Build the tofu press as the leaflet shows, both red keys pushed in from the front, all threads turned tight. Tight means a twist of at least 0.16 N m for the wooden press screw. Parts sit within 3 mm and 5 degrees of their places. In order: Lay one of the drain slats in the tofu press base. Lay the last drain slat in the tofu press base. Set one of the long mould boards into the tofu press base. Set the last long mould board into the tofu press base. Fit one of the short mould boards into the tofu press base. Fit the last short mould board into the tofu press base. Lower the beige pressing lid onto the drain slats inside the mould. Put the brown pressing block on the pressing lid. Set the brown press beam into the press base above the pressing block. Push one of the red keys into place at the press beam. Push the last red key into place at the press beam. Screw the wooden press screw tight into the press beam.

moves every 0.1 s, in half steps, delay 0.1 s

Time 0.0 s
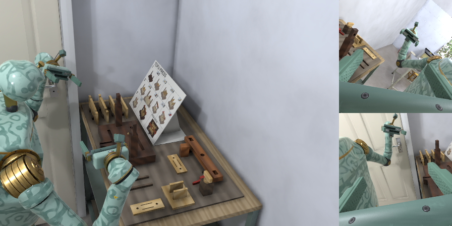C531 R452678503450507586586502550110e455741444 L404671592567506426435458437110e343735621

hold
L509494500498498496500
L527488501494496492500
L554478501489490485500
L579466503484484476500
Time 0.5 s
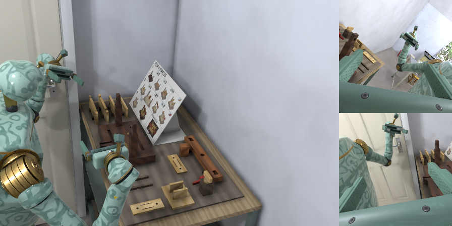C531 R452678503450507586586502550110e455741444 L409670593569501428435459436110e345736621

R499498498 L597456503482480471500
L606452503480478467500e587524463
L608452504481476465500e594524451
L607452507483476464500
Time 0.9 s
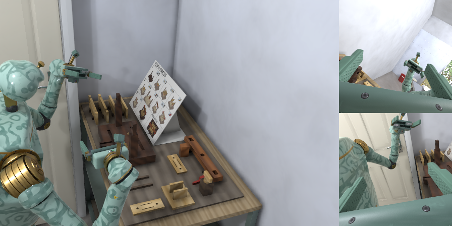C531 R452678503450507586586502550110e455741444 L430661594576477440436464432110e360740616

L601458507488474470500
L596470506496472482500
L586486504506472499500
L575502504518472518500e528462527
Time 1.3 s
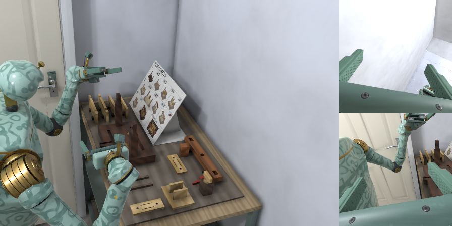C531 R452678503450507586586502550110e455741444 L452654595581461456444471423110e377741607

L567514506524472531500e519446549
L563518506524470537500e516432557
L562520508522470543500e520420557
L560520509521472543500
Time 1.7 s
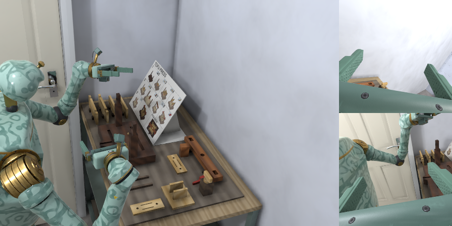C531 R452678503450507586586502550110e455741444 L467657596594487470467475409110e382730616

L558522510519474544500
L556520511518474547500
L555520509516474548500e532380529
L554520507513476547500e528370522
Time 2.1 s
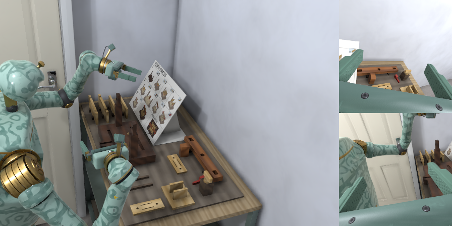C531 R452678503450507586586502550110e455741444 L480661598597523488492481402110e389710624

L552520511512476548500e532372502
L550520512510476549500e537374485
L549518510507476548500e538378469
L547516511503478547500e541388452
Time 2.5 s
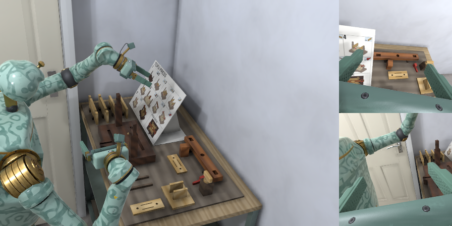C531 R452678503450507586586502550110e455741444 L492666599583555506514489402110e396683625

L532516516501478539500e532410451
L508522523500480529500e514440469
L477530535502482513500e481478511
L445540548505486497500e445508553
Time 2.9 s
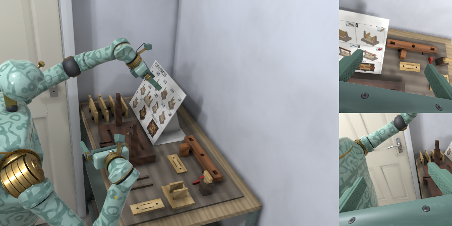C531 R452678502450507586586502550110e454741444 L497670603565574517531495405110e403664617

L428550558507488488500e422532573
L421548562509488482500
L419546558511488481500
L422544555510490484500
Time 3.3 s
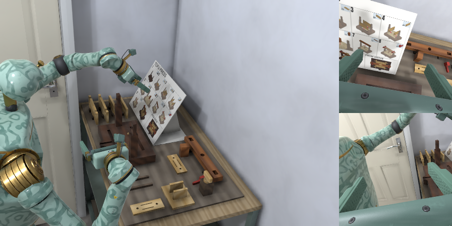C531 R452678503450507586586502550110e454741444 L482680615570566529540498408110e387670630

L437536545507492488500
L455524532506494490500
L475512518505496496500
L490504507
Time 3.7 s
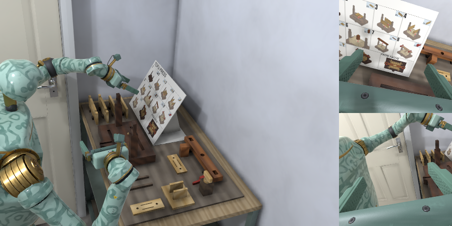C531 R452678503450507586586502550110e454741444 L470687624573557537545500411110e371678638

hold
hold
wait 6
R498502501
L499500498
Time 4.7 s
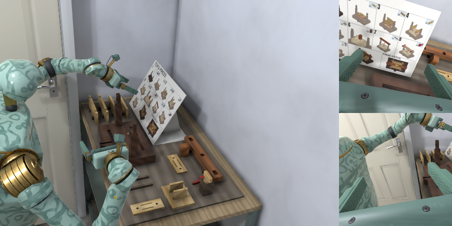C531 R452678503450507586586502550110e454741444 L469688625573558537545500411110e370678638

Re483492492 Le495490498
Re471486485 Le491484495
R499500498e465482481 Le491482495
Re465482481 Le491484495
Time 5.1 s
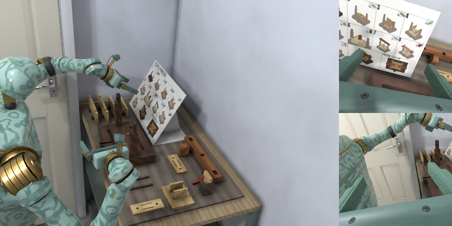C531 R452678503450506586586502550110e451740443 L469687625573557537546500411110e369676638

Re464478480 Le490480494
Re461474479 Le490478494
Re461472479 Le490478494
Re464470480 Le490478494
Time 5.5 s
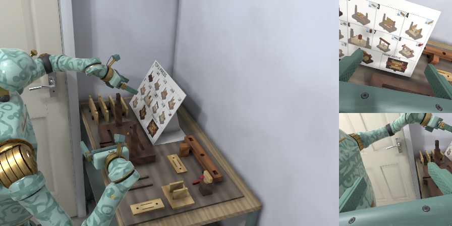C531 R452678503450506586586502550110e443735438 L469688625573558537546500411110e367672636

Re466470481 Le490480494
R499500498e470470483 L499500498e492480493
Re475474485 Le493476494
Re481476487 L499498498e494472496
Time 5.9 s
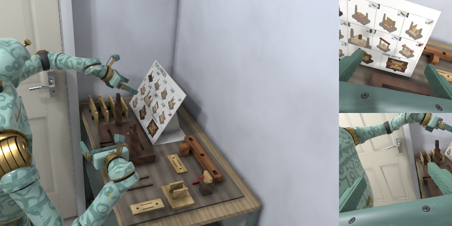C531 R452678503450506586586502550110e436728434 L469688625573557538546500411110e365667635

Re487480491 Le495474498
R500498500 L500496500
Re496492497 L497496499e497488499
hold
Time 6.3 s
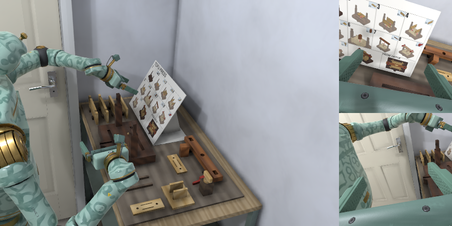C531 R452679503450506586586502550110e432724432 L469688625573557538546500411110e364662634

hold
hold
L500498500
hold
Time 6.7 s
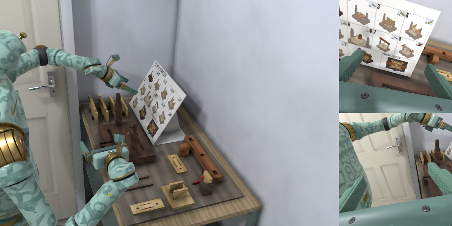C531 R452678503450507586586502550110e432724432 L469688624573557538546500411110e364661634

B501499497
B505494488
B510487475
B514481461
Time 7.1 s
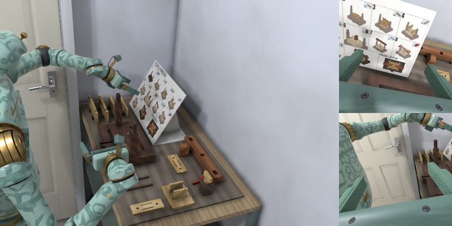C531 R453678500452507587588502548110e432724431 L473687621574557536544500410110e367661634

B518475449
B521471441
B523468437
B524468435
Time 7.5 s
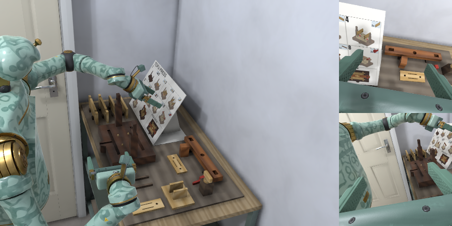C531 R465678477466507594594502534110e433724414 L504688594578557524529500404110e398661625

B523469437
B521471442
B518476452
B514482463
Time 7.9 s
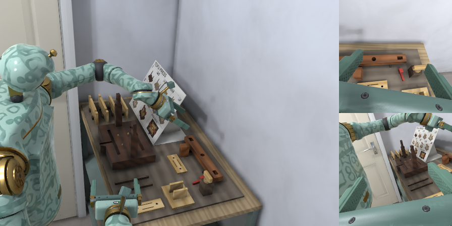C531 R474678450484506598599502516110e430724394 L533688558581558509511500401110e435661606

B509488476
B504495489
hold
hold
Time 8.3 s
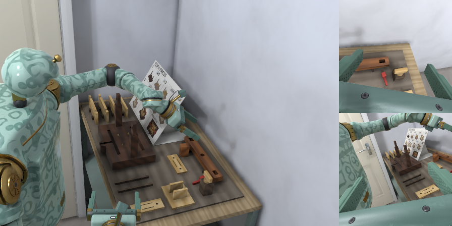C531 R475678440490506599599502510110e428724385 L542688544582558504505501400110e450661597

hold
hold
hold
hold
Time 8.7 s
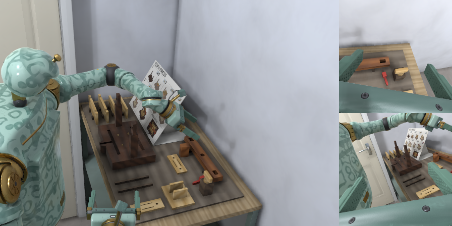C531 R475678441490506599599502510110e428724385 L541688545582557504505500400110e449661597

hold
L497486504500506504463
L494472510500514509500
L490458520501526515500
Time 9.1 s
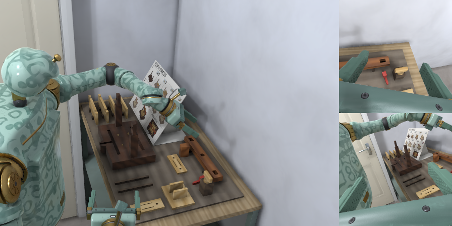C531 R475678441490506599599502510110e428724385 L541686545581559502502500400077e449661597

L487456528503536521500
L486486531505540524500
L483530530506542526500
L481570531507544523500
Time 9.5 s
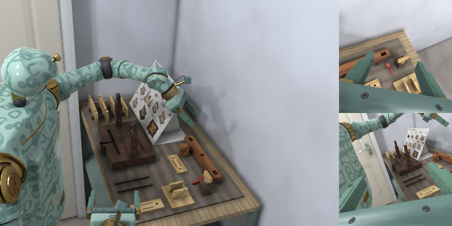C531 R475678441490506599599502510110e428724385 L538681551568571483475501403073e444656602

L481596534508544523500
L481608534511544523500
L481610534513542523500
L481608534516542519500
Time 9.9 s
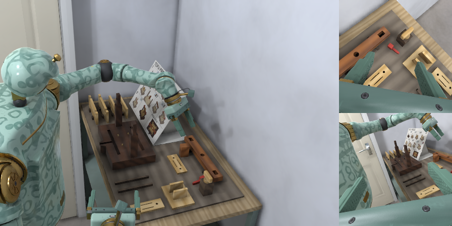C531 R475678441490507599599502510110e428724385 L534702558547583469445500416073e442660603

L480608536518544518500
L481608540518544518500
L483606539518542516500
L484600536519540513500
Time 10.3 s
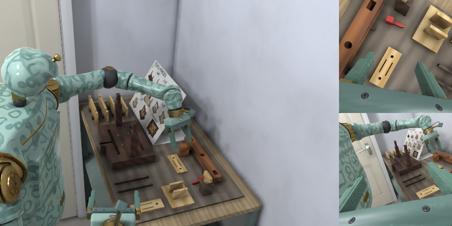C531 R475678441490507599599502510110e428724385 L530726566525591468422499438073e446666599

L483592535520538510500
L487570528517530508500
L493542519511520504500
L497520508
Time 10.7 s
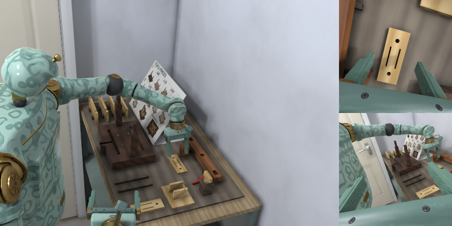C531 R475678441490507599599502510110e428724385 L527743573511596475409500459073e452671593

L499506503
hold
hold
L500506500
L502518499
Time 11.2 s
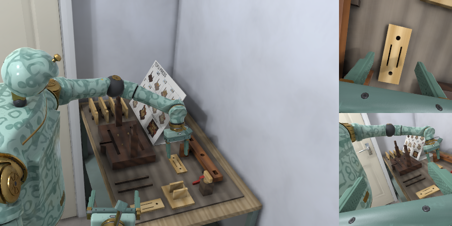C531 R475678441490507599599502510110e428724385 L527745573510597476408500461073e452672592

L502530499
L502538499
L500540500
L500532500
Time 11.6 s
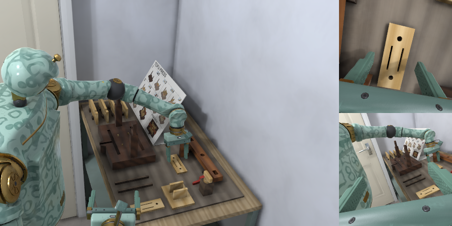C531 R475678441490507599599502510110e428724385 L528751573510596476408500461073e454676590

L500522500
L500512500
hold
hold
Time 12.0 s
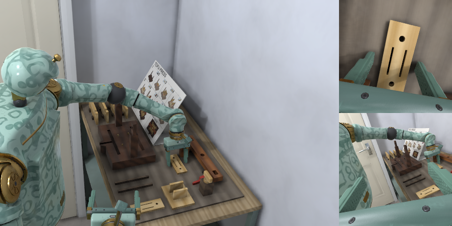C531 R475678441490507599599502510110e428724385 L528757574510597476408500461073e454679588

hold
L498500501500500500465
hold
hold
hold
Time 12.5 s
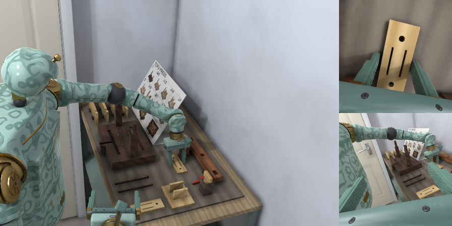C531 R475678441490506599599502510110e428724385 L528757574510597476408500461048e454679588

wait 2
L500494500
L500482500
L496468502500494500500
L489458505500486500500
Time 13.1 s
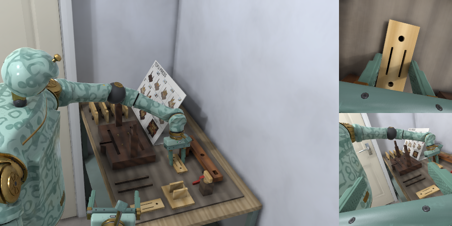C531 R475678441490507599599502510110e428724385 L528755574510597476408500461048e454678588

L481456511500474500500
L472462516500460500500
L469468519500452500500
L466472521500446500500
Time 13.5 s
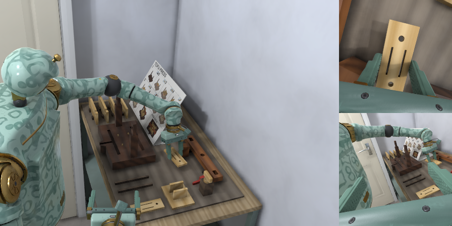C531 R475678441490506599599502510110e428724385 L524747576515597479417500444049e448673597

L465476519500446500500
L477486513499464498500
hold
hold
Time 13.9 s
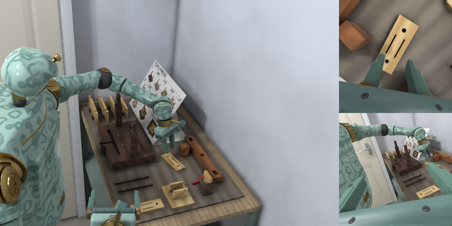C531 R475678441490506599599502510110e428724385 L518742580522596485442501419038e438670604

L502500499500502500535
L504500498500508500500
L508502494500516500500
L517504490500528500500
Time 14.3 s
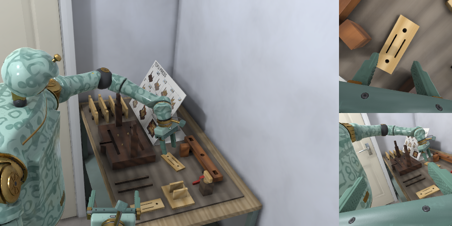C531 R475678441490506599599502510110e428724385 L518742580521596485440501420073e439670604

L523506489501538502500
L521506488501534502500
L514504491500524500500
L505500497
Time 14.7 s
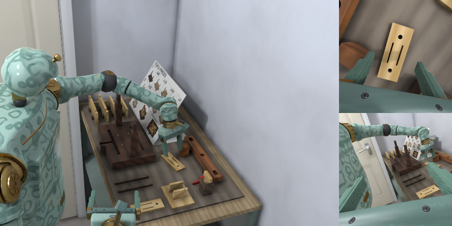C531 R475678441490507599599502510110e428724385 L523744577517597480423500436073e445671599

hold
L500498500500500500500
hold
hold
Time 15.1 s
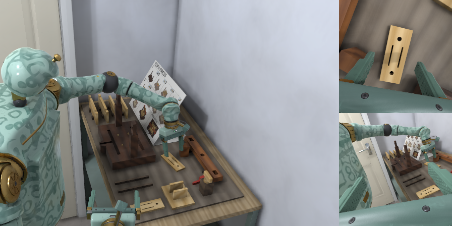C531 R475678441490507599599502510110e428724385 L523744577516597479420500440073e446671598

L497510499
L497520499
L499534498
L499544498
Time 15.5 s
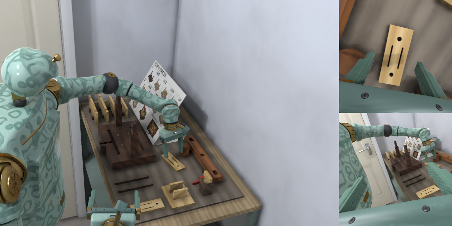C531 R475678441490507599599502510110e428724385 L523747577516597479420500440073e446672598

L499544498
L500536500500500500500
L500524500
L500512500
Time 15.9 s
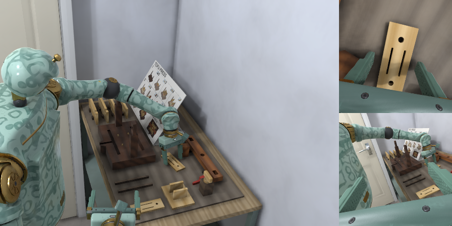C531 R475678441490507599599502510110e428724385 L523756577515597479420500440073e447677595

hold
hold
hold
L498500501500500500465
hold
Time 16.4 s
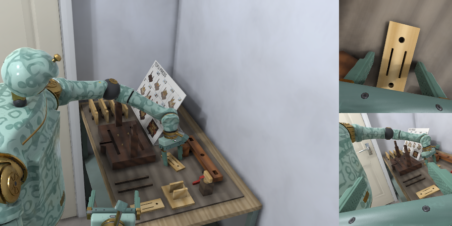C531 R475678441490507599599502510110e428724385 L523757577516597479420500440073e448678595

hold
hold
L500494500
L500482500
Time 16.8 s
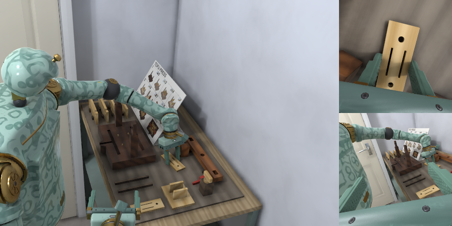C531 R475678441490507599599502510110e428724385 L523757577515597479420500440048e448678595

L496468502500496500500
L491458504500488500500
L486454507500474500500
L479456512500462500500
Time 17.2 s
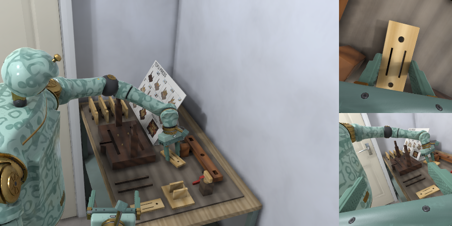C531 R475678441490506599599502510110e428724385 L522750577517597481424500435048e446675598

L474460515499454498500
L470464516499448498500
L470468516500446500500
L470474516498448501500
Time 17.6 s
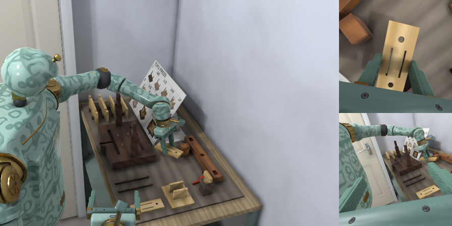C531 R475678441490506599599502510110e428724385 L516741581524596488452501412048e437670605

L469484515498448501500
L467492515500448500500
L468496517500448500500
L468498517500446500500
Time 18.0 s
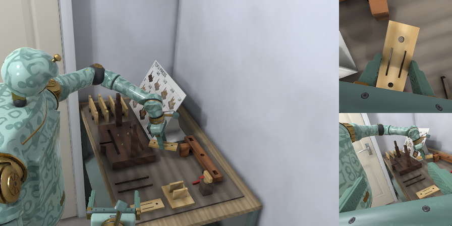C531 R475678441490506599599502510110e428724385 L510738584526596497489500401048e430668609

L468500517500446500500
L468500517500448500500
L468500517500448500500
L467500515500448500500
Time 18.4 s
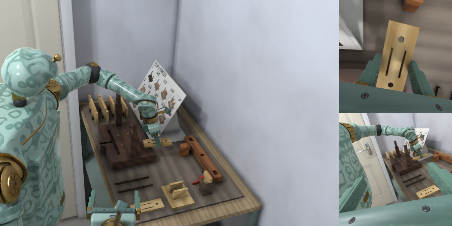C531 R475678441490506599599502510110e428724385 L503738588525596508529500404048e425668611

L466500516500448500500
L466498516500448500500
L466498516498448501500
L466500516498446501500
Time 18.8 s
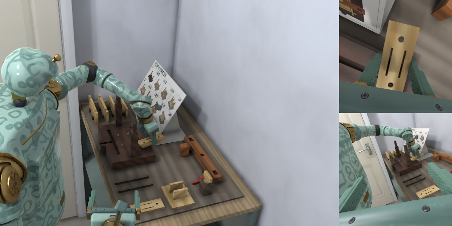C531 R475678441490507599599502510110e428724385 L496738591521596516563500423048e422667612

L466500516500446500500e495492503
L465500514501448502500
L466498516500448500500
L466500516500448500500
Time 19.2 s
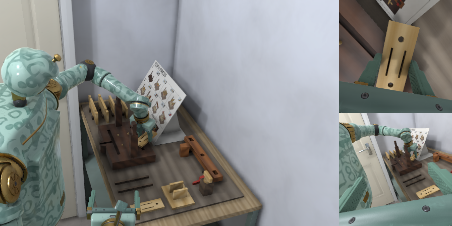C531 R475678441490506599599502510110e428724385 L488739595512597523589500454048e420666613

L465498514500448500500
L465498514500448500500
L465500514501448502500
L464500513501448502500
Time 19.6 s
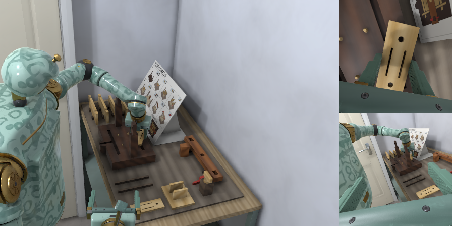C531 R475678441490506599599502510110e428724385 L481738598503597526600500491048e417666614

L466500512500448500500
L466500512500450500500
L472498511500460500500
L482498509500472500500
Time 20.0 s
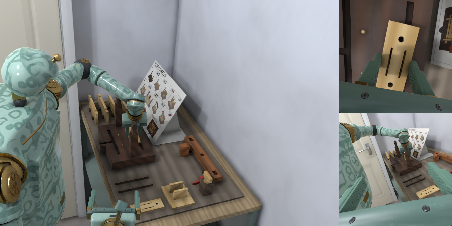C531 R475678441490506599599502510110e428724385 L473739601493597525596500529048e414665614

L488500503500484500500
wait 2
L500498500500500500500
hold
L497504499
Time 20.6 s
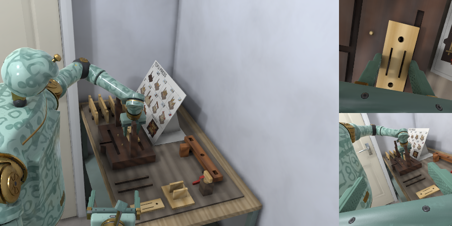C531 R475678441490507599599502510110e428724385 L471739601490597524592500539048e413665615

L495514498497498499500
L496518497
L500514500
L500510500
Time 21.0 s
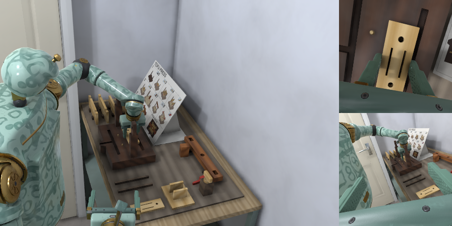C531 R475678441490507599599502510110e428724385 L471741601490597523592500540048e413666615

L499508498
L499508498
L500508500
L500506500
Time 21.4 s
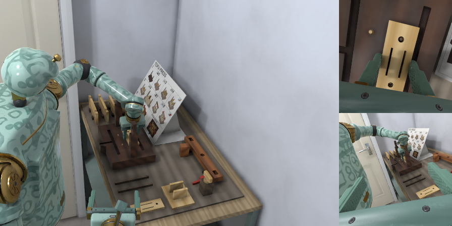C531 R475678441490507599599502510110e428724385 L471744601490597523592500540048e413666615

L500506500
hold
L498502501
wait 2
L500500500
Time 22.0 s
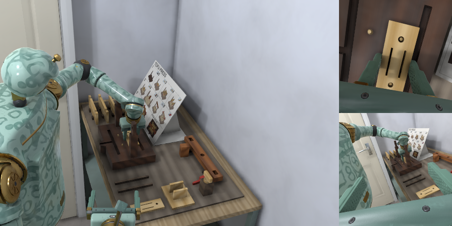C531 R475678441490507599599502510110e428724385 L471744601490597523592500540048e414667614

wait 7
L500500500500500500513
hold
L497502499
hold
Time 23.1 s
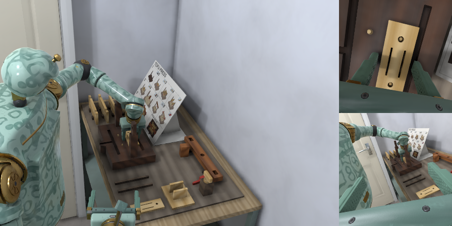C531 R475678441490507599599502510110e428724385 L471744601490597523592500539061e414667614

hold
L500502500
L500498500
L500490500
L500474500
L499448498503502501500
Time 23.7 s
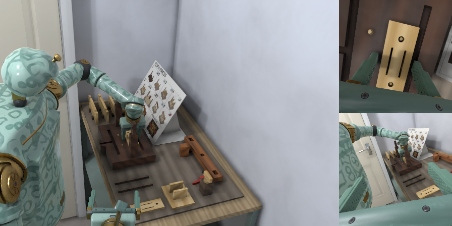C531 R475678441490507599599502510110e428724385 L471744601490597523592500539061e414667614

L499428494507504501500
L498410487515508504500
L499400483521512508500
L500402480522514509500
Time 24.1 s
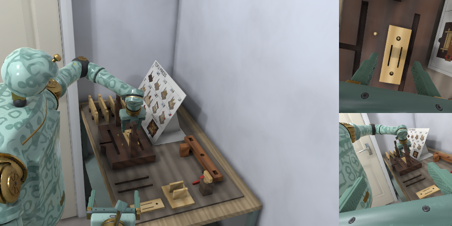C531 R475678441490507599599502510110e428724385 L471729599490595528593499536061e413663615

L501412479521512508500
L501418479523512507500
L500426480520512506500
L500428482520512504500
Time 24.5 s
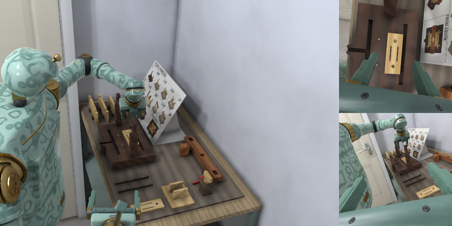C531 R475678441490506599599502510110e428724385 L471710595488589544596499527061e420658614

L501436479518512505500
L509452463512520503500e539440475
L518478440507530501500e546450471
L527514421498538501500e554476470
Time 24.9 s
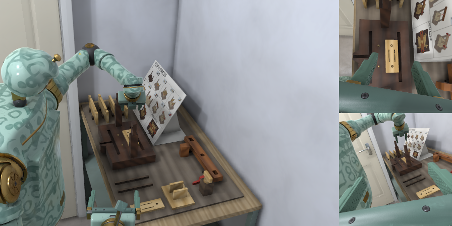C531 R475678441490506599599502510110e428724385 L472697589492583555599499515061e427644610

L531546408487542502500e555496472
L534562400483546501500
L533564398481546502500
L533564396480546505500
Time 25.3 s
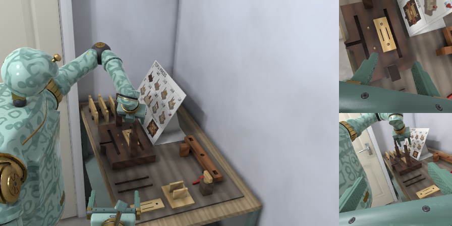C531 R475678441490507599599502510110e428724385 L479704570508585552599500484061e439642603

L533564396481546507500
L533564396483546506500
L532564394484548508500
L530562395485548510500
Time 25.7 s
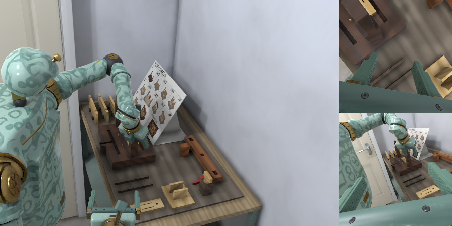C531 R475678441490507599599502510110e428724385 L486718548519591536588500452061e452650594

L529562398485546510500
L529562398485546511500
L528562396486546513500
L526560401489544514500e534540437
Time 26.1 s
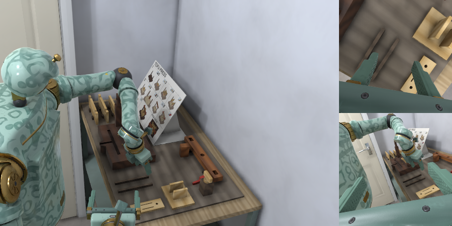C531 R475678441490507599599502510110e428724385 L493731526522596520566501425061e462660582

L524554411490540511500
L517540432493532508500
L511526457494520505500
L506512480
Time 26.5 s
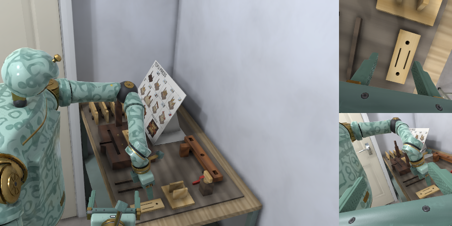C531 R475678441490507599599502510110e428724385 L498742508517598509542501409061e469667569

L501504493498502501500
hold
hold
L499508498500500500512
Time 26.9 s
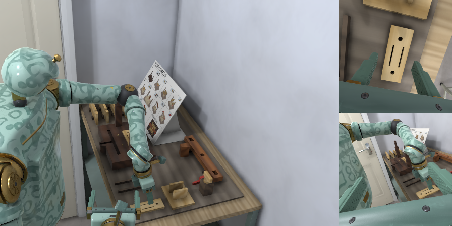C531 R475678441490507599599502510110e428724385 L498744505516598507539500408061e470669567

L498518496
L497532495
L497542495
L498542496
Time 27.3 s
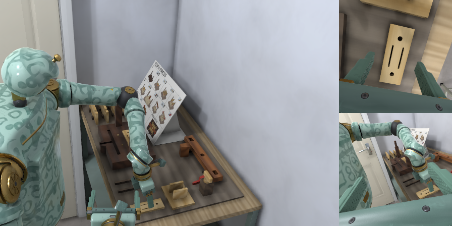C531 R475678441490506599599502510110e428724385 L498748505516598507539500408073e470671566

L499534498
L499524498
L500514500
L500504500
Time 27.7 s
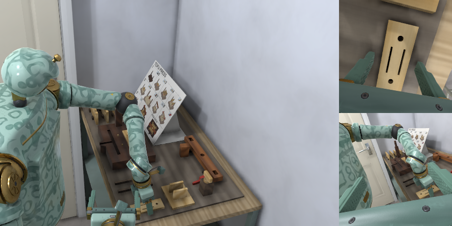C531 R475678441490507599599502510110e428724385 L498756504516598507539501408073e469676564

hold
hold
L500498500499498498465
hold
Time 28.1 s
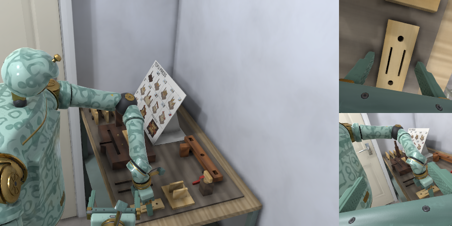C531 R475678441490506599599502510110e428724385 L498757504516598507539500408070e469677564

hold
hold
L498494501
L498482501
L502466508500496500500
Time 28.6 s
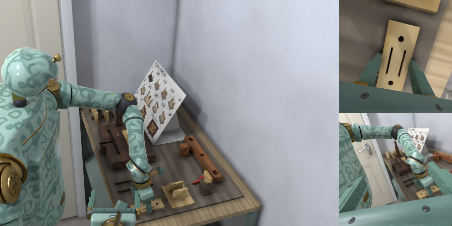C531 R475678441490506599599502510110e428724385 L498756504516598507539500408048e469677565

L505450524501490502500
L509438547501480502500
L515432568500470500500
L520432584500464500500
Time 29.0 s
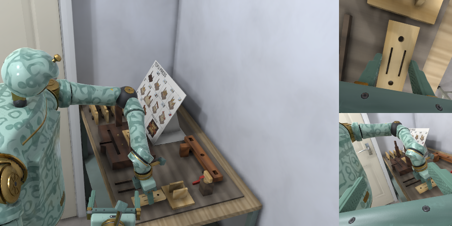C531 R475678441490506599599502510110e428724385 L499746509515598508546500411048e468671570

L521432590500460500500
L521432592500460500500
L521432592501460502500
L521432592503460501500
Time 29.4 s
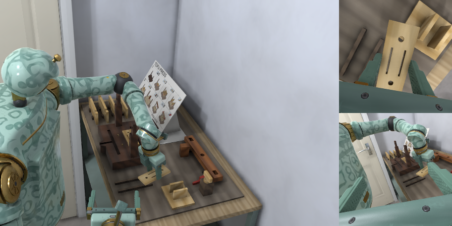C531 R475678441490506599599502510110e428724385 L504731528513598511569499428048e462662583

L521434592502458499500
L520438593502458499500
L515444592500458500500
L509466593500456500500
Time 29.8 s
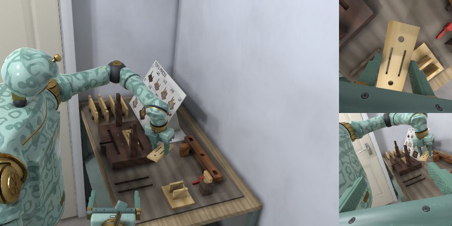C531 R475678441490506599599502510110e428724385 L508717548508599515588500453048e454654592

L499496596502454499500
L489524598503452501500
L483544599500450500500
L480552598500448500500
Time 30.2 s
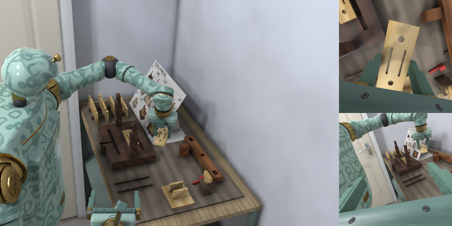C531 R475678441490506599599502510110e428724385 L508715569502599517599500486048e447654599

L478554599502448499500e465518525
L472550591502452499500
L462546578500458500500
L442538556500468500500
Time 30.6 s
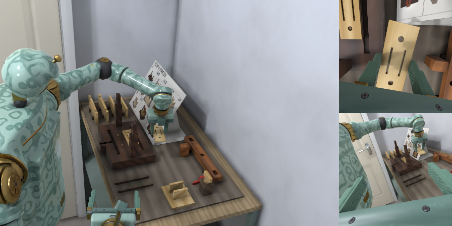C531 R475678441490507599599502510110e428724385 L503727590496599517597500524048e439659605

L417528530500482500500
L400520508500492500500
L389516495
L389514491
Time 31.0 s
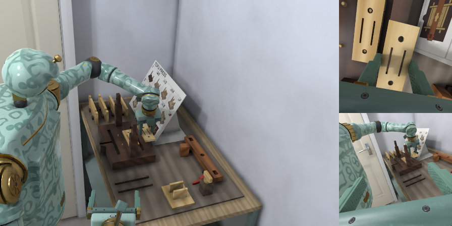C531 R475678441490507599599502510110e428724385 L486734598493598516592500540048e424661612

L392514492
L410510492498500501500
L435506493
L463504496
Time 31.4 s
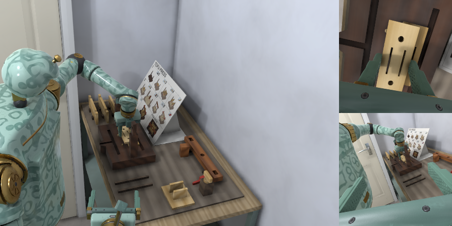C531 R475678441490506599599502510110e428724385 L464737597494598516592499540048e405661616

L486502498
hold
hold
hold
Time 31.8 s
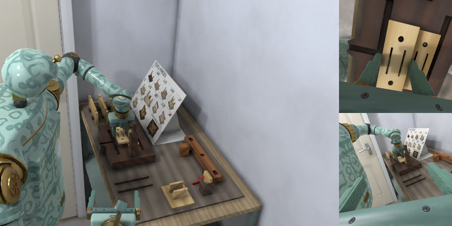C531 R475678441490507599599502510110e428724385 L459737596493598516592500540048e402660617

L500510500503500496500
L499520498506502493500
L499520498505502491500
L499514498503500492500
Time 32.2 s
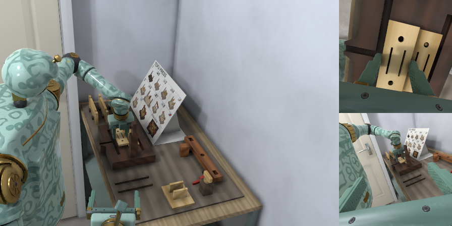C531 R475678441490507599599502510110e428724385 L459740596496598519592496539048e402661617

L499510498503500492500
L499508498503500492500
L500506500
L500504500
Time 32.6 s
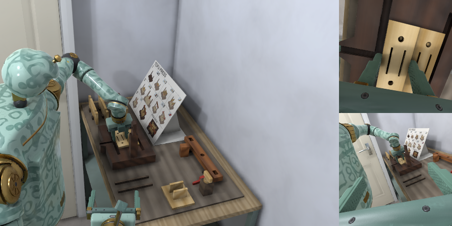C531 R475678441490507599599502510110e428724385 L459743596502598521591490539048e401661617

L500504500
hold
hold
L500500500
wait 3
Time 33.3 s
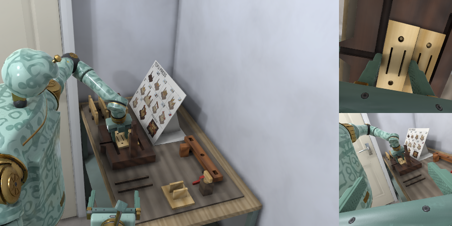C531 R475678441490507599599502510110e428724385 L459743596502598521591490539048e400661617

L500500500500500500513
hold
hold
hold
hold
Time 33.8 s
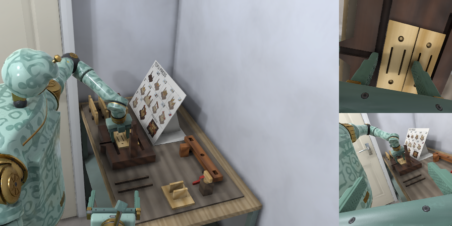C531 R475678441490507599599502510110e428724385 L459743596502598521591490539061e401661617

hold
L500494500
L500484500
L496472502
L486456509
L471446523502500499500
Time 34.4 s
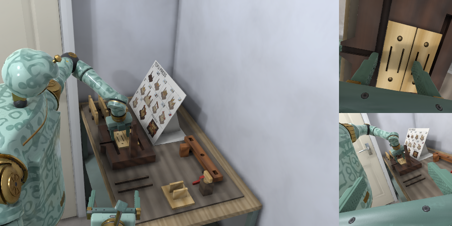C531 R475678441490507599599502510110e428724385 L459740596502598521591490539061e399660617

L448446540503500501500
L428452554
L415458563502500504500
L410464567503500505500e392478467
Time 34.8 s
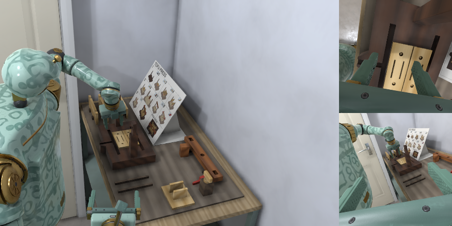C531 R475678441490506599599502510110e428724385 L449729604502598522591490539061e382656615

L414468572503498505500e402482462
L429478580505498506500e432482468
L452492594506500508500e467486482
L473508606509500509500e499492498
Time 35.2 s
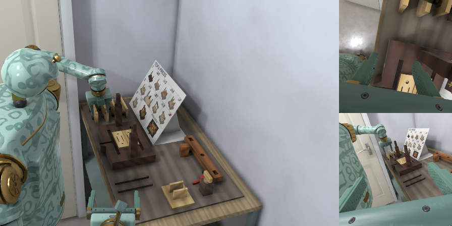C531 R475678441490506599599502510110e428724385 L431722620498597524592492539061e362651608

L489518616511498510500e521500512
L498524621511498510500e538506520
L499526620511500510500e548508522
L499526620514500511500e552512522
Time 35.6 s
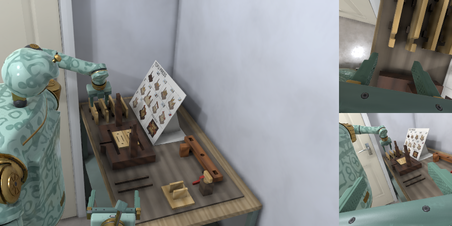C531 R475678441490507599599502510110e428724385 L426725644492595529592496540061e365651609

L501524615513500509500e554514521
L501522599511500508500e553518519
L501516572510502506500
L504508545
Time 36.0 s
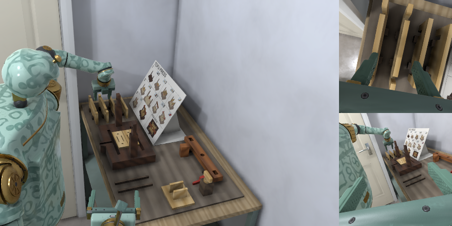C531 R475678441490507599599502510110e428724385 L425730668485592536592500540061e376654614

L502502519
L503500505503500501500
hold
hold
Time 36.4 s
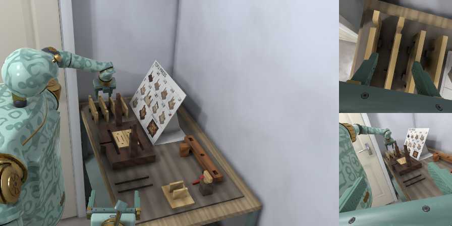C531 R475678441490507599599502510110e428724385 L426731674484591539592500539061e379655614

hold
L499510498500500500475
L499524498
L499540498
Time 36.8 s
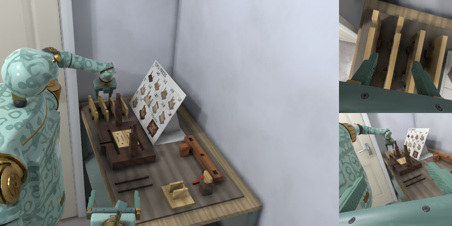C531 R475678441490507599599502510110e428724385 L426732674483591539592500539059e380655615

L498548496
L497548499
L497540499
L499526498
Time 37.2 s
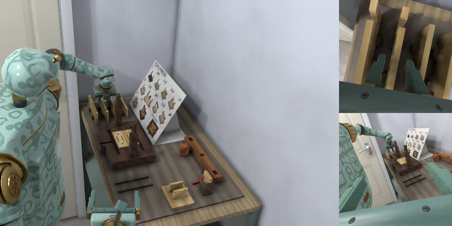C531 R475678441490507599599502510110e428724385 L425742673483590539592500539036e383657615

L499514498
L500506500
hold
hold
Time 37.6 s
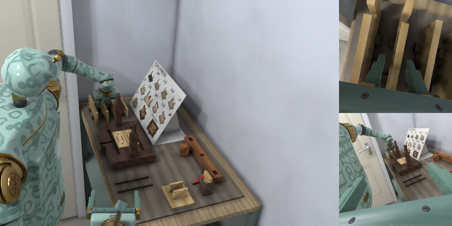C531 R475678441490507599599502510110e428724385 L425746673483590539592500539036e385658616

hold
L499498498500500500464
hold
L500500500
hold
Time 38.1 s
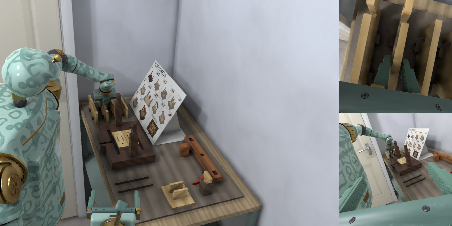C531 R475678441490507599599502510110e428724385 L425746673483590539592500539012e385658616

L500494500
L498482501
L503464501
L508444498
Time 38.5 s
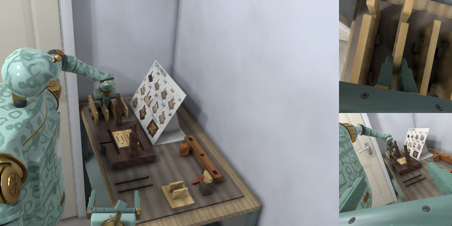C531 R475678441490507599599502510110e428724385 L426744673483591539592500539011e385657616

L525434497
L549434497
L575438495
L596440492
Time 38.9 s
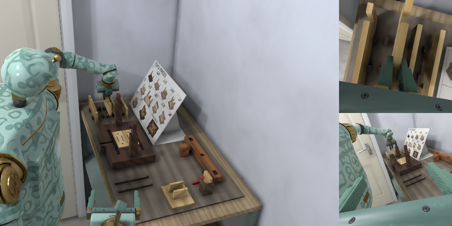C531 R475678441490506599599502510110e428724385 L431731673484591539592500539011e384655615

L597438489
L586432486502498499500
L565426478
L543426464
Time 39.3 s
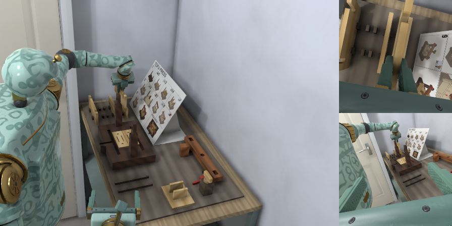C531 R475678441490507599599502510110e428724385 L451718671483591538592500539011e397657617

L529450444
L528486423
L531516406
L533534398
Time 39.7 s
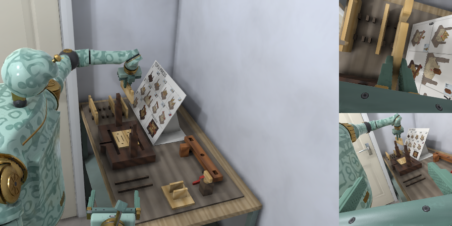C531 R475678441490507599599502510110e428724385 L459707659484591539592500539011e399657617

L534544393
L534546391
L534546391
L534546391e550514494
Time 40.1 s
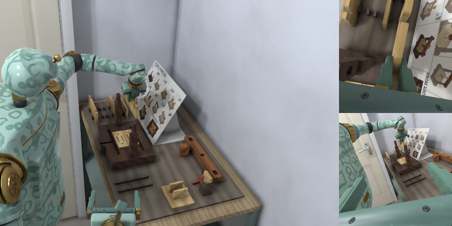C531 R475678441490507599599502510110e428724385 L467716637483590539592500540011e405659616

L534544395
L534538400499500498500
L526534415
L518524440
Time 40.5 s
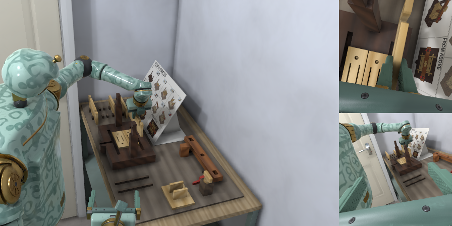C531 R475678441490507599599502510110e428724385 L475725614483590539592500540011e417663614

L511514466
hold
hold
L498498501
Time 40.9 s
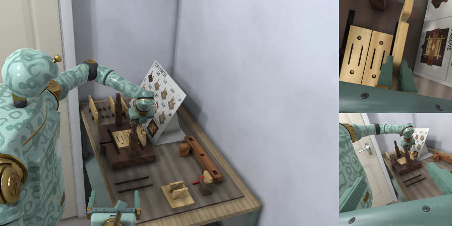C531 R475678441490507599599502510110e428724385 L478729605483591539592500540011e423665612

hold
L497502499503502501500
L496508497506502504500
L496512497506500504500
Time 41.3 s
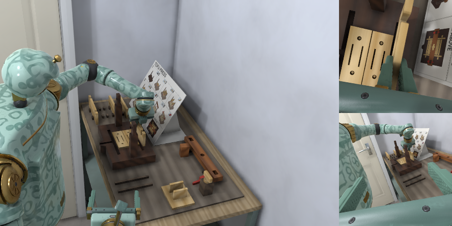C531 R475678441490507599599502510110e428724385 L478729605483590540592500539011e423665612

L499514498
L499514498
L499512498
L497508499
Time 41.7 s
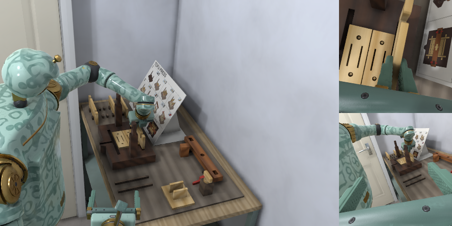C531 R475678441490507599599502510110e428724385 L478733605481589542592501539011e425667612

L495504498
L495504498
L496504497
L499502494
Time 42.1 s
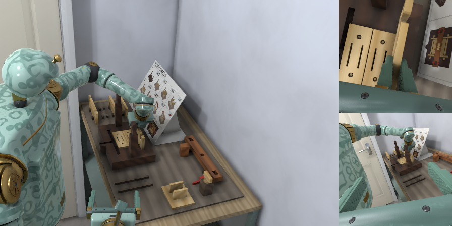C531 R475678441490507599599502510110e428724385 L477734605482589542592500539011e424667612

L503500492
L503500492
L503500496497500499500
L501504497
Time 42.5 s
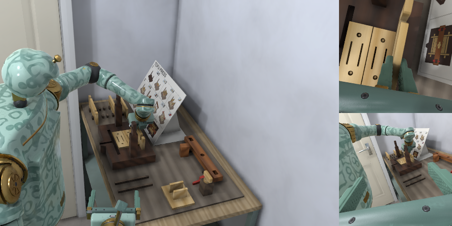C531 R475678441490507599599502510110e428724385 L478734604482589542592500539011e425668611

L500506500495500498500
L498506501495500498500
L499504503
L498504501497500499500
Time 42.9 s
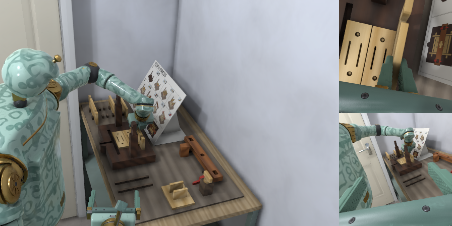C531 R475678441490507599599502510110e428724385 L478736604483590539592500539011e424668612

L498502501
L498504501
hold
hold
L500500500500500500500
hold
hold
hold
L500498500
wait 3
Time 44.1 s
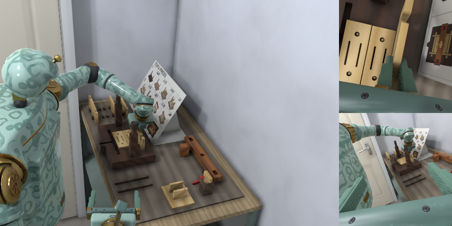C531 R475678441490507599599502510110e428724385 L478736604483590539592500539011e424668612

L498500501500500500525
L498502501
L498502501
hold
L498500501
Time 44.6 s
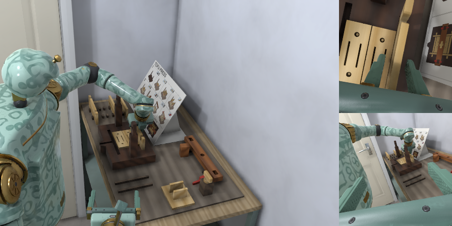C531 R475678441490507599599502510110e428724385 L478736605483590539592500539036e424668612

hold
L498496501
L499486498
L500474500
L497458508
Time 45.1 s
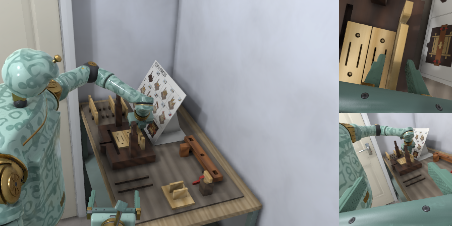C531 R475678441490507599599502510110e428724385 L478734605483591539592500539036e423668612

L495448522
L490454549
L488466577
L484478601
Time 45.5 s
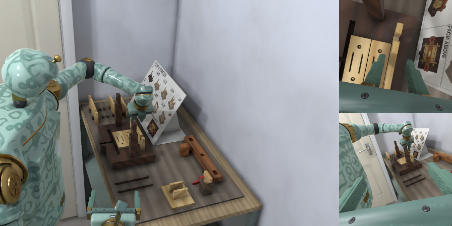C531 R475678441490506599599502510110e428724385 L476725612483591539592500539036e419664613

L481488613
L479492619
L474488614
L460478597
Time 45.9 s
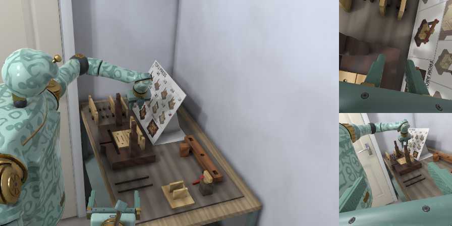C531 R475678441490506599599502510110e428724385 L472722636483591538592501539036e411661616

L442470578
L420458556
L405450538
L399450530
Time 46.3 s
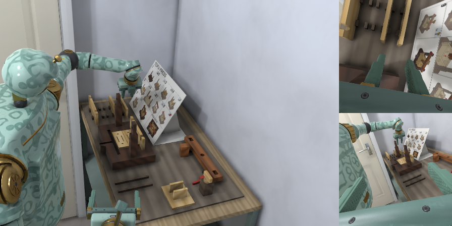C531 R475678441490506599599502510110e428724385 L457714652484591539592500539036e399658617

L398460528e408486488
L403490528499498503500
L409522532
L417550535
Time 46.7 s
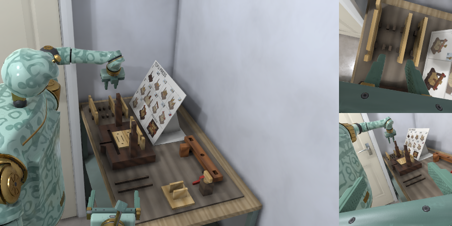C531 R475678441490506599599502510110e428724385 L436709658483591539592500539036e379654614

L421570535
L425576533499500498500e460516486
L430570531e465518486
L449552522e475516490
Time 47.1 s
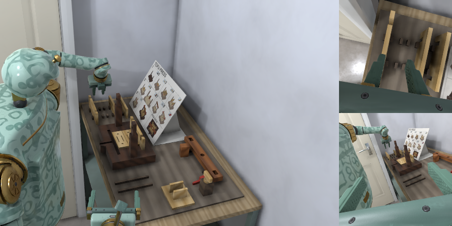C531 R475678441490507599599502510110e428724385 L419724665483591539592500539036e368655611

L467534514
L484514508
hold
hold
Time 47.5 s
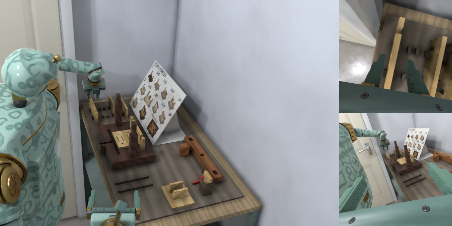C531 R475678441490507599599502510110e428724385 L413730668484591539592500540036e365657609

L501500497
hold
L500502500
L500512500
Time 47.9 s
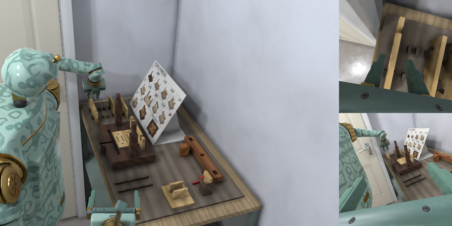C531 R475678441490507599599502510110e428724385 L413731668484591539592500540036e365657609

L500524500
L500540500
L499552498
L499550498
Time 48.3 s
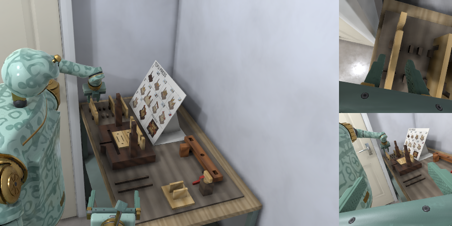C531 R475678441490507599599502510110e428724385 L413737668483591539592500540036e366659610

L499542498e511516504
L499526498
L500514500
hold
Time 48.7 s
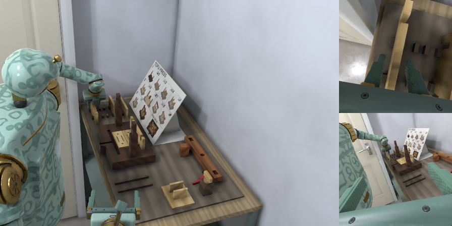C531 R475678441490507599599502510110e428724385 L413745668483591539592500540036e369661611

hold
L499500498500500500464
hold
hold
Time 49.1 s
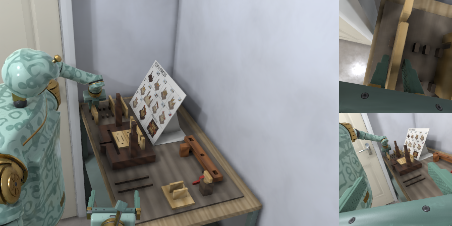C531 R475678441490507599599502510110e428724385 L413746668483591539592500540012e369662611

L498498501
hold
L500492500
L500480500
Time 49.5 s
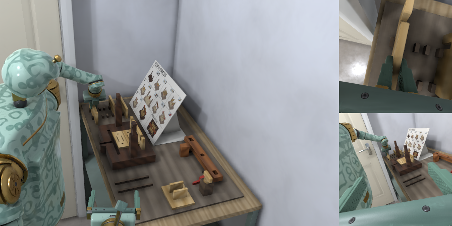C531 R475678441490507599599502510110e428724385 L413746668483591539592500540011e369662611

L499464498
L500448491
L503444474
L512448450
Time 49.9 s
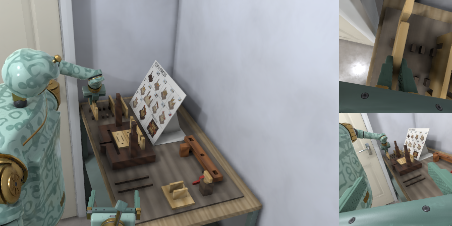C531 R475678441490507599599502510110e428724385 L413737667484591539592500540011e367659610

L523458427e483486492
L536466408e494490496
L544472397e508490503
L548474395e520492508
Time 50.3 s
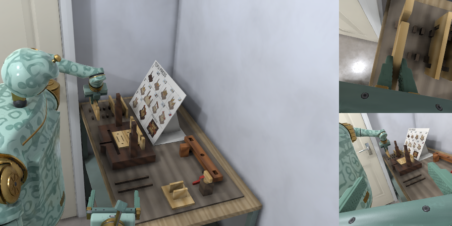C531 R475678441490507599599502510110e428724385 L419729650483590539592500539011e363655608

L548472395e526494512
L548472395
L548474395
L550478396
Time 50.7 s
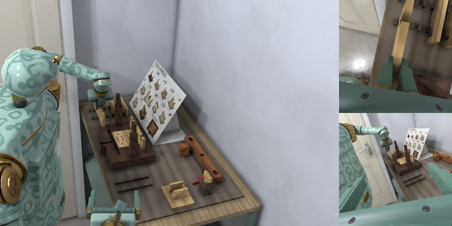C531 R475678441490507599599502510110e428724385 L429722628483590539592500539011e368654611

L554492399
L557508405
L558522413
L559534419499500498500
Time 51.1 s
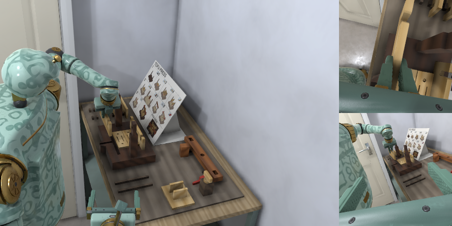C531 R475678441490507599599502510110e428724385 L441722607483590539592500539011e385655616

L551532434
L533524453
L518512474
L506504490
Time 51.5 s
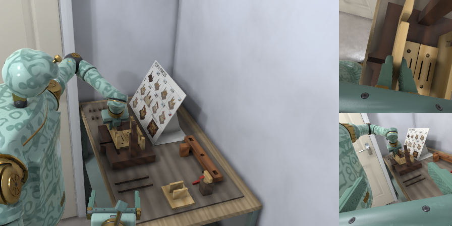C531 R475678441490507599599502510110e428724385 L451728594483591539592500540011e404661616

hold
hold
L500500500
L500506500504500503500
L499512498506500504500
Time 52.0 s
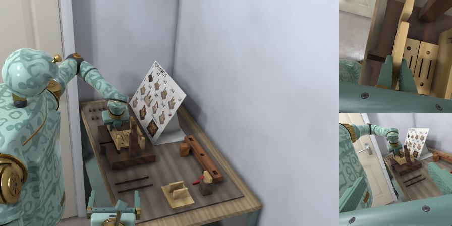C531 R475678441490507599599502510110e428724385 L451729594483591539592500540011e406661616

L499514498505500502500
L499514498
L498512501
L498510501
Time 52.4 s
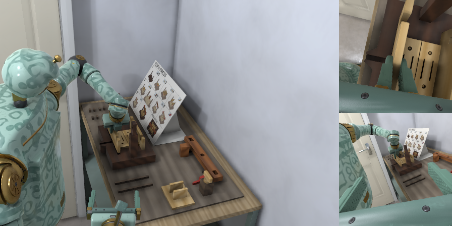C531 R475678441490507599599502510110e428724385 L452732594482589542592500540011e409663616

L500506500
L504504500
L504502500
L504500498
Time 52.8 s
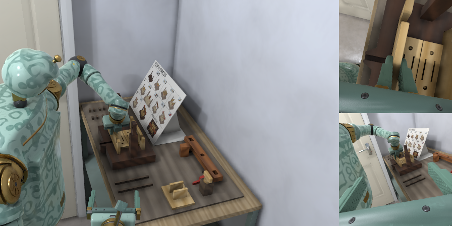C531 R475678441490507599599502510110e428724385 L452734594482589542592500540011e409663616

L504500494
L503500492
L501502493499500498500
hold
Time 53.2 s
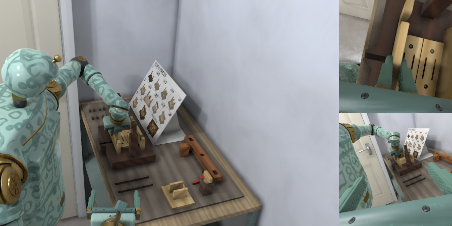C531 R475678441490507599599502510110e428724385 L452734593481589542592501540011e411664615

L499504498495500498500
L498506501
L498506501495500498500
L498506501
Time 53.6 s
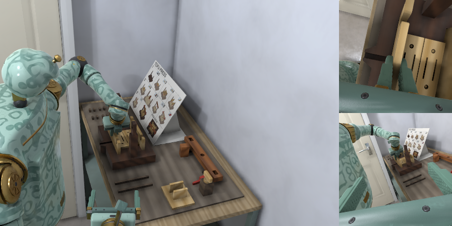C531 R475678441490507599599502510110e428724385 L452735593483590540592500540011e409664616

L498504501
L498502501
hold
hold
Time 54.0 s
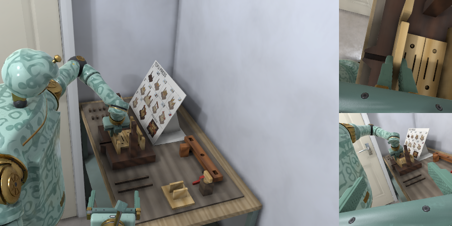C531 R475678441490506599599502510110e428724385 L452736593483591539592500540011e409663616

L499502503500500500525
hold
L498500501
hold
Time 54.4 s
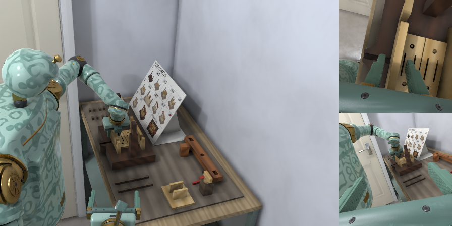C531 R475678441490507599599502510110e428724385 L452736594483591539592500540036e408663616

hold
hold
L500492500
L500482500
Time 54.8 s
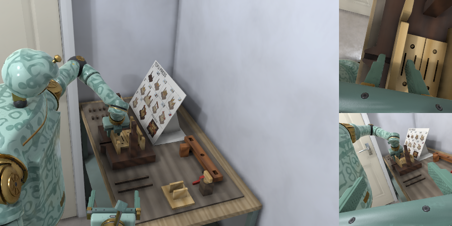C531 R475678441490507599599502510110e428724385 L452736594483591539592500540036e408663616

L497468504
L491452509
L478452524
L456466543
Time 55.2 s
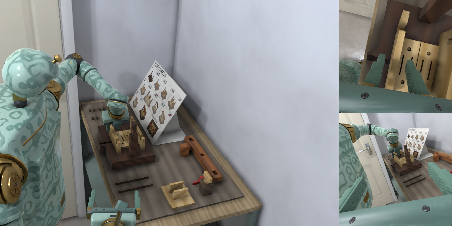C531 R475678441490506599599502510110e428724385 L450728595483591538592500539036e405661616

L437480563e398476500
L422492579501500502500e384478489
L416500584e379476478
L416502584503500501500e386474470
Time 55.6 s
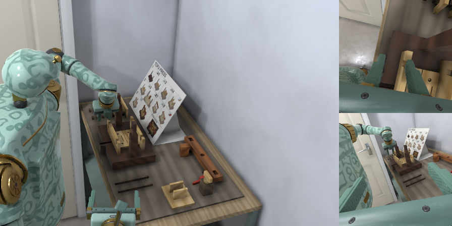C531 R475678441490506599599502510110e429725385 L436724610483591538592501539036e385656616

L424502587e401482465
L440502593e427492468
L464502601503500501500e460498481
L490504609e495504498
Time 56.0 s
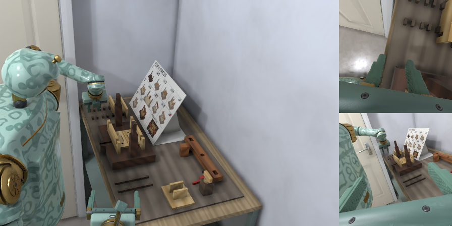C531 R475678441490506599599502510110e428724385 L421725629483590539592500540036e363652609

L510508615503500501500e526510512
L525508619e545514521
L535506616503500501500e556518524
L541506615
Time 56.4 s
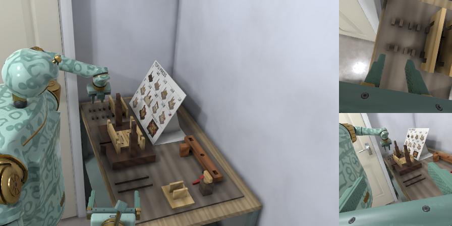C531 R475678441490507599599502510110e429725385 L423727654482590540592501540036e366654610

L548508610504502500500
L552508601
L550506582
L538504557
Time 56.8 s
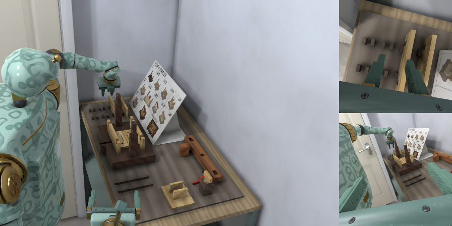C531 R475678441490507599599502510110e428724385 L432729677482590541592501539036e383657615

L524502533
hold
hold
hold
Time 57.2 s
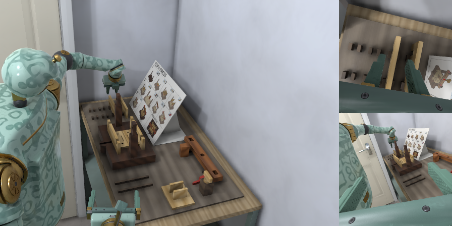C531 R475678441490507599599502510110e428724385 L436729683482589541592500539036e392659617

hold
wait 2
L502500499
hold
hold
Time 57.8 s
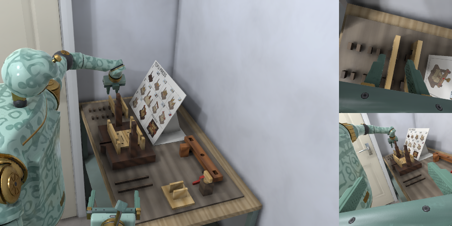C531 R475678441490507599599502510110e428724385 L436729683482589542592500539036e393659617

L500500500
hold
L500502500
L502508495
L504520489
L505534482
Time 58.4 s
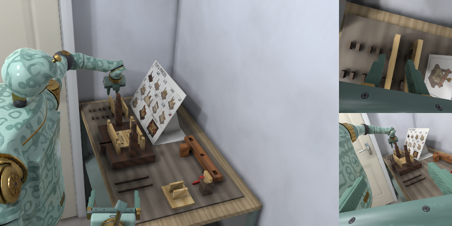C531 R475678441490507599599502510110e428724385 L437731683482589542592500539036e393659617

L508546479
L509550476
L509550476
L507542481
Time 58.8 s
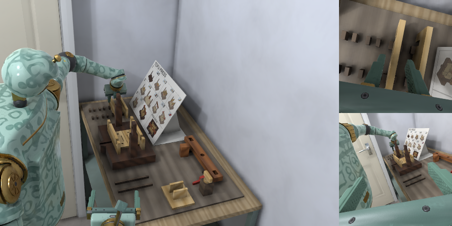C531 R475678441490507599599502510110e428724385 L438741678482589542592500539036e396660617

L505532487
L503520492
L502510495
L501504497
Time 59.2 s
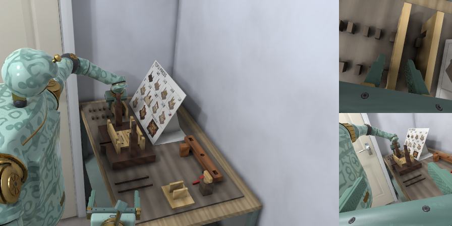C531 R475678441490507599599502510110e428724385 L440747676482589542592500539036e399661617

L499502498
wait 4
L498498501
hold
hold
hold
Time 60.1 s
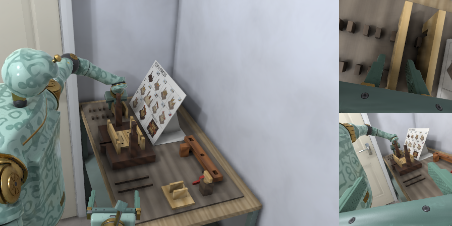C531 R475678441490507599599502510110e428724385 L439748676482589542592500539036e399661617

L500498500500500500464
hold
hold
hold
L500494500
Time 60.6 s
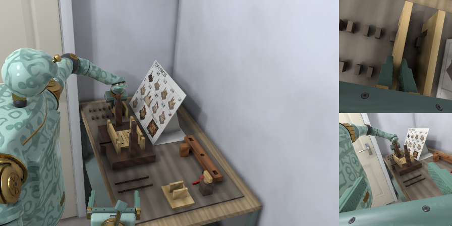C531 R475678441490507599599502510110e428724385 L439748676482589542592500539011e399661617

L500482500
L501466497500498500500
L502448495
L515440484500492500500
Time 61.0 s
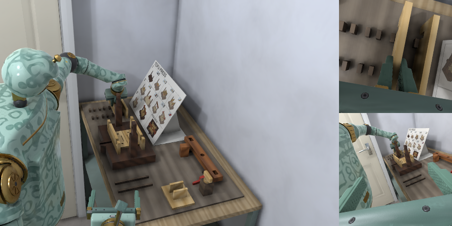C531 R475678441490507599599502510110e428724385 L440743675482589541592500540011e397660617

L530444466500484500500
L548454446501474502500
L562460431503466501500
L571464422502462499500
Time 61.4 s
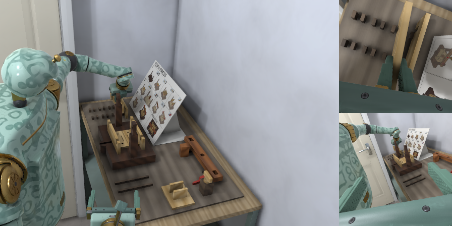C531 R475678441490507599599502510110e428724385 L447731667476589539585500553011e397659617

L572466419500462500500
L571466417500462500500
L573466417500462500500e582494486
L573466417500460500500
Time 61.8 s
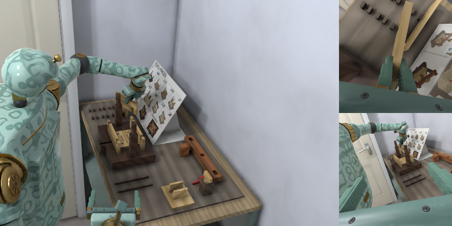C531 R475678441490507599599502510110e428724385 L463724649467589530567500574011e411660616

L572464419500460500500
L571468417500462500500
L571468417500462500500e581480461
L569466421502464499500e581470457
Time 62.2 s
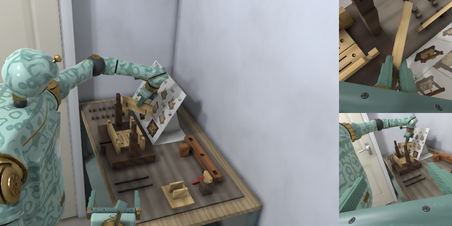C531 R475678441490507599599502510110e428724385 L479717631459589519542500591011e429658610

L563460423502464499500e573468454
L542456434500468500500e547470464
L508450452500476500500e510468489
L475458461500478500500e474478515
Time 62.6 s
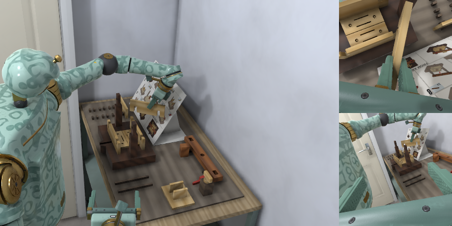C531 R475678441490506599599502510110e428724385 L491708616455589509519500598011e444652601

L454478455499476498500e453496531
L448506438499468498500e447516534
L452532419498458501500e456540528
L458546407498452501500e464552522
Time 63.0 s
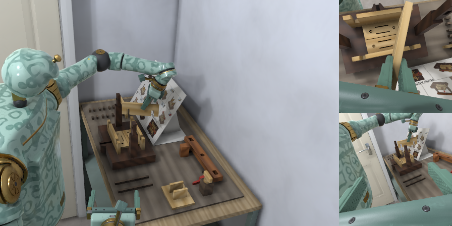C531 R475678441490506599599502510110e428724385 L482706604455589499497499600011e436650606

L462548405498450501500e468550517
L469540422497458499500
L478528444497472499500e479540508
L486516467499484498500e484544503
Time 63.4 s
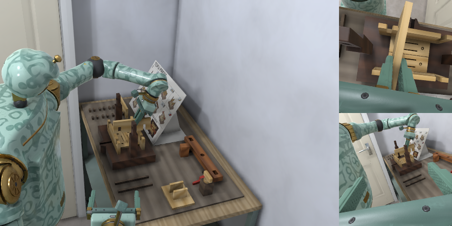C531 R475678441490507599599502510110e428724385 L475715586457589484465500594011e430660610

L494508487499492498500
hold
L500500500
hold
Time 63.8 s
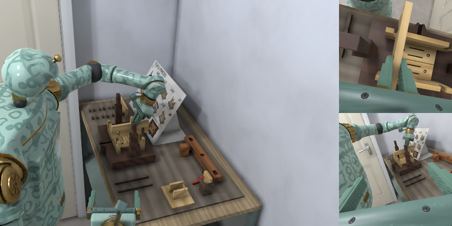C531 R475678441490507599599502510110e428724385 L474716583458589482460500592011e427666610

L499504498
L499510494498500501500
L499516494
L498518496
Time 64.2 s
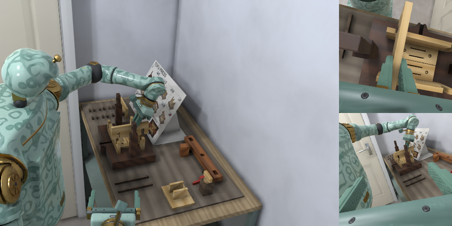C531 R475678441490507599599502510110e428724385 L474718582458589481460501592011e428666610

L499520498
L499524498
L500528500
L500526500
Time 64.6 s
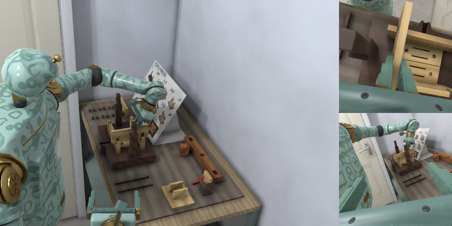C531 R475678441490507599599502510110e428724385 L474723582458589481460501592011e428670610

L500520500
L499516498
L499514498
L499514498
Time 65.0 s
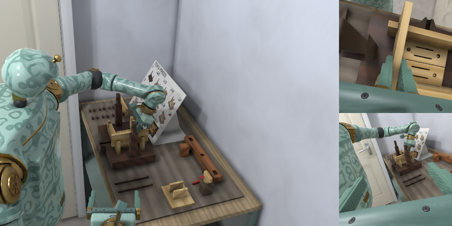C531 R475678441490507599599502510110e428724385 L475728582458589481460501592011e428674609

L500514500
L499518498
L499518498499500498500
L499518498
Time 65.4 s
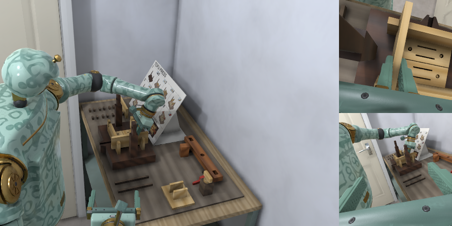C531 R475678441490507599599502510110e428724385 L474731582458589481461500592011e428676608

L499516498
L499512498
L501510497
L502508499
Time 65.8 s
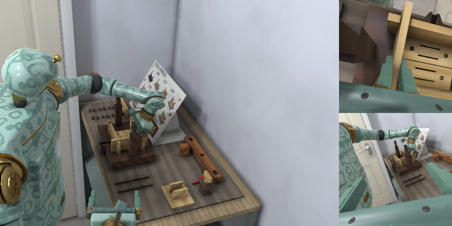C531 R475678441490507599599502510110e428724385 L474735582458589481461501592011e427679608

hold
hold
hold
L500500500
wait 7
L500500500500500500521
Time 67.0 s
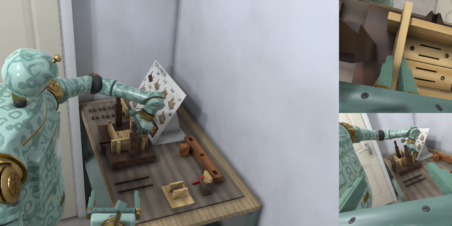C531 R475678441490507599599502510110e428724385 L474735582458589481461501592011e427679608

hold
L499502498
L499502498
hold
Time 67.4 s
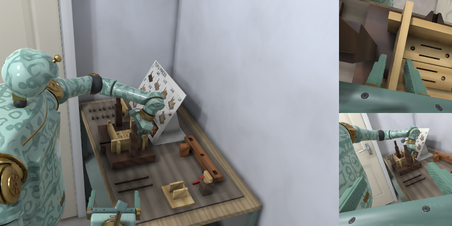C531 R475678441490507599599502510110e428724385 L474736582458589481461501592032e427679608

hold
L501496502
L504488503
L509478505
L519460513502500499500
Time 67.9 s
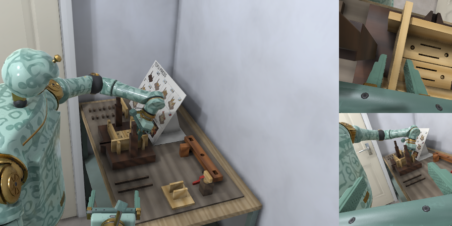C531 R475678441490507599599502510110e428724385 L475734582458589481461501592032e428679608

L530446526503502496500
L545444547505504491500
L554448567505504487500
L550456582505510487500
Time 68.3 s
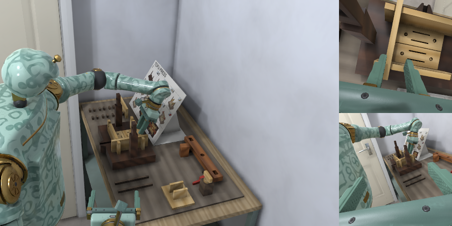C531 R475678441490506599599502510110e428724385 L483723590462591484462501593032e432673607

L537468593505518487500
L507484599504532494500e502460504
L476498600501542502500e491462509
L456508603500550509500e485470510
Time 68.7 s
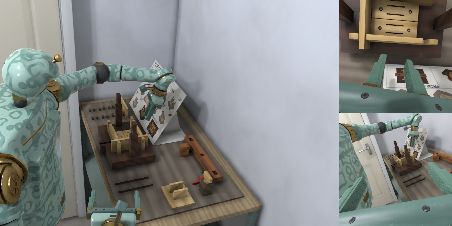C531 R475678441490506599599502510110e428724385 L488718610466594492479501598032e435665607

L446514605501554511500
L444516606502556510500
L443516604503556512500
L445516604503556512500
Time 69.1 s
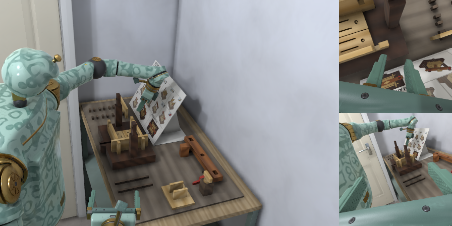C531 R475678441490506599599502510110e428724385 L476721632460591507519501598032e430661610

L448516604505556511500
L448516604507556510500
L450516604507556510500
L450516604509556509500
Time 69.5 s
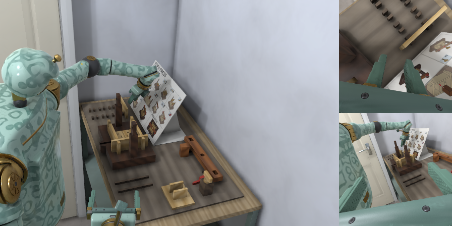C531 R475678441490507599599502510110e428724385 L465724655460588527557501582032e423661613

L451516603509556509500
L454516599510554506500
L459514590509550505500
L468510568508538503500
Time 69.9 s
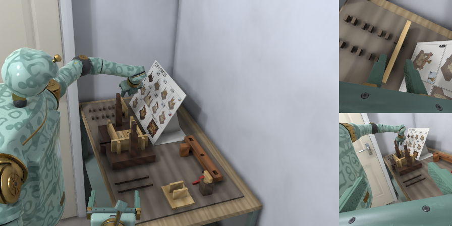C531 R475678441490507599599502510110e428724385 L454728677469583547584501554032e413662615

L480506543504524500500
L492502521502514499500
hold
L500500500502500499500
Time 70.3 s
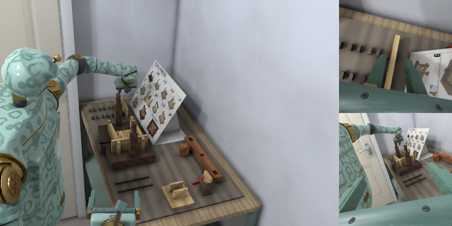C531 R475678441490507599599502510110e428724385 L450729685477581553592500539032e407662616

hold
hold
L501508497500500500504
L500520496
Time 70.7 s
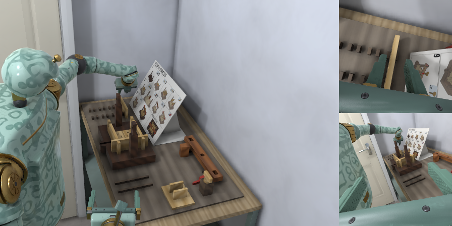C531 R475678441490507599599502510110e428724385 L450729685477581554592500540032e407662616

L499536494
L501548493
L501550493
L501548493
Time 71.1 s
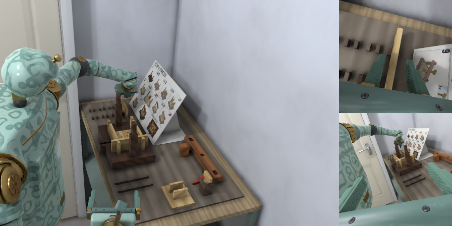C531 R475678441490507599599502510110e428724385 L451738684477581554592500540036e410664616

L500540496
L500532496
L499522498
L499512498
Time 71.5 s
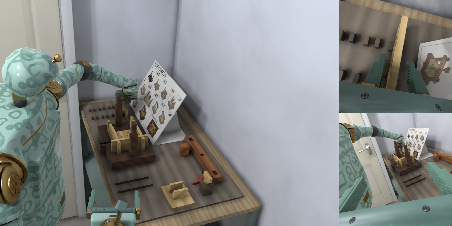C531 R475678441490507599599502510110e428724385 L451746683476581554592500540036e413667615

L500504500
hold
hold
L500498500500500500464
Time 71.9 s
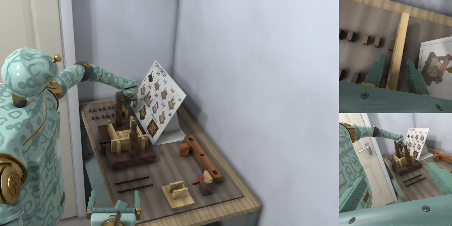C531 R475678441490507599599502510110e428724385 L451747683477581554592500540036e414668614

hold
hold
hold
L499498498
L499488498
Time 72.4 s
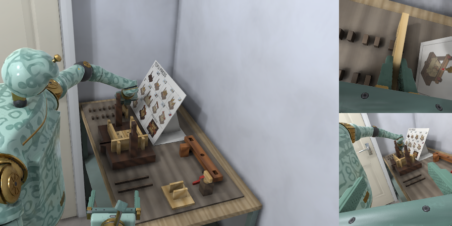C531 R475678441490507599599502510110e428724385 L451747683477581554592500540011e414668614

L500474500
L504454498500502500500
L510438493
L526432481500506500500
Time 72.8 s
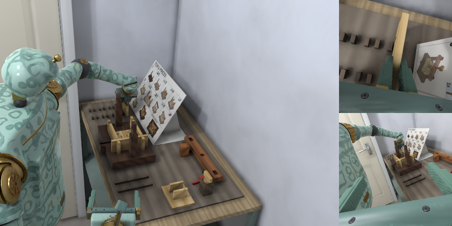C531 R475678441490507599599502510110e428724385 L451740683477581554592500539011e411666615

L548434466500512500500
L569440454500518500500
L578442445500522500500
L572444437500528500500
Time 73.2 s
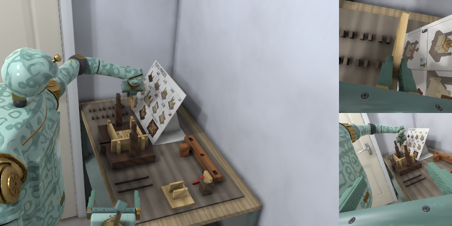C531 R475678441490506599599502510110e428724385 L463726675483581556596500529011e409662616

L560446434500536500500
L543450431500544500500
L533450429500550500500
L527452427500552500500
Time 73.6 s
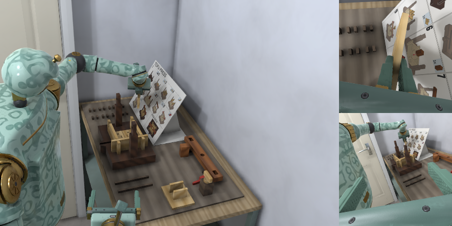C531 R475678441490506599599502510110e428724385 L475715661500581559600500500011e406659616

L526452424498554501500
L521456424498556501500
L515462424498556501500e459498502
Re504504500 L495482425498554501500e444504498
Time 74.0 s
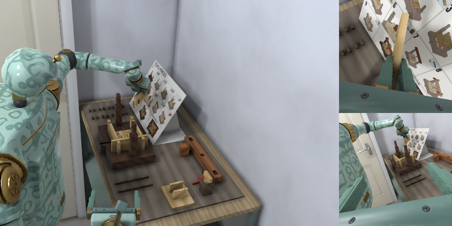C531 R475678441490506599599502510110e428724385 L481705644523581554592500460011e397657617

L472504427498554501500e425508496
L448526427497556499500e402502485
L427546426497556499500e390504474
L422552429496554500500
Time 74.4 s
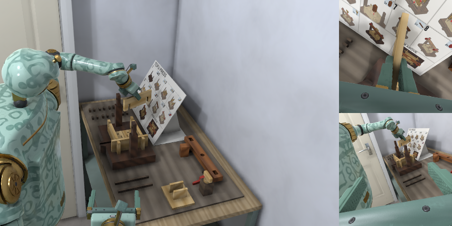C531 R475678441490506599599502510110e428724385 L474707629543580541568501427011e382658615

L429546434496548500500
L445536449498536501500
L464524466498524501500
L482512484498512501500
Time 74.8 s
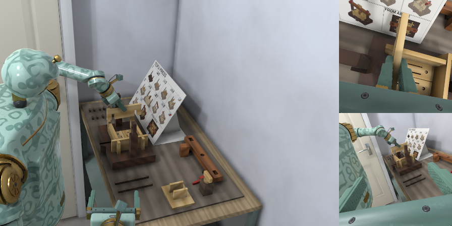C531 R475678441490506599599502510110e428724385 L461715616553581526543501410011e362658608

L493504494
hold
hold
L497508504
L494516507
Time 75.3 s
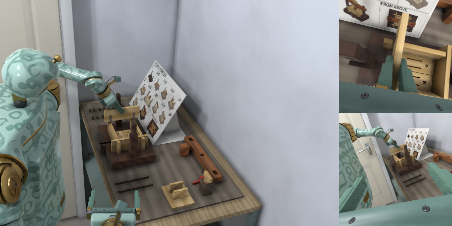C531 R475678441490507599599502510110e428724385 L459716615554581523540500408011e359657606

L496518506500502500500
L498518501
L499522498e503514501
L500526500e501514502
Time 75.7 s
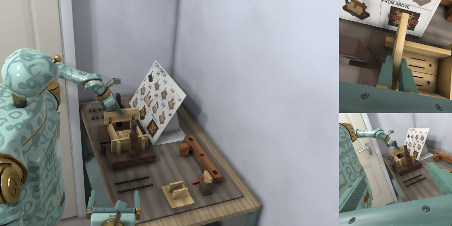C531 R475678441490507599599502510110e428724385 L459720616554581523539500408011e359658606

L500524500
L499522498
L499518498
L499514498
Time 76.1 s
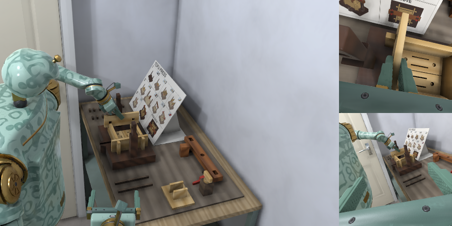C531 R475678441490507599599502510110e428724385 L459726616554581523539500408011e360660607

L498512501
L498514501
L499516498
L500516500499500498500
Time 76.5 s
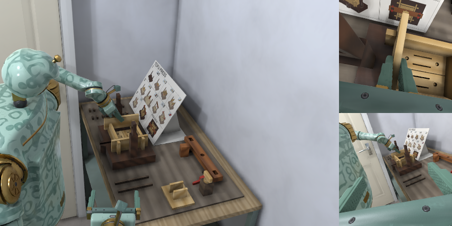C531 R475678441490507599599502510110e428724385 L458729616554581523539500408011e361661607

L500516500
L499516498
L497514499
L498512501
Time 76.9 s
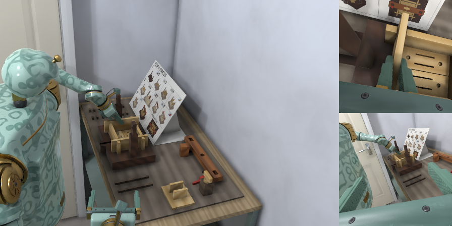C531 R475678441490507599599502510110e428724385 L459733616555581523539499408011e362662608

L500508500
L500506500
hold
hold
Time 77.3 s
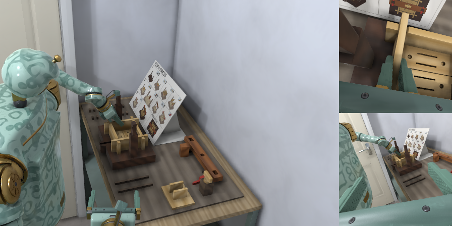C531 R475678441490507599599502510110e428724385 L459735616555580523539500408011e362663608

hold
L500500500500500500500
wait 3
L500500500500500500521
L500502500
L499502498499500503500
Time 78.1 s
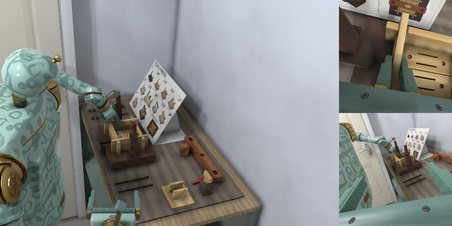C531 R475678441490507599599502510110e428724385 L459735616555580523539500408029e362663608

hold
hold
L500498500
L497494499
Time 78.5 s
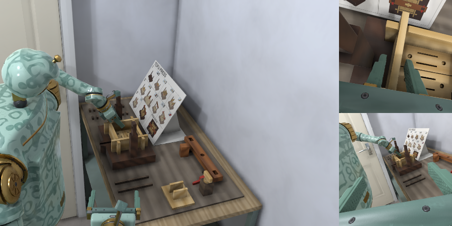C531 R475678441490507599599502510110e428724385 L459735616554581523539500408032e363662608

L493488499
L490476494
L490462489
L501456484499500503500
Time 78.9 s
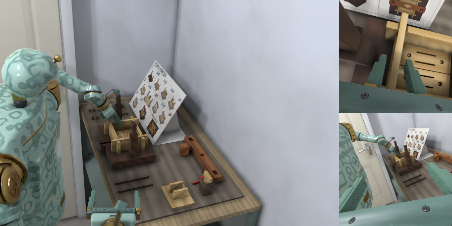C531 R475678441490507599599502510110e428724385 L457732615554581523539500408032e361661607

L532464478498500505500
L564476472497500508500
L588484467496500511500
L599488466496500511500
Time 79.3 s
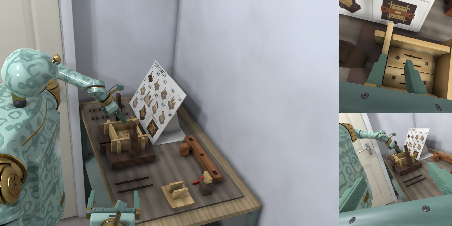C531 R475678441490506599599502510110e428724385 L464725611551583521539500408032e368659611

L605490464496500511500
L604490462496500511500
L602490463497500512500
L603490465497500512500
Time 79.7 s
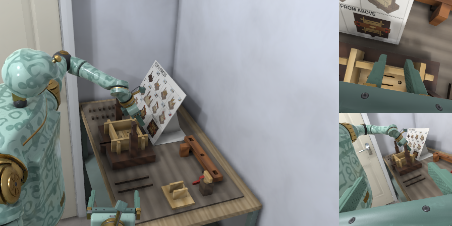C531 R475678441490507599599502510110e428724385 L486723603544588518539500408032e396659617

L605490464496500511500e625490478
L604490462496500511500e618486468
L603488465496500511500e615490459
L598492460496500511500e607490449
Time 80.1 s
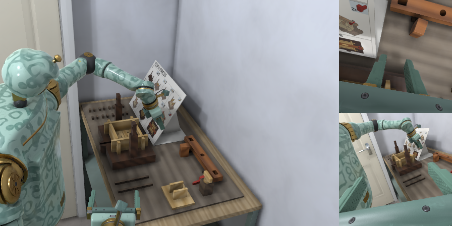C531 R475678441490507599599502510110e428724385 L509721595535592515539500408032e424657612

L589494454498500510500
L569498441497500508500
L538514422496498506500
L516522408498500505500
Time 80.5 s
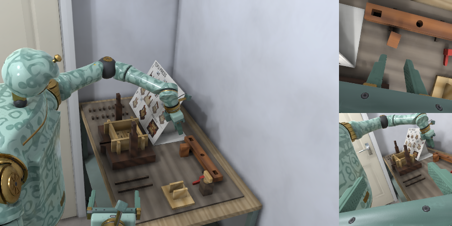C531 R475678441490507599599502510110e428724385 L528720584527595512539500408032e446656600

L500526398498500505500
L493530393498500505500
L490530390498500505500
L492530389498500505500
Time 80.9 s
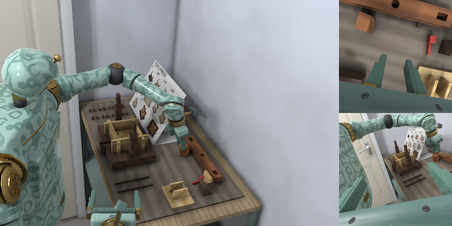C531 R475678441490507599599502510110e428724385 L530726563523597510540500408032e456658591

L492530391495500504500
L491528393495500504500
L491528398498500505500
L494524408498500505500
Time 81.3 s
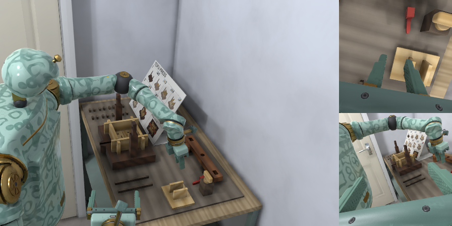C531 R475678441490507599599502510110e428724385 L529732539519598508540500408032e464662579

L495518434
L496510460
L497504484498502501500
hold
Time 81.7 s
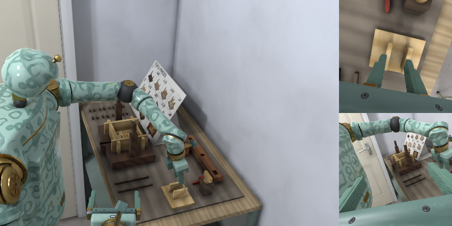C531 R475678441490507599599502510110e428724385 L528737523516598507540500408032e470665569

hold
hold
L500508500500500500540
L499518498500500500540
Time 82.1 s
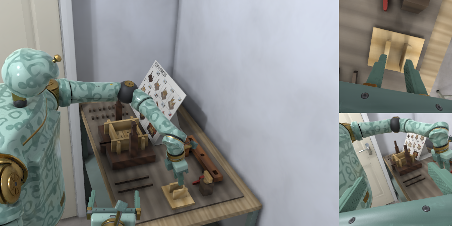C531 R475678441490507599599502510110e428724385 L528737523516599507539500408032e470666569

L499532498500500500539
L499542498
L502542499
L502536499
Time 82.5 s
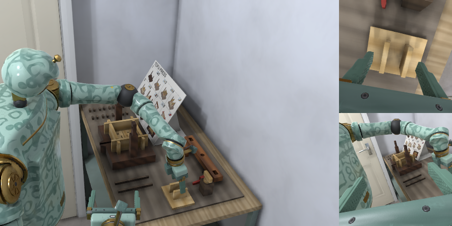C531 R475678441490507599599502510110e428724385 L528744523515599507539500408076e470669567

L500524500
L500512500
L500504500
hold
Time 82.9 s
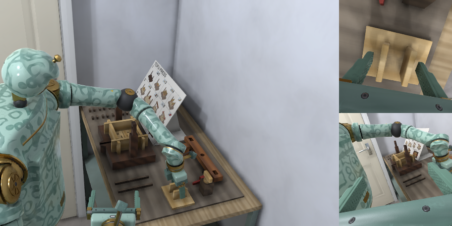C531 R475678441490507599599502510110e428724385 L528749523516599507539500408076e470673566

hold
L498498501500500500465
hold
hold
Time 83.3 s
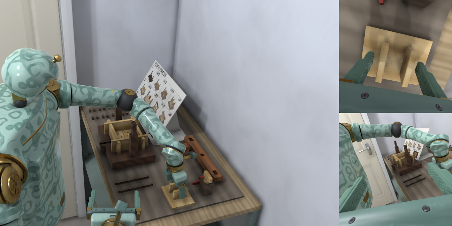C531 R475678441490506599599502510110e428724385 L528749523516599507539500408059e470673566

hold
L500498500
L500488500
L499474503
L493454514
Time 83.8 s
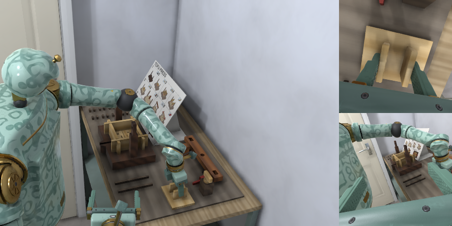C531 R475678441490506599599502510110e428724385 L528749523516599507539500408052e470673566

L490434529
L484424550
L479420568
L474420576
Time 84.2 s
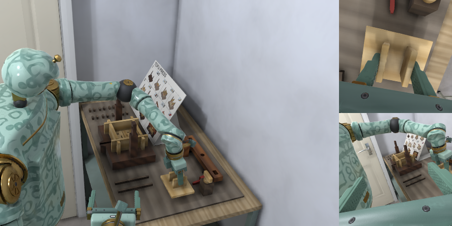C531 R475678441490506599599502510110e428724385 L526736529516598507539500408052e467665574

L474418581
L472418582
L472420582
L466432583
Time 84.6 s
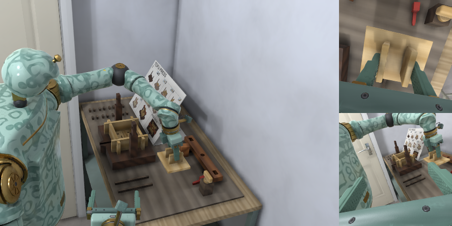C531 R475678441490506599599502510110e428724385 L521719546516598506539499408052e458655589

L459448586
L450470590
L440490593501498502500
L435502595
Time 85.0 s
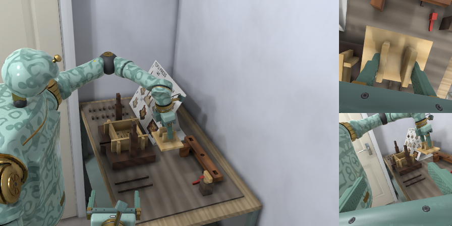C531 R475678441490506599599502510110e428724385 L512707564517598506539499408052e444650601

L432506594
L432506594
L432508594
L432508594
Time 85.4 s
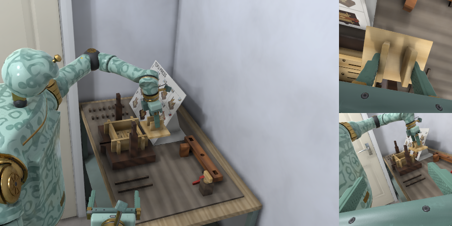C531 R475678441490506599599502510110e428724385 L498708584516598507539500408052e424652612

L430508591
L429512574
L427518548
L426524508
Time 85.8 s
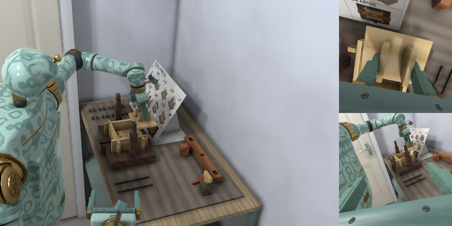C531 R475678441490506599599502510110e428724385 L482711603516598507540500408052e403657617

L428530479e434522496
L443526469e453520494
L464516475498500501500
L482506484
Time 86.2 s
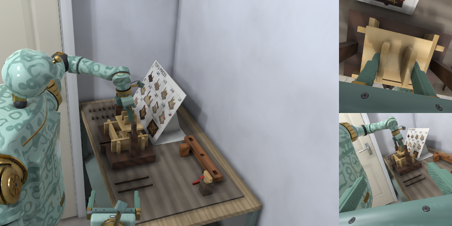C531 R475678441490507599599502510110e429725385 L468717602516598508540500408052e389661616

hold
hold
hold
hold
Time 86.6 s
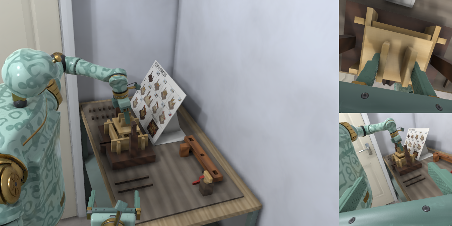C531 R475678441490507599599502510110e428724385 L466718600516599507540500408052e388661616

L496508497
L496516491501502497500
L497516493
L498514496
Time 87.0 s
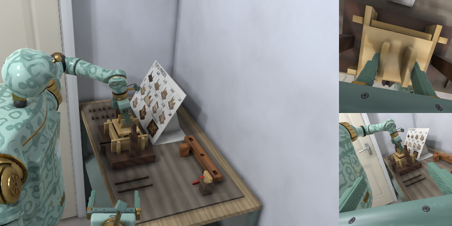C531 R475678441490507599599502510110e428724385 L465720599517598507539500408052e387662616

L498514501
L500514500
L499516498
L499518498
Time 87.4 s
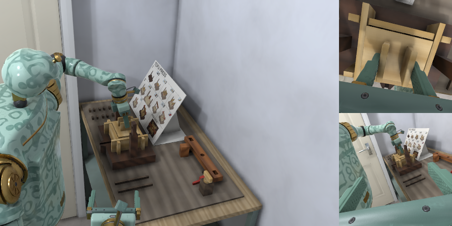C531 R475678441490507599599502510110e428724385 L465723599517598507539500408052e387662616

L497520499
L498520501
L500520500
L499520498
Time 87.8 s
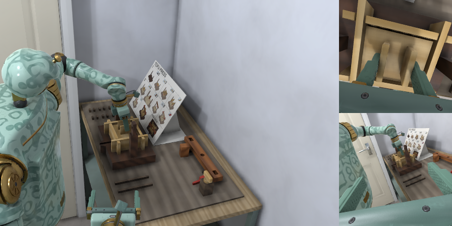C531 R475678441490507599599502510110e428724385 L465728599517598507539500408052e388662616

L499520498
L499520498
L500514500
L500510500
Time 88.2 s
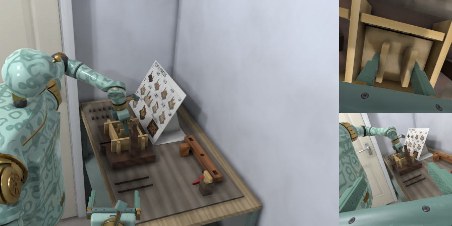C531 R475678441490507599599502510110e428724385 L465733598517598507539500408052e389661616

hold
L498502501
hold
hold
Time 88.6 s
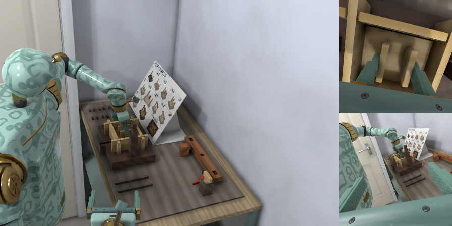C531 R475678441490507599599502510110e428724385 L465734599517598507539500408052e390661616

L499500498
hold
R501500502 L499500498500500500525
R512500512493502499500
R528498527486506498500
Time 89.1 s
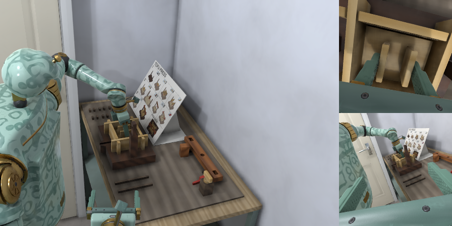C531 R475678441490507599599502510110e428724385 L465734598517598508539500408069e390661616

R550498549475512499500 L501498502
R570498569466516498500 L501496502
R583498578460518499500e597446514 L498488501
R587496581458520500500e604434524 L497476499
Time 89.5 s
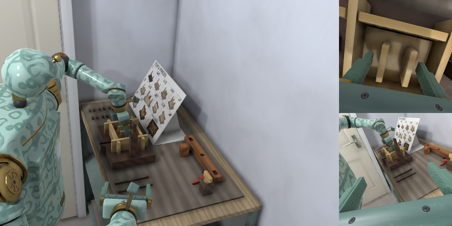C531 R485678451497524597600502503110e440718385 L465734598517598508539500408077e390661616

R588494582456522501500e605422530 L500456500
R587496581456522501500e598414540 L504438503
R587502576457520503500e588412551 L520428508502500495500
R580514571461520505500 L539426517503498492500
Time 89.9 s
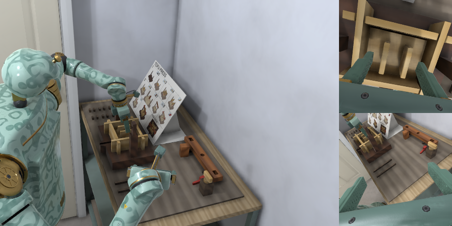C531 R504678469509553584599501488110e463702392 L465725599517598507539500408077e388661616

R569538562465518506500 L563426525506496488500
R561564553469514506500e532458540 L582424532508496483500
R549584543476512505500e518474529 L590424537508498480500
R541590536479510503500e510488526 L591424539508498480500
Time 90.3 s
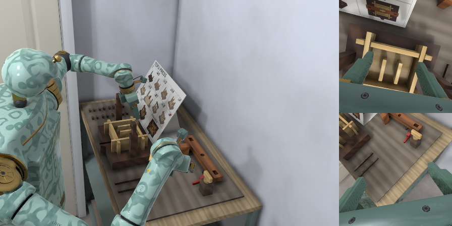C531 R519686483515574565597501477110e474688402 L478709604526596511541500409077e394659617

R528572527486508502500e505498524 L591424539508496480500
R517548516490506502500e504498518 L591424539509496482500
R508524507e502496508 L590422537511496481500
L589422538510496480500
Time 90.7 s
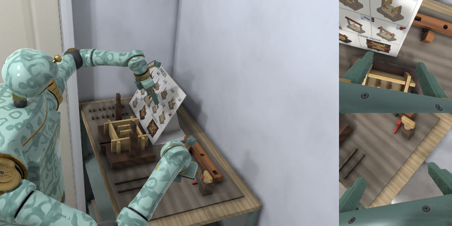C531 R526701489517582555596500471110e476687407 L498693612538591517543499410077e407654616

L589422538510496480500
L589424538511496481500e560464478
L589426538511498481500
L581430535509498482500
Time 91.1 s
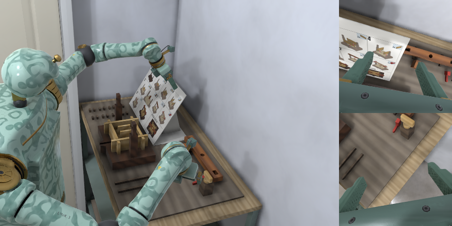C531 R526702490517582555596500471110e476686408 L517676621549584525545500411077e421647613

L559448525507498486500
L537466518506498490500
L518484509
L505494502
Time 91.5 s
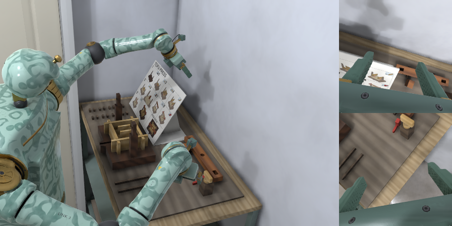C531 R526702490517582555596500471110e476687408 L530665627556577529546500411077e430643608

hold
hold
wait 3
L498498501
Re504502500 Le502504499
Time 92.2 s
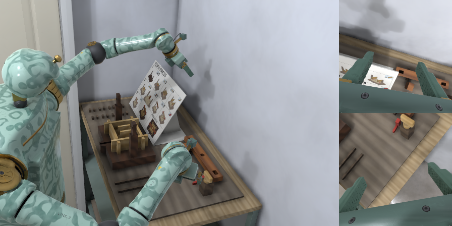C531 R526702490517582555596500471110e476687408 L531664627557577530547500412077e431642608

R498498501e506506499 Le502508499
R500496500e508508498 L499498498e504512498
Re511508499 L499496498e504512500
Re511510499 Le506514499
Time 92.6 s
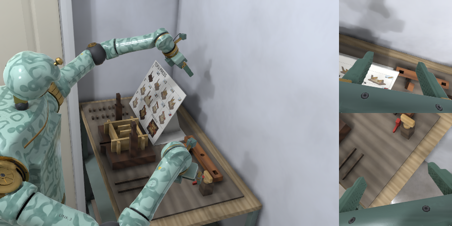C531 R526702490517582555596500471110e477688408 L531664627557577530547500412077e431644608

Re513512498 Le506516499
Re515514499 L500496500e508518498
Re515516499 L498498501500498500500e508522498
R498496501e517516499 L498496501e508522498
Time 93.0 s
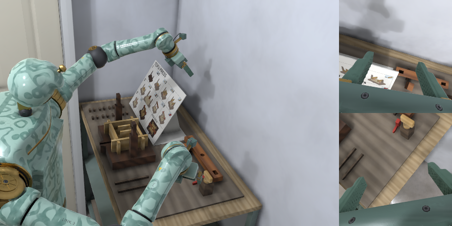C531 R526702490517582555596500471110e480690407 L531664627557577530546500411077e433648607

Re520518500 L498496501e510524498
Re521518501 Le512524497
Re520516500 Le512524497
Re521516501 Le512524497
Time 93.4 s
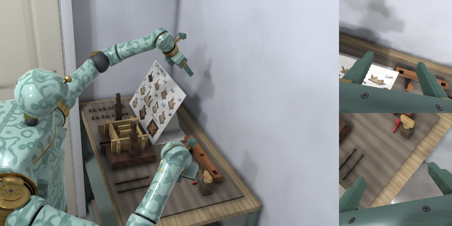C531 R526702490517582555596500471110e484694407 L531664627557577530547500412077e435653607

Re521518501 Le512524497
Re521516501 Le513522494
Re521516501 L498498501e513522494
Re521516503 Le514524493
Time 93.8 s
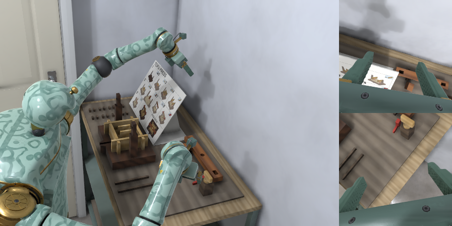C531 R526702490517582555596500471110e488698407 L531664627557577530547500412077e438658606

R498496501e521516503 Le514524493
Re521516503 Le516522492
Re521516503 Le515522490
Re521516503 Le517522490
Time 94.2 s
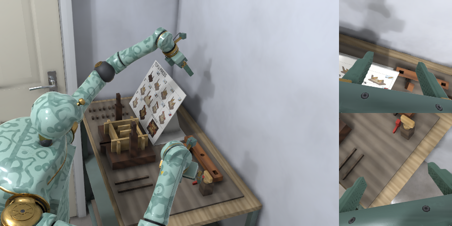C531 R526702490517582555596500471110e493701408 L531664627557577530547500412077e441663604

Re520516504 Le517520490
Re520514504 L498498501e515518490
Re520514504 Le516518488
Re520514504 L498498501502498499500e518520487
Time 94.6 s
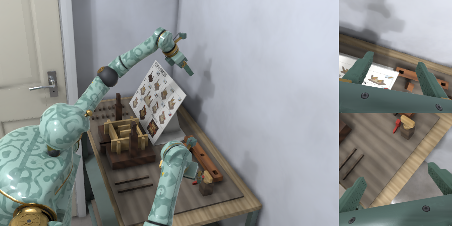C531 R526702490517582555596500471110e497704409 L531664627557577529546500411077e445667602

R500500500e517512503 Le516516488
Re512510503 Le513510490
Re508508503 L497498499500500500500e511508490
R498500501e507508501 Le510508493
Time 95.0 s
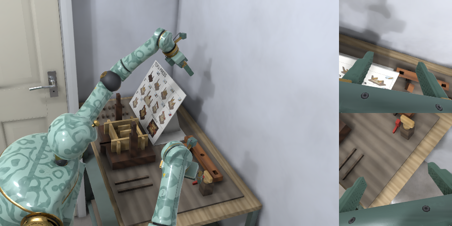C531 R527702490517582555596500471110e501707410 L531664627557576530547500412077e448671600

Re506508504 L500502500
L500502500
Re504504498 Le503504496
hold
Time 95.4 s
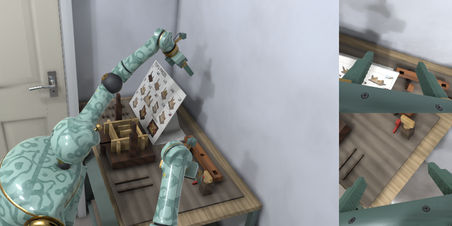C531 R527702490517582554596500471110e502708411 L531664627557577530547500412077e449672598

hold
hold
R497500499
hold
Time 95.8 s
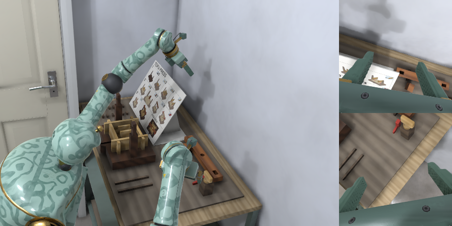C531 R526702490517582555596500471110e503708411 L531664627557577530547500412077e450672598

hold
B501502503
B504507511
B508514520
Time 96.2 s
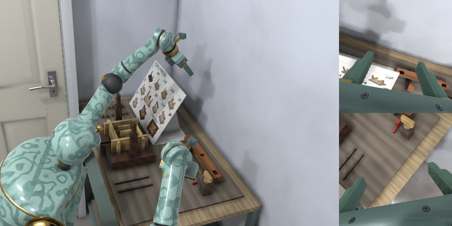C531 R527702490517582555596500471110e503708411 L531664627557577530547500412077e449672598

B511519527
B513524534
B514528539
B515530543
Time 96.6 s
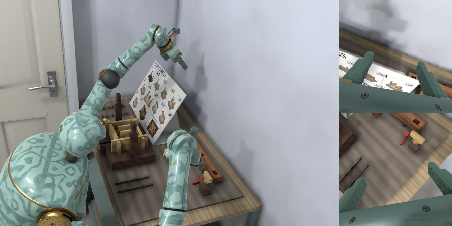C531 R529702509512582556598500479110e512708429 L523664646554577535554500416077e444672611

B516531545
B516532545
B516531544
B515528541
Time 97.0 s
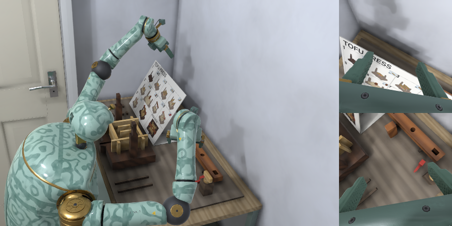C531 R529702542505582557600500492110e523708460 L505664677549577542565500424077e431672631

B513524535
B510520528
B507514520
B505508512
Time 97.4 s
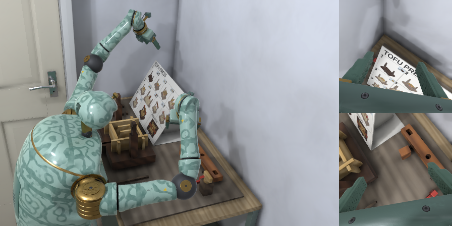C531 R526702569499582557600500503110e529708486 L487665700544577546572500431077e419672647

hold
hold
hold
hold
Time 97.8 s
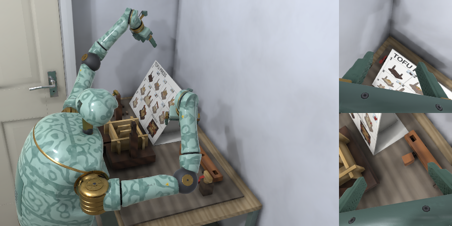C531 R526702573497582557600500505110e530708491 L484664704543577547574500433077e417672649

hold
hold
L499498498
hold
hold
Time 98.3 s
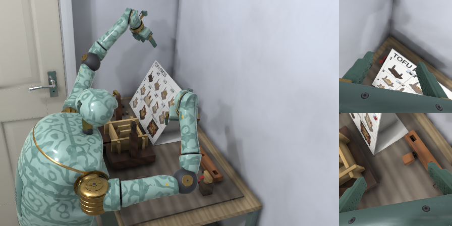C531 R525702573497582557600500505110e530708491 L484664704543577548574500433077e417672649

R503512505496498500460
R507530514491496500460
R512554525486492498461
R518574533479488499500
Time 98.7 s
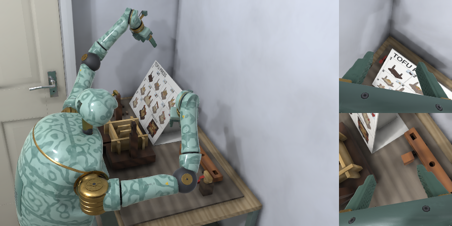C531 R527707576496585553600500507070e529708492 L484664704543577548574500433077e417672649

R522586538477486498500
R524590542476486496500
R523588540475488494500e479506554
R522580536478488495500e477506555
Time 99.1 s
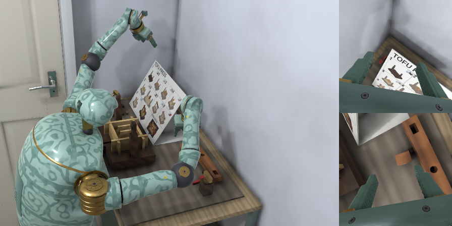C531 R531726584493593537598500517066e527709500 L484664704543577548574500433077e417672649

R516560528482490495500e479504543
R510540517489494496500
R505518506
R503504501499500498500
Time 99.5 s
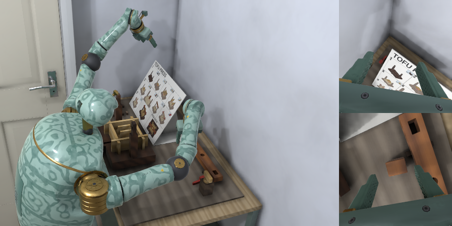C531 R535738590494597525597500523066e523710509 L484664704543577548574500433077e417672649

hold
hold
R497498499
hold
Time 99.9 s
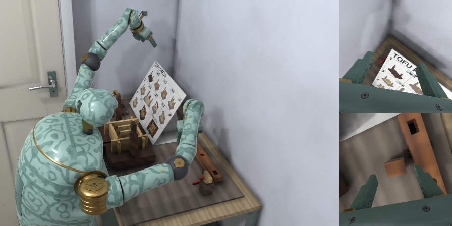C531 R535738590494597525597500523066e522710510 L484664704543577548574500433077e417672649

R497502499
R498510501500498500500
R499522503500496500500
R497532504500496500500
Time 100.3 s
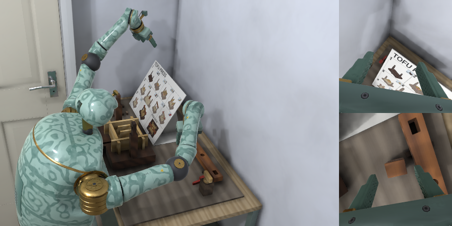C531 R535739590494597525597500524066e522711510 L484664704543577548574500433077e417672649

R495536504
R495534504500498500500
R497526504
R499514503
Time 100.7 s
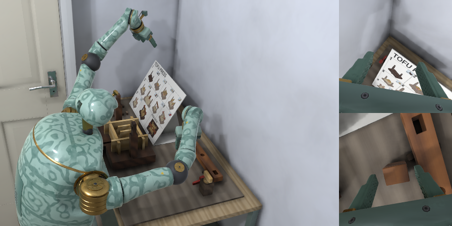C531 R534747591493597525597500526066e522716510 L484664704543577548574500433077e417672649

R498506501
hold
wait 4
R499496498
hold
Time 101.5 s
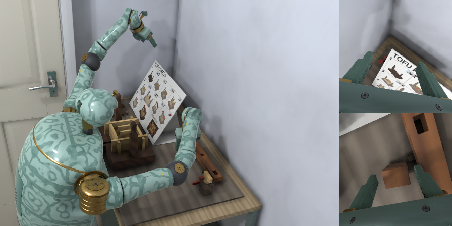C531 R534748591493597525597500526066e522717510 L484664704543577548574500433077e417672649

hold
hold
R499500498500500500463
hold
hold
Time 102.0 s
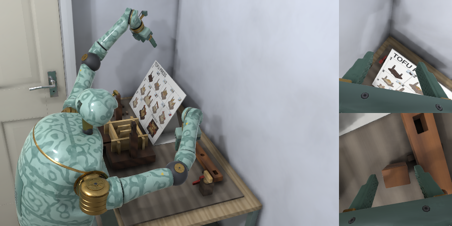C531 R534748591493597525597500526061e522717510 L484664704543577548574500433077e417672649

hold
R498492501
R498480501
R489464501
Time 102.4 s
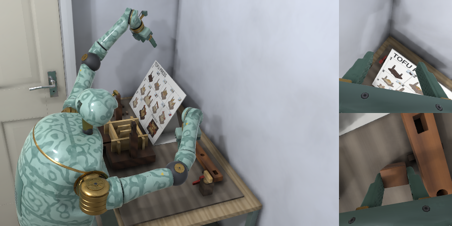C531 R534748591493597525597500526039e522717510 L484664704543577548574500433077e417672649

R474448501
R452438505500498500500
R426434508
R410434512500496500500e485472520
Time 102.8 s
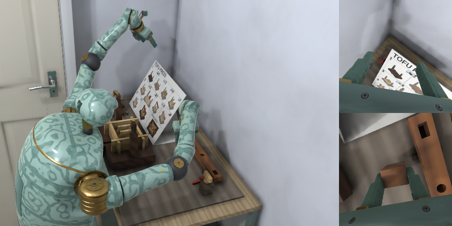C531 R529738592493597525596500527039e522710511 L484664704543577548574500433077e417672649

R406436511
R401436511500496500500
R401436511500496500500
R403434511501496502500e470448525
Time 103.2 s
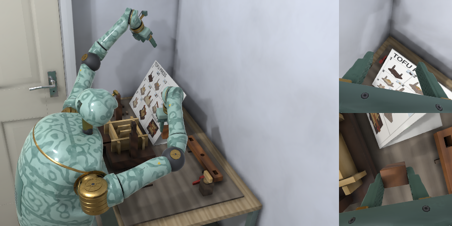C531 R509724594493597525596499529039e518703516 L484664704543577548574500433077e417672649

R403436511501496502500
R401448511500496500500
R399468510500494500500e463468529
R401492507501492502500
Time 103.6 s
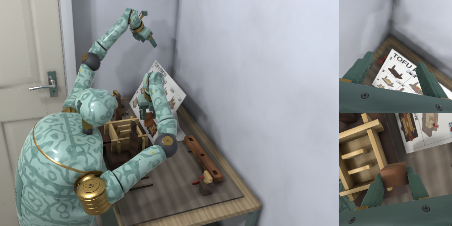C531 R487711596492597524595500531039e510693522 L484664704543577548574500433077e417672649

R402516504501490502500e478506524
R418526504501492502500e482510522
R441524501500494500500e487510515
R467514500
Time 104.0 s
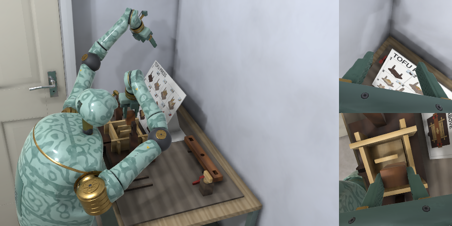C531 R467713598491597524593500537039e504692527 L484664704543577548574500433077e417672649

R487506500500498500500
hold
hold
hold
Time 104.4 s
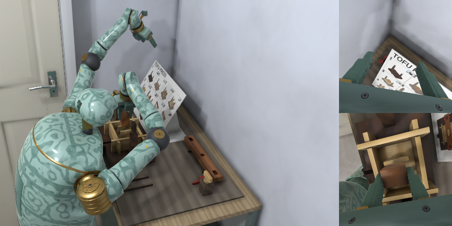C531 R463715598490597524592500539039e503693529 L484664704543577548574500433077e417672649

R503506496
R504514494501500502500
R502516495
R501512497
R499512498
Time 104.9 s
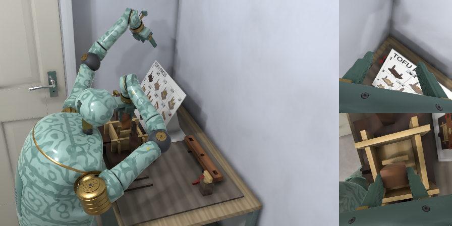C531 R464718597489596524592501539039e505695528 L484664704543577547574500433077e417672649

R499514498
R499518498
R499518498
R499520498
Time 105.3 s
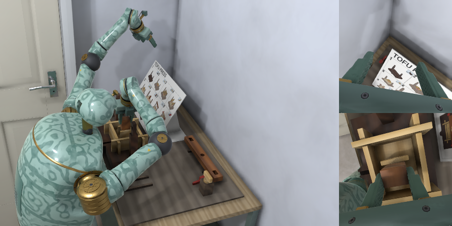C531 R464721597489596524592501539039e506697528 L484664704543577548574500433077e417672649

R500520500
R500518500
R497518499
R497516499
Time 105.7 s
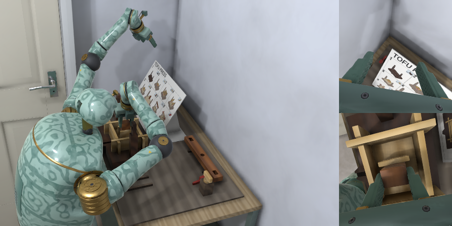C531 R464726597489596524592501539039e507701528 L484664704543577548574500433077e417672649

R499514498
R499510498
R499508498
hold
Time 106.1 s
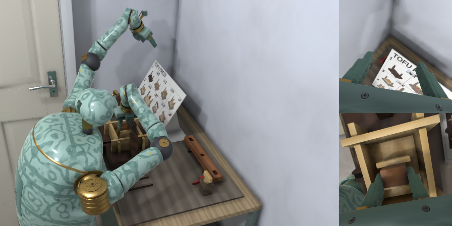C531 R464729597489596524592501539039e508703528 L484664704543577548574500433077e417672649

R500502500
hold
hold
hold
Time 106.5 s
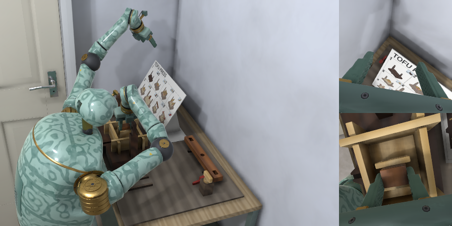C531 R464730597489596524592501539039e508704528 L484664704543577548574500433077e417672649

R497496499
hold
R500496500
hold
R500500500
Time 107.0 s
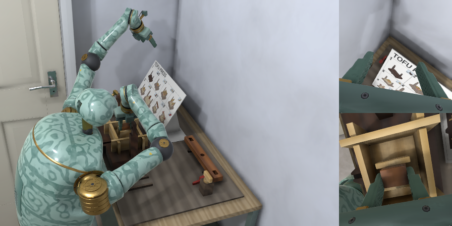C531 R464730597489596524592501539039e508703528 L484664704543577548574500433077e417672649

R500502500
R500502500
hold
hold
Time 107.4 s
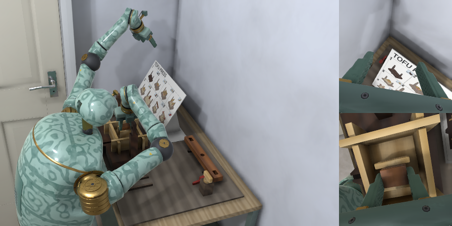C531 R464730597489596524592501539039e508703528 L484664704543577548574500433077e417672649

hold
R497498499500500500525
hold
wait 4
R499494498
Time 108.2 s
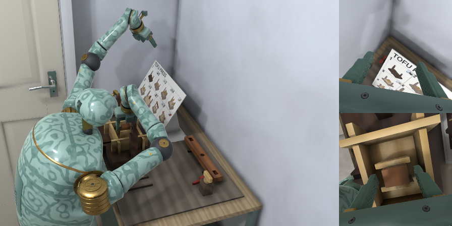C531 R464730597489596524592501539064e508703528 L484664704543577548574500433077e417672649

R500484496
R504470494
R508454489
R523456487
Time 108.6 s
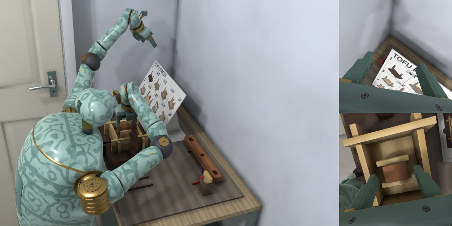C531 R465725596489596524592501539064e508701528 L484664704543577548574500433077e417672649

R544472486504500503500e522496476
R568492485508500503500
R590512484511500504500
R601522483511500504500
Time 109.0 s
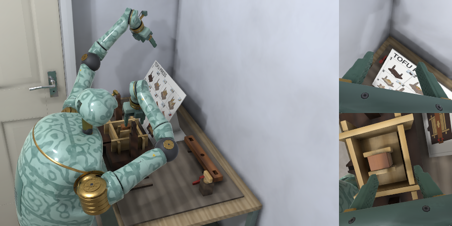C531 R476721594488595528592501539064e512699522 L484664704543577547574500433077e417672649

R602524482511500504500
R603526484511500504500
R603526484510500502500e531538450
R603524484510500502500e525536455
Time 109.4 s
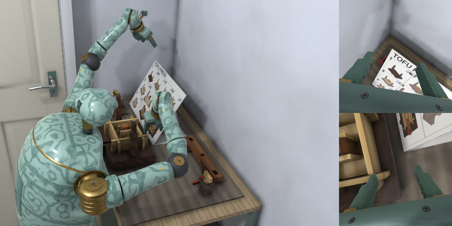C531 R499727591484592535592501539064e522707509 L484664704543577547574500433077e417672649

R602524482511500504500
R602524482511502504500
R601524483511502504500
R603524484511500504500
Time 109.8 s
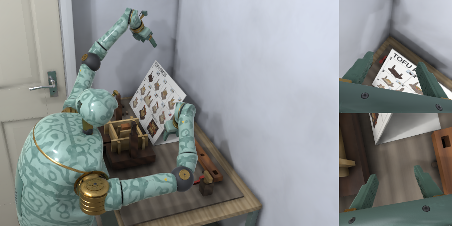C531 R521732587482589542592501539064e527714500 L484664704543577548574500433077e417672649

R603524484511500504500
R599524484510502502500
R594522484510502502500
R578518487510500502500
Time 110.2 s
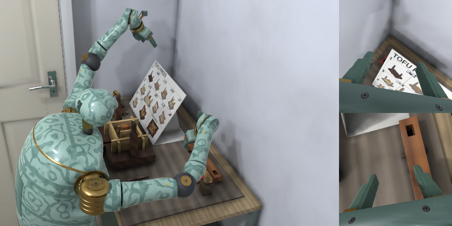C531 R544738584479584549592501539064e529717495 L484664704543577548574500433077e417672649

R556512491507500501500
R531506496
R513500498
hold
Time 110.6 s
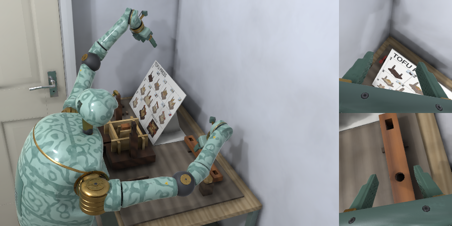C531 R554740583478582553592500539064e528716496 L484664704543577548574500433077e417672649

hold
R498508501500500500504
R498520501
R496536502
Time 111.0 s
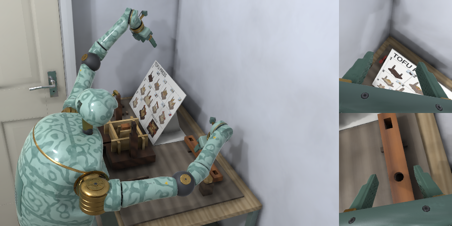C531 R555742583478582552592500539068e528716496 L484664704543577548574500433077e417672649

R498544501
R500544500e496534502
R500536500
R498524501
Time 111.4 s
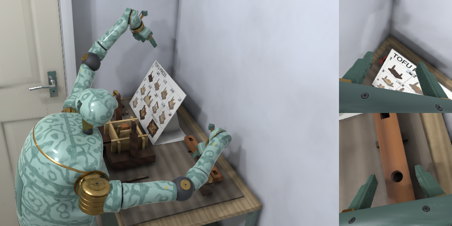C531 R554751584477582553592500539068e528722496 L484664704543577548574500433077e417672649

R499514498
hold
hold
R498498501
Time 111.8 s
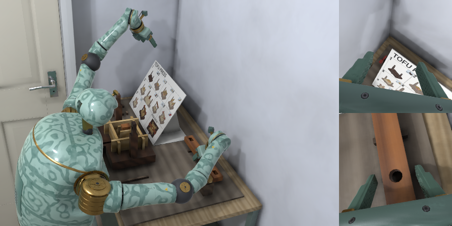C531 R554754583478582553592500539068e528725496 L484664704543577548574500433077e417672649

hold
hold
hold
R499498498500500500465
hold
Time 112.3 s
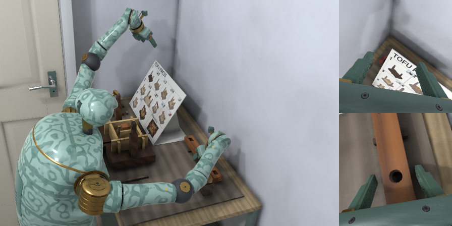C531 R554754584478582553592500539068e528725496 L484664704543577548574500433077e417672649

hold
hold
R498492501
R498482501
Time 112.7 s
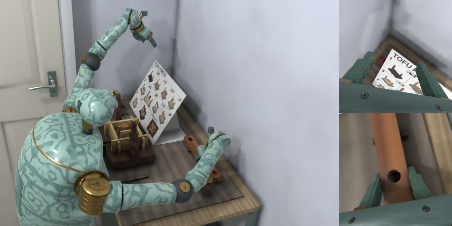C531 R554754584478582553592500539044e528725496 L484664704543577548574500433077e417672649

R498458496
R498434490
R494412478
R494398468
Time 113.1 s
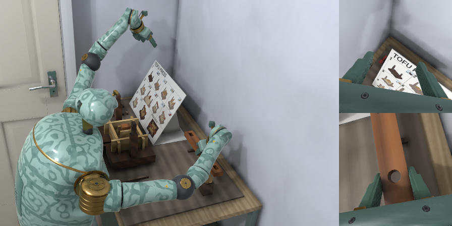C531 R554744582478582552592500539044e528720496 L484664704543577548574500433077e417672649

R494392459
R492390455
R490386456
R491386453503498501500
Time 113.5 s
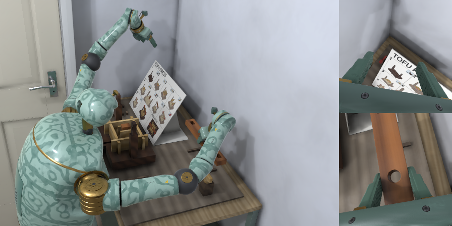C531 R553721574478582552592500539044e530708490 L484664704543577548574500433077e417672649

R483392459
R470404470500500500500e490450489
R447420487
R421442506
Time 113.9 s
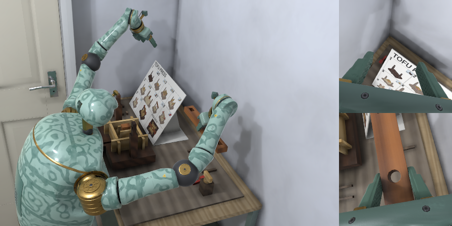C531 R548699566478582553592500539044e528695486 L484664704543577548574500433077e417672649

R401458520
R391468527
R387478533
R386488541e494512538
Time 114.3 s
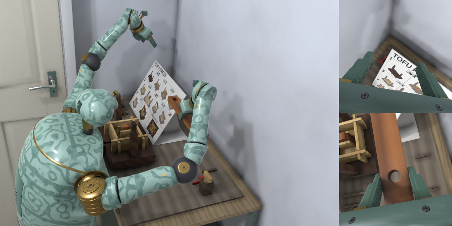C531 R527691570478582552592500539044e527692486 L484664704543577548574500433077e417672649

R388496544
R390504548
R391510550
R391512550
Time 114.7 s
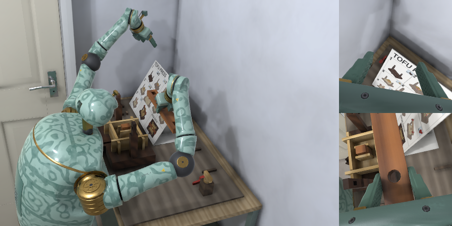C531 R503691580478582552592500539044e525693496 L484664704543577548574500433077e417672649

R391512550
R391512550e465508572
R394512548
R398510546
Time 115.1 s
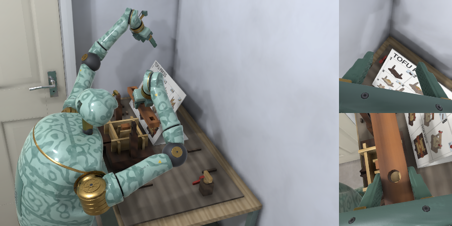C531 R480694591478582552592500539044e519694510 L484664704543577548574500433077e417672649

R416508538
R440504526
R466502516
hold
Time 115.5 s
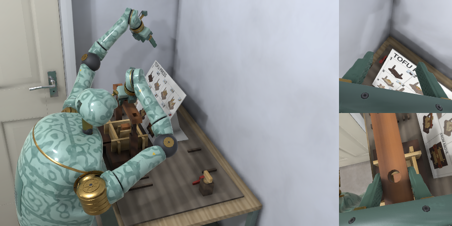C531 R464696598478582552592500539044e511694521 L484664704543577548574500433077e417672649

hold
hold
hold
R501508497
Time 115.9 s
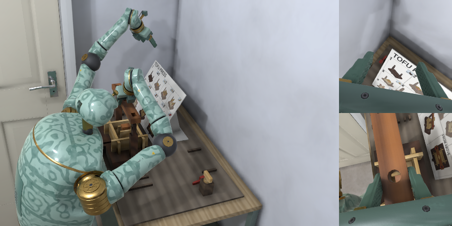C531 R463696598478582553592500539044e510694522 L484664704543577548574500433077e417672649

R503518496497498499500
R503518496
R499514498
R499512498
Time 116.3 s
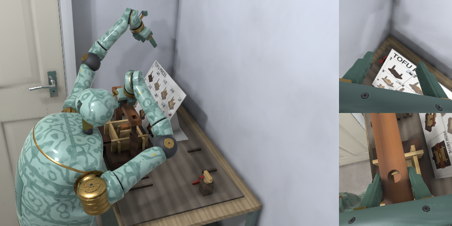C531 R464700598477583551592500540044e511696522 L484664704543577547574500433077e417672649

R499512498
R498514496
R498520496
R498518496
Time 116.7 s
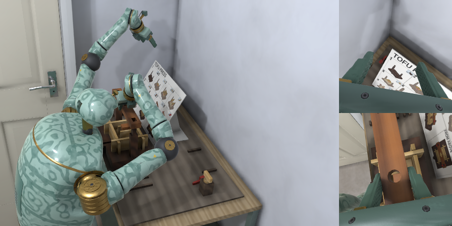C531 R464703598478582552592500540044e512698522 L484664704543577547574500433077e417672649

R498518496
R498518496
R498520496
R498522496
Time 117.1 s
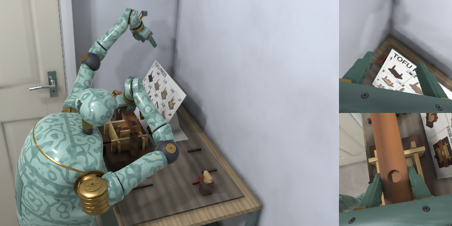C531 R464707598478582552592500540044e513701522 L484664704543577547574500433077e417672649

R498522496e502522504
R498520496
R498518496
R498514496
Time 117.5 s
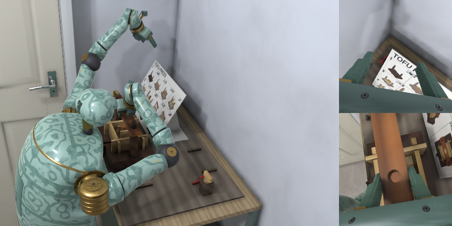C531 R464712598478582552592500540044e514706522 L484664704543577547574500433077e417672649

R498510496
R498506496
hold
R498500496
hold
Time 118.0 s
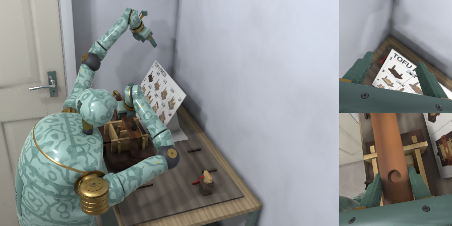C531 R464714598478582552592500539044e514708522 L484664704543577547574500433077e417672649

hold
R499498498500500500500
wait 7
R499500498500500500524
hold
R499500498497500499500
R499500498
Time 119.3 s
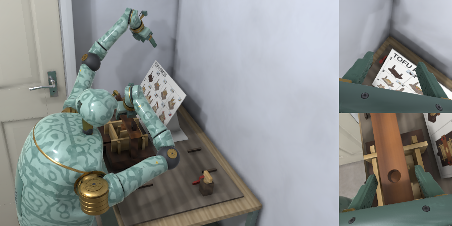C531 R464714598478582552592500539068e514708521 L484664704543577548574500433077e417672649

hold
hold
R499496498
R499486498
R499474498
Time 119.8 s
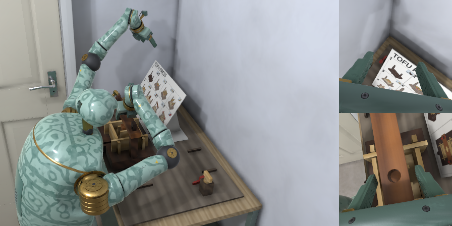C531 R464714598478583551592500539068e514707522 L484664704543577548574500433077e417672649

R504460500503500501500
R514454502505502506500
R539464503510506513500
R565484507516508519500
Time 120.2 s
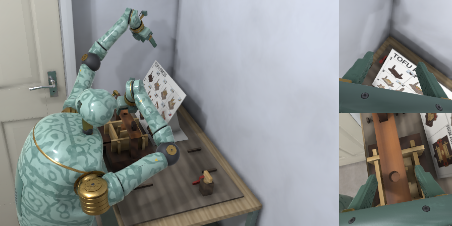C531 R465707598477582553592501539068e514703521 L484664704543577548574500433077e417672649

R587504512519510526500
R602516514522512532500e527596463
R606520514523512535500
R608520513522510538500
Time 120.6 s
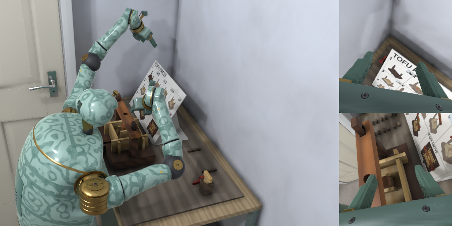C531 R483706601467568565593514533068e520717514 L484664704543577547574500433077e417672649

R606518514520508537500
R604518515517508536500
R601516516517506536500
R591514514515504533500e490524507
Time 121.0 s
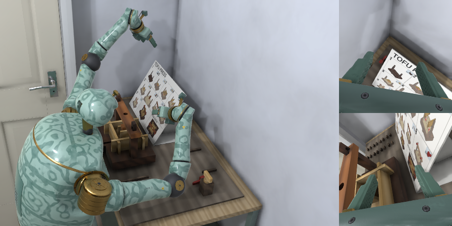C531 R506710604455547576588536531068e521732508 L484664704543577548574500433077e417672649

R567510510511502523500e492512511
R541506507507500514500
R517500503503500507500
hold
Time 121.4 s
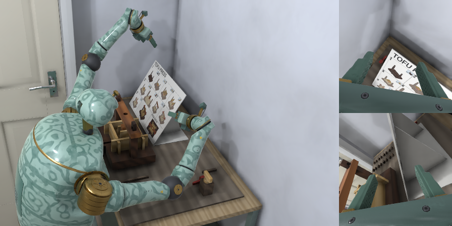C531 R522713607448530580580549534068e520735510 L484664704543577548574500433077e417672649

hold
hold
R496502506500500500472
R491504513
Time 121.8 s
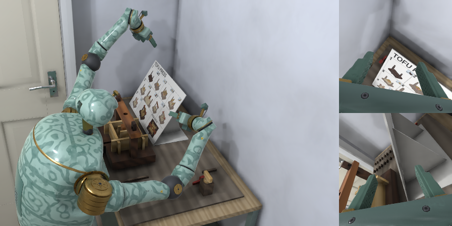C531 R522713607448529580580550534068e520735510 L484664704543577548574500433077e417672649

R482506526
R477510535
R473512541
R474512543
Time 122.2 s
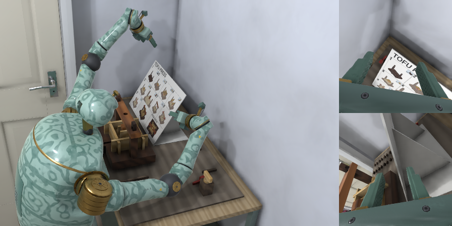C531 R519715612448529580580550534040e517735513 L484664704543577548574500433077e417672649

R476512542
R477510540
R481508529
R488504517
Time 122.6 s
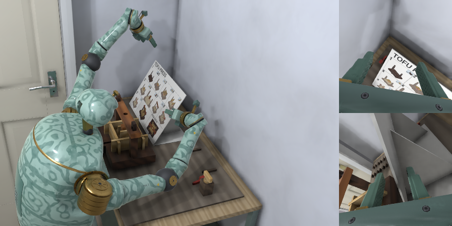C531 R514718622447529580580550534040e513733520 L484664704543577548574500433077e417672649

R494502507
hold
hold
hold
R499498498499500498460
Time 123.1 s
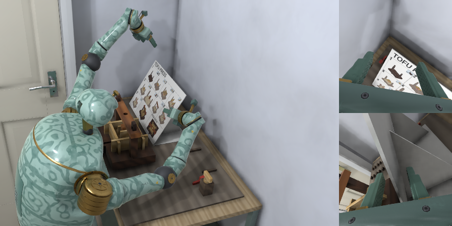C531 R512718624448529580580550534040e512733521 L484664704543577548574500433077e417672649

hold
hold
hold
hold
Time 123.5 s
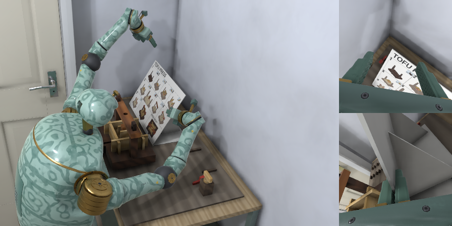C531 R512718624448530580580550533003e512733521 L484664704543577548574500433077e417672649

hold
R498496501
R498490501
R497482499
R499474498
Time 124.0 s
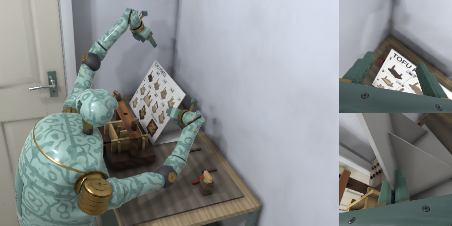C531 R512718624448531580580550533003e512732521 L484664704543577547574500433077e417672649

R501468493
R504470485506500504500
R511476468
R521486446e518526467
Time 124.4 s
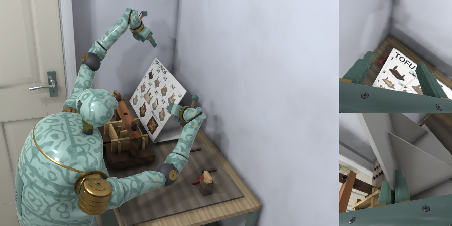C531 R513712622448531580580550533003e514729521 L484664704543577547574500433077e417672649

R526494433e521532457
R526498430e523534451
R524500438e519528456
R518500454e513520467
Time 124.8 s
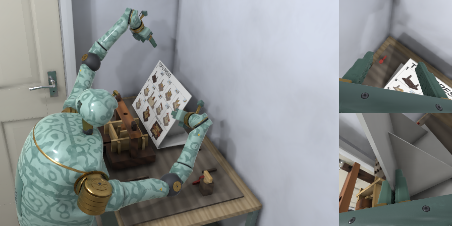C531 R519712608448531580580550533003e518734512 L484664704543577547574500433077e417672649

R507496472e507512481
R501498488e501508493
Re498506501
hold
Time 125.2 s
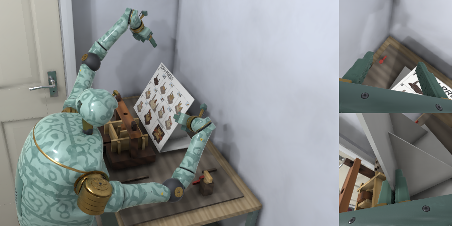C531 R521712603448531580580550533003e520736507 L484664704543577548574500433077e417672649

hold
L502510504498502501466
R497494499505500502500 L504526509497506504500
L509550518494510507500
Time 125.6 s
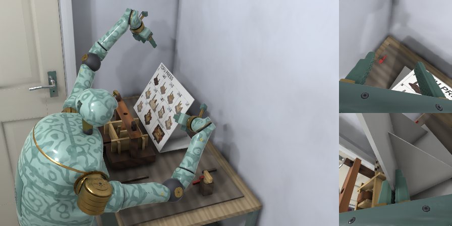C531 R521712603448530580580550533003e520736507 L484666705543577546573500432056e417673649

L512568525493514508500
L514582529491516509500
L511586528491518509500
L509588524492518511500
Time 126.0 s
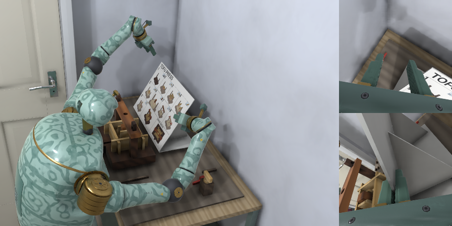C531 R521712603448530580580550534003e520736507 L487682710543582537565500424043e419679653

L504588522492516511500
L501588521492516511500
L498590519492516511500
L496592515493516512500
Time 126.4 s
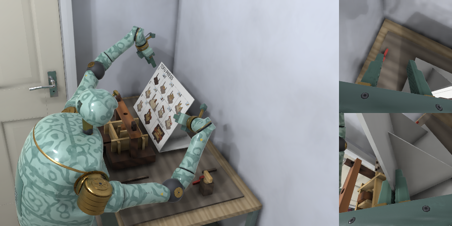C531 R521712603448530580580550534003e520736507 L488701716540588527555500417043e421686656

L493590514493516512500
L492586511494516510500
L490584507494516510500
L486580504495514509500
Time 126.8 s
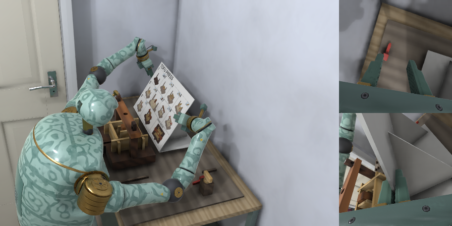C531 R521712603448530580580550534003e520736507 L487721719535592518545500411043e422694658

L486574502495512509500
L486568502496512511500
L487560502495512509500
L489546501498508505500
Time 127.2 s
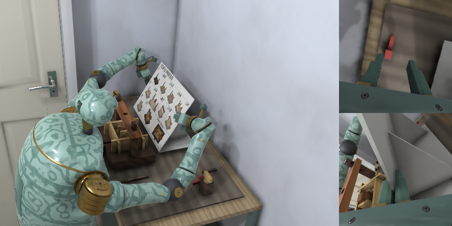C531 R521712603448530580580550534003e520736507 L484738720530595511536500407043e422700660

L491528500499504503500
L495512498499502503500
hold
hold
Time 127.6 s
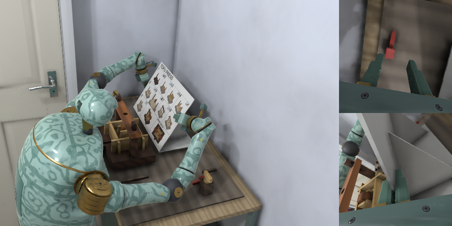C531 R521712603448530580580550534003e520736507 L483743720528596509533500406043e422703660

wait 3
L497496499
hold
hold
L499498498
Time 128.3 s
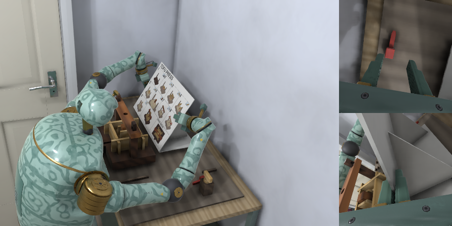C531 R521712603448530580580550534003e520736507 L483743720528596509533500406043e422703660

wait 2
L498506501500498500500
L498516505500496500500
L500530509500494500500
L502540508502494499500
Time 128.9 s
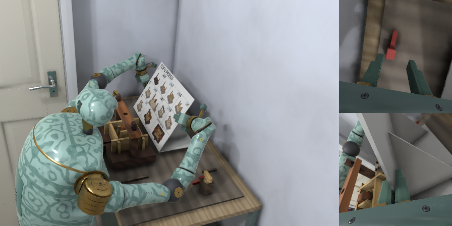C531 R521712603448530580580550534003e520736507 L483746721527596510535500406043e422704660

L503540505
L504534503499498498500
L503522501
L502510499
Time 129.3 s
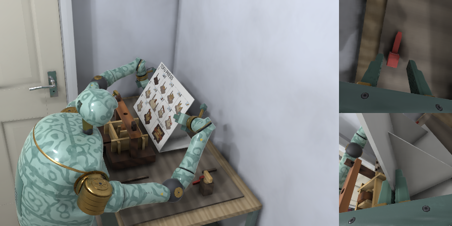C531 R521712603448530580580550534003e520736507 L484754722527596511538499407043e423708660

L499502498
hold
hold
hold
L499498498500500500466
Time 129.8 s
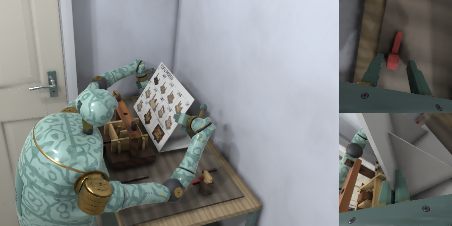C531 R521712603448530580580550534003e520736507 L484755722528596511538499407043e423709660

hold
hold
hold
L497494499
L497486499
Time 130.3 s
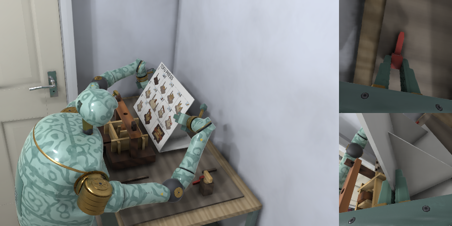C531 R521712603448530580580550534003e520736507 L484755722527596511538499407017e423709660

L498468496
L498448492502500499500
R499496498 L496428486
L493414481501498497500
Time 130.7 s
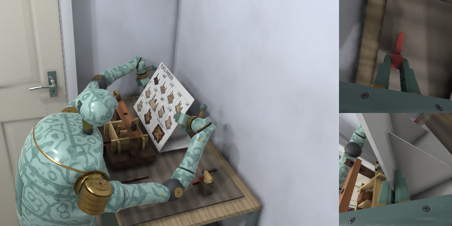C531 R521712603448530580580550534003e520736508 L484749721528595511538500407017e423706660

L493404477503498496500
L494398474503500496500
L493398472502500495500
L493398472
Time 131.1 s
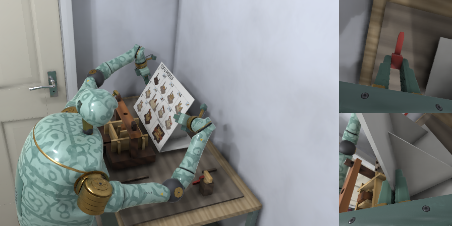C531 R521712603448530580580550534003e520736507 L483729717530595513538500408017e419698660

L492398475501500497500
L493398472503498496500
L494400468502498495500
L493402461501498497500
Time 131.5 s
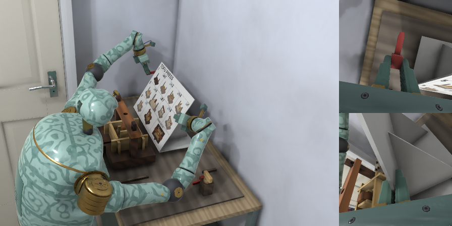C531 R521712603448530580580550534003e520736507 L482707711533593514539500408017e419688657

L492402455501494497500
L490404445503492496500
L489408439503492496500
L491412435501492497500
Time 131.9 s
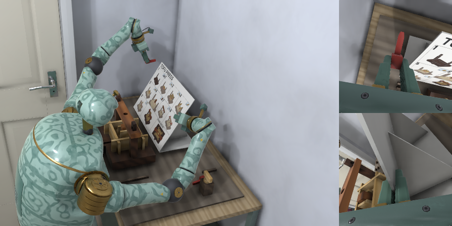C531 R521712603448530580580550534003e520736507 L481687701535592516542500409017e418678652

L498432430501496497500
L506462420501500497500
L515494411500504496500
L522518401500506496500
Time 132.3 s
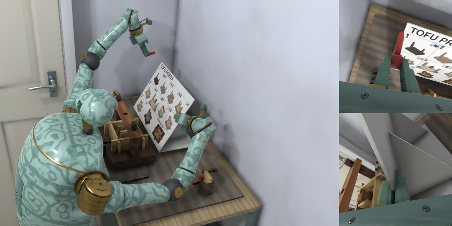C531 R521712603448530580580550534003e520736507 L481672686536591519545501410017e415671649

L526532397500510496500
L527534394500512496500
L527534394500510496500
L527536394499510494500
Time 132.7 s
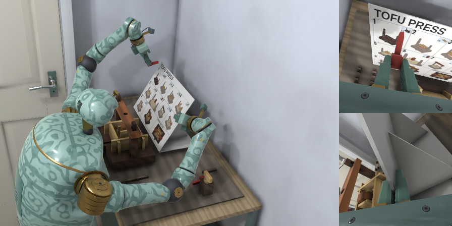C531 R521712603448530580580550534003e520736507 L486677664540590518540501408017e411677653

L529536393499512494500
L528536391499512494500
L527534394500510496500
L525532399500510496500
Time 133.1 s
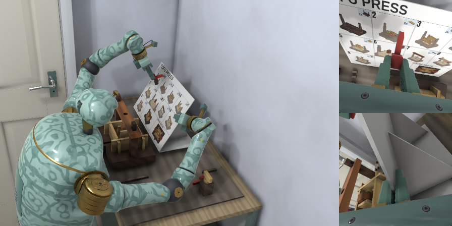C531 R521712603448530580580550534003e520736507 L492685642545588516533500406017e415681654

L520526415500508496500
L513520439498506496500
L508510465
L504504485499502498500
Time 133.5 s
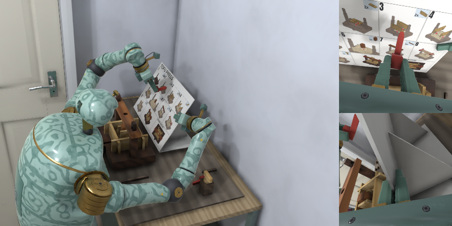C531 R521712603448530580580550534003e520736508 L497690624548587515528500404017e423682653

hold
L499498498500502500500
hold
hold
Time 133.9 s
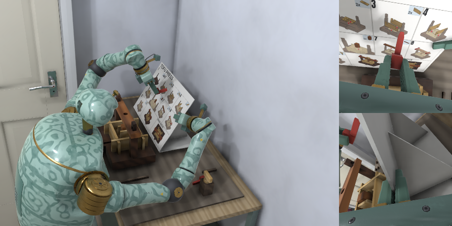C531 R521712603448530580580550534003e520736507 L498691623548586514527500404017e424682653

R494496512
R488496526
R478496546
R471496560
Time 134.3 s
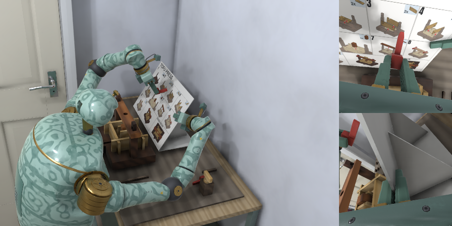C531 R520712606448530580580550534003e519736509 L498691623548587513527500404017e424682653

R470498567
R471500565
R477508549
R486514531
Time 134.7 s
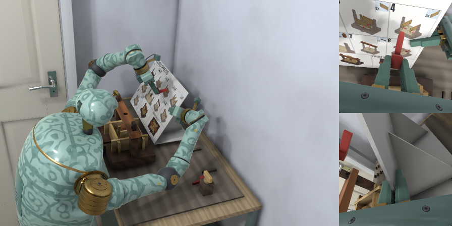C531 R514712620448529580580550534003e514731519 L498691623548587513527500404017e424682653

R495520513
R498520501
R499514498
R497508499 L497498499
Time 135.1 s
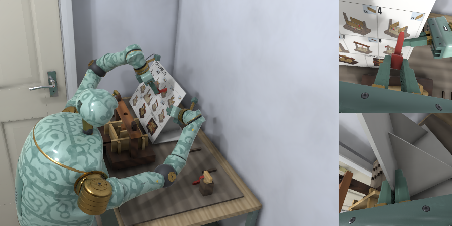C531 R513717624448530580580550534003e512732521 L498691623548587513527500404017e424682653

R497506499
hold
hold
hold
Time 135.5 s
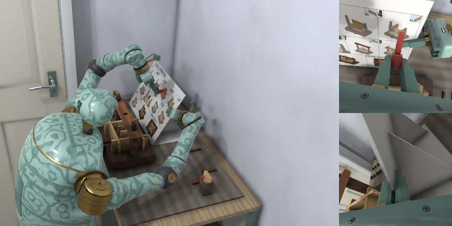C531 R512718624448530580580550534003e512733521 L498691623548586513527500404017e423682653

R500500500500502500537
hold
R499498498
hold
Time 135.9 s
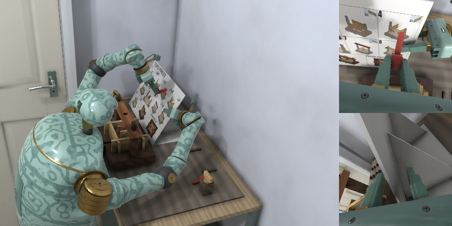C531 R512719624448530580580550533040e512733521 L498691623548587513527500404017e424682653

hold
hold
R502496495
R507494486
R517488470
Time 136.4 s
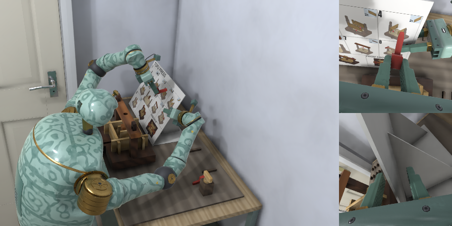C531 R513718624448530580580550533040e512733521 L498691623548587513527500404017e424682653

R528482456e517504476
R531476443
R529476435500500496500
R524474424500500491500
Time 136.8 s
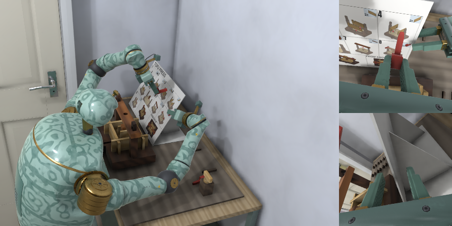C531 R518715615448530580580550533040e516734515 L498691623548587513527500404017e424682653

R510472413499502485500
R496470402499504479500
R487470393498506472500e529512422
R483470389497506470500e526504419
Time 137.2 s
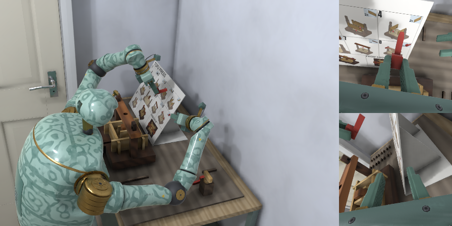C531 R521709597454535582586541531040e523736501 L498691623548587513527500404017e424682653

R482470387496504469500e525490417
R479468386494502469500
R479468386493502472500
R481470390493502472500
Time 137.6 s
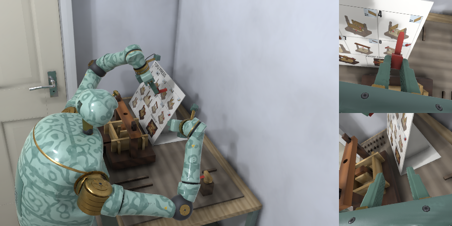C531 R518703572467546583594520526040e529735483 L498691623548587513527500404017e424682653

R483472395492500473500
R485476412492500479500
R487480435493500486500e501476460
R491488462496498491500e500486480
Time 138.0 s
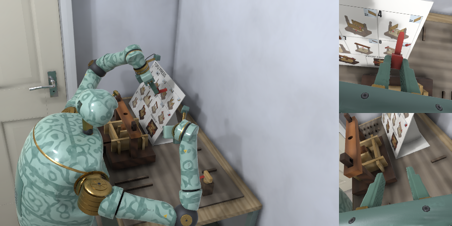C531 R515698551479555581597503523040e531727466 L498691623548587513527500404017e424682653

R496494486
hold
hold
R497492499e499486489 L497494499
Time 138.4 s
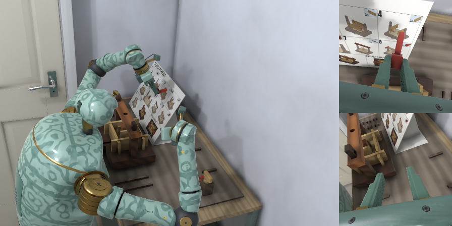C531 R514697546481557579597500524040e531726463 L498691623548587513527500404017e424682653

R495478498e492460469 L495478498e491480495
R494462496e484436457 L494460496501500497500e488462493
R494448496501500497500e478424459 L493446494e490454489
R496444497e479422466 L495444498e494450487
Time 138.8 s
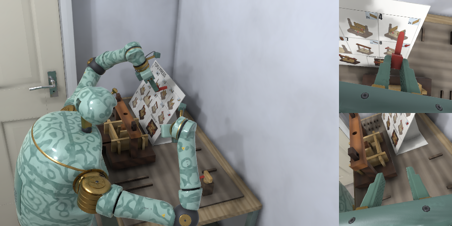C531 R513692546480558579597500524040e529718458 L497686622549586514527500404017e422677652

R502450499e481434474 L500452500e492454488
R502460499e482446480 L501460502e493460490
R500466500e482452482 L501466502e494464492
R503468501501502502500e482454482 L503470501500500500500e497466493
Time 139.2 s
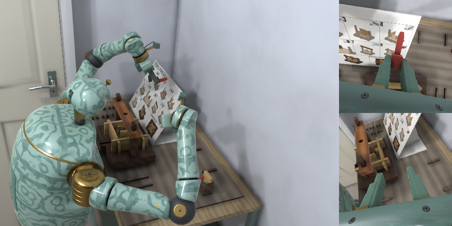C531 R513681545481558579597499524040e525703452 L497676622549586514527500404017e420667650

R504480500e482460482 L504480500e496470495
R504494500e488480484 L503494501
L501500502500500500500
hold
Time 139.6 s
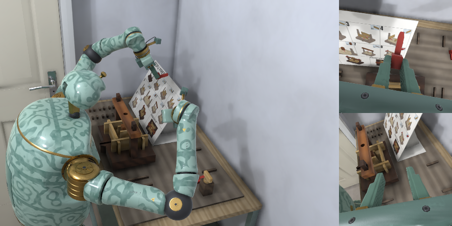C531 R514677546481557580597500524040e522695449 L497672622549586514527500404017e419662649

hold
L496496497500500500500
B499500502
B497498512
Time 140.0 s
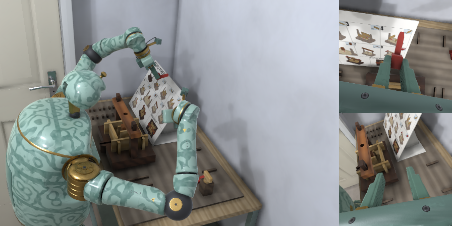C531 R514677546481557580597500524040e522695449 L498672623549586514527500404017e419662649

B493495526
R496498500 B489492541
B486490554
B484488563
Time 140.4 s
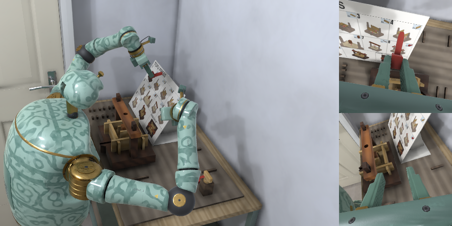C531 R510677551475557578595500531040e524695455 L488672627547587517534500406017e408662647

B483487569
B482486571
B482487570
B483488566
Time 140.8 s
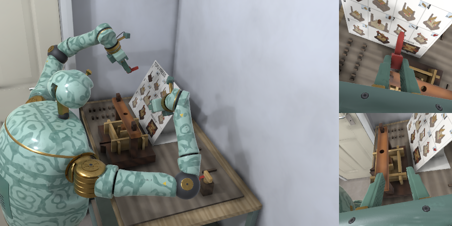C531 R496677565460557571587500549040e529695473 L459672635543586526552500415017e377662639

B485489558
B488491546
B492494532
B496497516
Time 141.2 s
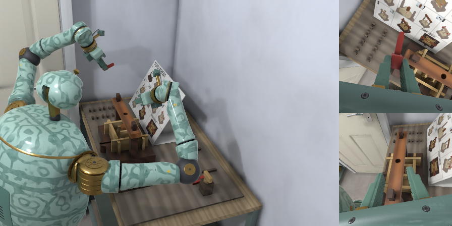C531 R481677574448557563577500564040e530695490 L433672636538586533566500425017e351662626

hold
hold
hold
hold
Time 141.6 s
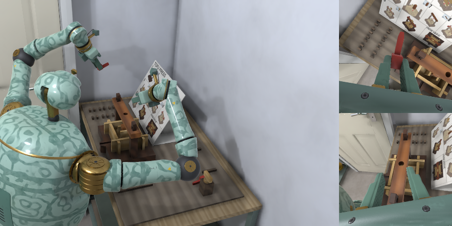C531 R479677576446557562575500566040e530695493 L429672636537586534568500427017e348662624

hold
hold
R494508505500492500468 L503512492499504503500
R485520516500484500500 L505526482495508504500
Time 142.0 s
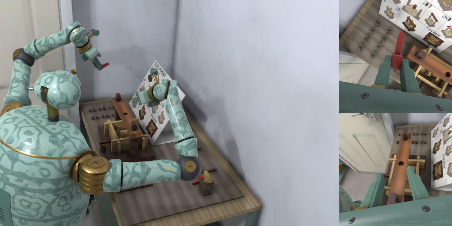C531 R479677576446557562575500566040e530695493 L429672636537586534568500427017e348662624

R476536529500472500500 L509548472493516508500
R470548539500462500500 L511566462490522511500
R465554543500456500500 L513578456491526513500
R463558544500454500500 L513580454491526513500
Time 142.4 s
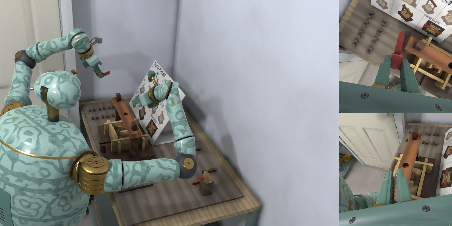C531 R474685581435557550561500579006e528698500 L431682631535590526560500420017e349666625

R466558540500458500500 L512578455491526513500
R472556533500466500500 L512572459492524515500
R479550521502478499500 L509554467494518512500
R488544512502490499500 L505534478496512506500
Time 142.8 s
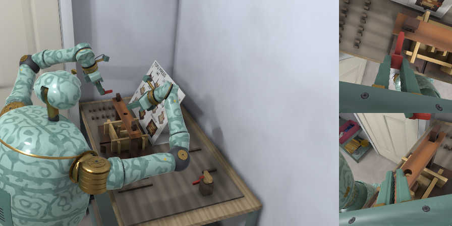C531 R467697590423557527533501594006e523702513 L434699622529595515544501410017e353672628

R494530505 L501514488
R496520502499498498500
R498516501 L499498498
R500514500
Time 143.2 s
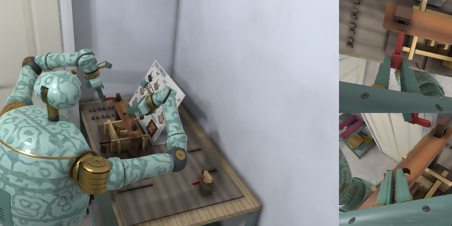C531 R465705592421557523528500596006e521705515 L435704619527596512539500408017e354674629

R499514498
R499512498
R499510498
R500512500500502500500
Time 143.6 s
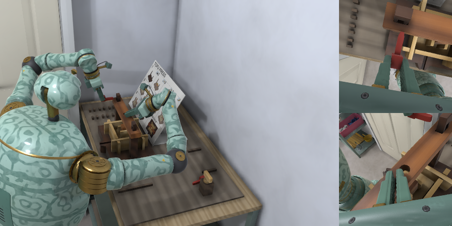C531 R465707592421557523528500596006e521706515 L435703619527596512539500408017e354674629

R500516500
R500518500
R498520501
R499520503
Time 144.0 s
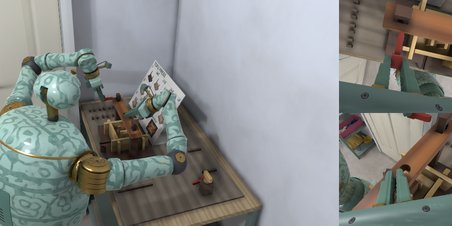C531 R465707592421556524529499596006e521707514 L435703618527596512539500408017e354674629

hold
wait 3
L502500504
L503502505
hold
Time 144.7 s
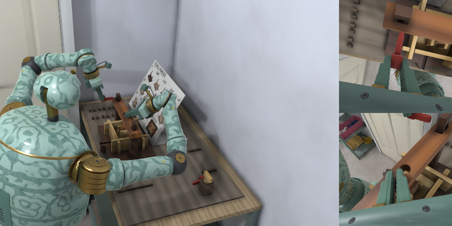C531 R465707592421556524529499596006e521708514 L435703619527596512539500408017e354674629

hold
hold
L503502501498500501500
L504504505
L503508507499502503500
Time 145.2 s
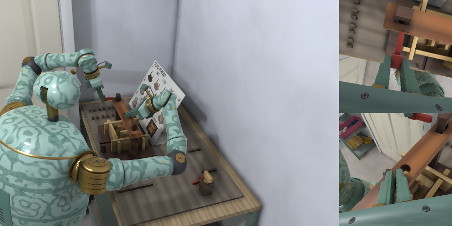C531 R465707592421556524529499596006e521708514 L435704619527596511539500408017e354674629

L504508509499502503500
L506506508498500501500
L510504506
L512504506
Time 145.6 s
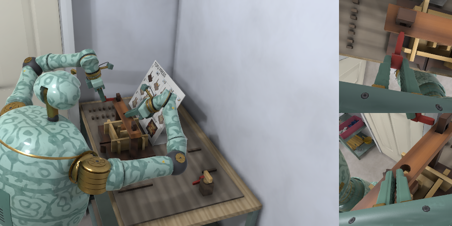C531 R465707592421556524529499596006e521707514 L436705621526596510538499408017e355675629

L511504504
L509504505
L509504505
L509502505
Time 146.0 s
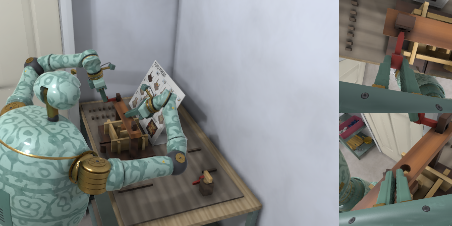C531 R465707592421556524529499596006e521707514 L438706621526596510538499408017e357675629

L509502505
L509502505
L509502505
L512502506
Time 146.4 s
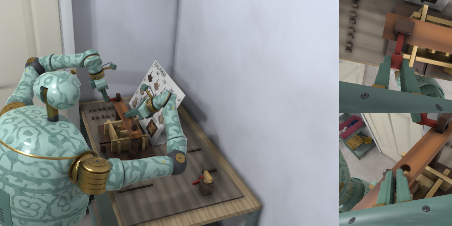C531 R465707592421556524529499596006e521707514 L440706622526596510539499408017e358675630

L512502507
L514502507
L514504507
L517504508
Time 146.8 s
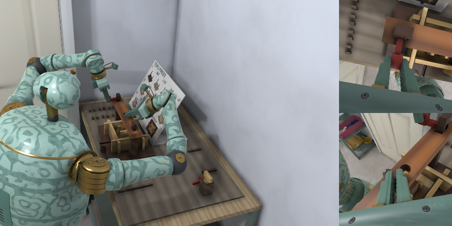C531 R465707592421556524529499596006e521707514 L441706623526596510539499408017e360675630

L517504508
L517504508
L517504508
L517504508
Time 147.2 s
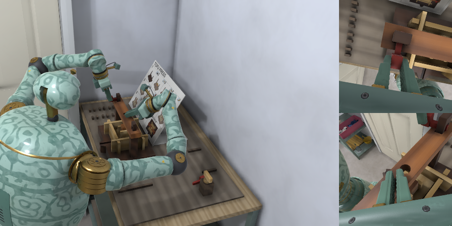C531 R465707592421556524529499596006e521707514 L443706624526596510539499408017e362674629

L517504508
L517504508
L517504508
L517504508
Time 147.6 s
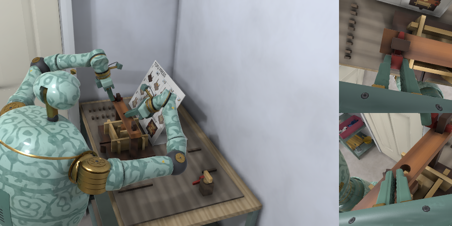C531 R465707592421556524529499596006e521707514 L446706625526596510539499408017e364674629

L517504508
L517504508
L517504508
L520504508
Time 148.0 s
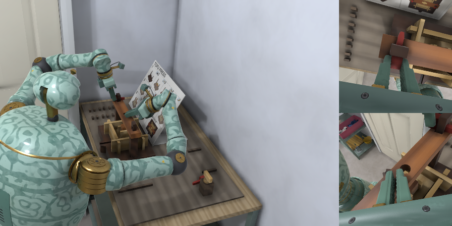C531 R465707592421556525529499596006e521707514 L448706625525596510539499408017e366674629

L520504508
hold
L517504508
L512504506
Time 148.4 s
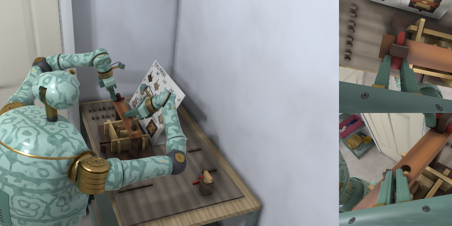C531 R465707592421556525529499596005e521707514 L448706625525597509539499408017e367674629

L509504505
L508504503
hold
hold
L504502503500500500500
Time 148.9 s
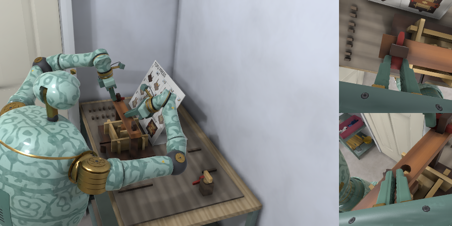C531 R465707592421556524529499596006e521707514 L448706625525596510539499408017e366674629

hold
hold
hold
L501500502
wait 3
R499510503498500496536 L504502503500500500525
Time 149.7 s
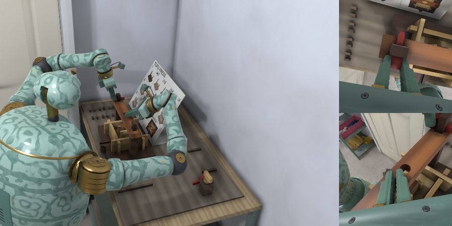C531 R466707592421556524529499596006e521707514 L448706625525596509539499408017e366674629

R501498502497502495500 L506502504501500497500
R510484498497508493500 L506502504
R522470490495518489500 L502498499
R541476483492530484500 L497488495
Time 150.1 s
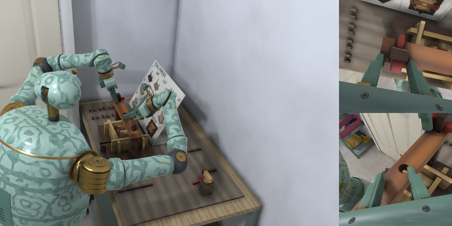C531 R467706592423558525531500595042e522706514 L449707626526596510539499408042e366674629

R559492479491540480500 L495476494
R568502475488544479500 L497462493503500496500
R570508471486546480500 L500454487505498491500
R570516471484548481500 L517468470508494480500
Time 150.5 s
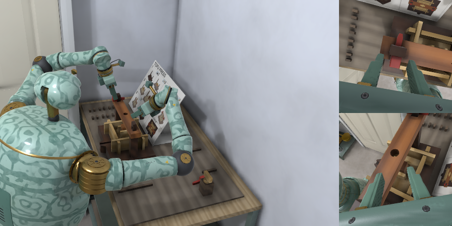C531 R478704588440570540556500583042e527700504 L448702625527596511539499408042e366672629

R570526471481548483500 L537488456514492469500
R571534468479548483500 L551508445519490460500
R570538467477548484500 L556518440521490457500
R570538465476548487500 L545516450517494465500
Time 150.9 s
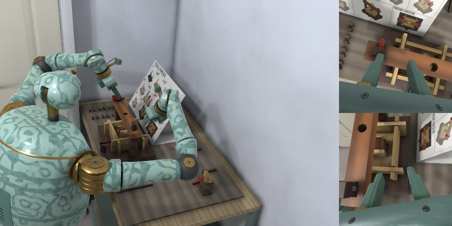C531 R494709582467582547582500558042e530695493 L455698617545587522544500410042e367673629

R570538465477546489500 L528510467509496478500
R568538466476546491500 L513504485505498487500
R567538464475548494500 L502502495
R564536463473548495500
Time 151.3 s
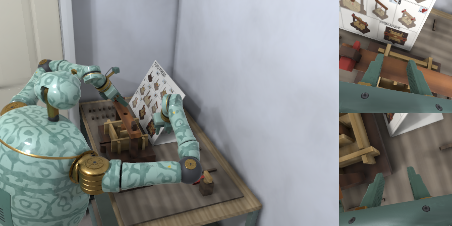C531 R509718574489591539597500525042e531692487 L462701610559574532548500412042e371676629

R565536460472548498500
R563536461474548501500 L500500500
R563538461475548503500
R562536462474546506500
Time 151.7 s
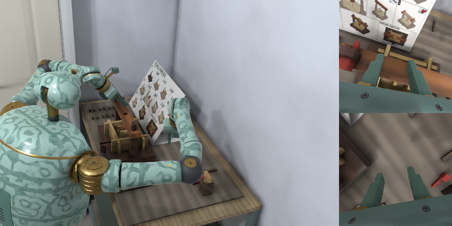C531 R523726566502598522599501489042e532691485 L462701610559574532548500412042e371677630

R559536461475546508500
R557536462476548509500
R557534462477548511500
R556534464479546512500
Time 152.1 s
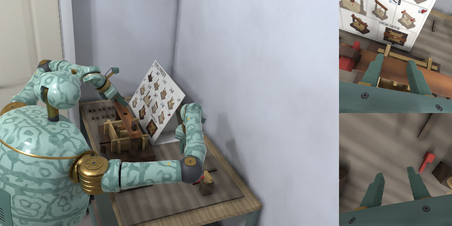C531 R537734558500600502589501454042e532690485 L462701610559574532548500412042e371677630

R556534464480546514500
R553532466483546515500
R547530469485542516500
R535522477491530513500
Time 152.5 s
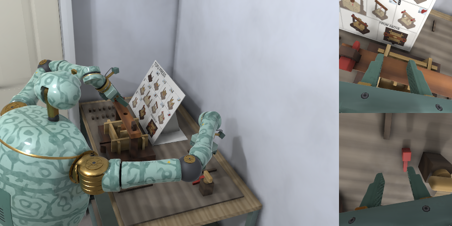C531 R549741551487599489567500426042e531692489 L462701610559574532548500412042e371677630

R524514484493520508500
R512506492497510504500
hold
hold
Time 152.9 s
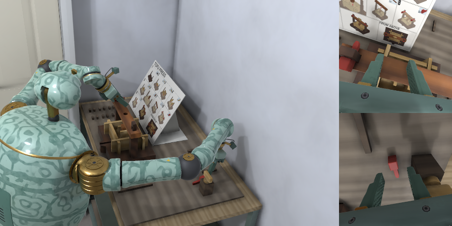C531 R555745547478597486554500416042e531693492 L462701610559574532548500412042e371677630

R498498501499500498500
hold
hold
hold
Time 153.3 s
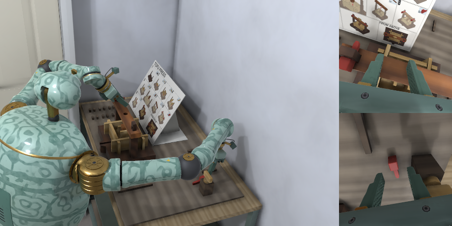C531 R555745548478597486554500416042e531693492 L462701610559574532548500412042e371677630

hold
hold
R499500498
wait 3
R497506499
R494516501
R491528500
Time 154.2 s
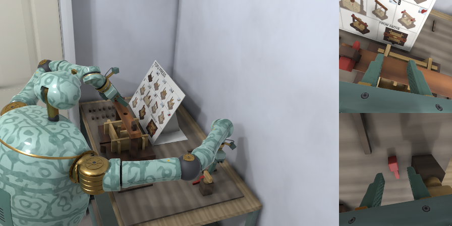C531 R555746548479597486554500416042e531693492 L462701610559574532548500412042e371677630

R490538498
R492538497
R495532498 L498498496
R496520497
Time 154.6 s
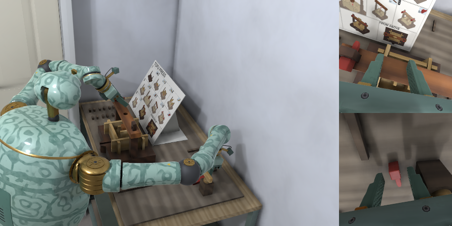C531 R553754547479597486554500416042e531698491 L462701610559574532548500412042e371677630

R497512499
hold
L498500501
R499498498
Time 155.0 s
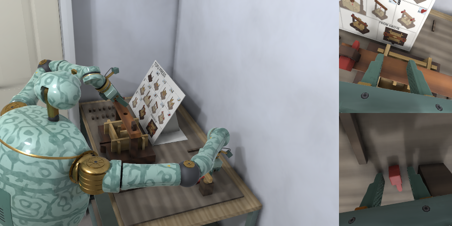C531 R553756547478597486554500416042e531699490 L462701609559574532548500412042e371677629

hold
R499498498500500500467 L499498498500500500466
hold
hold
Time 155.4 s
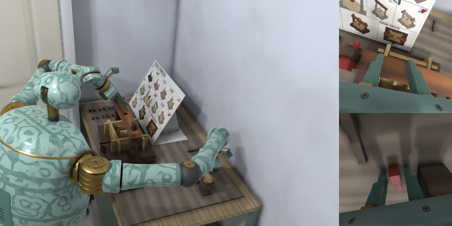C531 R553756547478597486554500416018e531699490 L462701609559574532548500412025e371677630

hold
hold
R497488499500498500500
R491474500500496500500 L499500498
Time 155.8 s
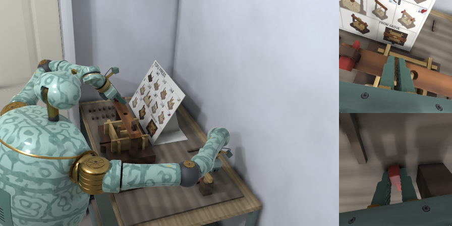C531 R553756547478597486554500416017e531699490 L462701609559574532548500412006e371677630

R473456499500486500500 L500506496
R453442500500474500500 L500512491
R431432499500464500500 L499514494
R413430499499454503500 L499514498
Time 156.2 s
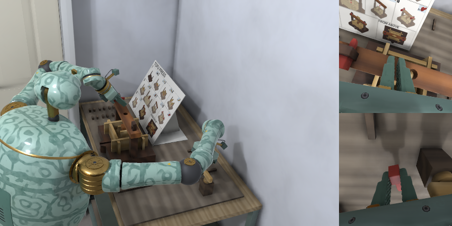C531 R546746547481597484565500424017e531695488 L462703608559574532548500412006e371677630

R407430500499450503500 L497514499
R405430501499448503500e496466502 L499514498
R404430499498448501500 L499512498
R405430501498448501500 L499510498
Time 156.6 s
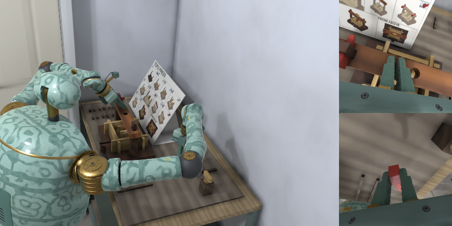C531 R526731547488597478588500453017e531687487 L462706608559574532548500412006e371679630

R403428502499448503500 L498508501
R403428502499448503500 L498508501
R403430502500448500500 L498512501
R406430503500448500500e470438534 L498514501
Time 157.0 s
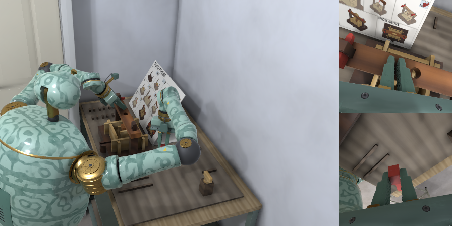C531 R506716547498597474600499490017e528676491 L462707608560573533548500412006e371680630

R407430504499448503500e464430537
R407432504499448503500e462438540 L498516501
R411436504501448502500e456436534
R422442499500448500500e456436523
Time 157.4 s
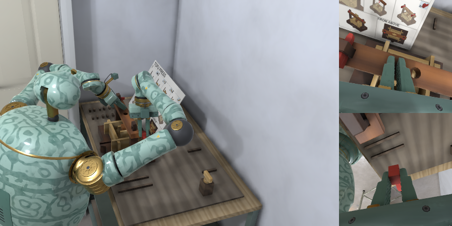C531 R486701547508597475596499529017e521663499 L462707608560573533548500412006e371680630

R447464492498448501500e469454508
R473484486499446503500e483474497
R494500483501446502500e500490482
R506508480500446500500e506498480
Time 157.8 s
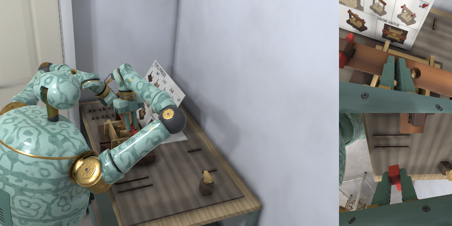C531 R477695545517597480577500564017e515652501 L462707608560573533548500412006e371680630

R509512478500446500500
R508512479500446500500
R504512485500446500500
R496512495500446500500
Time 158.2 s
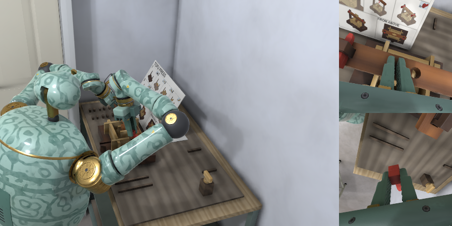C531 R478698540523597489545500589017e517652496 L462707608560573533548500412006e371680630

R480512518500446500500
R464512541500446500500
R450512559500446500500
R444514569500446500500
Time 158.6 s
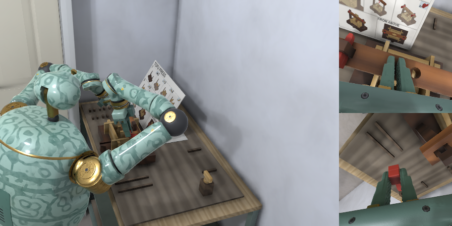C531 R473701545526597499506500600017e516652499 L462707608560573533548500412006e371680630

R443512571500448500500
R447510565502452499500
R460508550503464501500
R473506533501476502500
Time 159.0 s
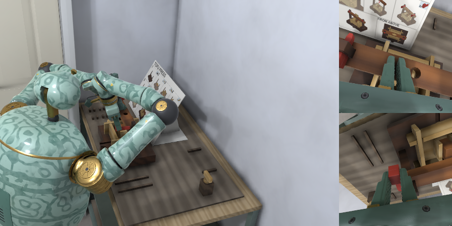C531 R461703559525596508469501595017e508651512 L462707608560573533548500412006e371680630

R488502517
R496500506
hold
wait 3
R503502501
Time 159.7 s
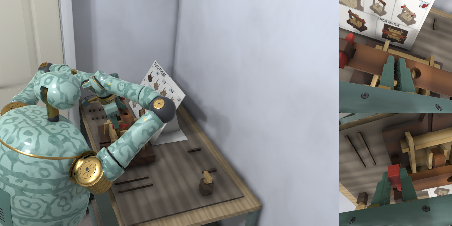C531 R459704562524597510462500592017e506652516 L462707608560573533548500412006e371680630

hold
R501500502
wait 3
R503504501500498500500
R504508500
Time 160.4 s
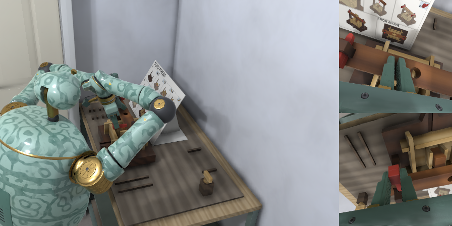C531 R459704562524597510462500592017e506652516 L462707608560573533548500412006e371680630

R505510497499498498500
R505510497
R505510497
R509508500500498500500
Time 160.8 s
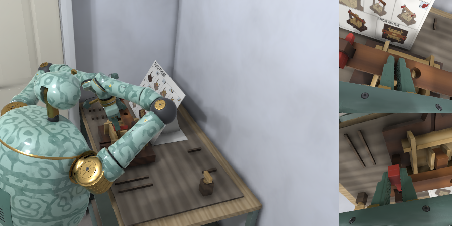C531 R460706561525596510461501592017e507653515 L462707608560573533548500412006e371680630

R511504504
R511502504
R509504505
R509506505
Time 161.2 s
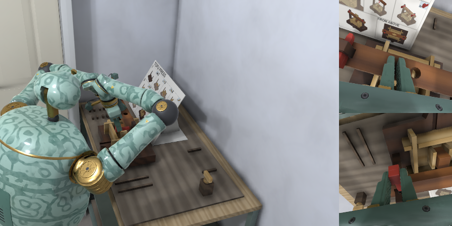C531 R462707562524596510460501592017e508654515 L462707608560573533548500412006e371680630

R509504505
R509500505
R506498504
R506500504
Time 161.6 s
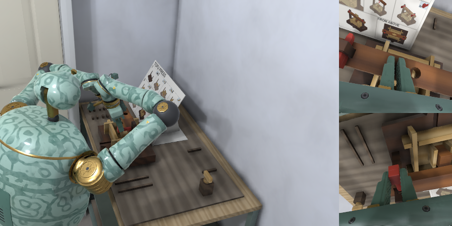C531 R464708562524596510460501592017e509654514 L462707608560573533548500412006e371680630

R509500505
R510500506
R510500506
R512500506
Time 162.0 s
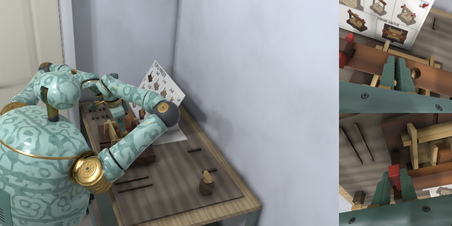C531 R465708563524597510460501592017e510654513 L462707608560573533548500412006e371680630

R514500507
R515500508
R515500508
R516500510
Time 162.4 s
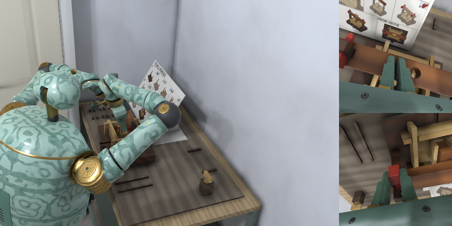C531 R467708564523597509460501591017e510655512 L462707608561572533548500412006e371681630

R518500509
R518500509503500496500
R518500509
R516500510
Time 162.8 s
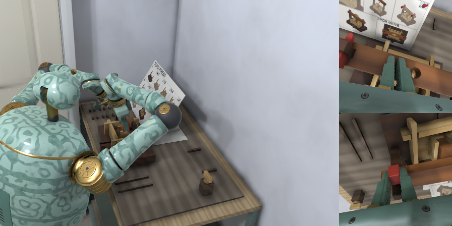C531 R469708564524597510460501591017e511655512 L462707608561572533548500412006e371681630

R516500510
R518500509
R518500509
R518500509
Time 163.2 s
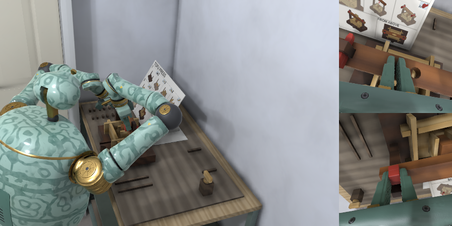C531 R471708565524597510460501592017e512655511 L462707608561572533548500412006e371681630

R516500510
R516500510
R519500511
R523500511
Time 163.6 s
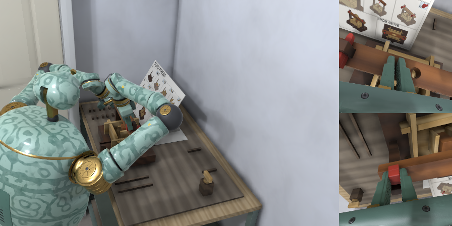C531 R472708566523597509460501592017e512655510 L462707608561572533548500412006e371681630

R521502512
hold
R506502508
R502502508
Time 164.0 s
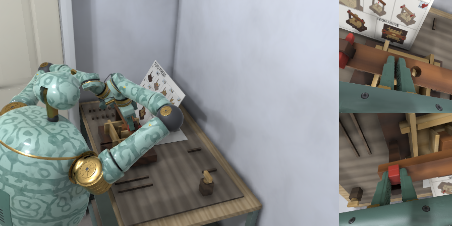C531 R474708566523597509459501591017e513655510 L463707608561572533548500412006e371681630

R498502505
R495500504
hold
R495500504
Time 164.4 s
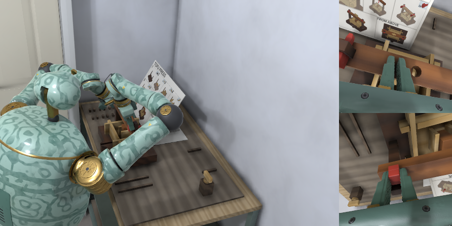C531 R474708566525596510460501592017e512655510 L463707608560573533548500412006e371680630

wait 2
R497500504
R502502504500496500500
R506502504500494500500
R510502506
R515502508
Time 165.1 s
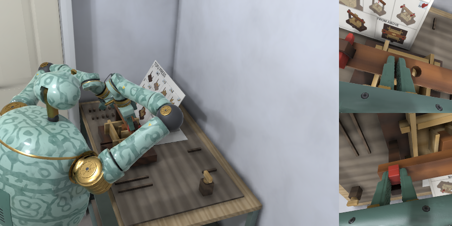C531 R474708566525596510458501591017e513655510 L463707608561573533548500412006e371681630

R519502511
R521502512
R525502515
R520502515 L499516503
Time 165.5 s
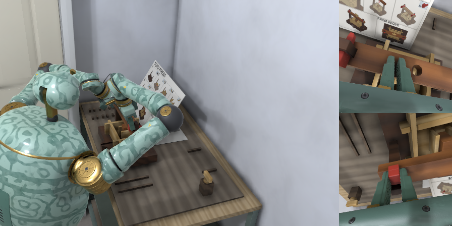C531 R475708566523597509458501591017e513656509 L462707608561572533548499412007e371681630

R516502515
R510502513
R505502511
R502502510e503508505
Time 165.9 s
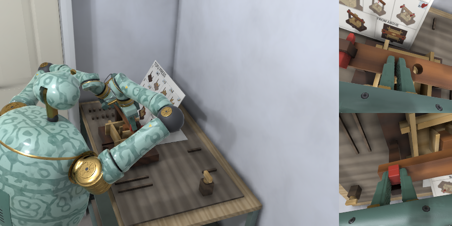C531 R477708566524597509457502590017e513656508 L463707608561572533548500412007e371681630

R497502508e501506506
R494502505
R488502503
hold
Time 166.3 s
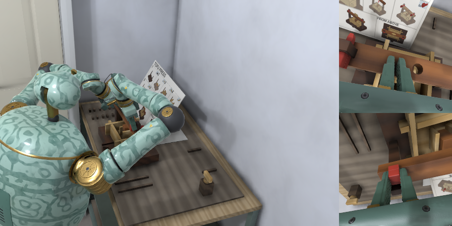C531 R477708566525596510458501591017e513656509 L463707608560573533548500412007e371680630

hold
hold
R495502503499494503500
R499502503499492503500
R504502503501492502500
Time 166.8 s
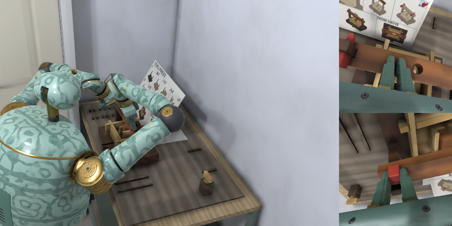C531 R476708566525596511458501591017e513656509 L463707608560573533548500412007e371680630

R506502504
R510502506
R513502509
R516502510
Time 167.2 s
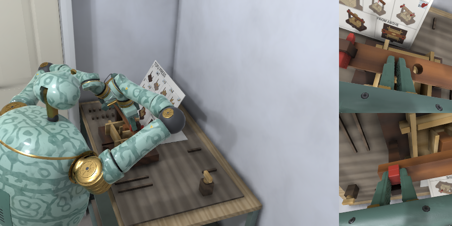C531 R477708566523597511454501589017e514657508 L462707608561573533548500412007e371681630

R519502513
R522502514
R523502516
R518502516
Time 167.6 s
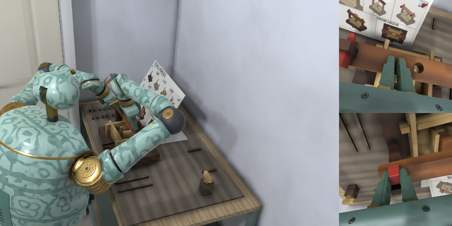C531 R478708566523597511454501589017e515657507 L463707608561572533548500412007e371681630

R518502516
hold
R509502514
R503502512
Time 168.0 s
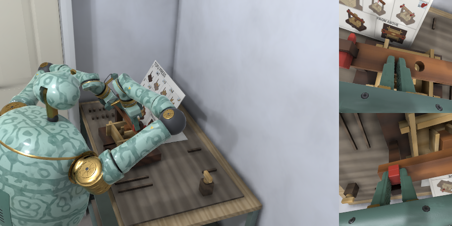C531 R480708567523597510454501589017e515657507 L463707608561573533548500412007e371681630

R498502510
R494502507
R491502504
R487502502
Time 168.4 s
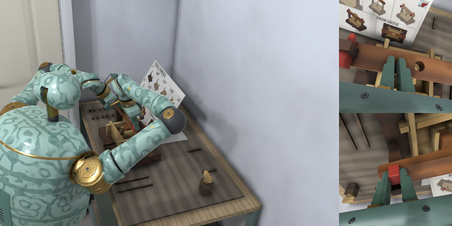C531 R479708567524596511455501589017e515656507 L463707608560573533548500412007e371680630

R486502502
hold
hold
R488502503
R492502502499494503500
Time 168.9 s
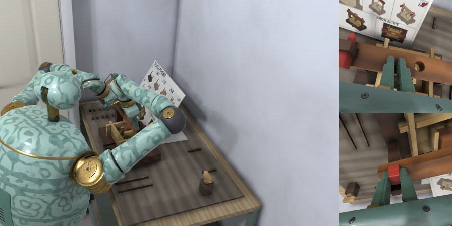C531 R479708567526596512456501590017e514656507 L463707608560573532548500412007e371680630

R496502502499492503500
R502502504499492503500
R506502504498492501500
R510502506
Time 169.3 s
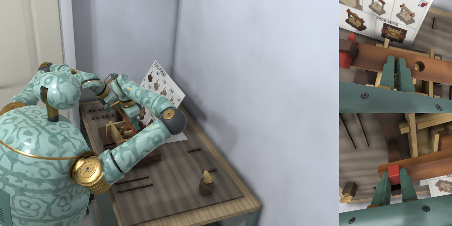C531 R479708567524596512452501588017e515656506 L463707608560573532548500412007e371680630

R513502509
R514502511
R517502512
R520502515
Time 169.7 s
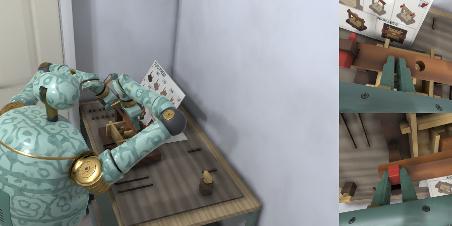C531 R480708567523597511451501587017e515657506 L462707608561573533548499412007e371681630

R523502516
R521502517
R519502517
hold
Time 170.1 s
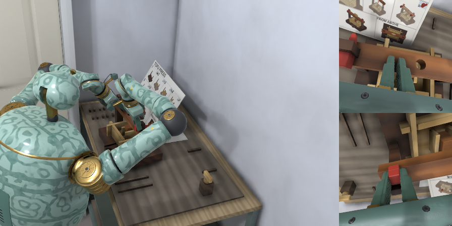C531 R482708567522597511450502586017e516657505 L462707608561572533548500412006e371681630

R511502515
R508502512
R502502510
R499502507
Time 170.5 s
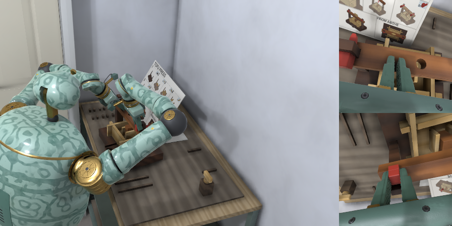C531 R482708567523597511450502587017e516657505 L462707608560573533548500412007e371681630

R494502505
R490502502
hold
R490502502
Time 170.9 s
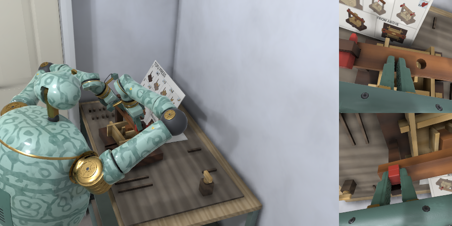C531 R482708567525596513451501587017e516656505 L462707608560573532548500412007e371680630

hold
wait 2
R495502503499496503500
R501502502499492503500
R504502503499492503500
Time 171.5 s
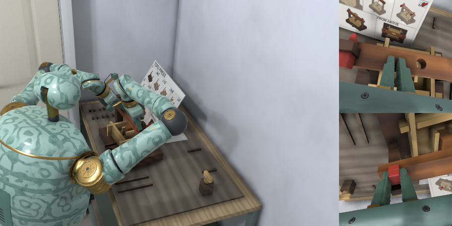C531 R482708567524596513450501587017e516656505 L462707608560573532548500412007e371680630

R507502506
R511502508
R514502511
R517502512
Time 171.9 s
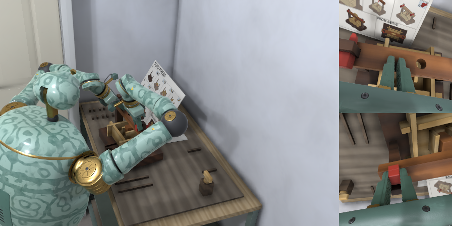C531 R482708567522597512448501585017e516657504 L462707608561573533548500412006e371681630

R520502515
R523502516
R519502517
R517502516
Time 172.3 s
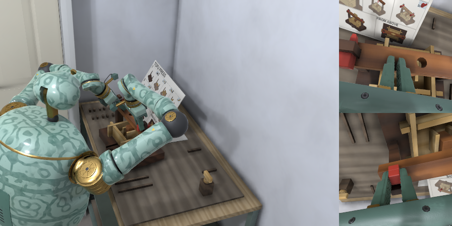C531 R484708567522597512447501585017e517657504 L463707608561573533548500412007e371681630

hold
hold
R510502515
R506502513
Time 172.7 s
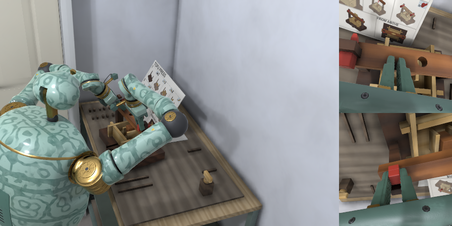C531 R484708567522597511447502585017e517657504 L462707608561573533548500412007e371681630

R502502508
R496502506
R493502503
R492502502
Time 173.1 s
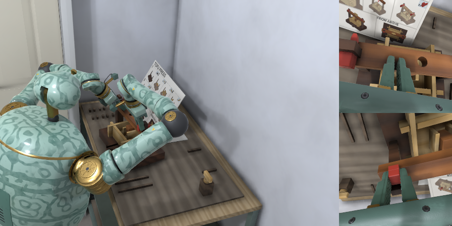C531 R484708567523596513448501585017e517657504 L462707608560573532548500412007e371680630

hold
hold
R495502503501496502500
R499502503501494502500
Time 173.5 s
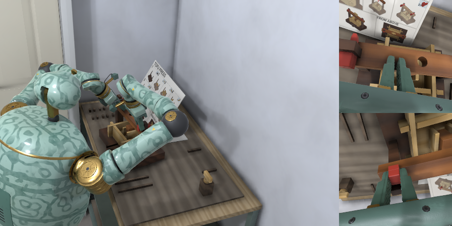C531 R484708567524596514448501585017e517657504 L462707608560573532548500412007e371680630

R504502503498494501500
R507502506498496501500
R509502509500498500500
R511502510
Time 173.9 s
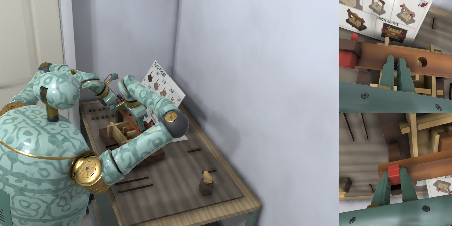C531 R484708567522597514445501583017e517657503 L462707608560573532548500412007e371680630

R515502513
R518502514
R521502517
R522502518
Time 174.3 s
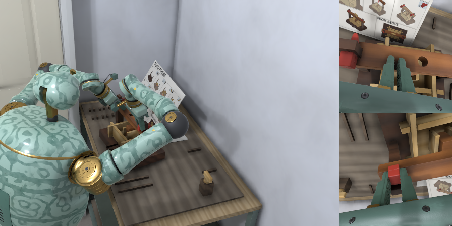C531 R485708568521597513445501583017e517658503 L462707608561573533548500412007e371681630

R522502518
hold
hold
R510502515
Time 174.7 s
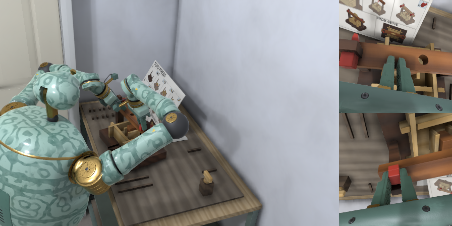C531 R486708568521597513444501583017e518658503 L462707608561573533548500412007e371681630

R506502513
R502502508
R496502506
R493502503
R490502502
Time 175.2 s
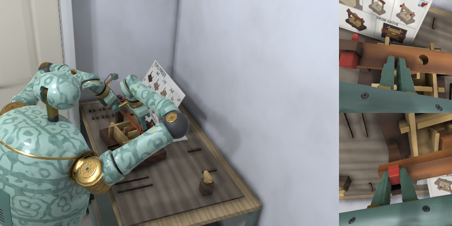C531 R486708568523596514445501584017e517657503 L462707608560573532548500412007e371680630

hold
R490502502
hold
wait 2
R495502503499496503500
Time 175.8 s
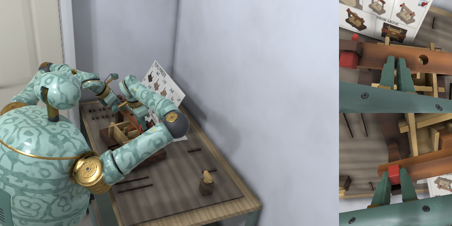C531 R486708568524596515445501584017e517657503 L462707608560573532548500412007e371680630

R499502503499492503500
R504502505498492501500
R508502507
R511502508
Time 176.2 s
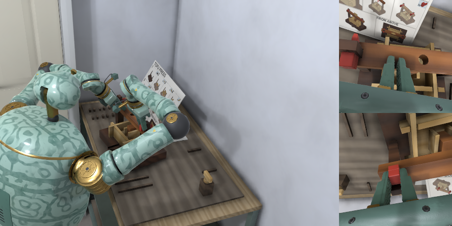C531 R486708568522596514442501581017e518658502 L462707608560573532548500412006e371680630

R514502511502500499500
R516502515
R518502516
R522502518
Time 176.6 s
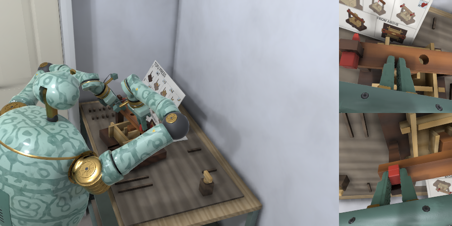C531 R487708568521597513442501581017e518658502 L462707608561573533548500412007e371681630

R522502518
R520502519
R516502519
R512502516
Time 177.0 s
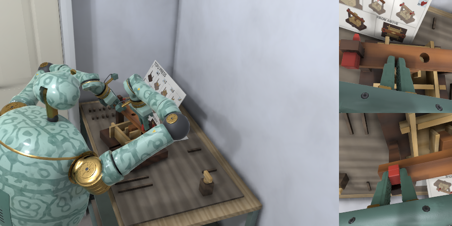C531 R489708569521597513441502581017e518658502 L463707607560573533548500412006e371681630

R509502514
R503502512
R500502509
R496502506
R493502503
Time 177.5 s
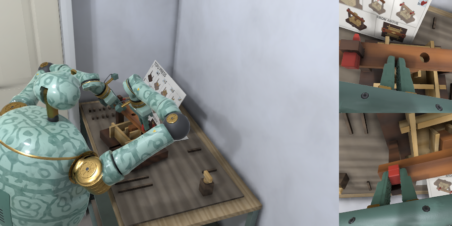C531 R489708569522597514442501581017e518658502 L463707607560573533548500412006e371680630

R490502502
hold
hold
R494502501499496503500
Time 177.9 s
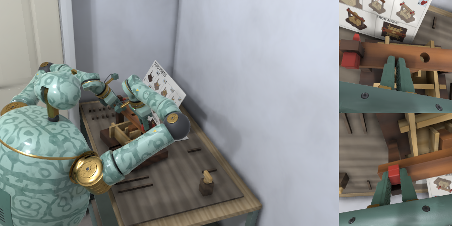C531 R489708569523596515442501582017e518658502 L463707607560573532548500412006e371680630

R496502502499494503500
R498502501499494503500 L499510503
L498502501
R498502501500496500500 L498496501499500503500
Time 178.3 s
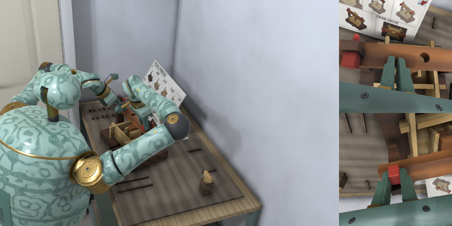C531 R489708569522596516440501580017e518658501 L463707607560573532548500412006e371680630

L502490499500502500500
L510484493502510499500
L521484483500518500500
L534488473500530500500
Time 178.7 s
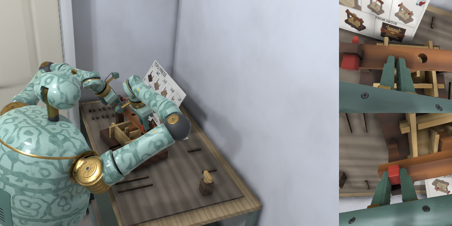C531 R489708569522596516439501580017e519658500 L463705607560574531545500411006e372679630

L545494463500540500500
L549500459499546503500
L551500458499546503500
L543504464500540500500
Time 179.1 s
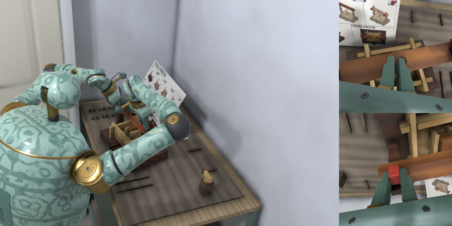C531 R489708569522596516439501579017e519658500 L473704600566574513519500402006e378682629

L533506471499532498500
L518508482500520500500
L507508492500508500500
L501510497
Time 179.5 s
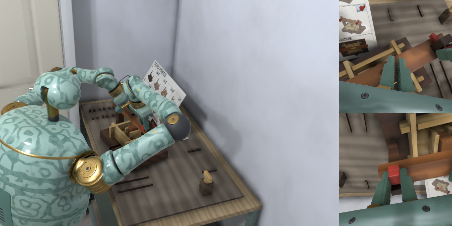C531 R489708569522596516439501579017e519658500 L480705594567574497495500400006e383685628

L498512501
L498514501
L499512498
L499514498
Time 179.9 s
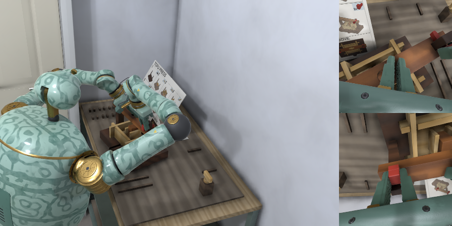C531 R489708569522596516439501579017e519658500 L480707594567574497494500400006e383687629

L499518498
L499520498
L499524498
hold
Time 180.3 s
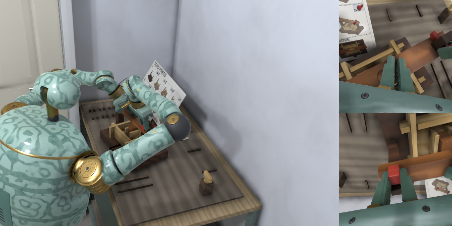C531 R489708569522596516439501579017e519658500 L480707594568573497495501400006e383687629

L499526498
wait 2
R501502502
R504502503
R505502506
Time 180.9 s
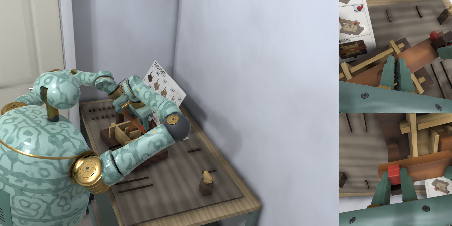C531 R489708569522596516439501579017e519658500 L480707594569572497495501400006e382688629

R508502507
R509502509
R509502509
R511502510
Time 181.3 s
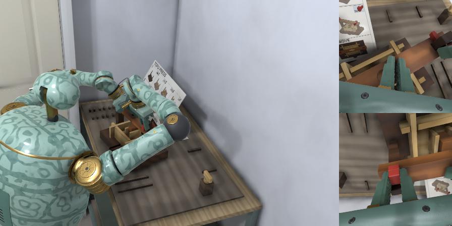C531 R489708569521597515439501579017e519658501 L480707594569572497495501400006e382688629

R512502512
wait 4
R511502510
R509502509
R508502507
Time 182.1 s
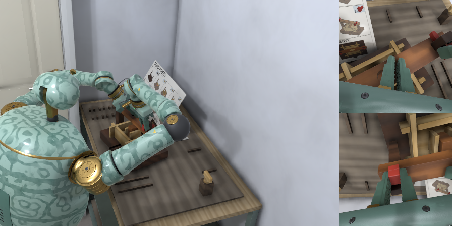C531 R489708569520597515439501579017e519658501 L480707594569572498495502400006e382688629

hold
hold
R505502506502500499511
R502502504
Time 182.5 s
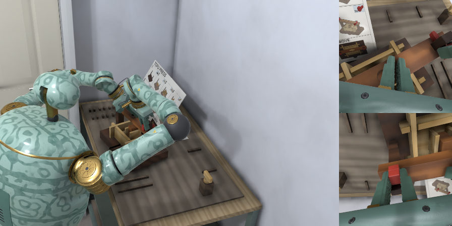C531 R489708569521597515439501579017e519658501 L480707594569572497495501400006e382688629

hold
R503500501
R500500500
R496500497
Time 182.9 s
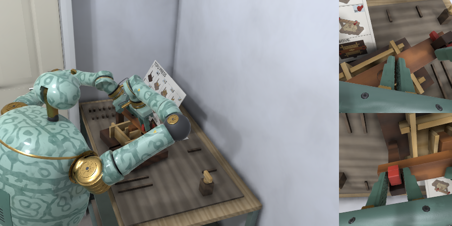C531 R489708569521597516439500579028e519658501 L480707594569572497495501400006e382688629

R494500496
R495500498
R497500499
hold
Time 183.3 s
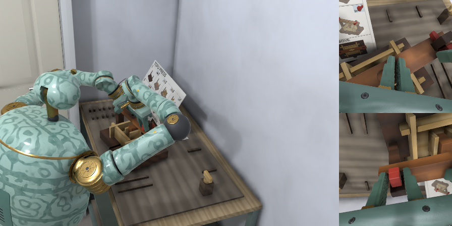C531 R488708568521596516439500579028e519658501 L480707594569572497495501400006e382688629

hold
hold
R501500502500500500480
hold
hold
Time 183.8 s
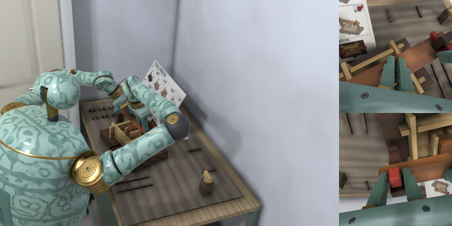C531 R487708568521596516439501579018e519658500 L480707594569572497495501400006e382688629

hold
R504500503
R504500505
R507500506
R508500507
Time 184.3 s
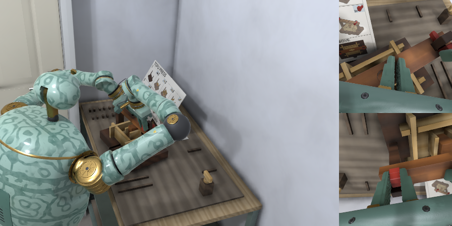C531 R488708568521597515439501579017e519658500 L480707594569572497495501400006e382688629

R511502510
R512502512
R511502510
R512502512
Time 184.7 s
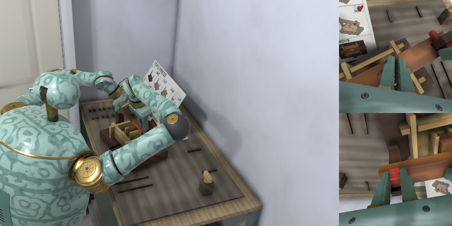C531 R488708568521597515439501579017e519658501 L480707594569572497495501400006e382688629

R514502511
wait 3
R511502510
R508502507
R505502506
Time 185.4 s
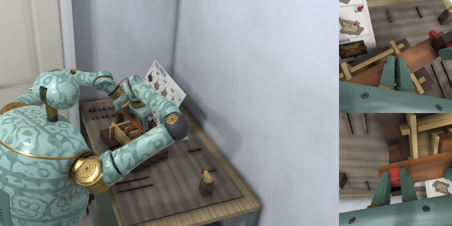C531 R488708568521597515439501579017e519658501 L480707594569572498495502400006e383688629

hold
hold
R501502502500500500500
hold
hold
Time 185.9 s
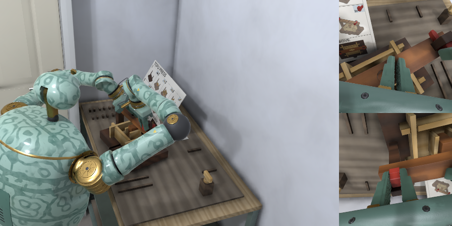C531 R488708568521597515439501580017e519658501 L480707594569572497495501400006e382688629

hold
R504500505500500500525 L500516500
R507500506502500499500 L497502504497498508500
L491484522499490507500
R500498500 L483468548501482506500
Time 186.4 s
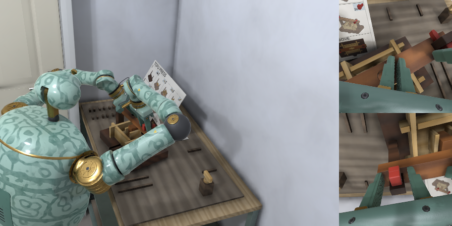C531 R489708569521596515439501580042e519658501 L480707594567574497496500400006e383687629

R495488498 L468464577500468504500
R496478495 L458472602501458506500
R497464493500502500500 L453478615499452507500
R503454488500506500500 L450480619499450507500
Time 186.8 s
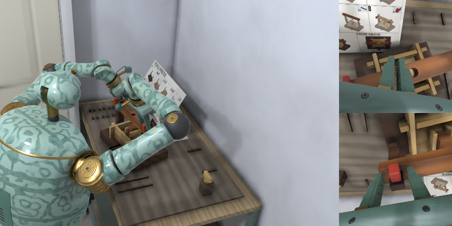C531 R489705568521596516439501580042e518657500 L473700613563577513521500402006e376681630

R524466475499518503500 L448480620499450507500
R549488463497530504500 L449480617498450505500
R575512453496542506500 L452482614498450505500
R591528448497550508500 L454484604498454505500
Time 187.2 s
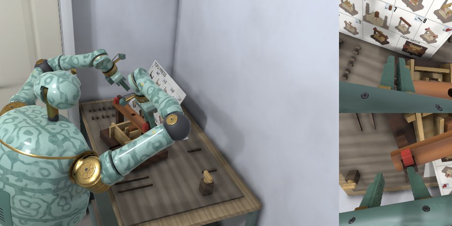C531 R496699563522597511454500589042e518654494 L462696638551580533555499416006e367676630

R595534444497552508500 L464486577498466505500
R593534445497554508500 L476490551499478503500
R591534446499554507500 L490496525501488502500
R589534449499554507500
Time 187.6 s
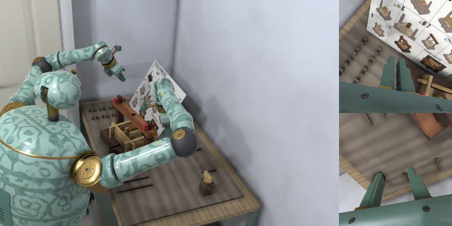C531 R516706551518598502492500600042e524660482 L455693653540582541572499431006e365673629

R578532454501554506500 L500498500
R566530462501554506500
R558530468501554506500
R552530471503554505500
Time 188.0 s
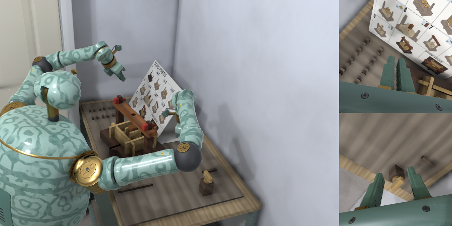C531 R533713542511599496532500595042e527667473 L455693653539582542573500431006e365673629

R551530472503554505500
R549528472505554506500 L499500498
R549528472507554506500
R549528472506552504500
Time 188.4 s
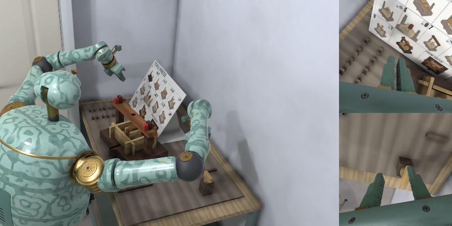C531 R544720536504600496567500574042e529673468 L455694653539582542573500431006e365673629

R550526474504550505500
R544524477506546504500
R533518482505536502500
R523510487503524501500
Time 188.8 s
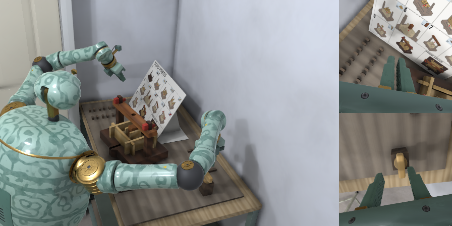C531 R554725531500600499589500545042e529678464 L455694653539582542573500431006e365673629

R509504496
R502502499499502498500
hold
hold
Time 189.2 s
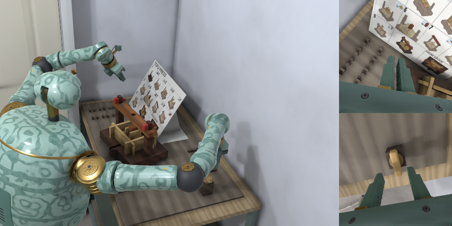C531 R556726530500600500592500538042e530680463 L455694653539582542573500431006e365673629

hold
hold
R497498499
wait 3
R500508500502500499496
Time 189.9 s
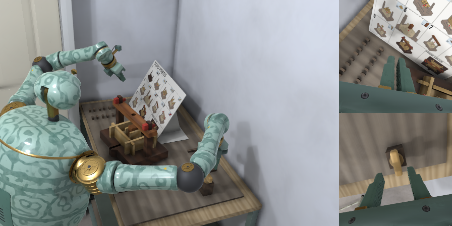C531 R556726530500600500592500538042e530679463 L455694653539582542573500431006e365673629

R501518502
R501534502
R499544503500498500500
R498542501
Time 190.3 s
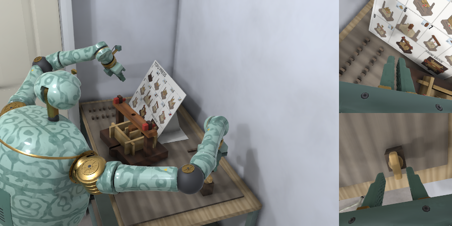C531 R557731531501600500592499538038e530681463 L455694653539582542573500431006e365673629

R500536500
R500524500
R499512498
R499504498
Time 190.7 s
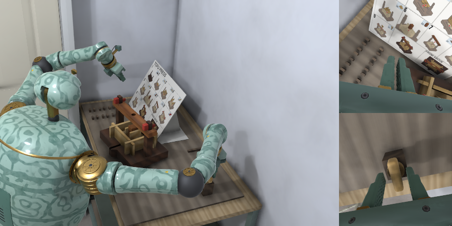C531 R556739531500600500592500539038e530685463 L455694653539582542573500431006e365673629

hold
hold
hold
R500498500500500500469
hold
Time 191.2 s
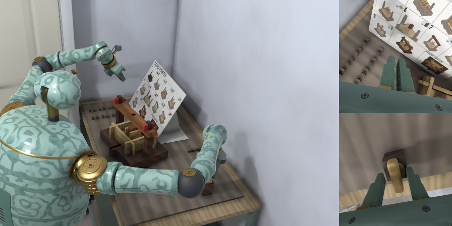C531 R556739531500600500592499539038e530685463 L455694653539582542573500431006e365673629

hold
R499500498
R499494498
R499484498
R499464498
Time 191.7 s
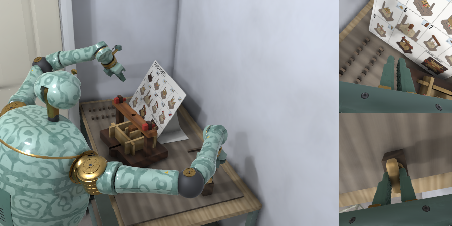C531 R557739531500600500592500539015e530685463 L455694653539582542573500431006e365673629

R497446499
R497434499
R498428501
R494428505
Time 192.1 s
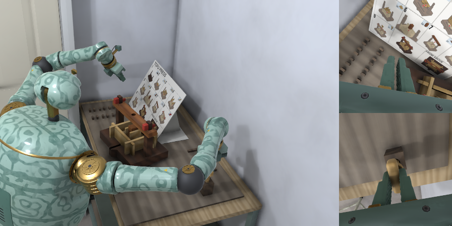C531 R557729531500600500592499539015e530681463 L455694653539582542573500431006e365673629

R485432514
R467442529
R448452549
R434460562
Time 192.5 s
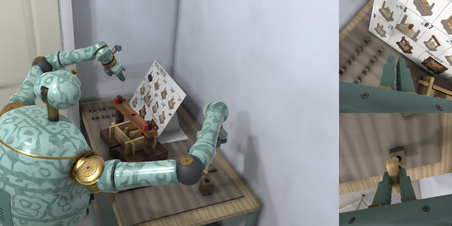C531 R553714534501600500592499539015e529674467 L455694653539582542573500431006e365673629

R425464571
R422466574501500502500
R421468575
R422464574501498502500
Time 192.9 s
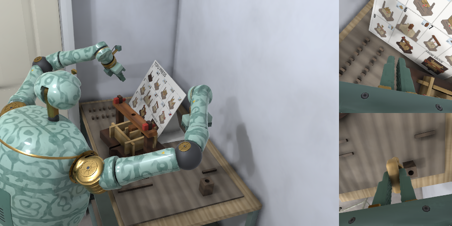C531 R538706549501600500592500539015e528668479 L455694653539582542573500431006e365673629

R426458573
R432448572502494499500
R436440570502492499500
R437438568500490500500
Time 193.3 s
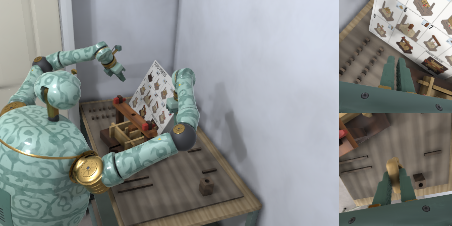C531 R522698565500600500591500541015e522662495 L455694653539582542573500431006e365673629

R436442566500490500500
R428456563502488499500
R417476557502488499500
R409492554501488502500
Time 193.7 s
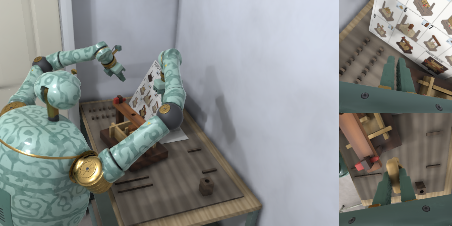C531 R507686580500600500588500548015e511653510 L455694653539582542573500431006e365673629

R403504553501488502500
R404510550502488499500
R405510547502488499500
R420508538501490502500
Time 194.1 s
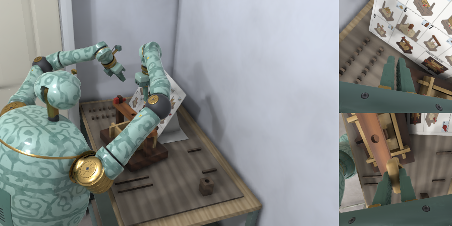C531 R487686591500600500583500556015e500653523 L455694653539582542573500431006e365673629

R444506527501492502500
R469504515
hold
hold
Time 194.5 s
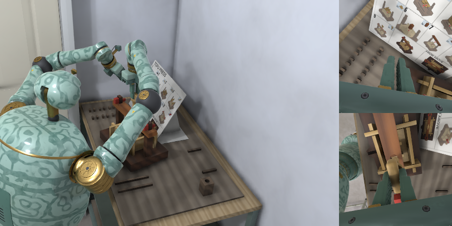C531 R474688597500600500580500561015e493653530 L455694653539582542573500431006e365673629

hold
R499498498
R499500498
R498508496499500498500
R497516495497500499500
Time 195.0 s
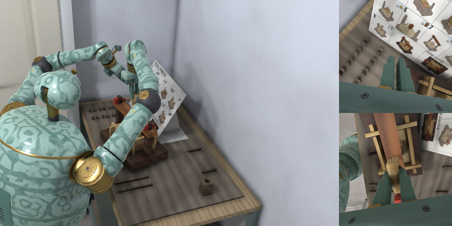C531 R473688597500600500580500561015e493653530 L455694653539582542573500431006e365673629

R498516496
R499514498
R499514498
R501514497
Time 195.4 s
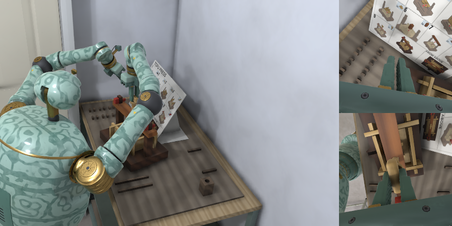C531 R473692597500600499580501561015e494655530 L455694653539582542573500431006e365673629

R501514497
R499516498
R499518498e511516504
R499518498e512520503
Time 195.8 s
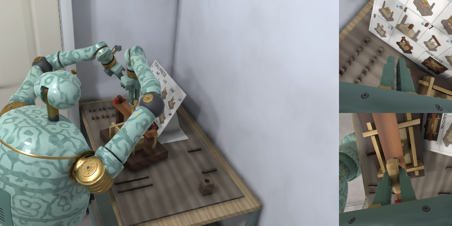C531 R473695597500600499580501561015e496657530 L455694653539582542573500431006e365673629

R499518498
R501520497
R499518498
R499514498
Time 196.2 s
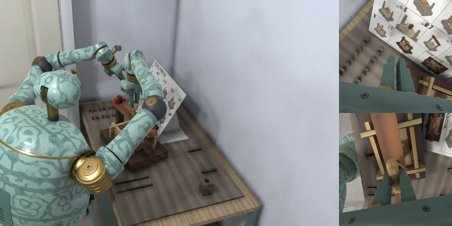C531 R473699597500600499579501561015e499661531 L455694653539582542573500431006e365673629

R499510498
R499508498500504500500
R499504498499530498500
R499504498500558500500
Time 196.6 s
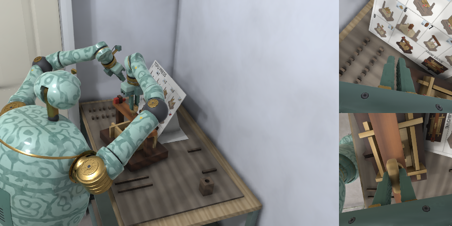C531 R473702596500600499580500560015e500662531 L455694653539582542573500431006e365673629

R500504500500586500500
R500506500499606498500
R502506499499610498500
R502506499499604498500
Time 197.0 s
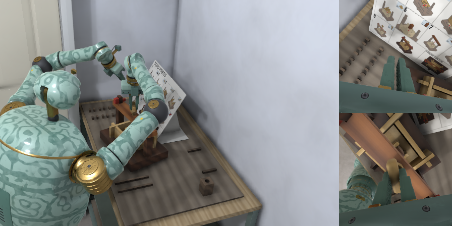C531 R473702596500600499600500505015e500664531 L454694653539582542573500431006e365673629

R502506499499588498500
R502506499499568498500e503518505
R502504499499538498500
hold
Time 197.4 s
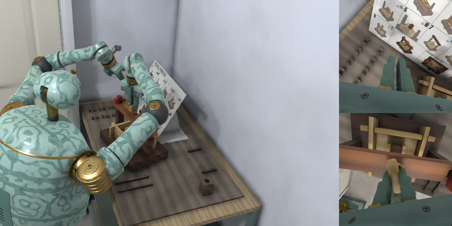C531 R473702596500600499583500444015e501666532 L454694653539582542573500431006e365673629

hold
hold
R497502499500502500540
R490500498498502501540
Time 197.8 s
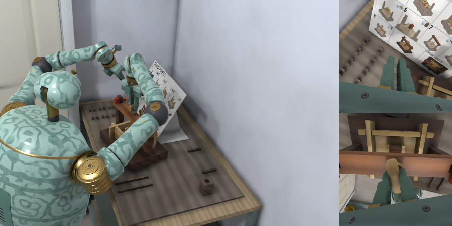C531 R473702596500600499579500439015e501667532 L455694653539582542573500431006e365673629

R474498497498500501538
R462496494
R462498489
R468500489500498500500
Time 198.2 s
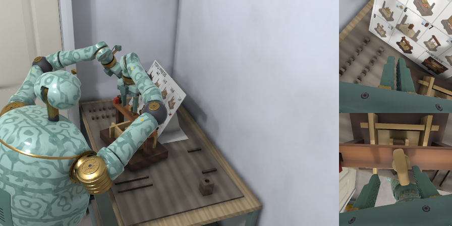C531 R467702596500600499579500439058e499667534 L455694653539582542573500431006e365673629

R470500497500490500500
R469500504500482500500
R471500514500478500500
R477500522500476500500
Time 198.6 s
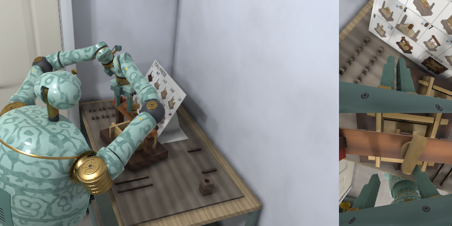C531 R461702595500600499584499446058e497667535 L455694653539582542573500431006e366673629

R490500529500476500500
R500500533502476499500
R510500531503478501500
R519502526501478502500
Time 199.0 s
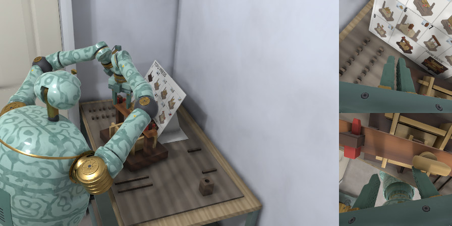C531 R459702602500600499593499462058e491665539 L455694653539582542573500431006e365673629

R527502520500476500500
R531500510502476499500
R531500494502478499500
R532500483502478499500
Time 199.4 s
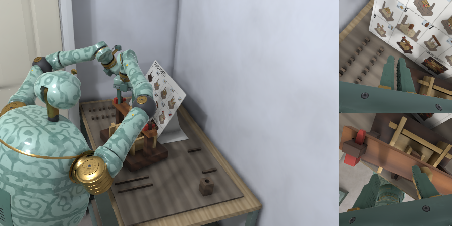C531 R465703605500600499598500479058e489665540 L454694653539582542573500431006e365673629

R528500471500476500500
R521500461500476500500
R511500453500478500500
R502500448500478500500
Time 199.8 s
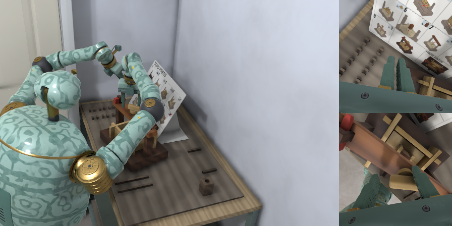C531 R470703599500600500600500496058e496665535 L455694653539582542573500431006e365673629

R492498451497478499500
R483498455497478499500
R475500465498478501500
R471500476500478500500
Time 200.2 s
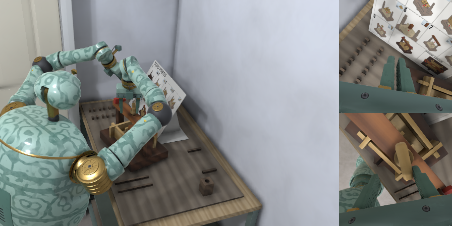C531 R468703589500600499599500513058e503664529 L455694653539582542572500431006e365673629

R466500489500476500500
R465500501498476501500e487506515
R469500515498478501500
R476500525500478500500
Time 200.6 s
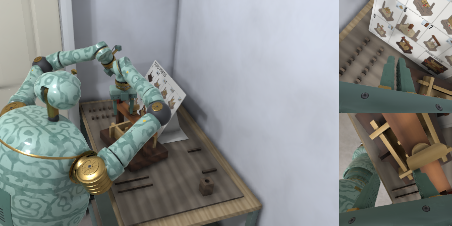C531 R462704588500600499595500530058e503665529 L455694653539582542573500431006e365673629

R485500529500478500500
R493500532501476502500
R504500531501476502500
R516502528502478499500
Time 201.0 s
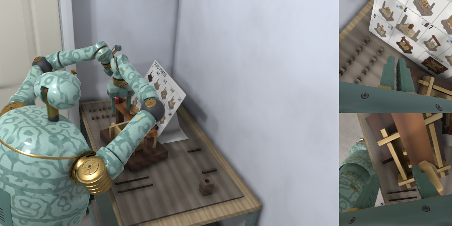C531 R459704594500600499588501547058e497664534 L455694653539582542573500431006e365673629

R526502518502478499500
R533500509502476499500
R539500497500476500500
R542500487500478500500
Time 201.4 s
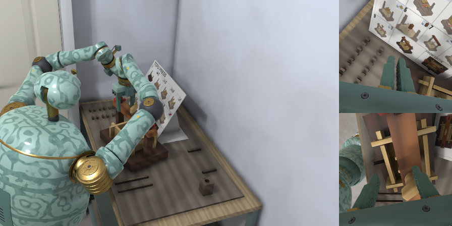C531 R465704598500600499579501561058e496664535 L455694653539582542573500431006e365673629

R539500475500478500500
R537500467500478500500
R529500459500478500500
R519500456500478500500
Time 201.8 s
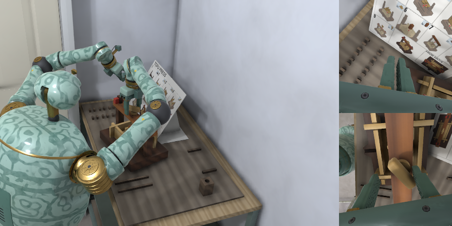C531 R473705593500600499567501574058e502663529 L455694653539582542573500431006e365673629

R504498458500478500500
R494498463500478500500
R484500470499476498500
R474500477497476499500
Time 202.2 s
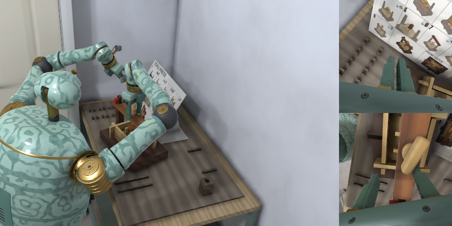C531 R474705585500600500554500584058e508663522 L455694653539582542572500431006e365673629

R466500489498478501500
R464500499500478500500
R467500509500476500500
R471500518500476500500
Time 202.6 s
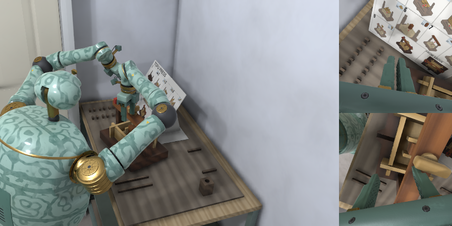C531 R468705583500600499538501592058e507662523 L455694653539582542573500431006e365673629

R480500527500476500500
R490500531501478502500
R503502530501478502500
R516502528500476500500
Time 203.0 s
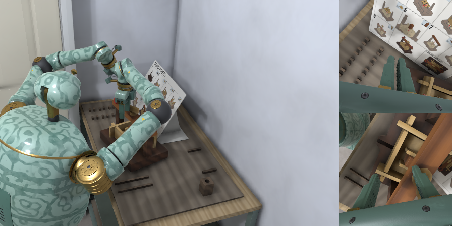C531 R464705589500600499522501598058e502661528 L455694653539582542573500431006e365673629

R528500527500476500500
R536500520502478499500
R545500510502478499500
R552500502502478499500
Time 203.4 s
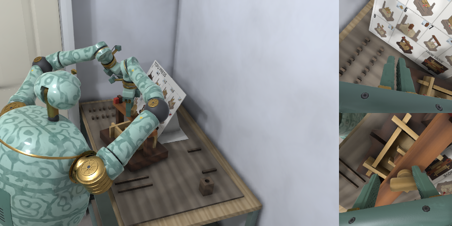C531 R470706594500600499504501600058e501661529 L454694653539582542573500431006e365673629

R549500492500478500500
R540500486500480500500
R523500487500488500500
R505498496
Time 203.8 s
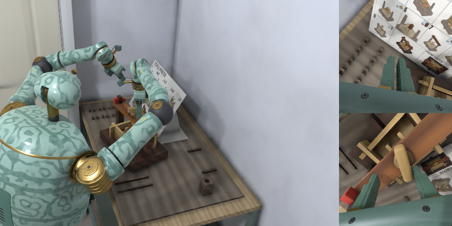C531 R480706593499600499488501599058e504661526 L455694653539582542573500431006e365673629

R483498510
R467500520
R466500521
R471498514
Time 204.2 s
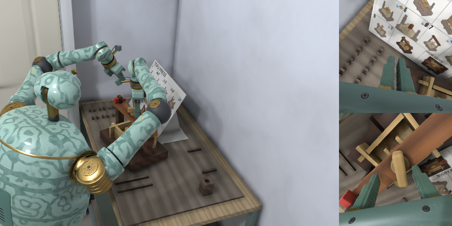C531 R476706595500600499488501599058e502661528 L455694653539582542573500431006e365673629

R483498506
hold
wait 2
R504498500500498500460
R507498501500502500460
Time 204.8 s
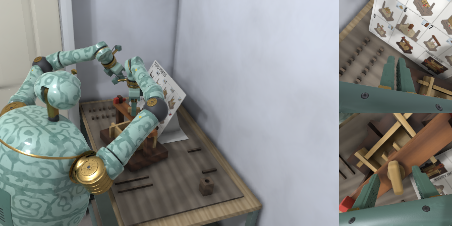C531 R473706597500600499488501599058e500661530 L455694653539582542573500431006e365673629

R505500502500520500461
R502500499500538500500e504508503
R502500499501556497500
R502500499501568497500
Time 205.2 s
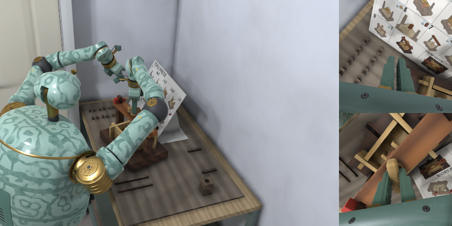C531 R474706597499600499502501600015e500662530 L455693653539582542573500431006e365673629

R502500499499568498500
R502500499499564498500
R502500499499554498500
R502500499499546498500
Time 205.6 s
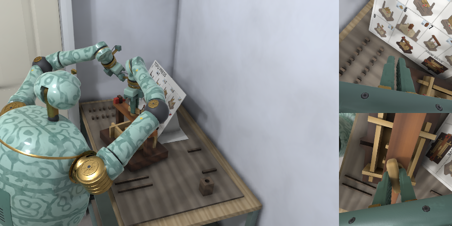C531 R474706597499600499548501588015e501663530 L455694653539582542573500431006e365673629

R502500499499538498500
R502500499499532498500
R502500499499526498500e502508504
R502500499499520498500
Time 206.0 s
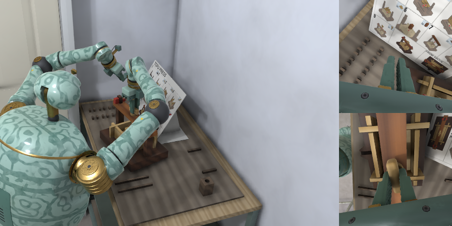C531 R474706597499600499571501571015e501664530 L455694653539582542573500431006e365673629

hold
hold
hold
R503500501499502498525 L499498498500500500534
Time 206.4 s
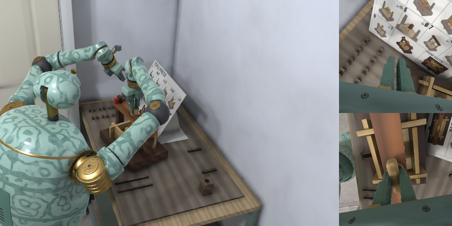C531 R474706597499600499576501565015e501665531 L455694653539582542573500431006e365673629

hold
hold
hold
hold
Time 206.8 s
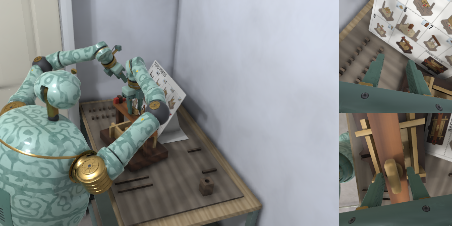C531 R474706597500600499577501564040e501665531 L455694653539582542573500431040e365673629

R499498498
R499492498 L500500500
R497482499
R499466494501500502500
R500450487504500503500 L499498498
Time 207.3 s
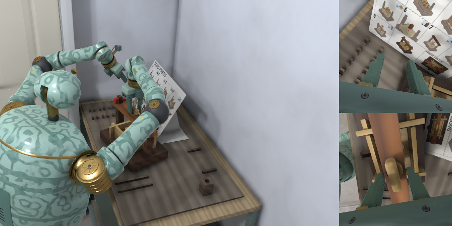C531 R474705597500600499577501564040e500663531 L455694653539582542573500431040e365673629

R507448468510500506500
R513460443518500514500
R521476419523500520500
R525486399530500526500
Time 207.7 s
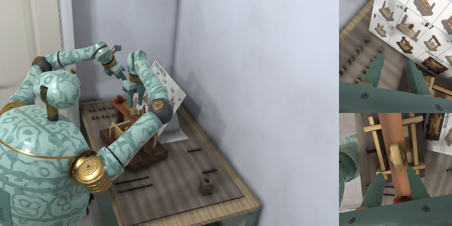C531 R476695590495600506577500564040e507660523 L454694653539582542573500431040e365673629

R527490394533500528500
R527492399534500530500
R528496409537500531500
R530498419540500534500
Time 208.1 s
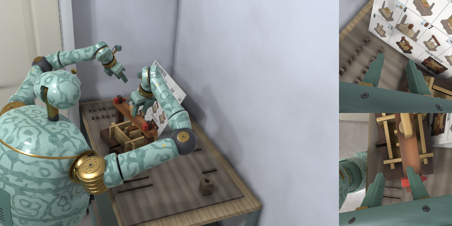C531 R482692569475592530577500564040e527674496 L455694653539582542572500431040e365673629

R532500427541500536500
R531500434541498536500
R525498446533498528500
R517498461523500520500
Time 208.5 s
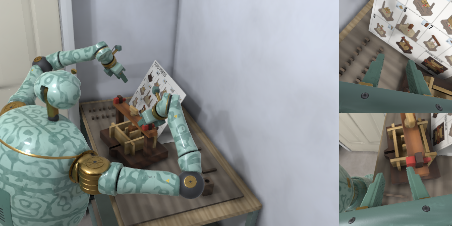C531 R489692553454569555577499564040e531693465 L455694653539582542572500431040e365673629

R509498478512500512500
R505498491505500506500
hold
R500500500500500500500
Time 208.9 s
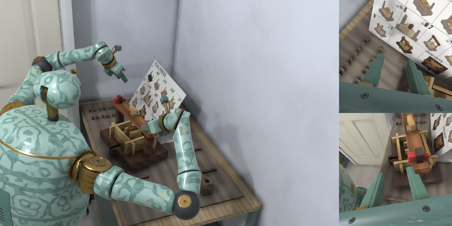C531 R491692548448557563577500564040e528697451 L455694653539582542573500431040e365673629

hold
hold
hold
hold
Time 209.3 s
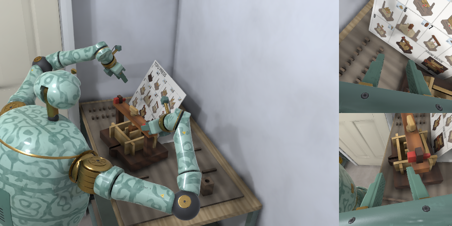C531 R491692548448557563577500564040e528697451 L455694653539582542573500431040e365673629

hold
hold
hold
hold
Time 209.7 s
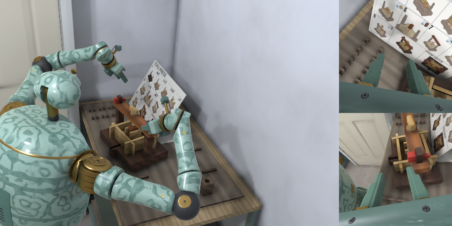C531 R491692548448557563577500564040e528697451 L455694653539582542573500431040e365673629

done
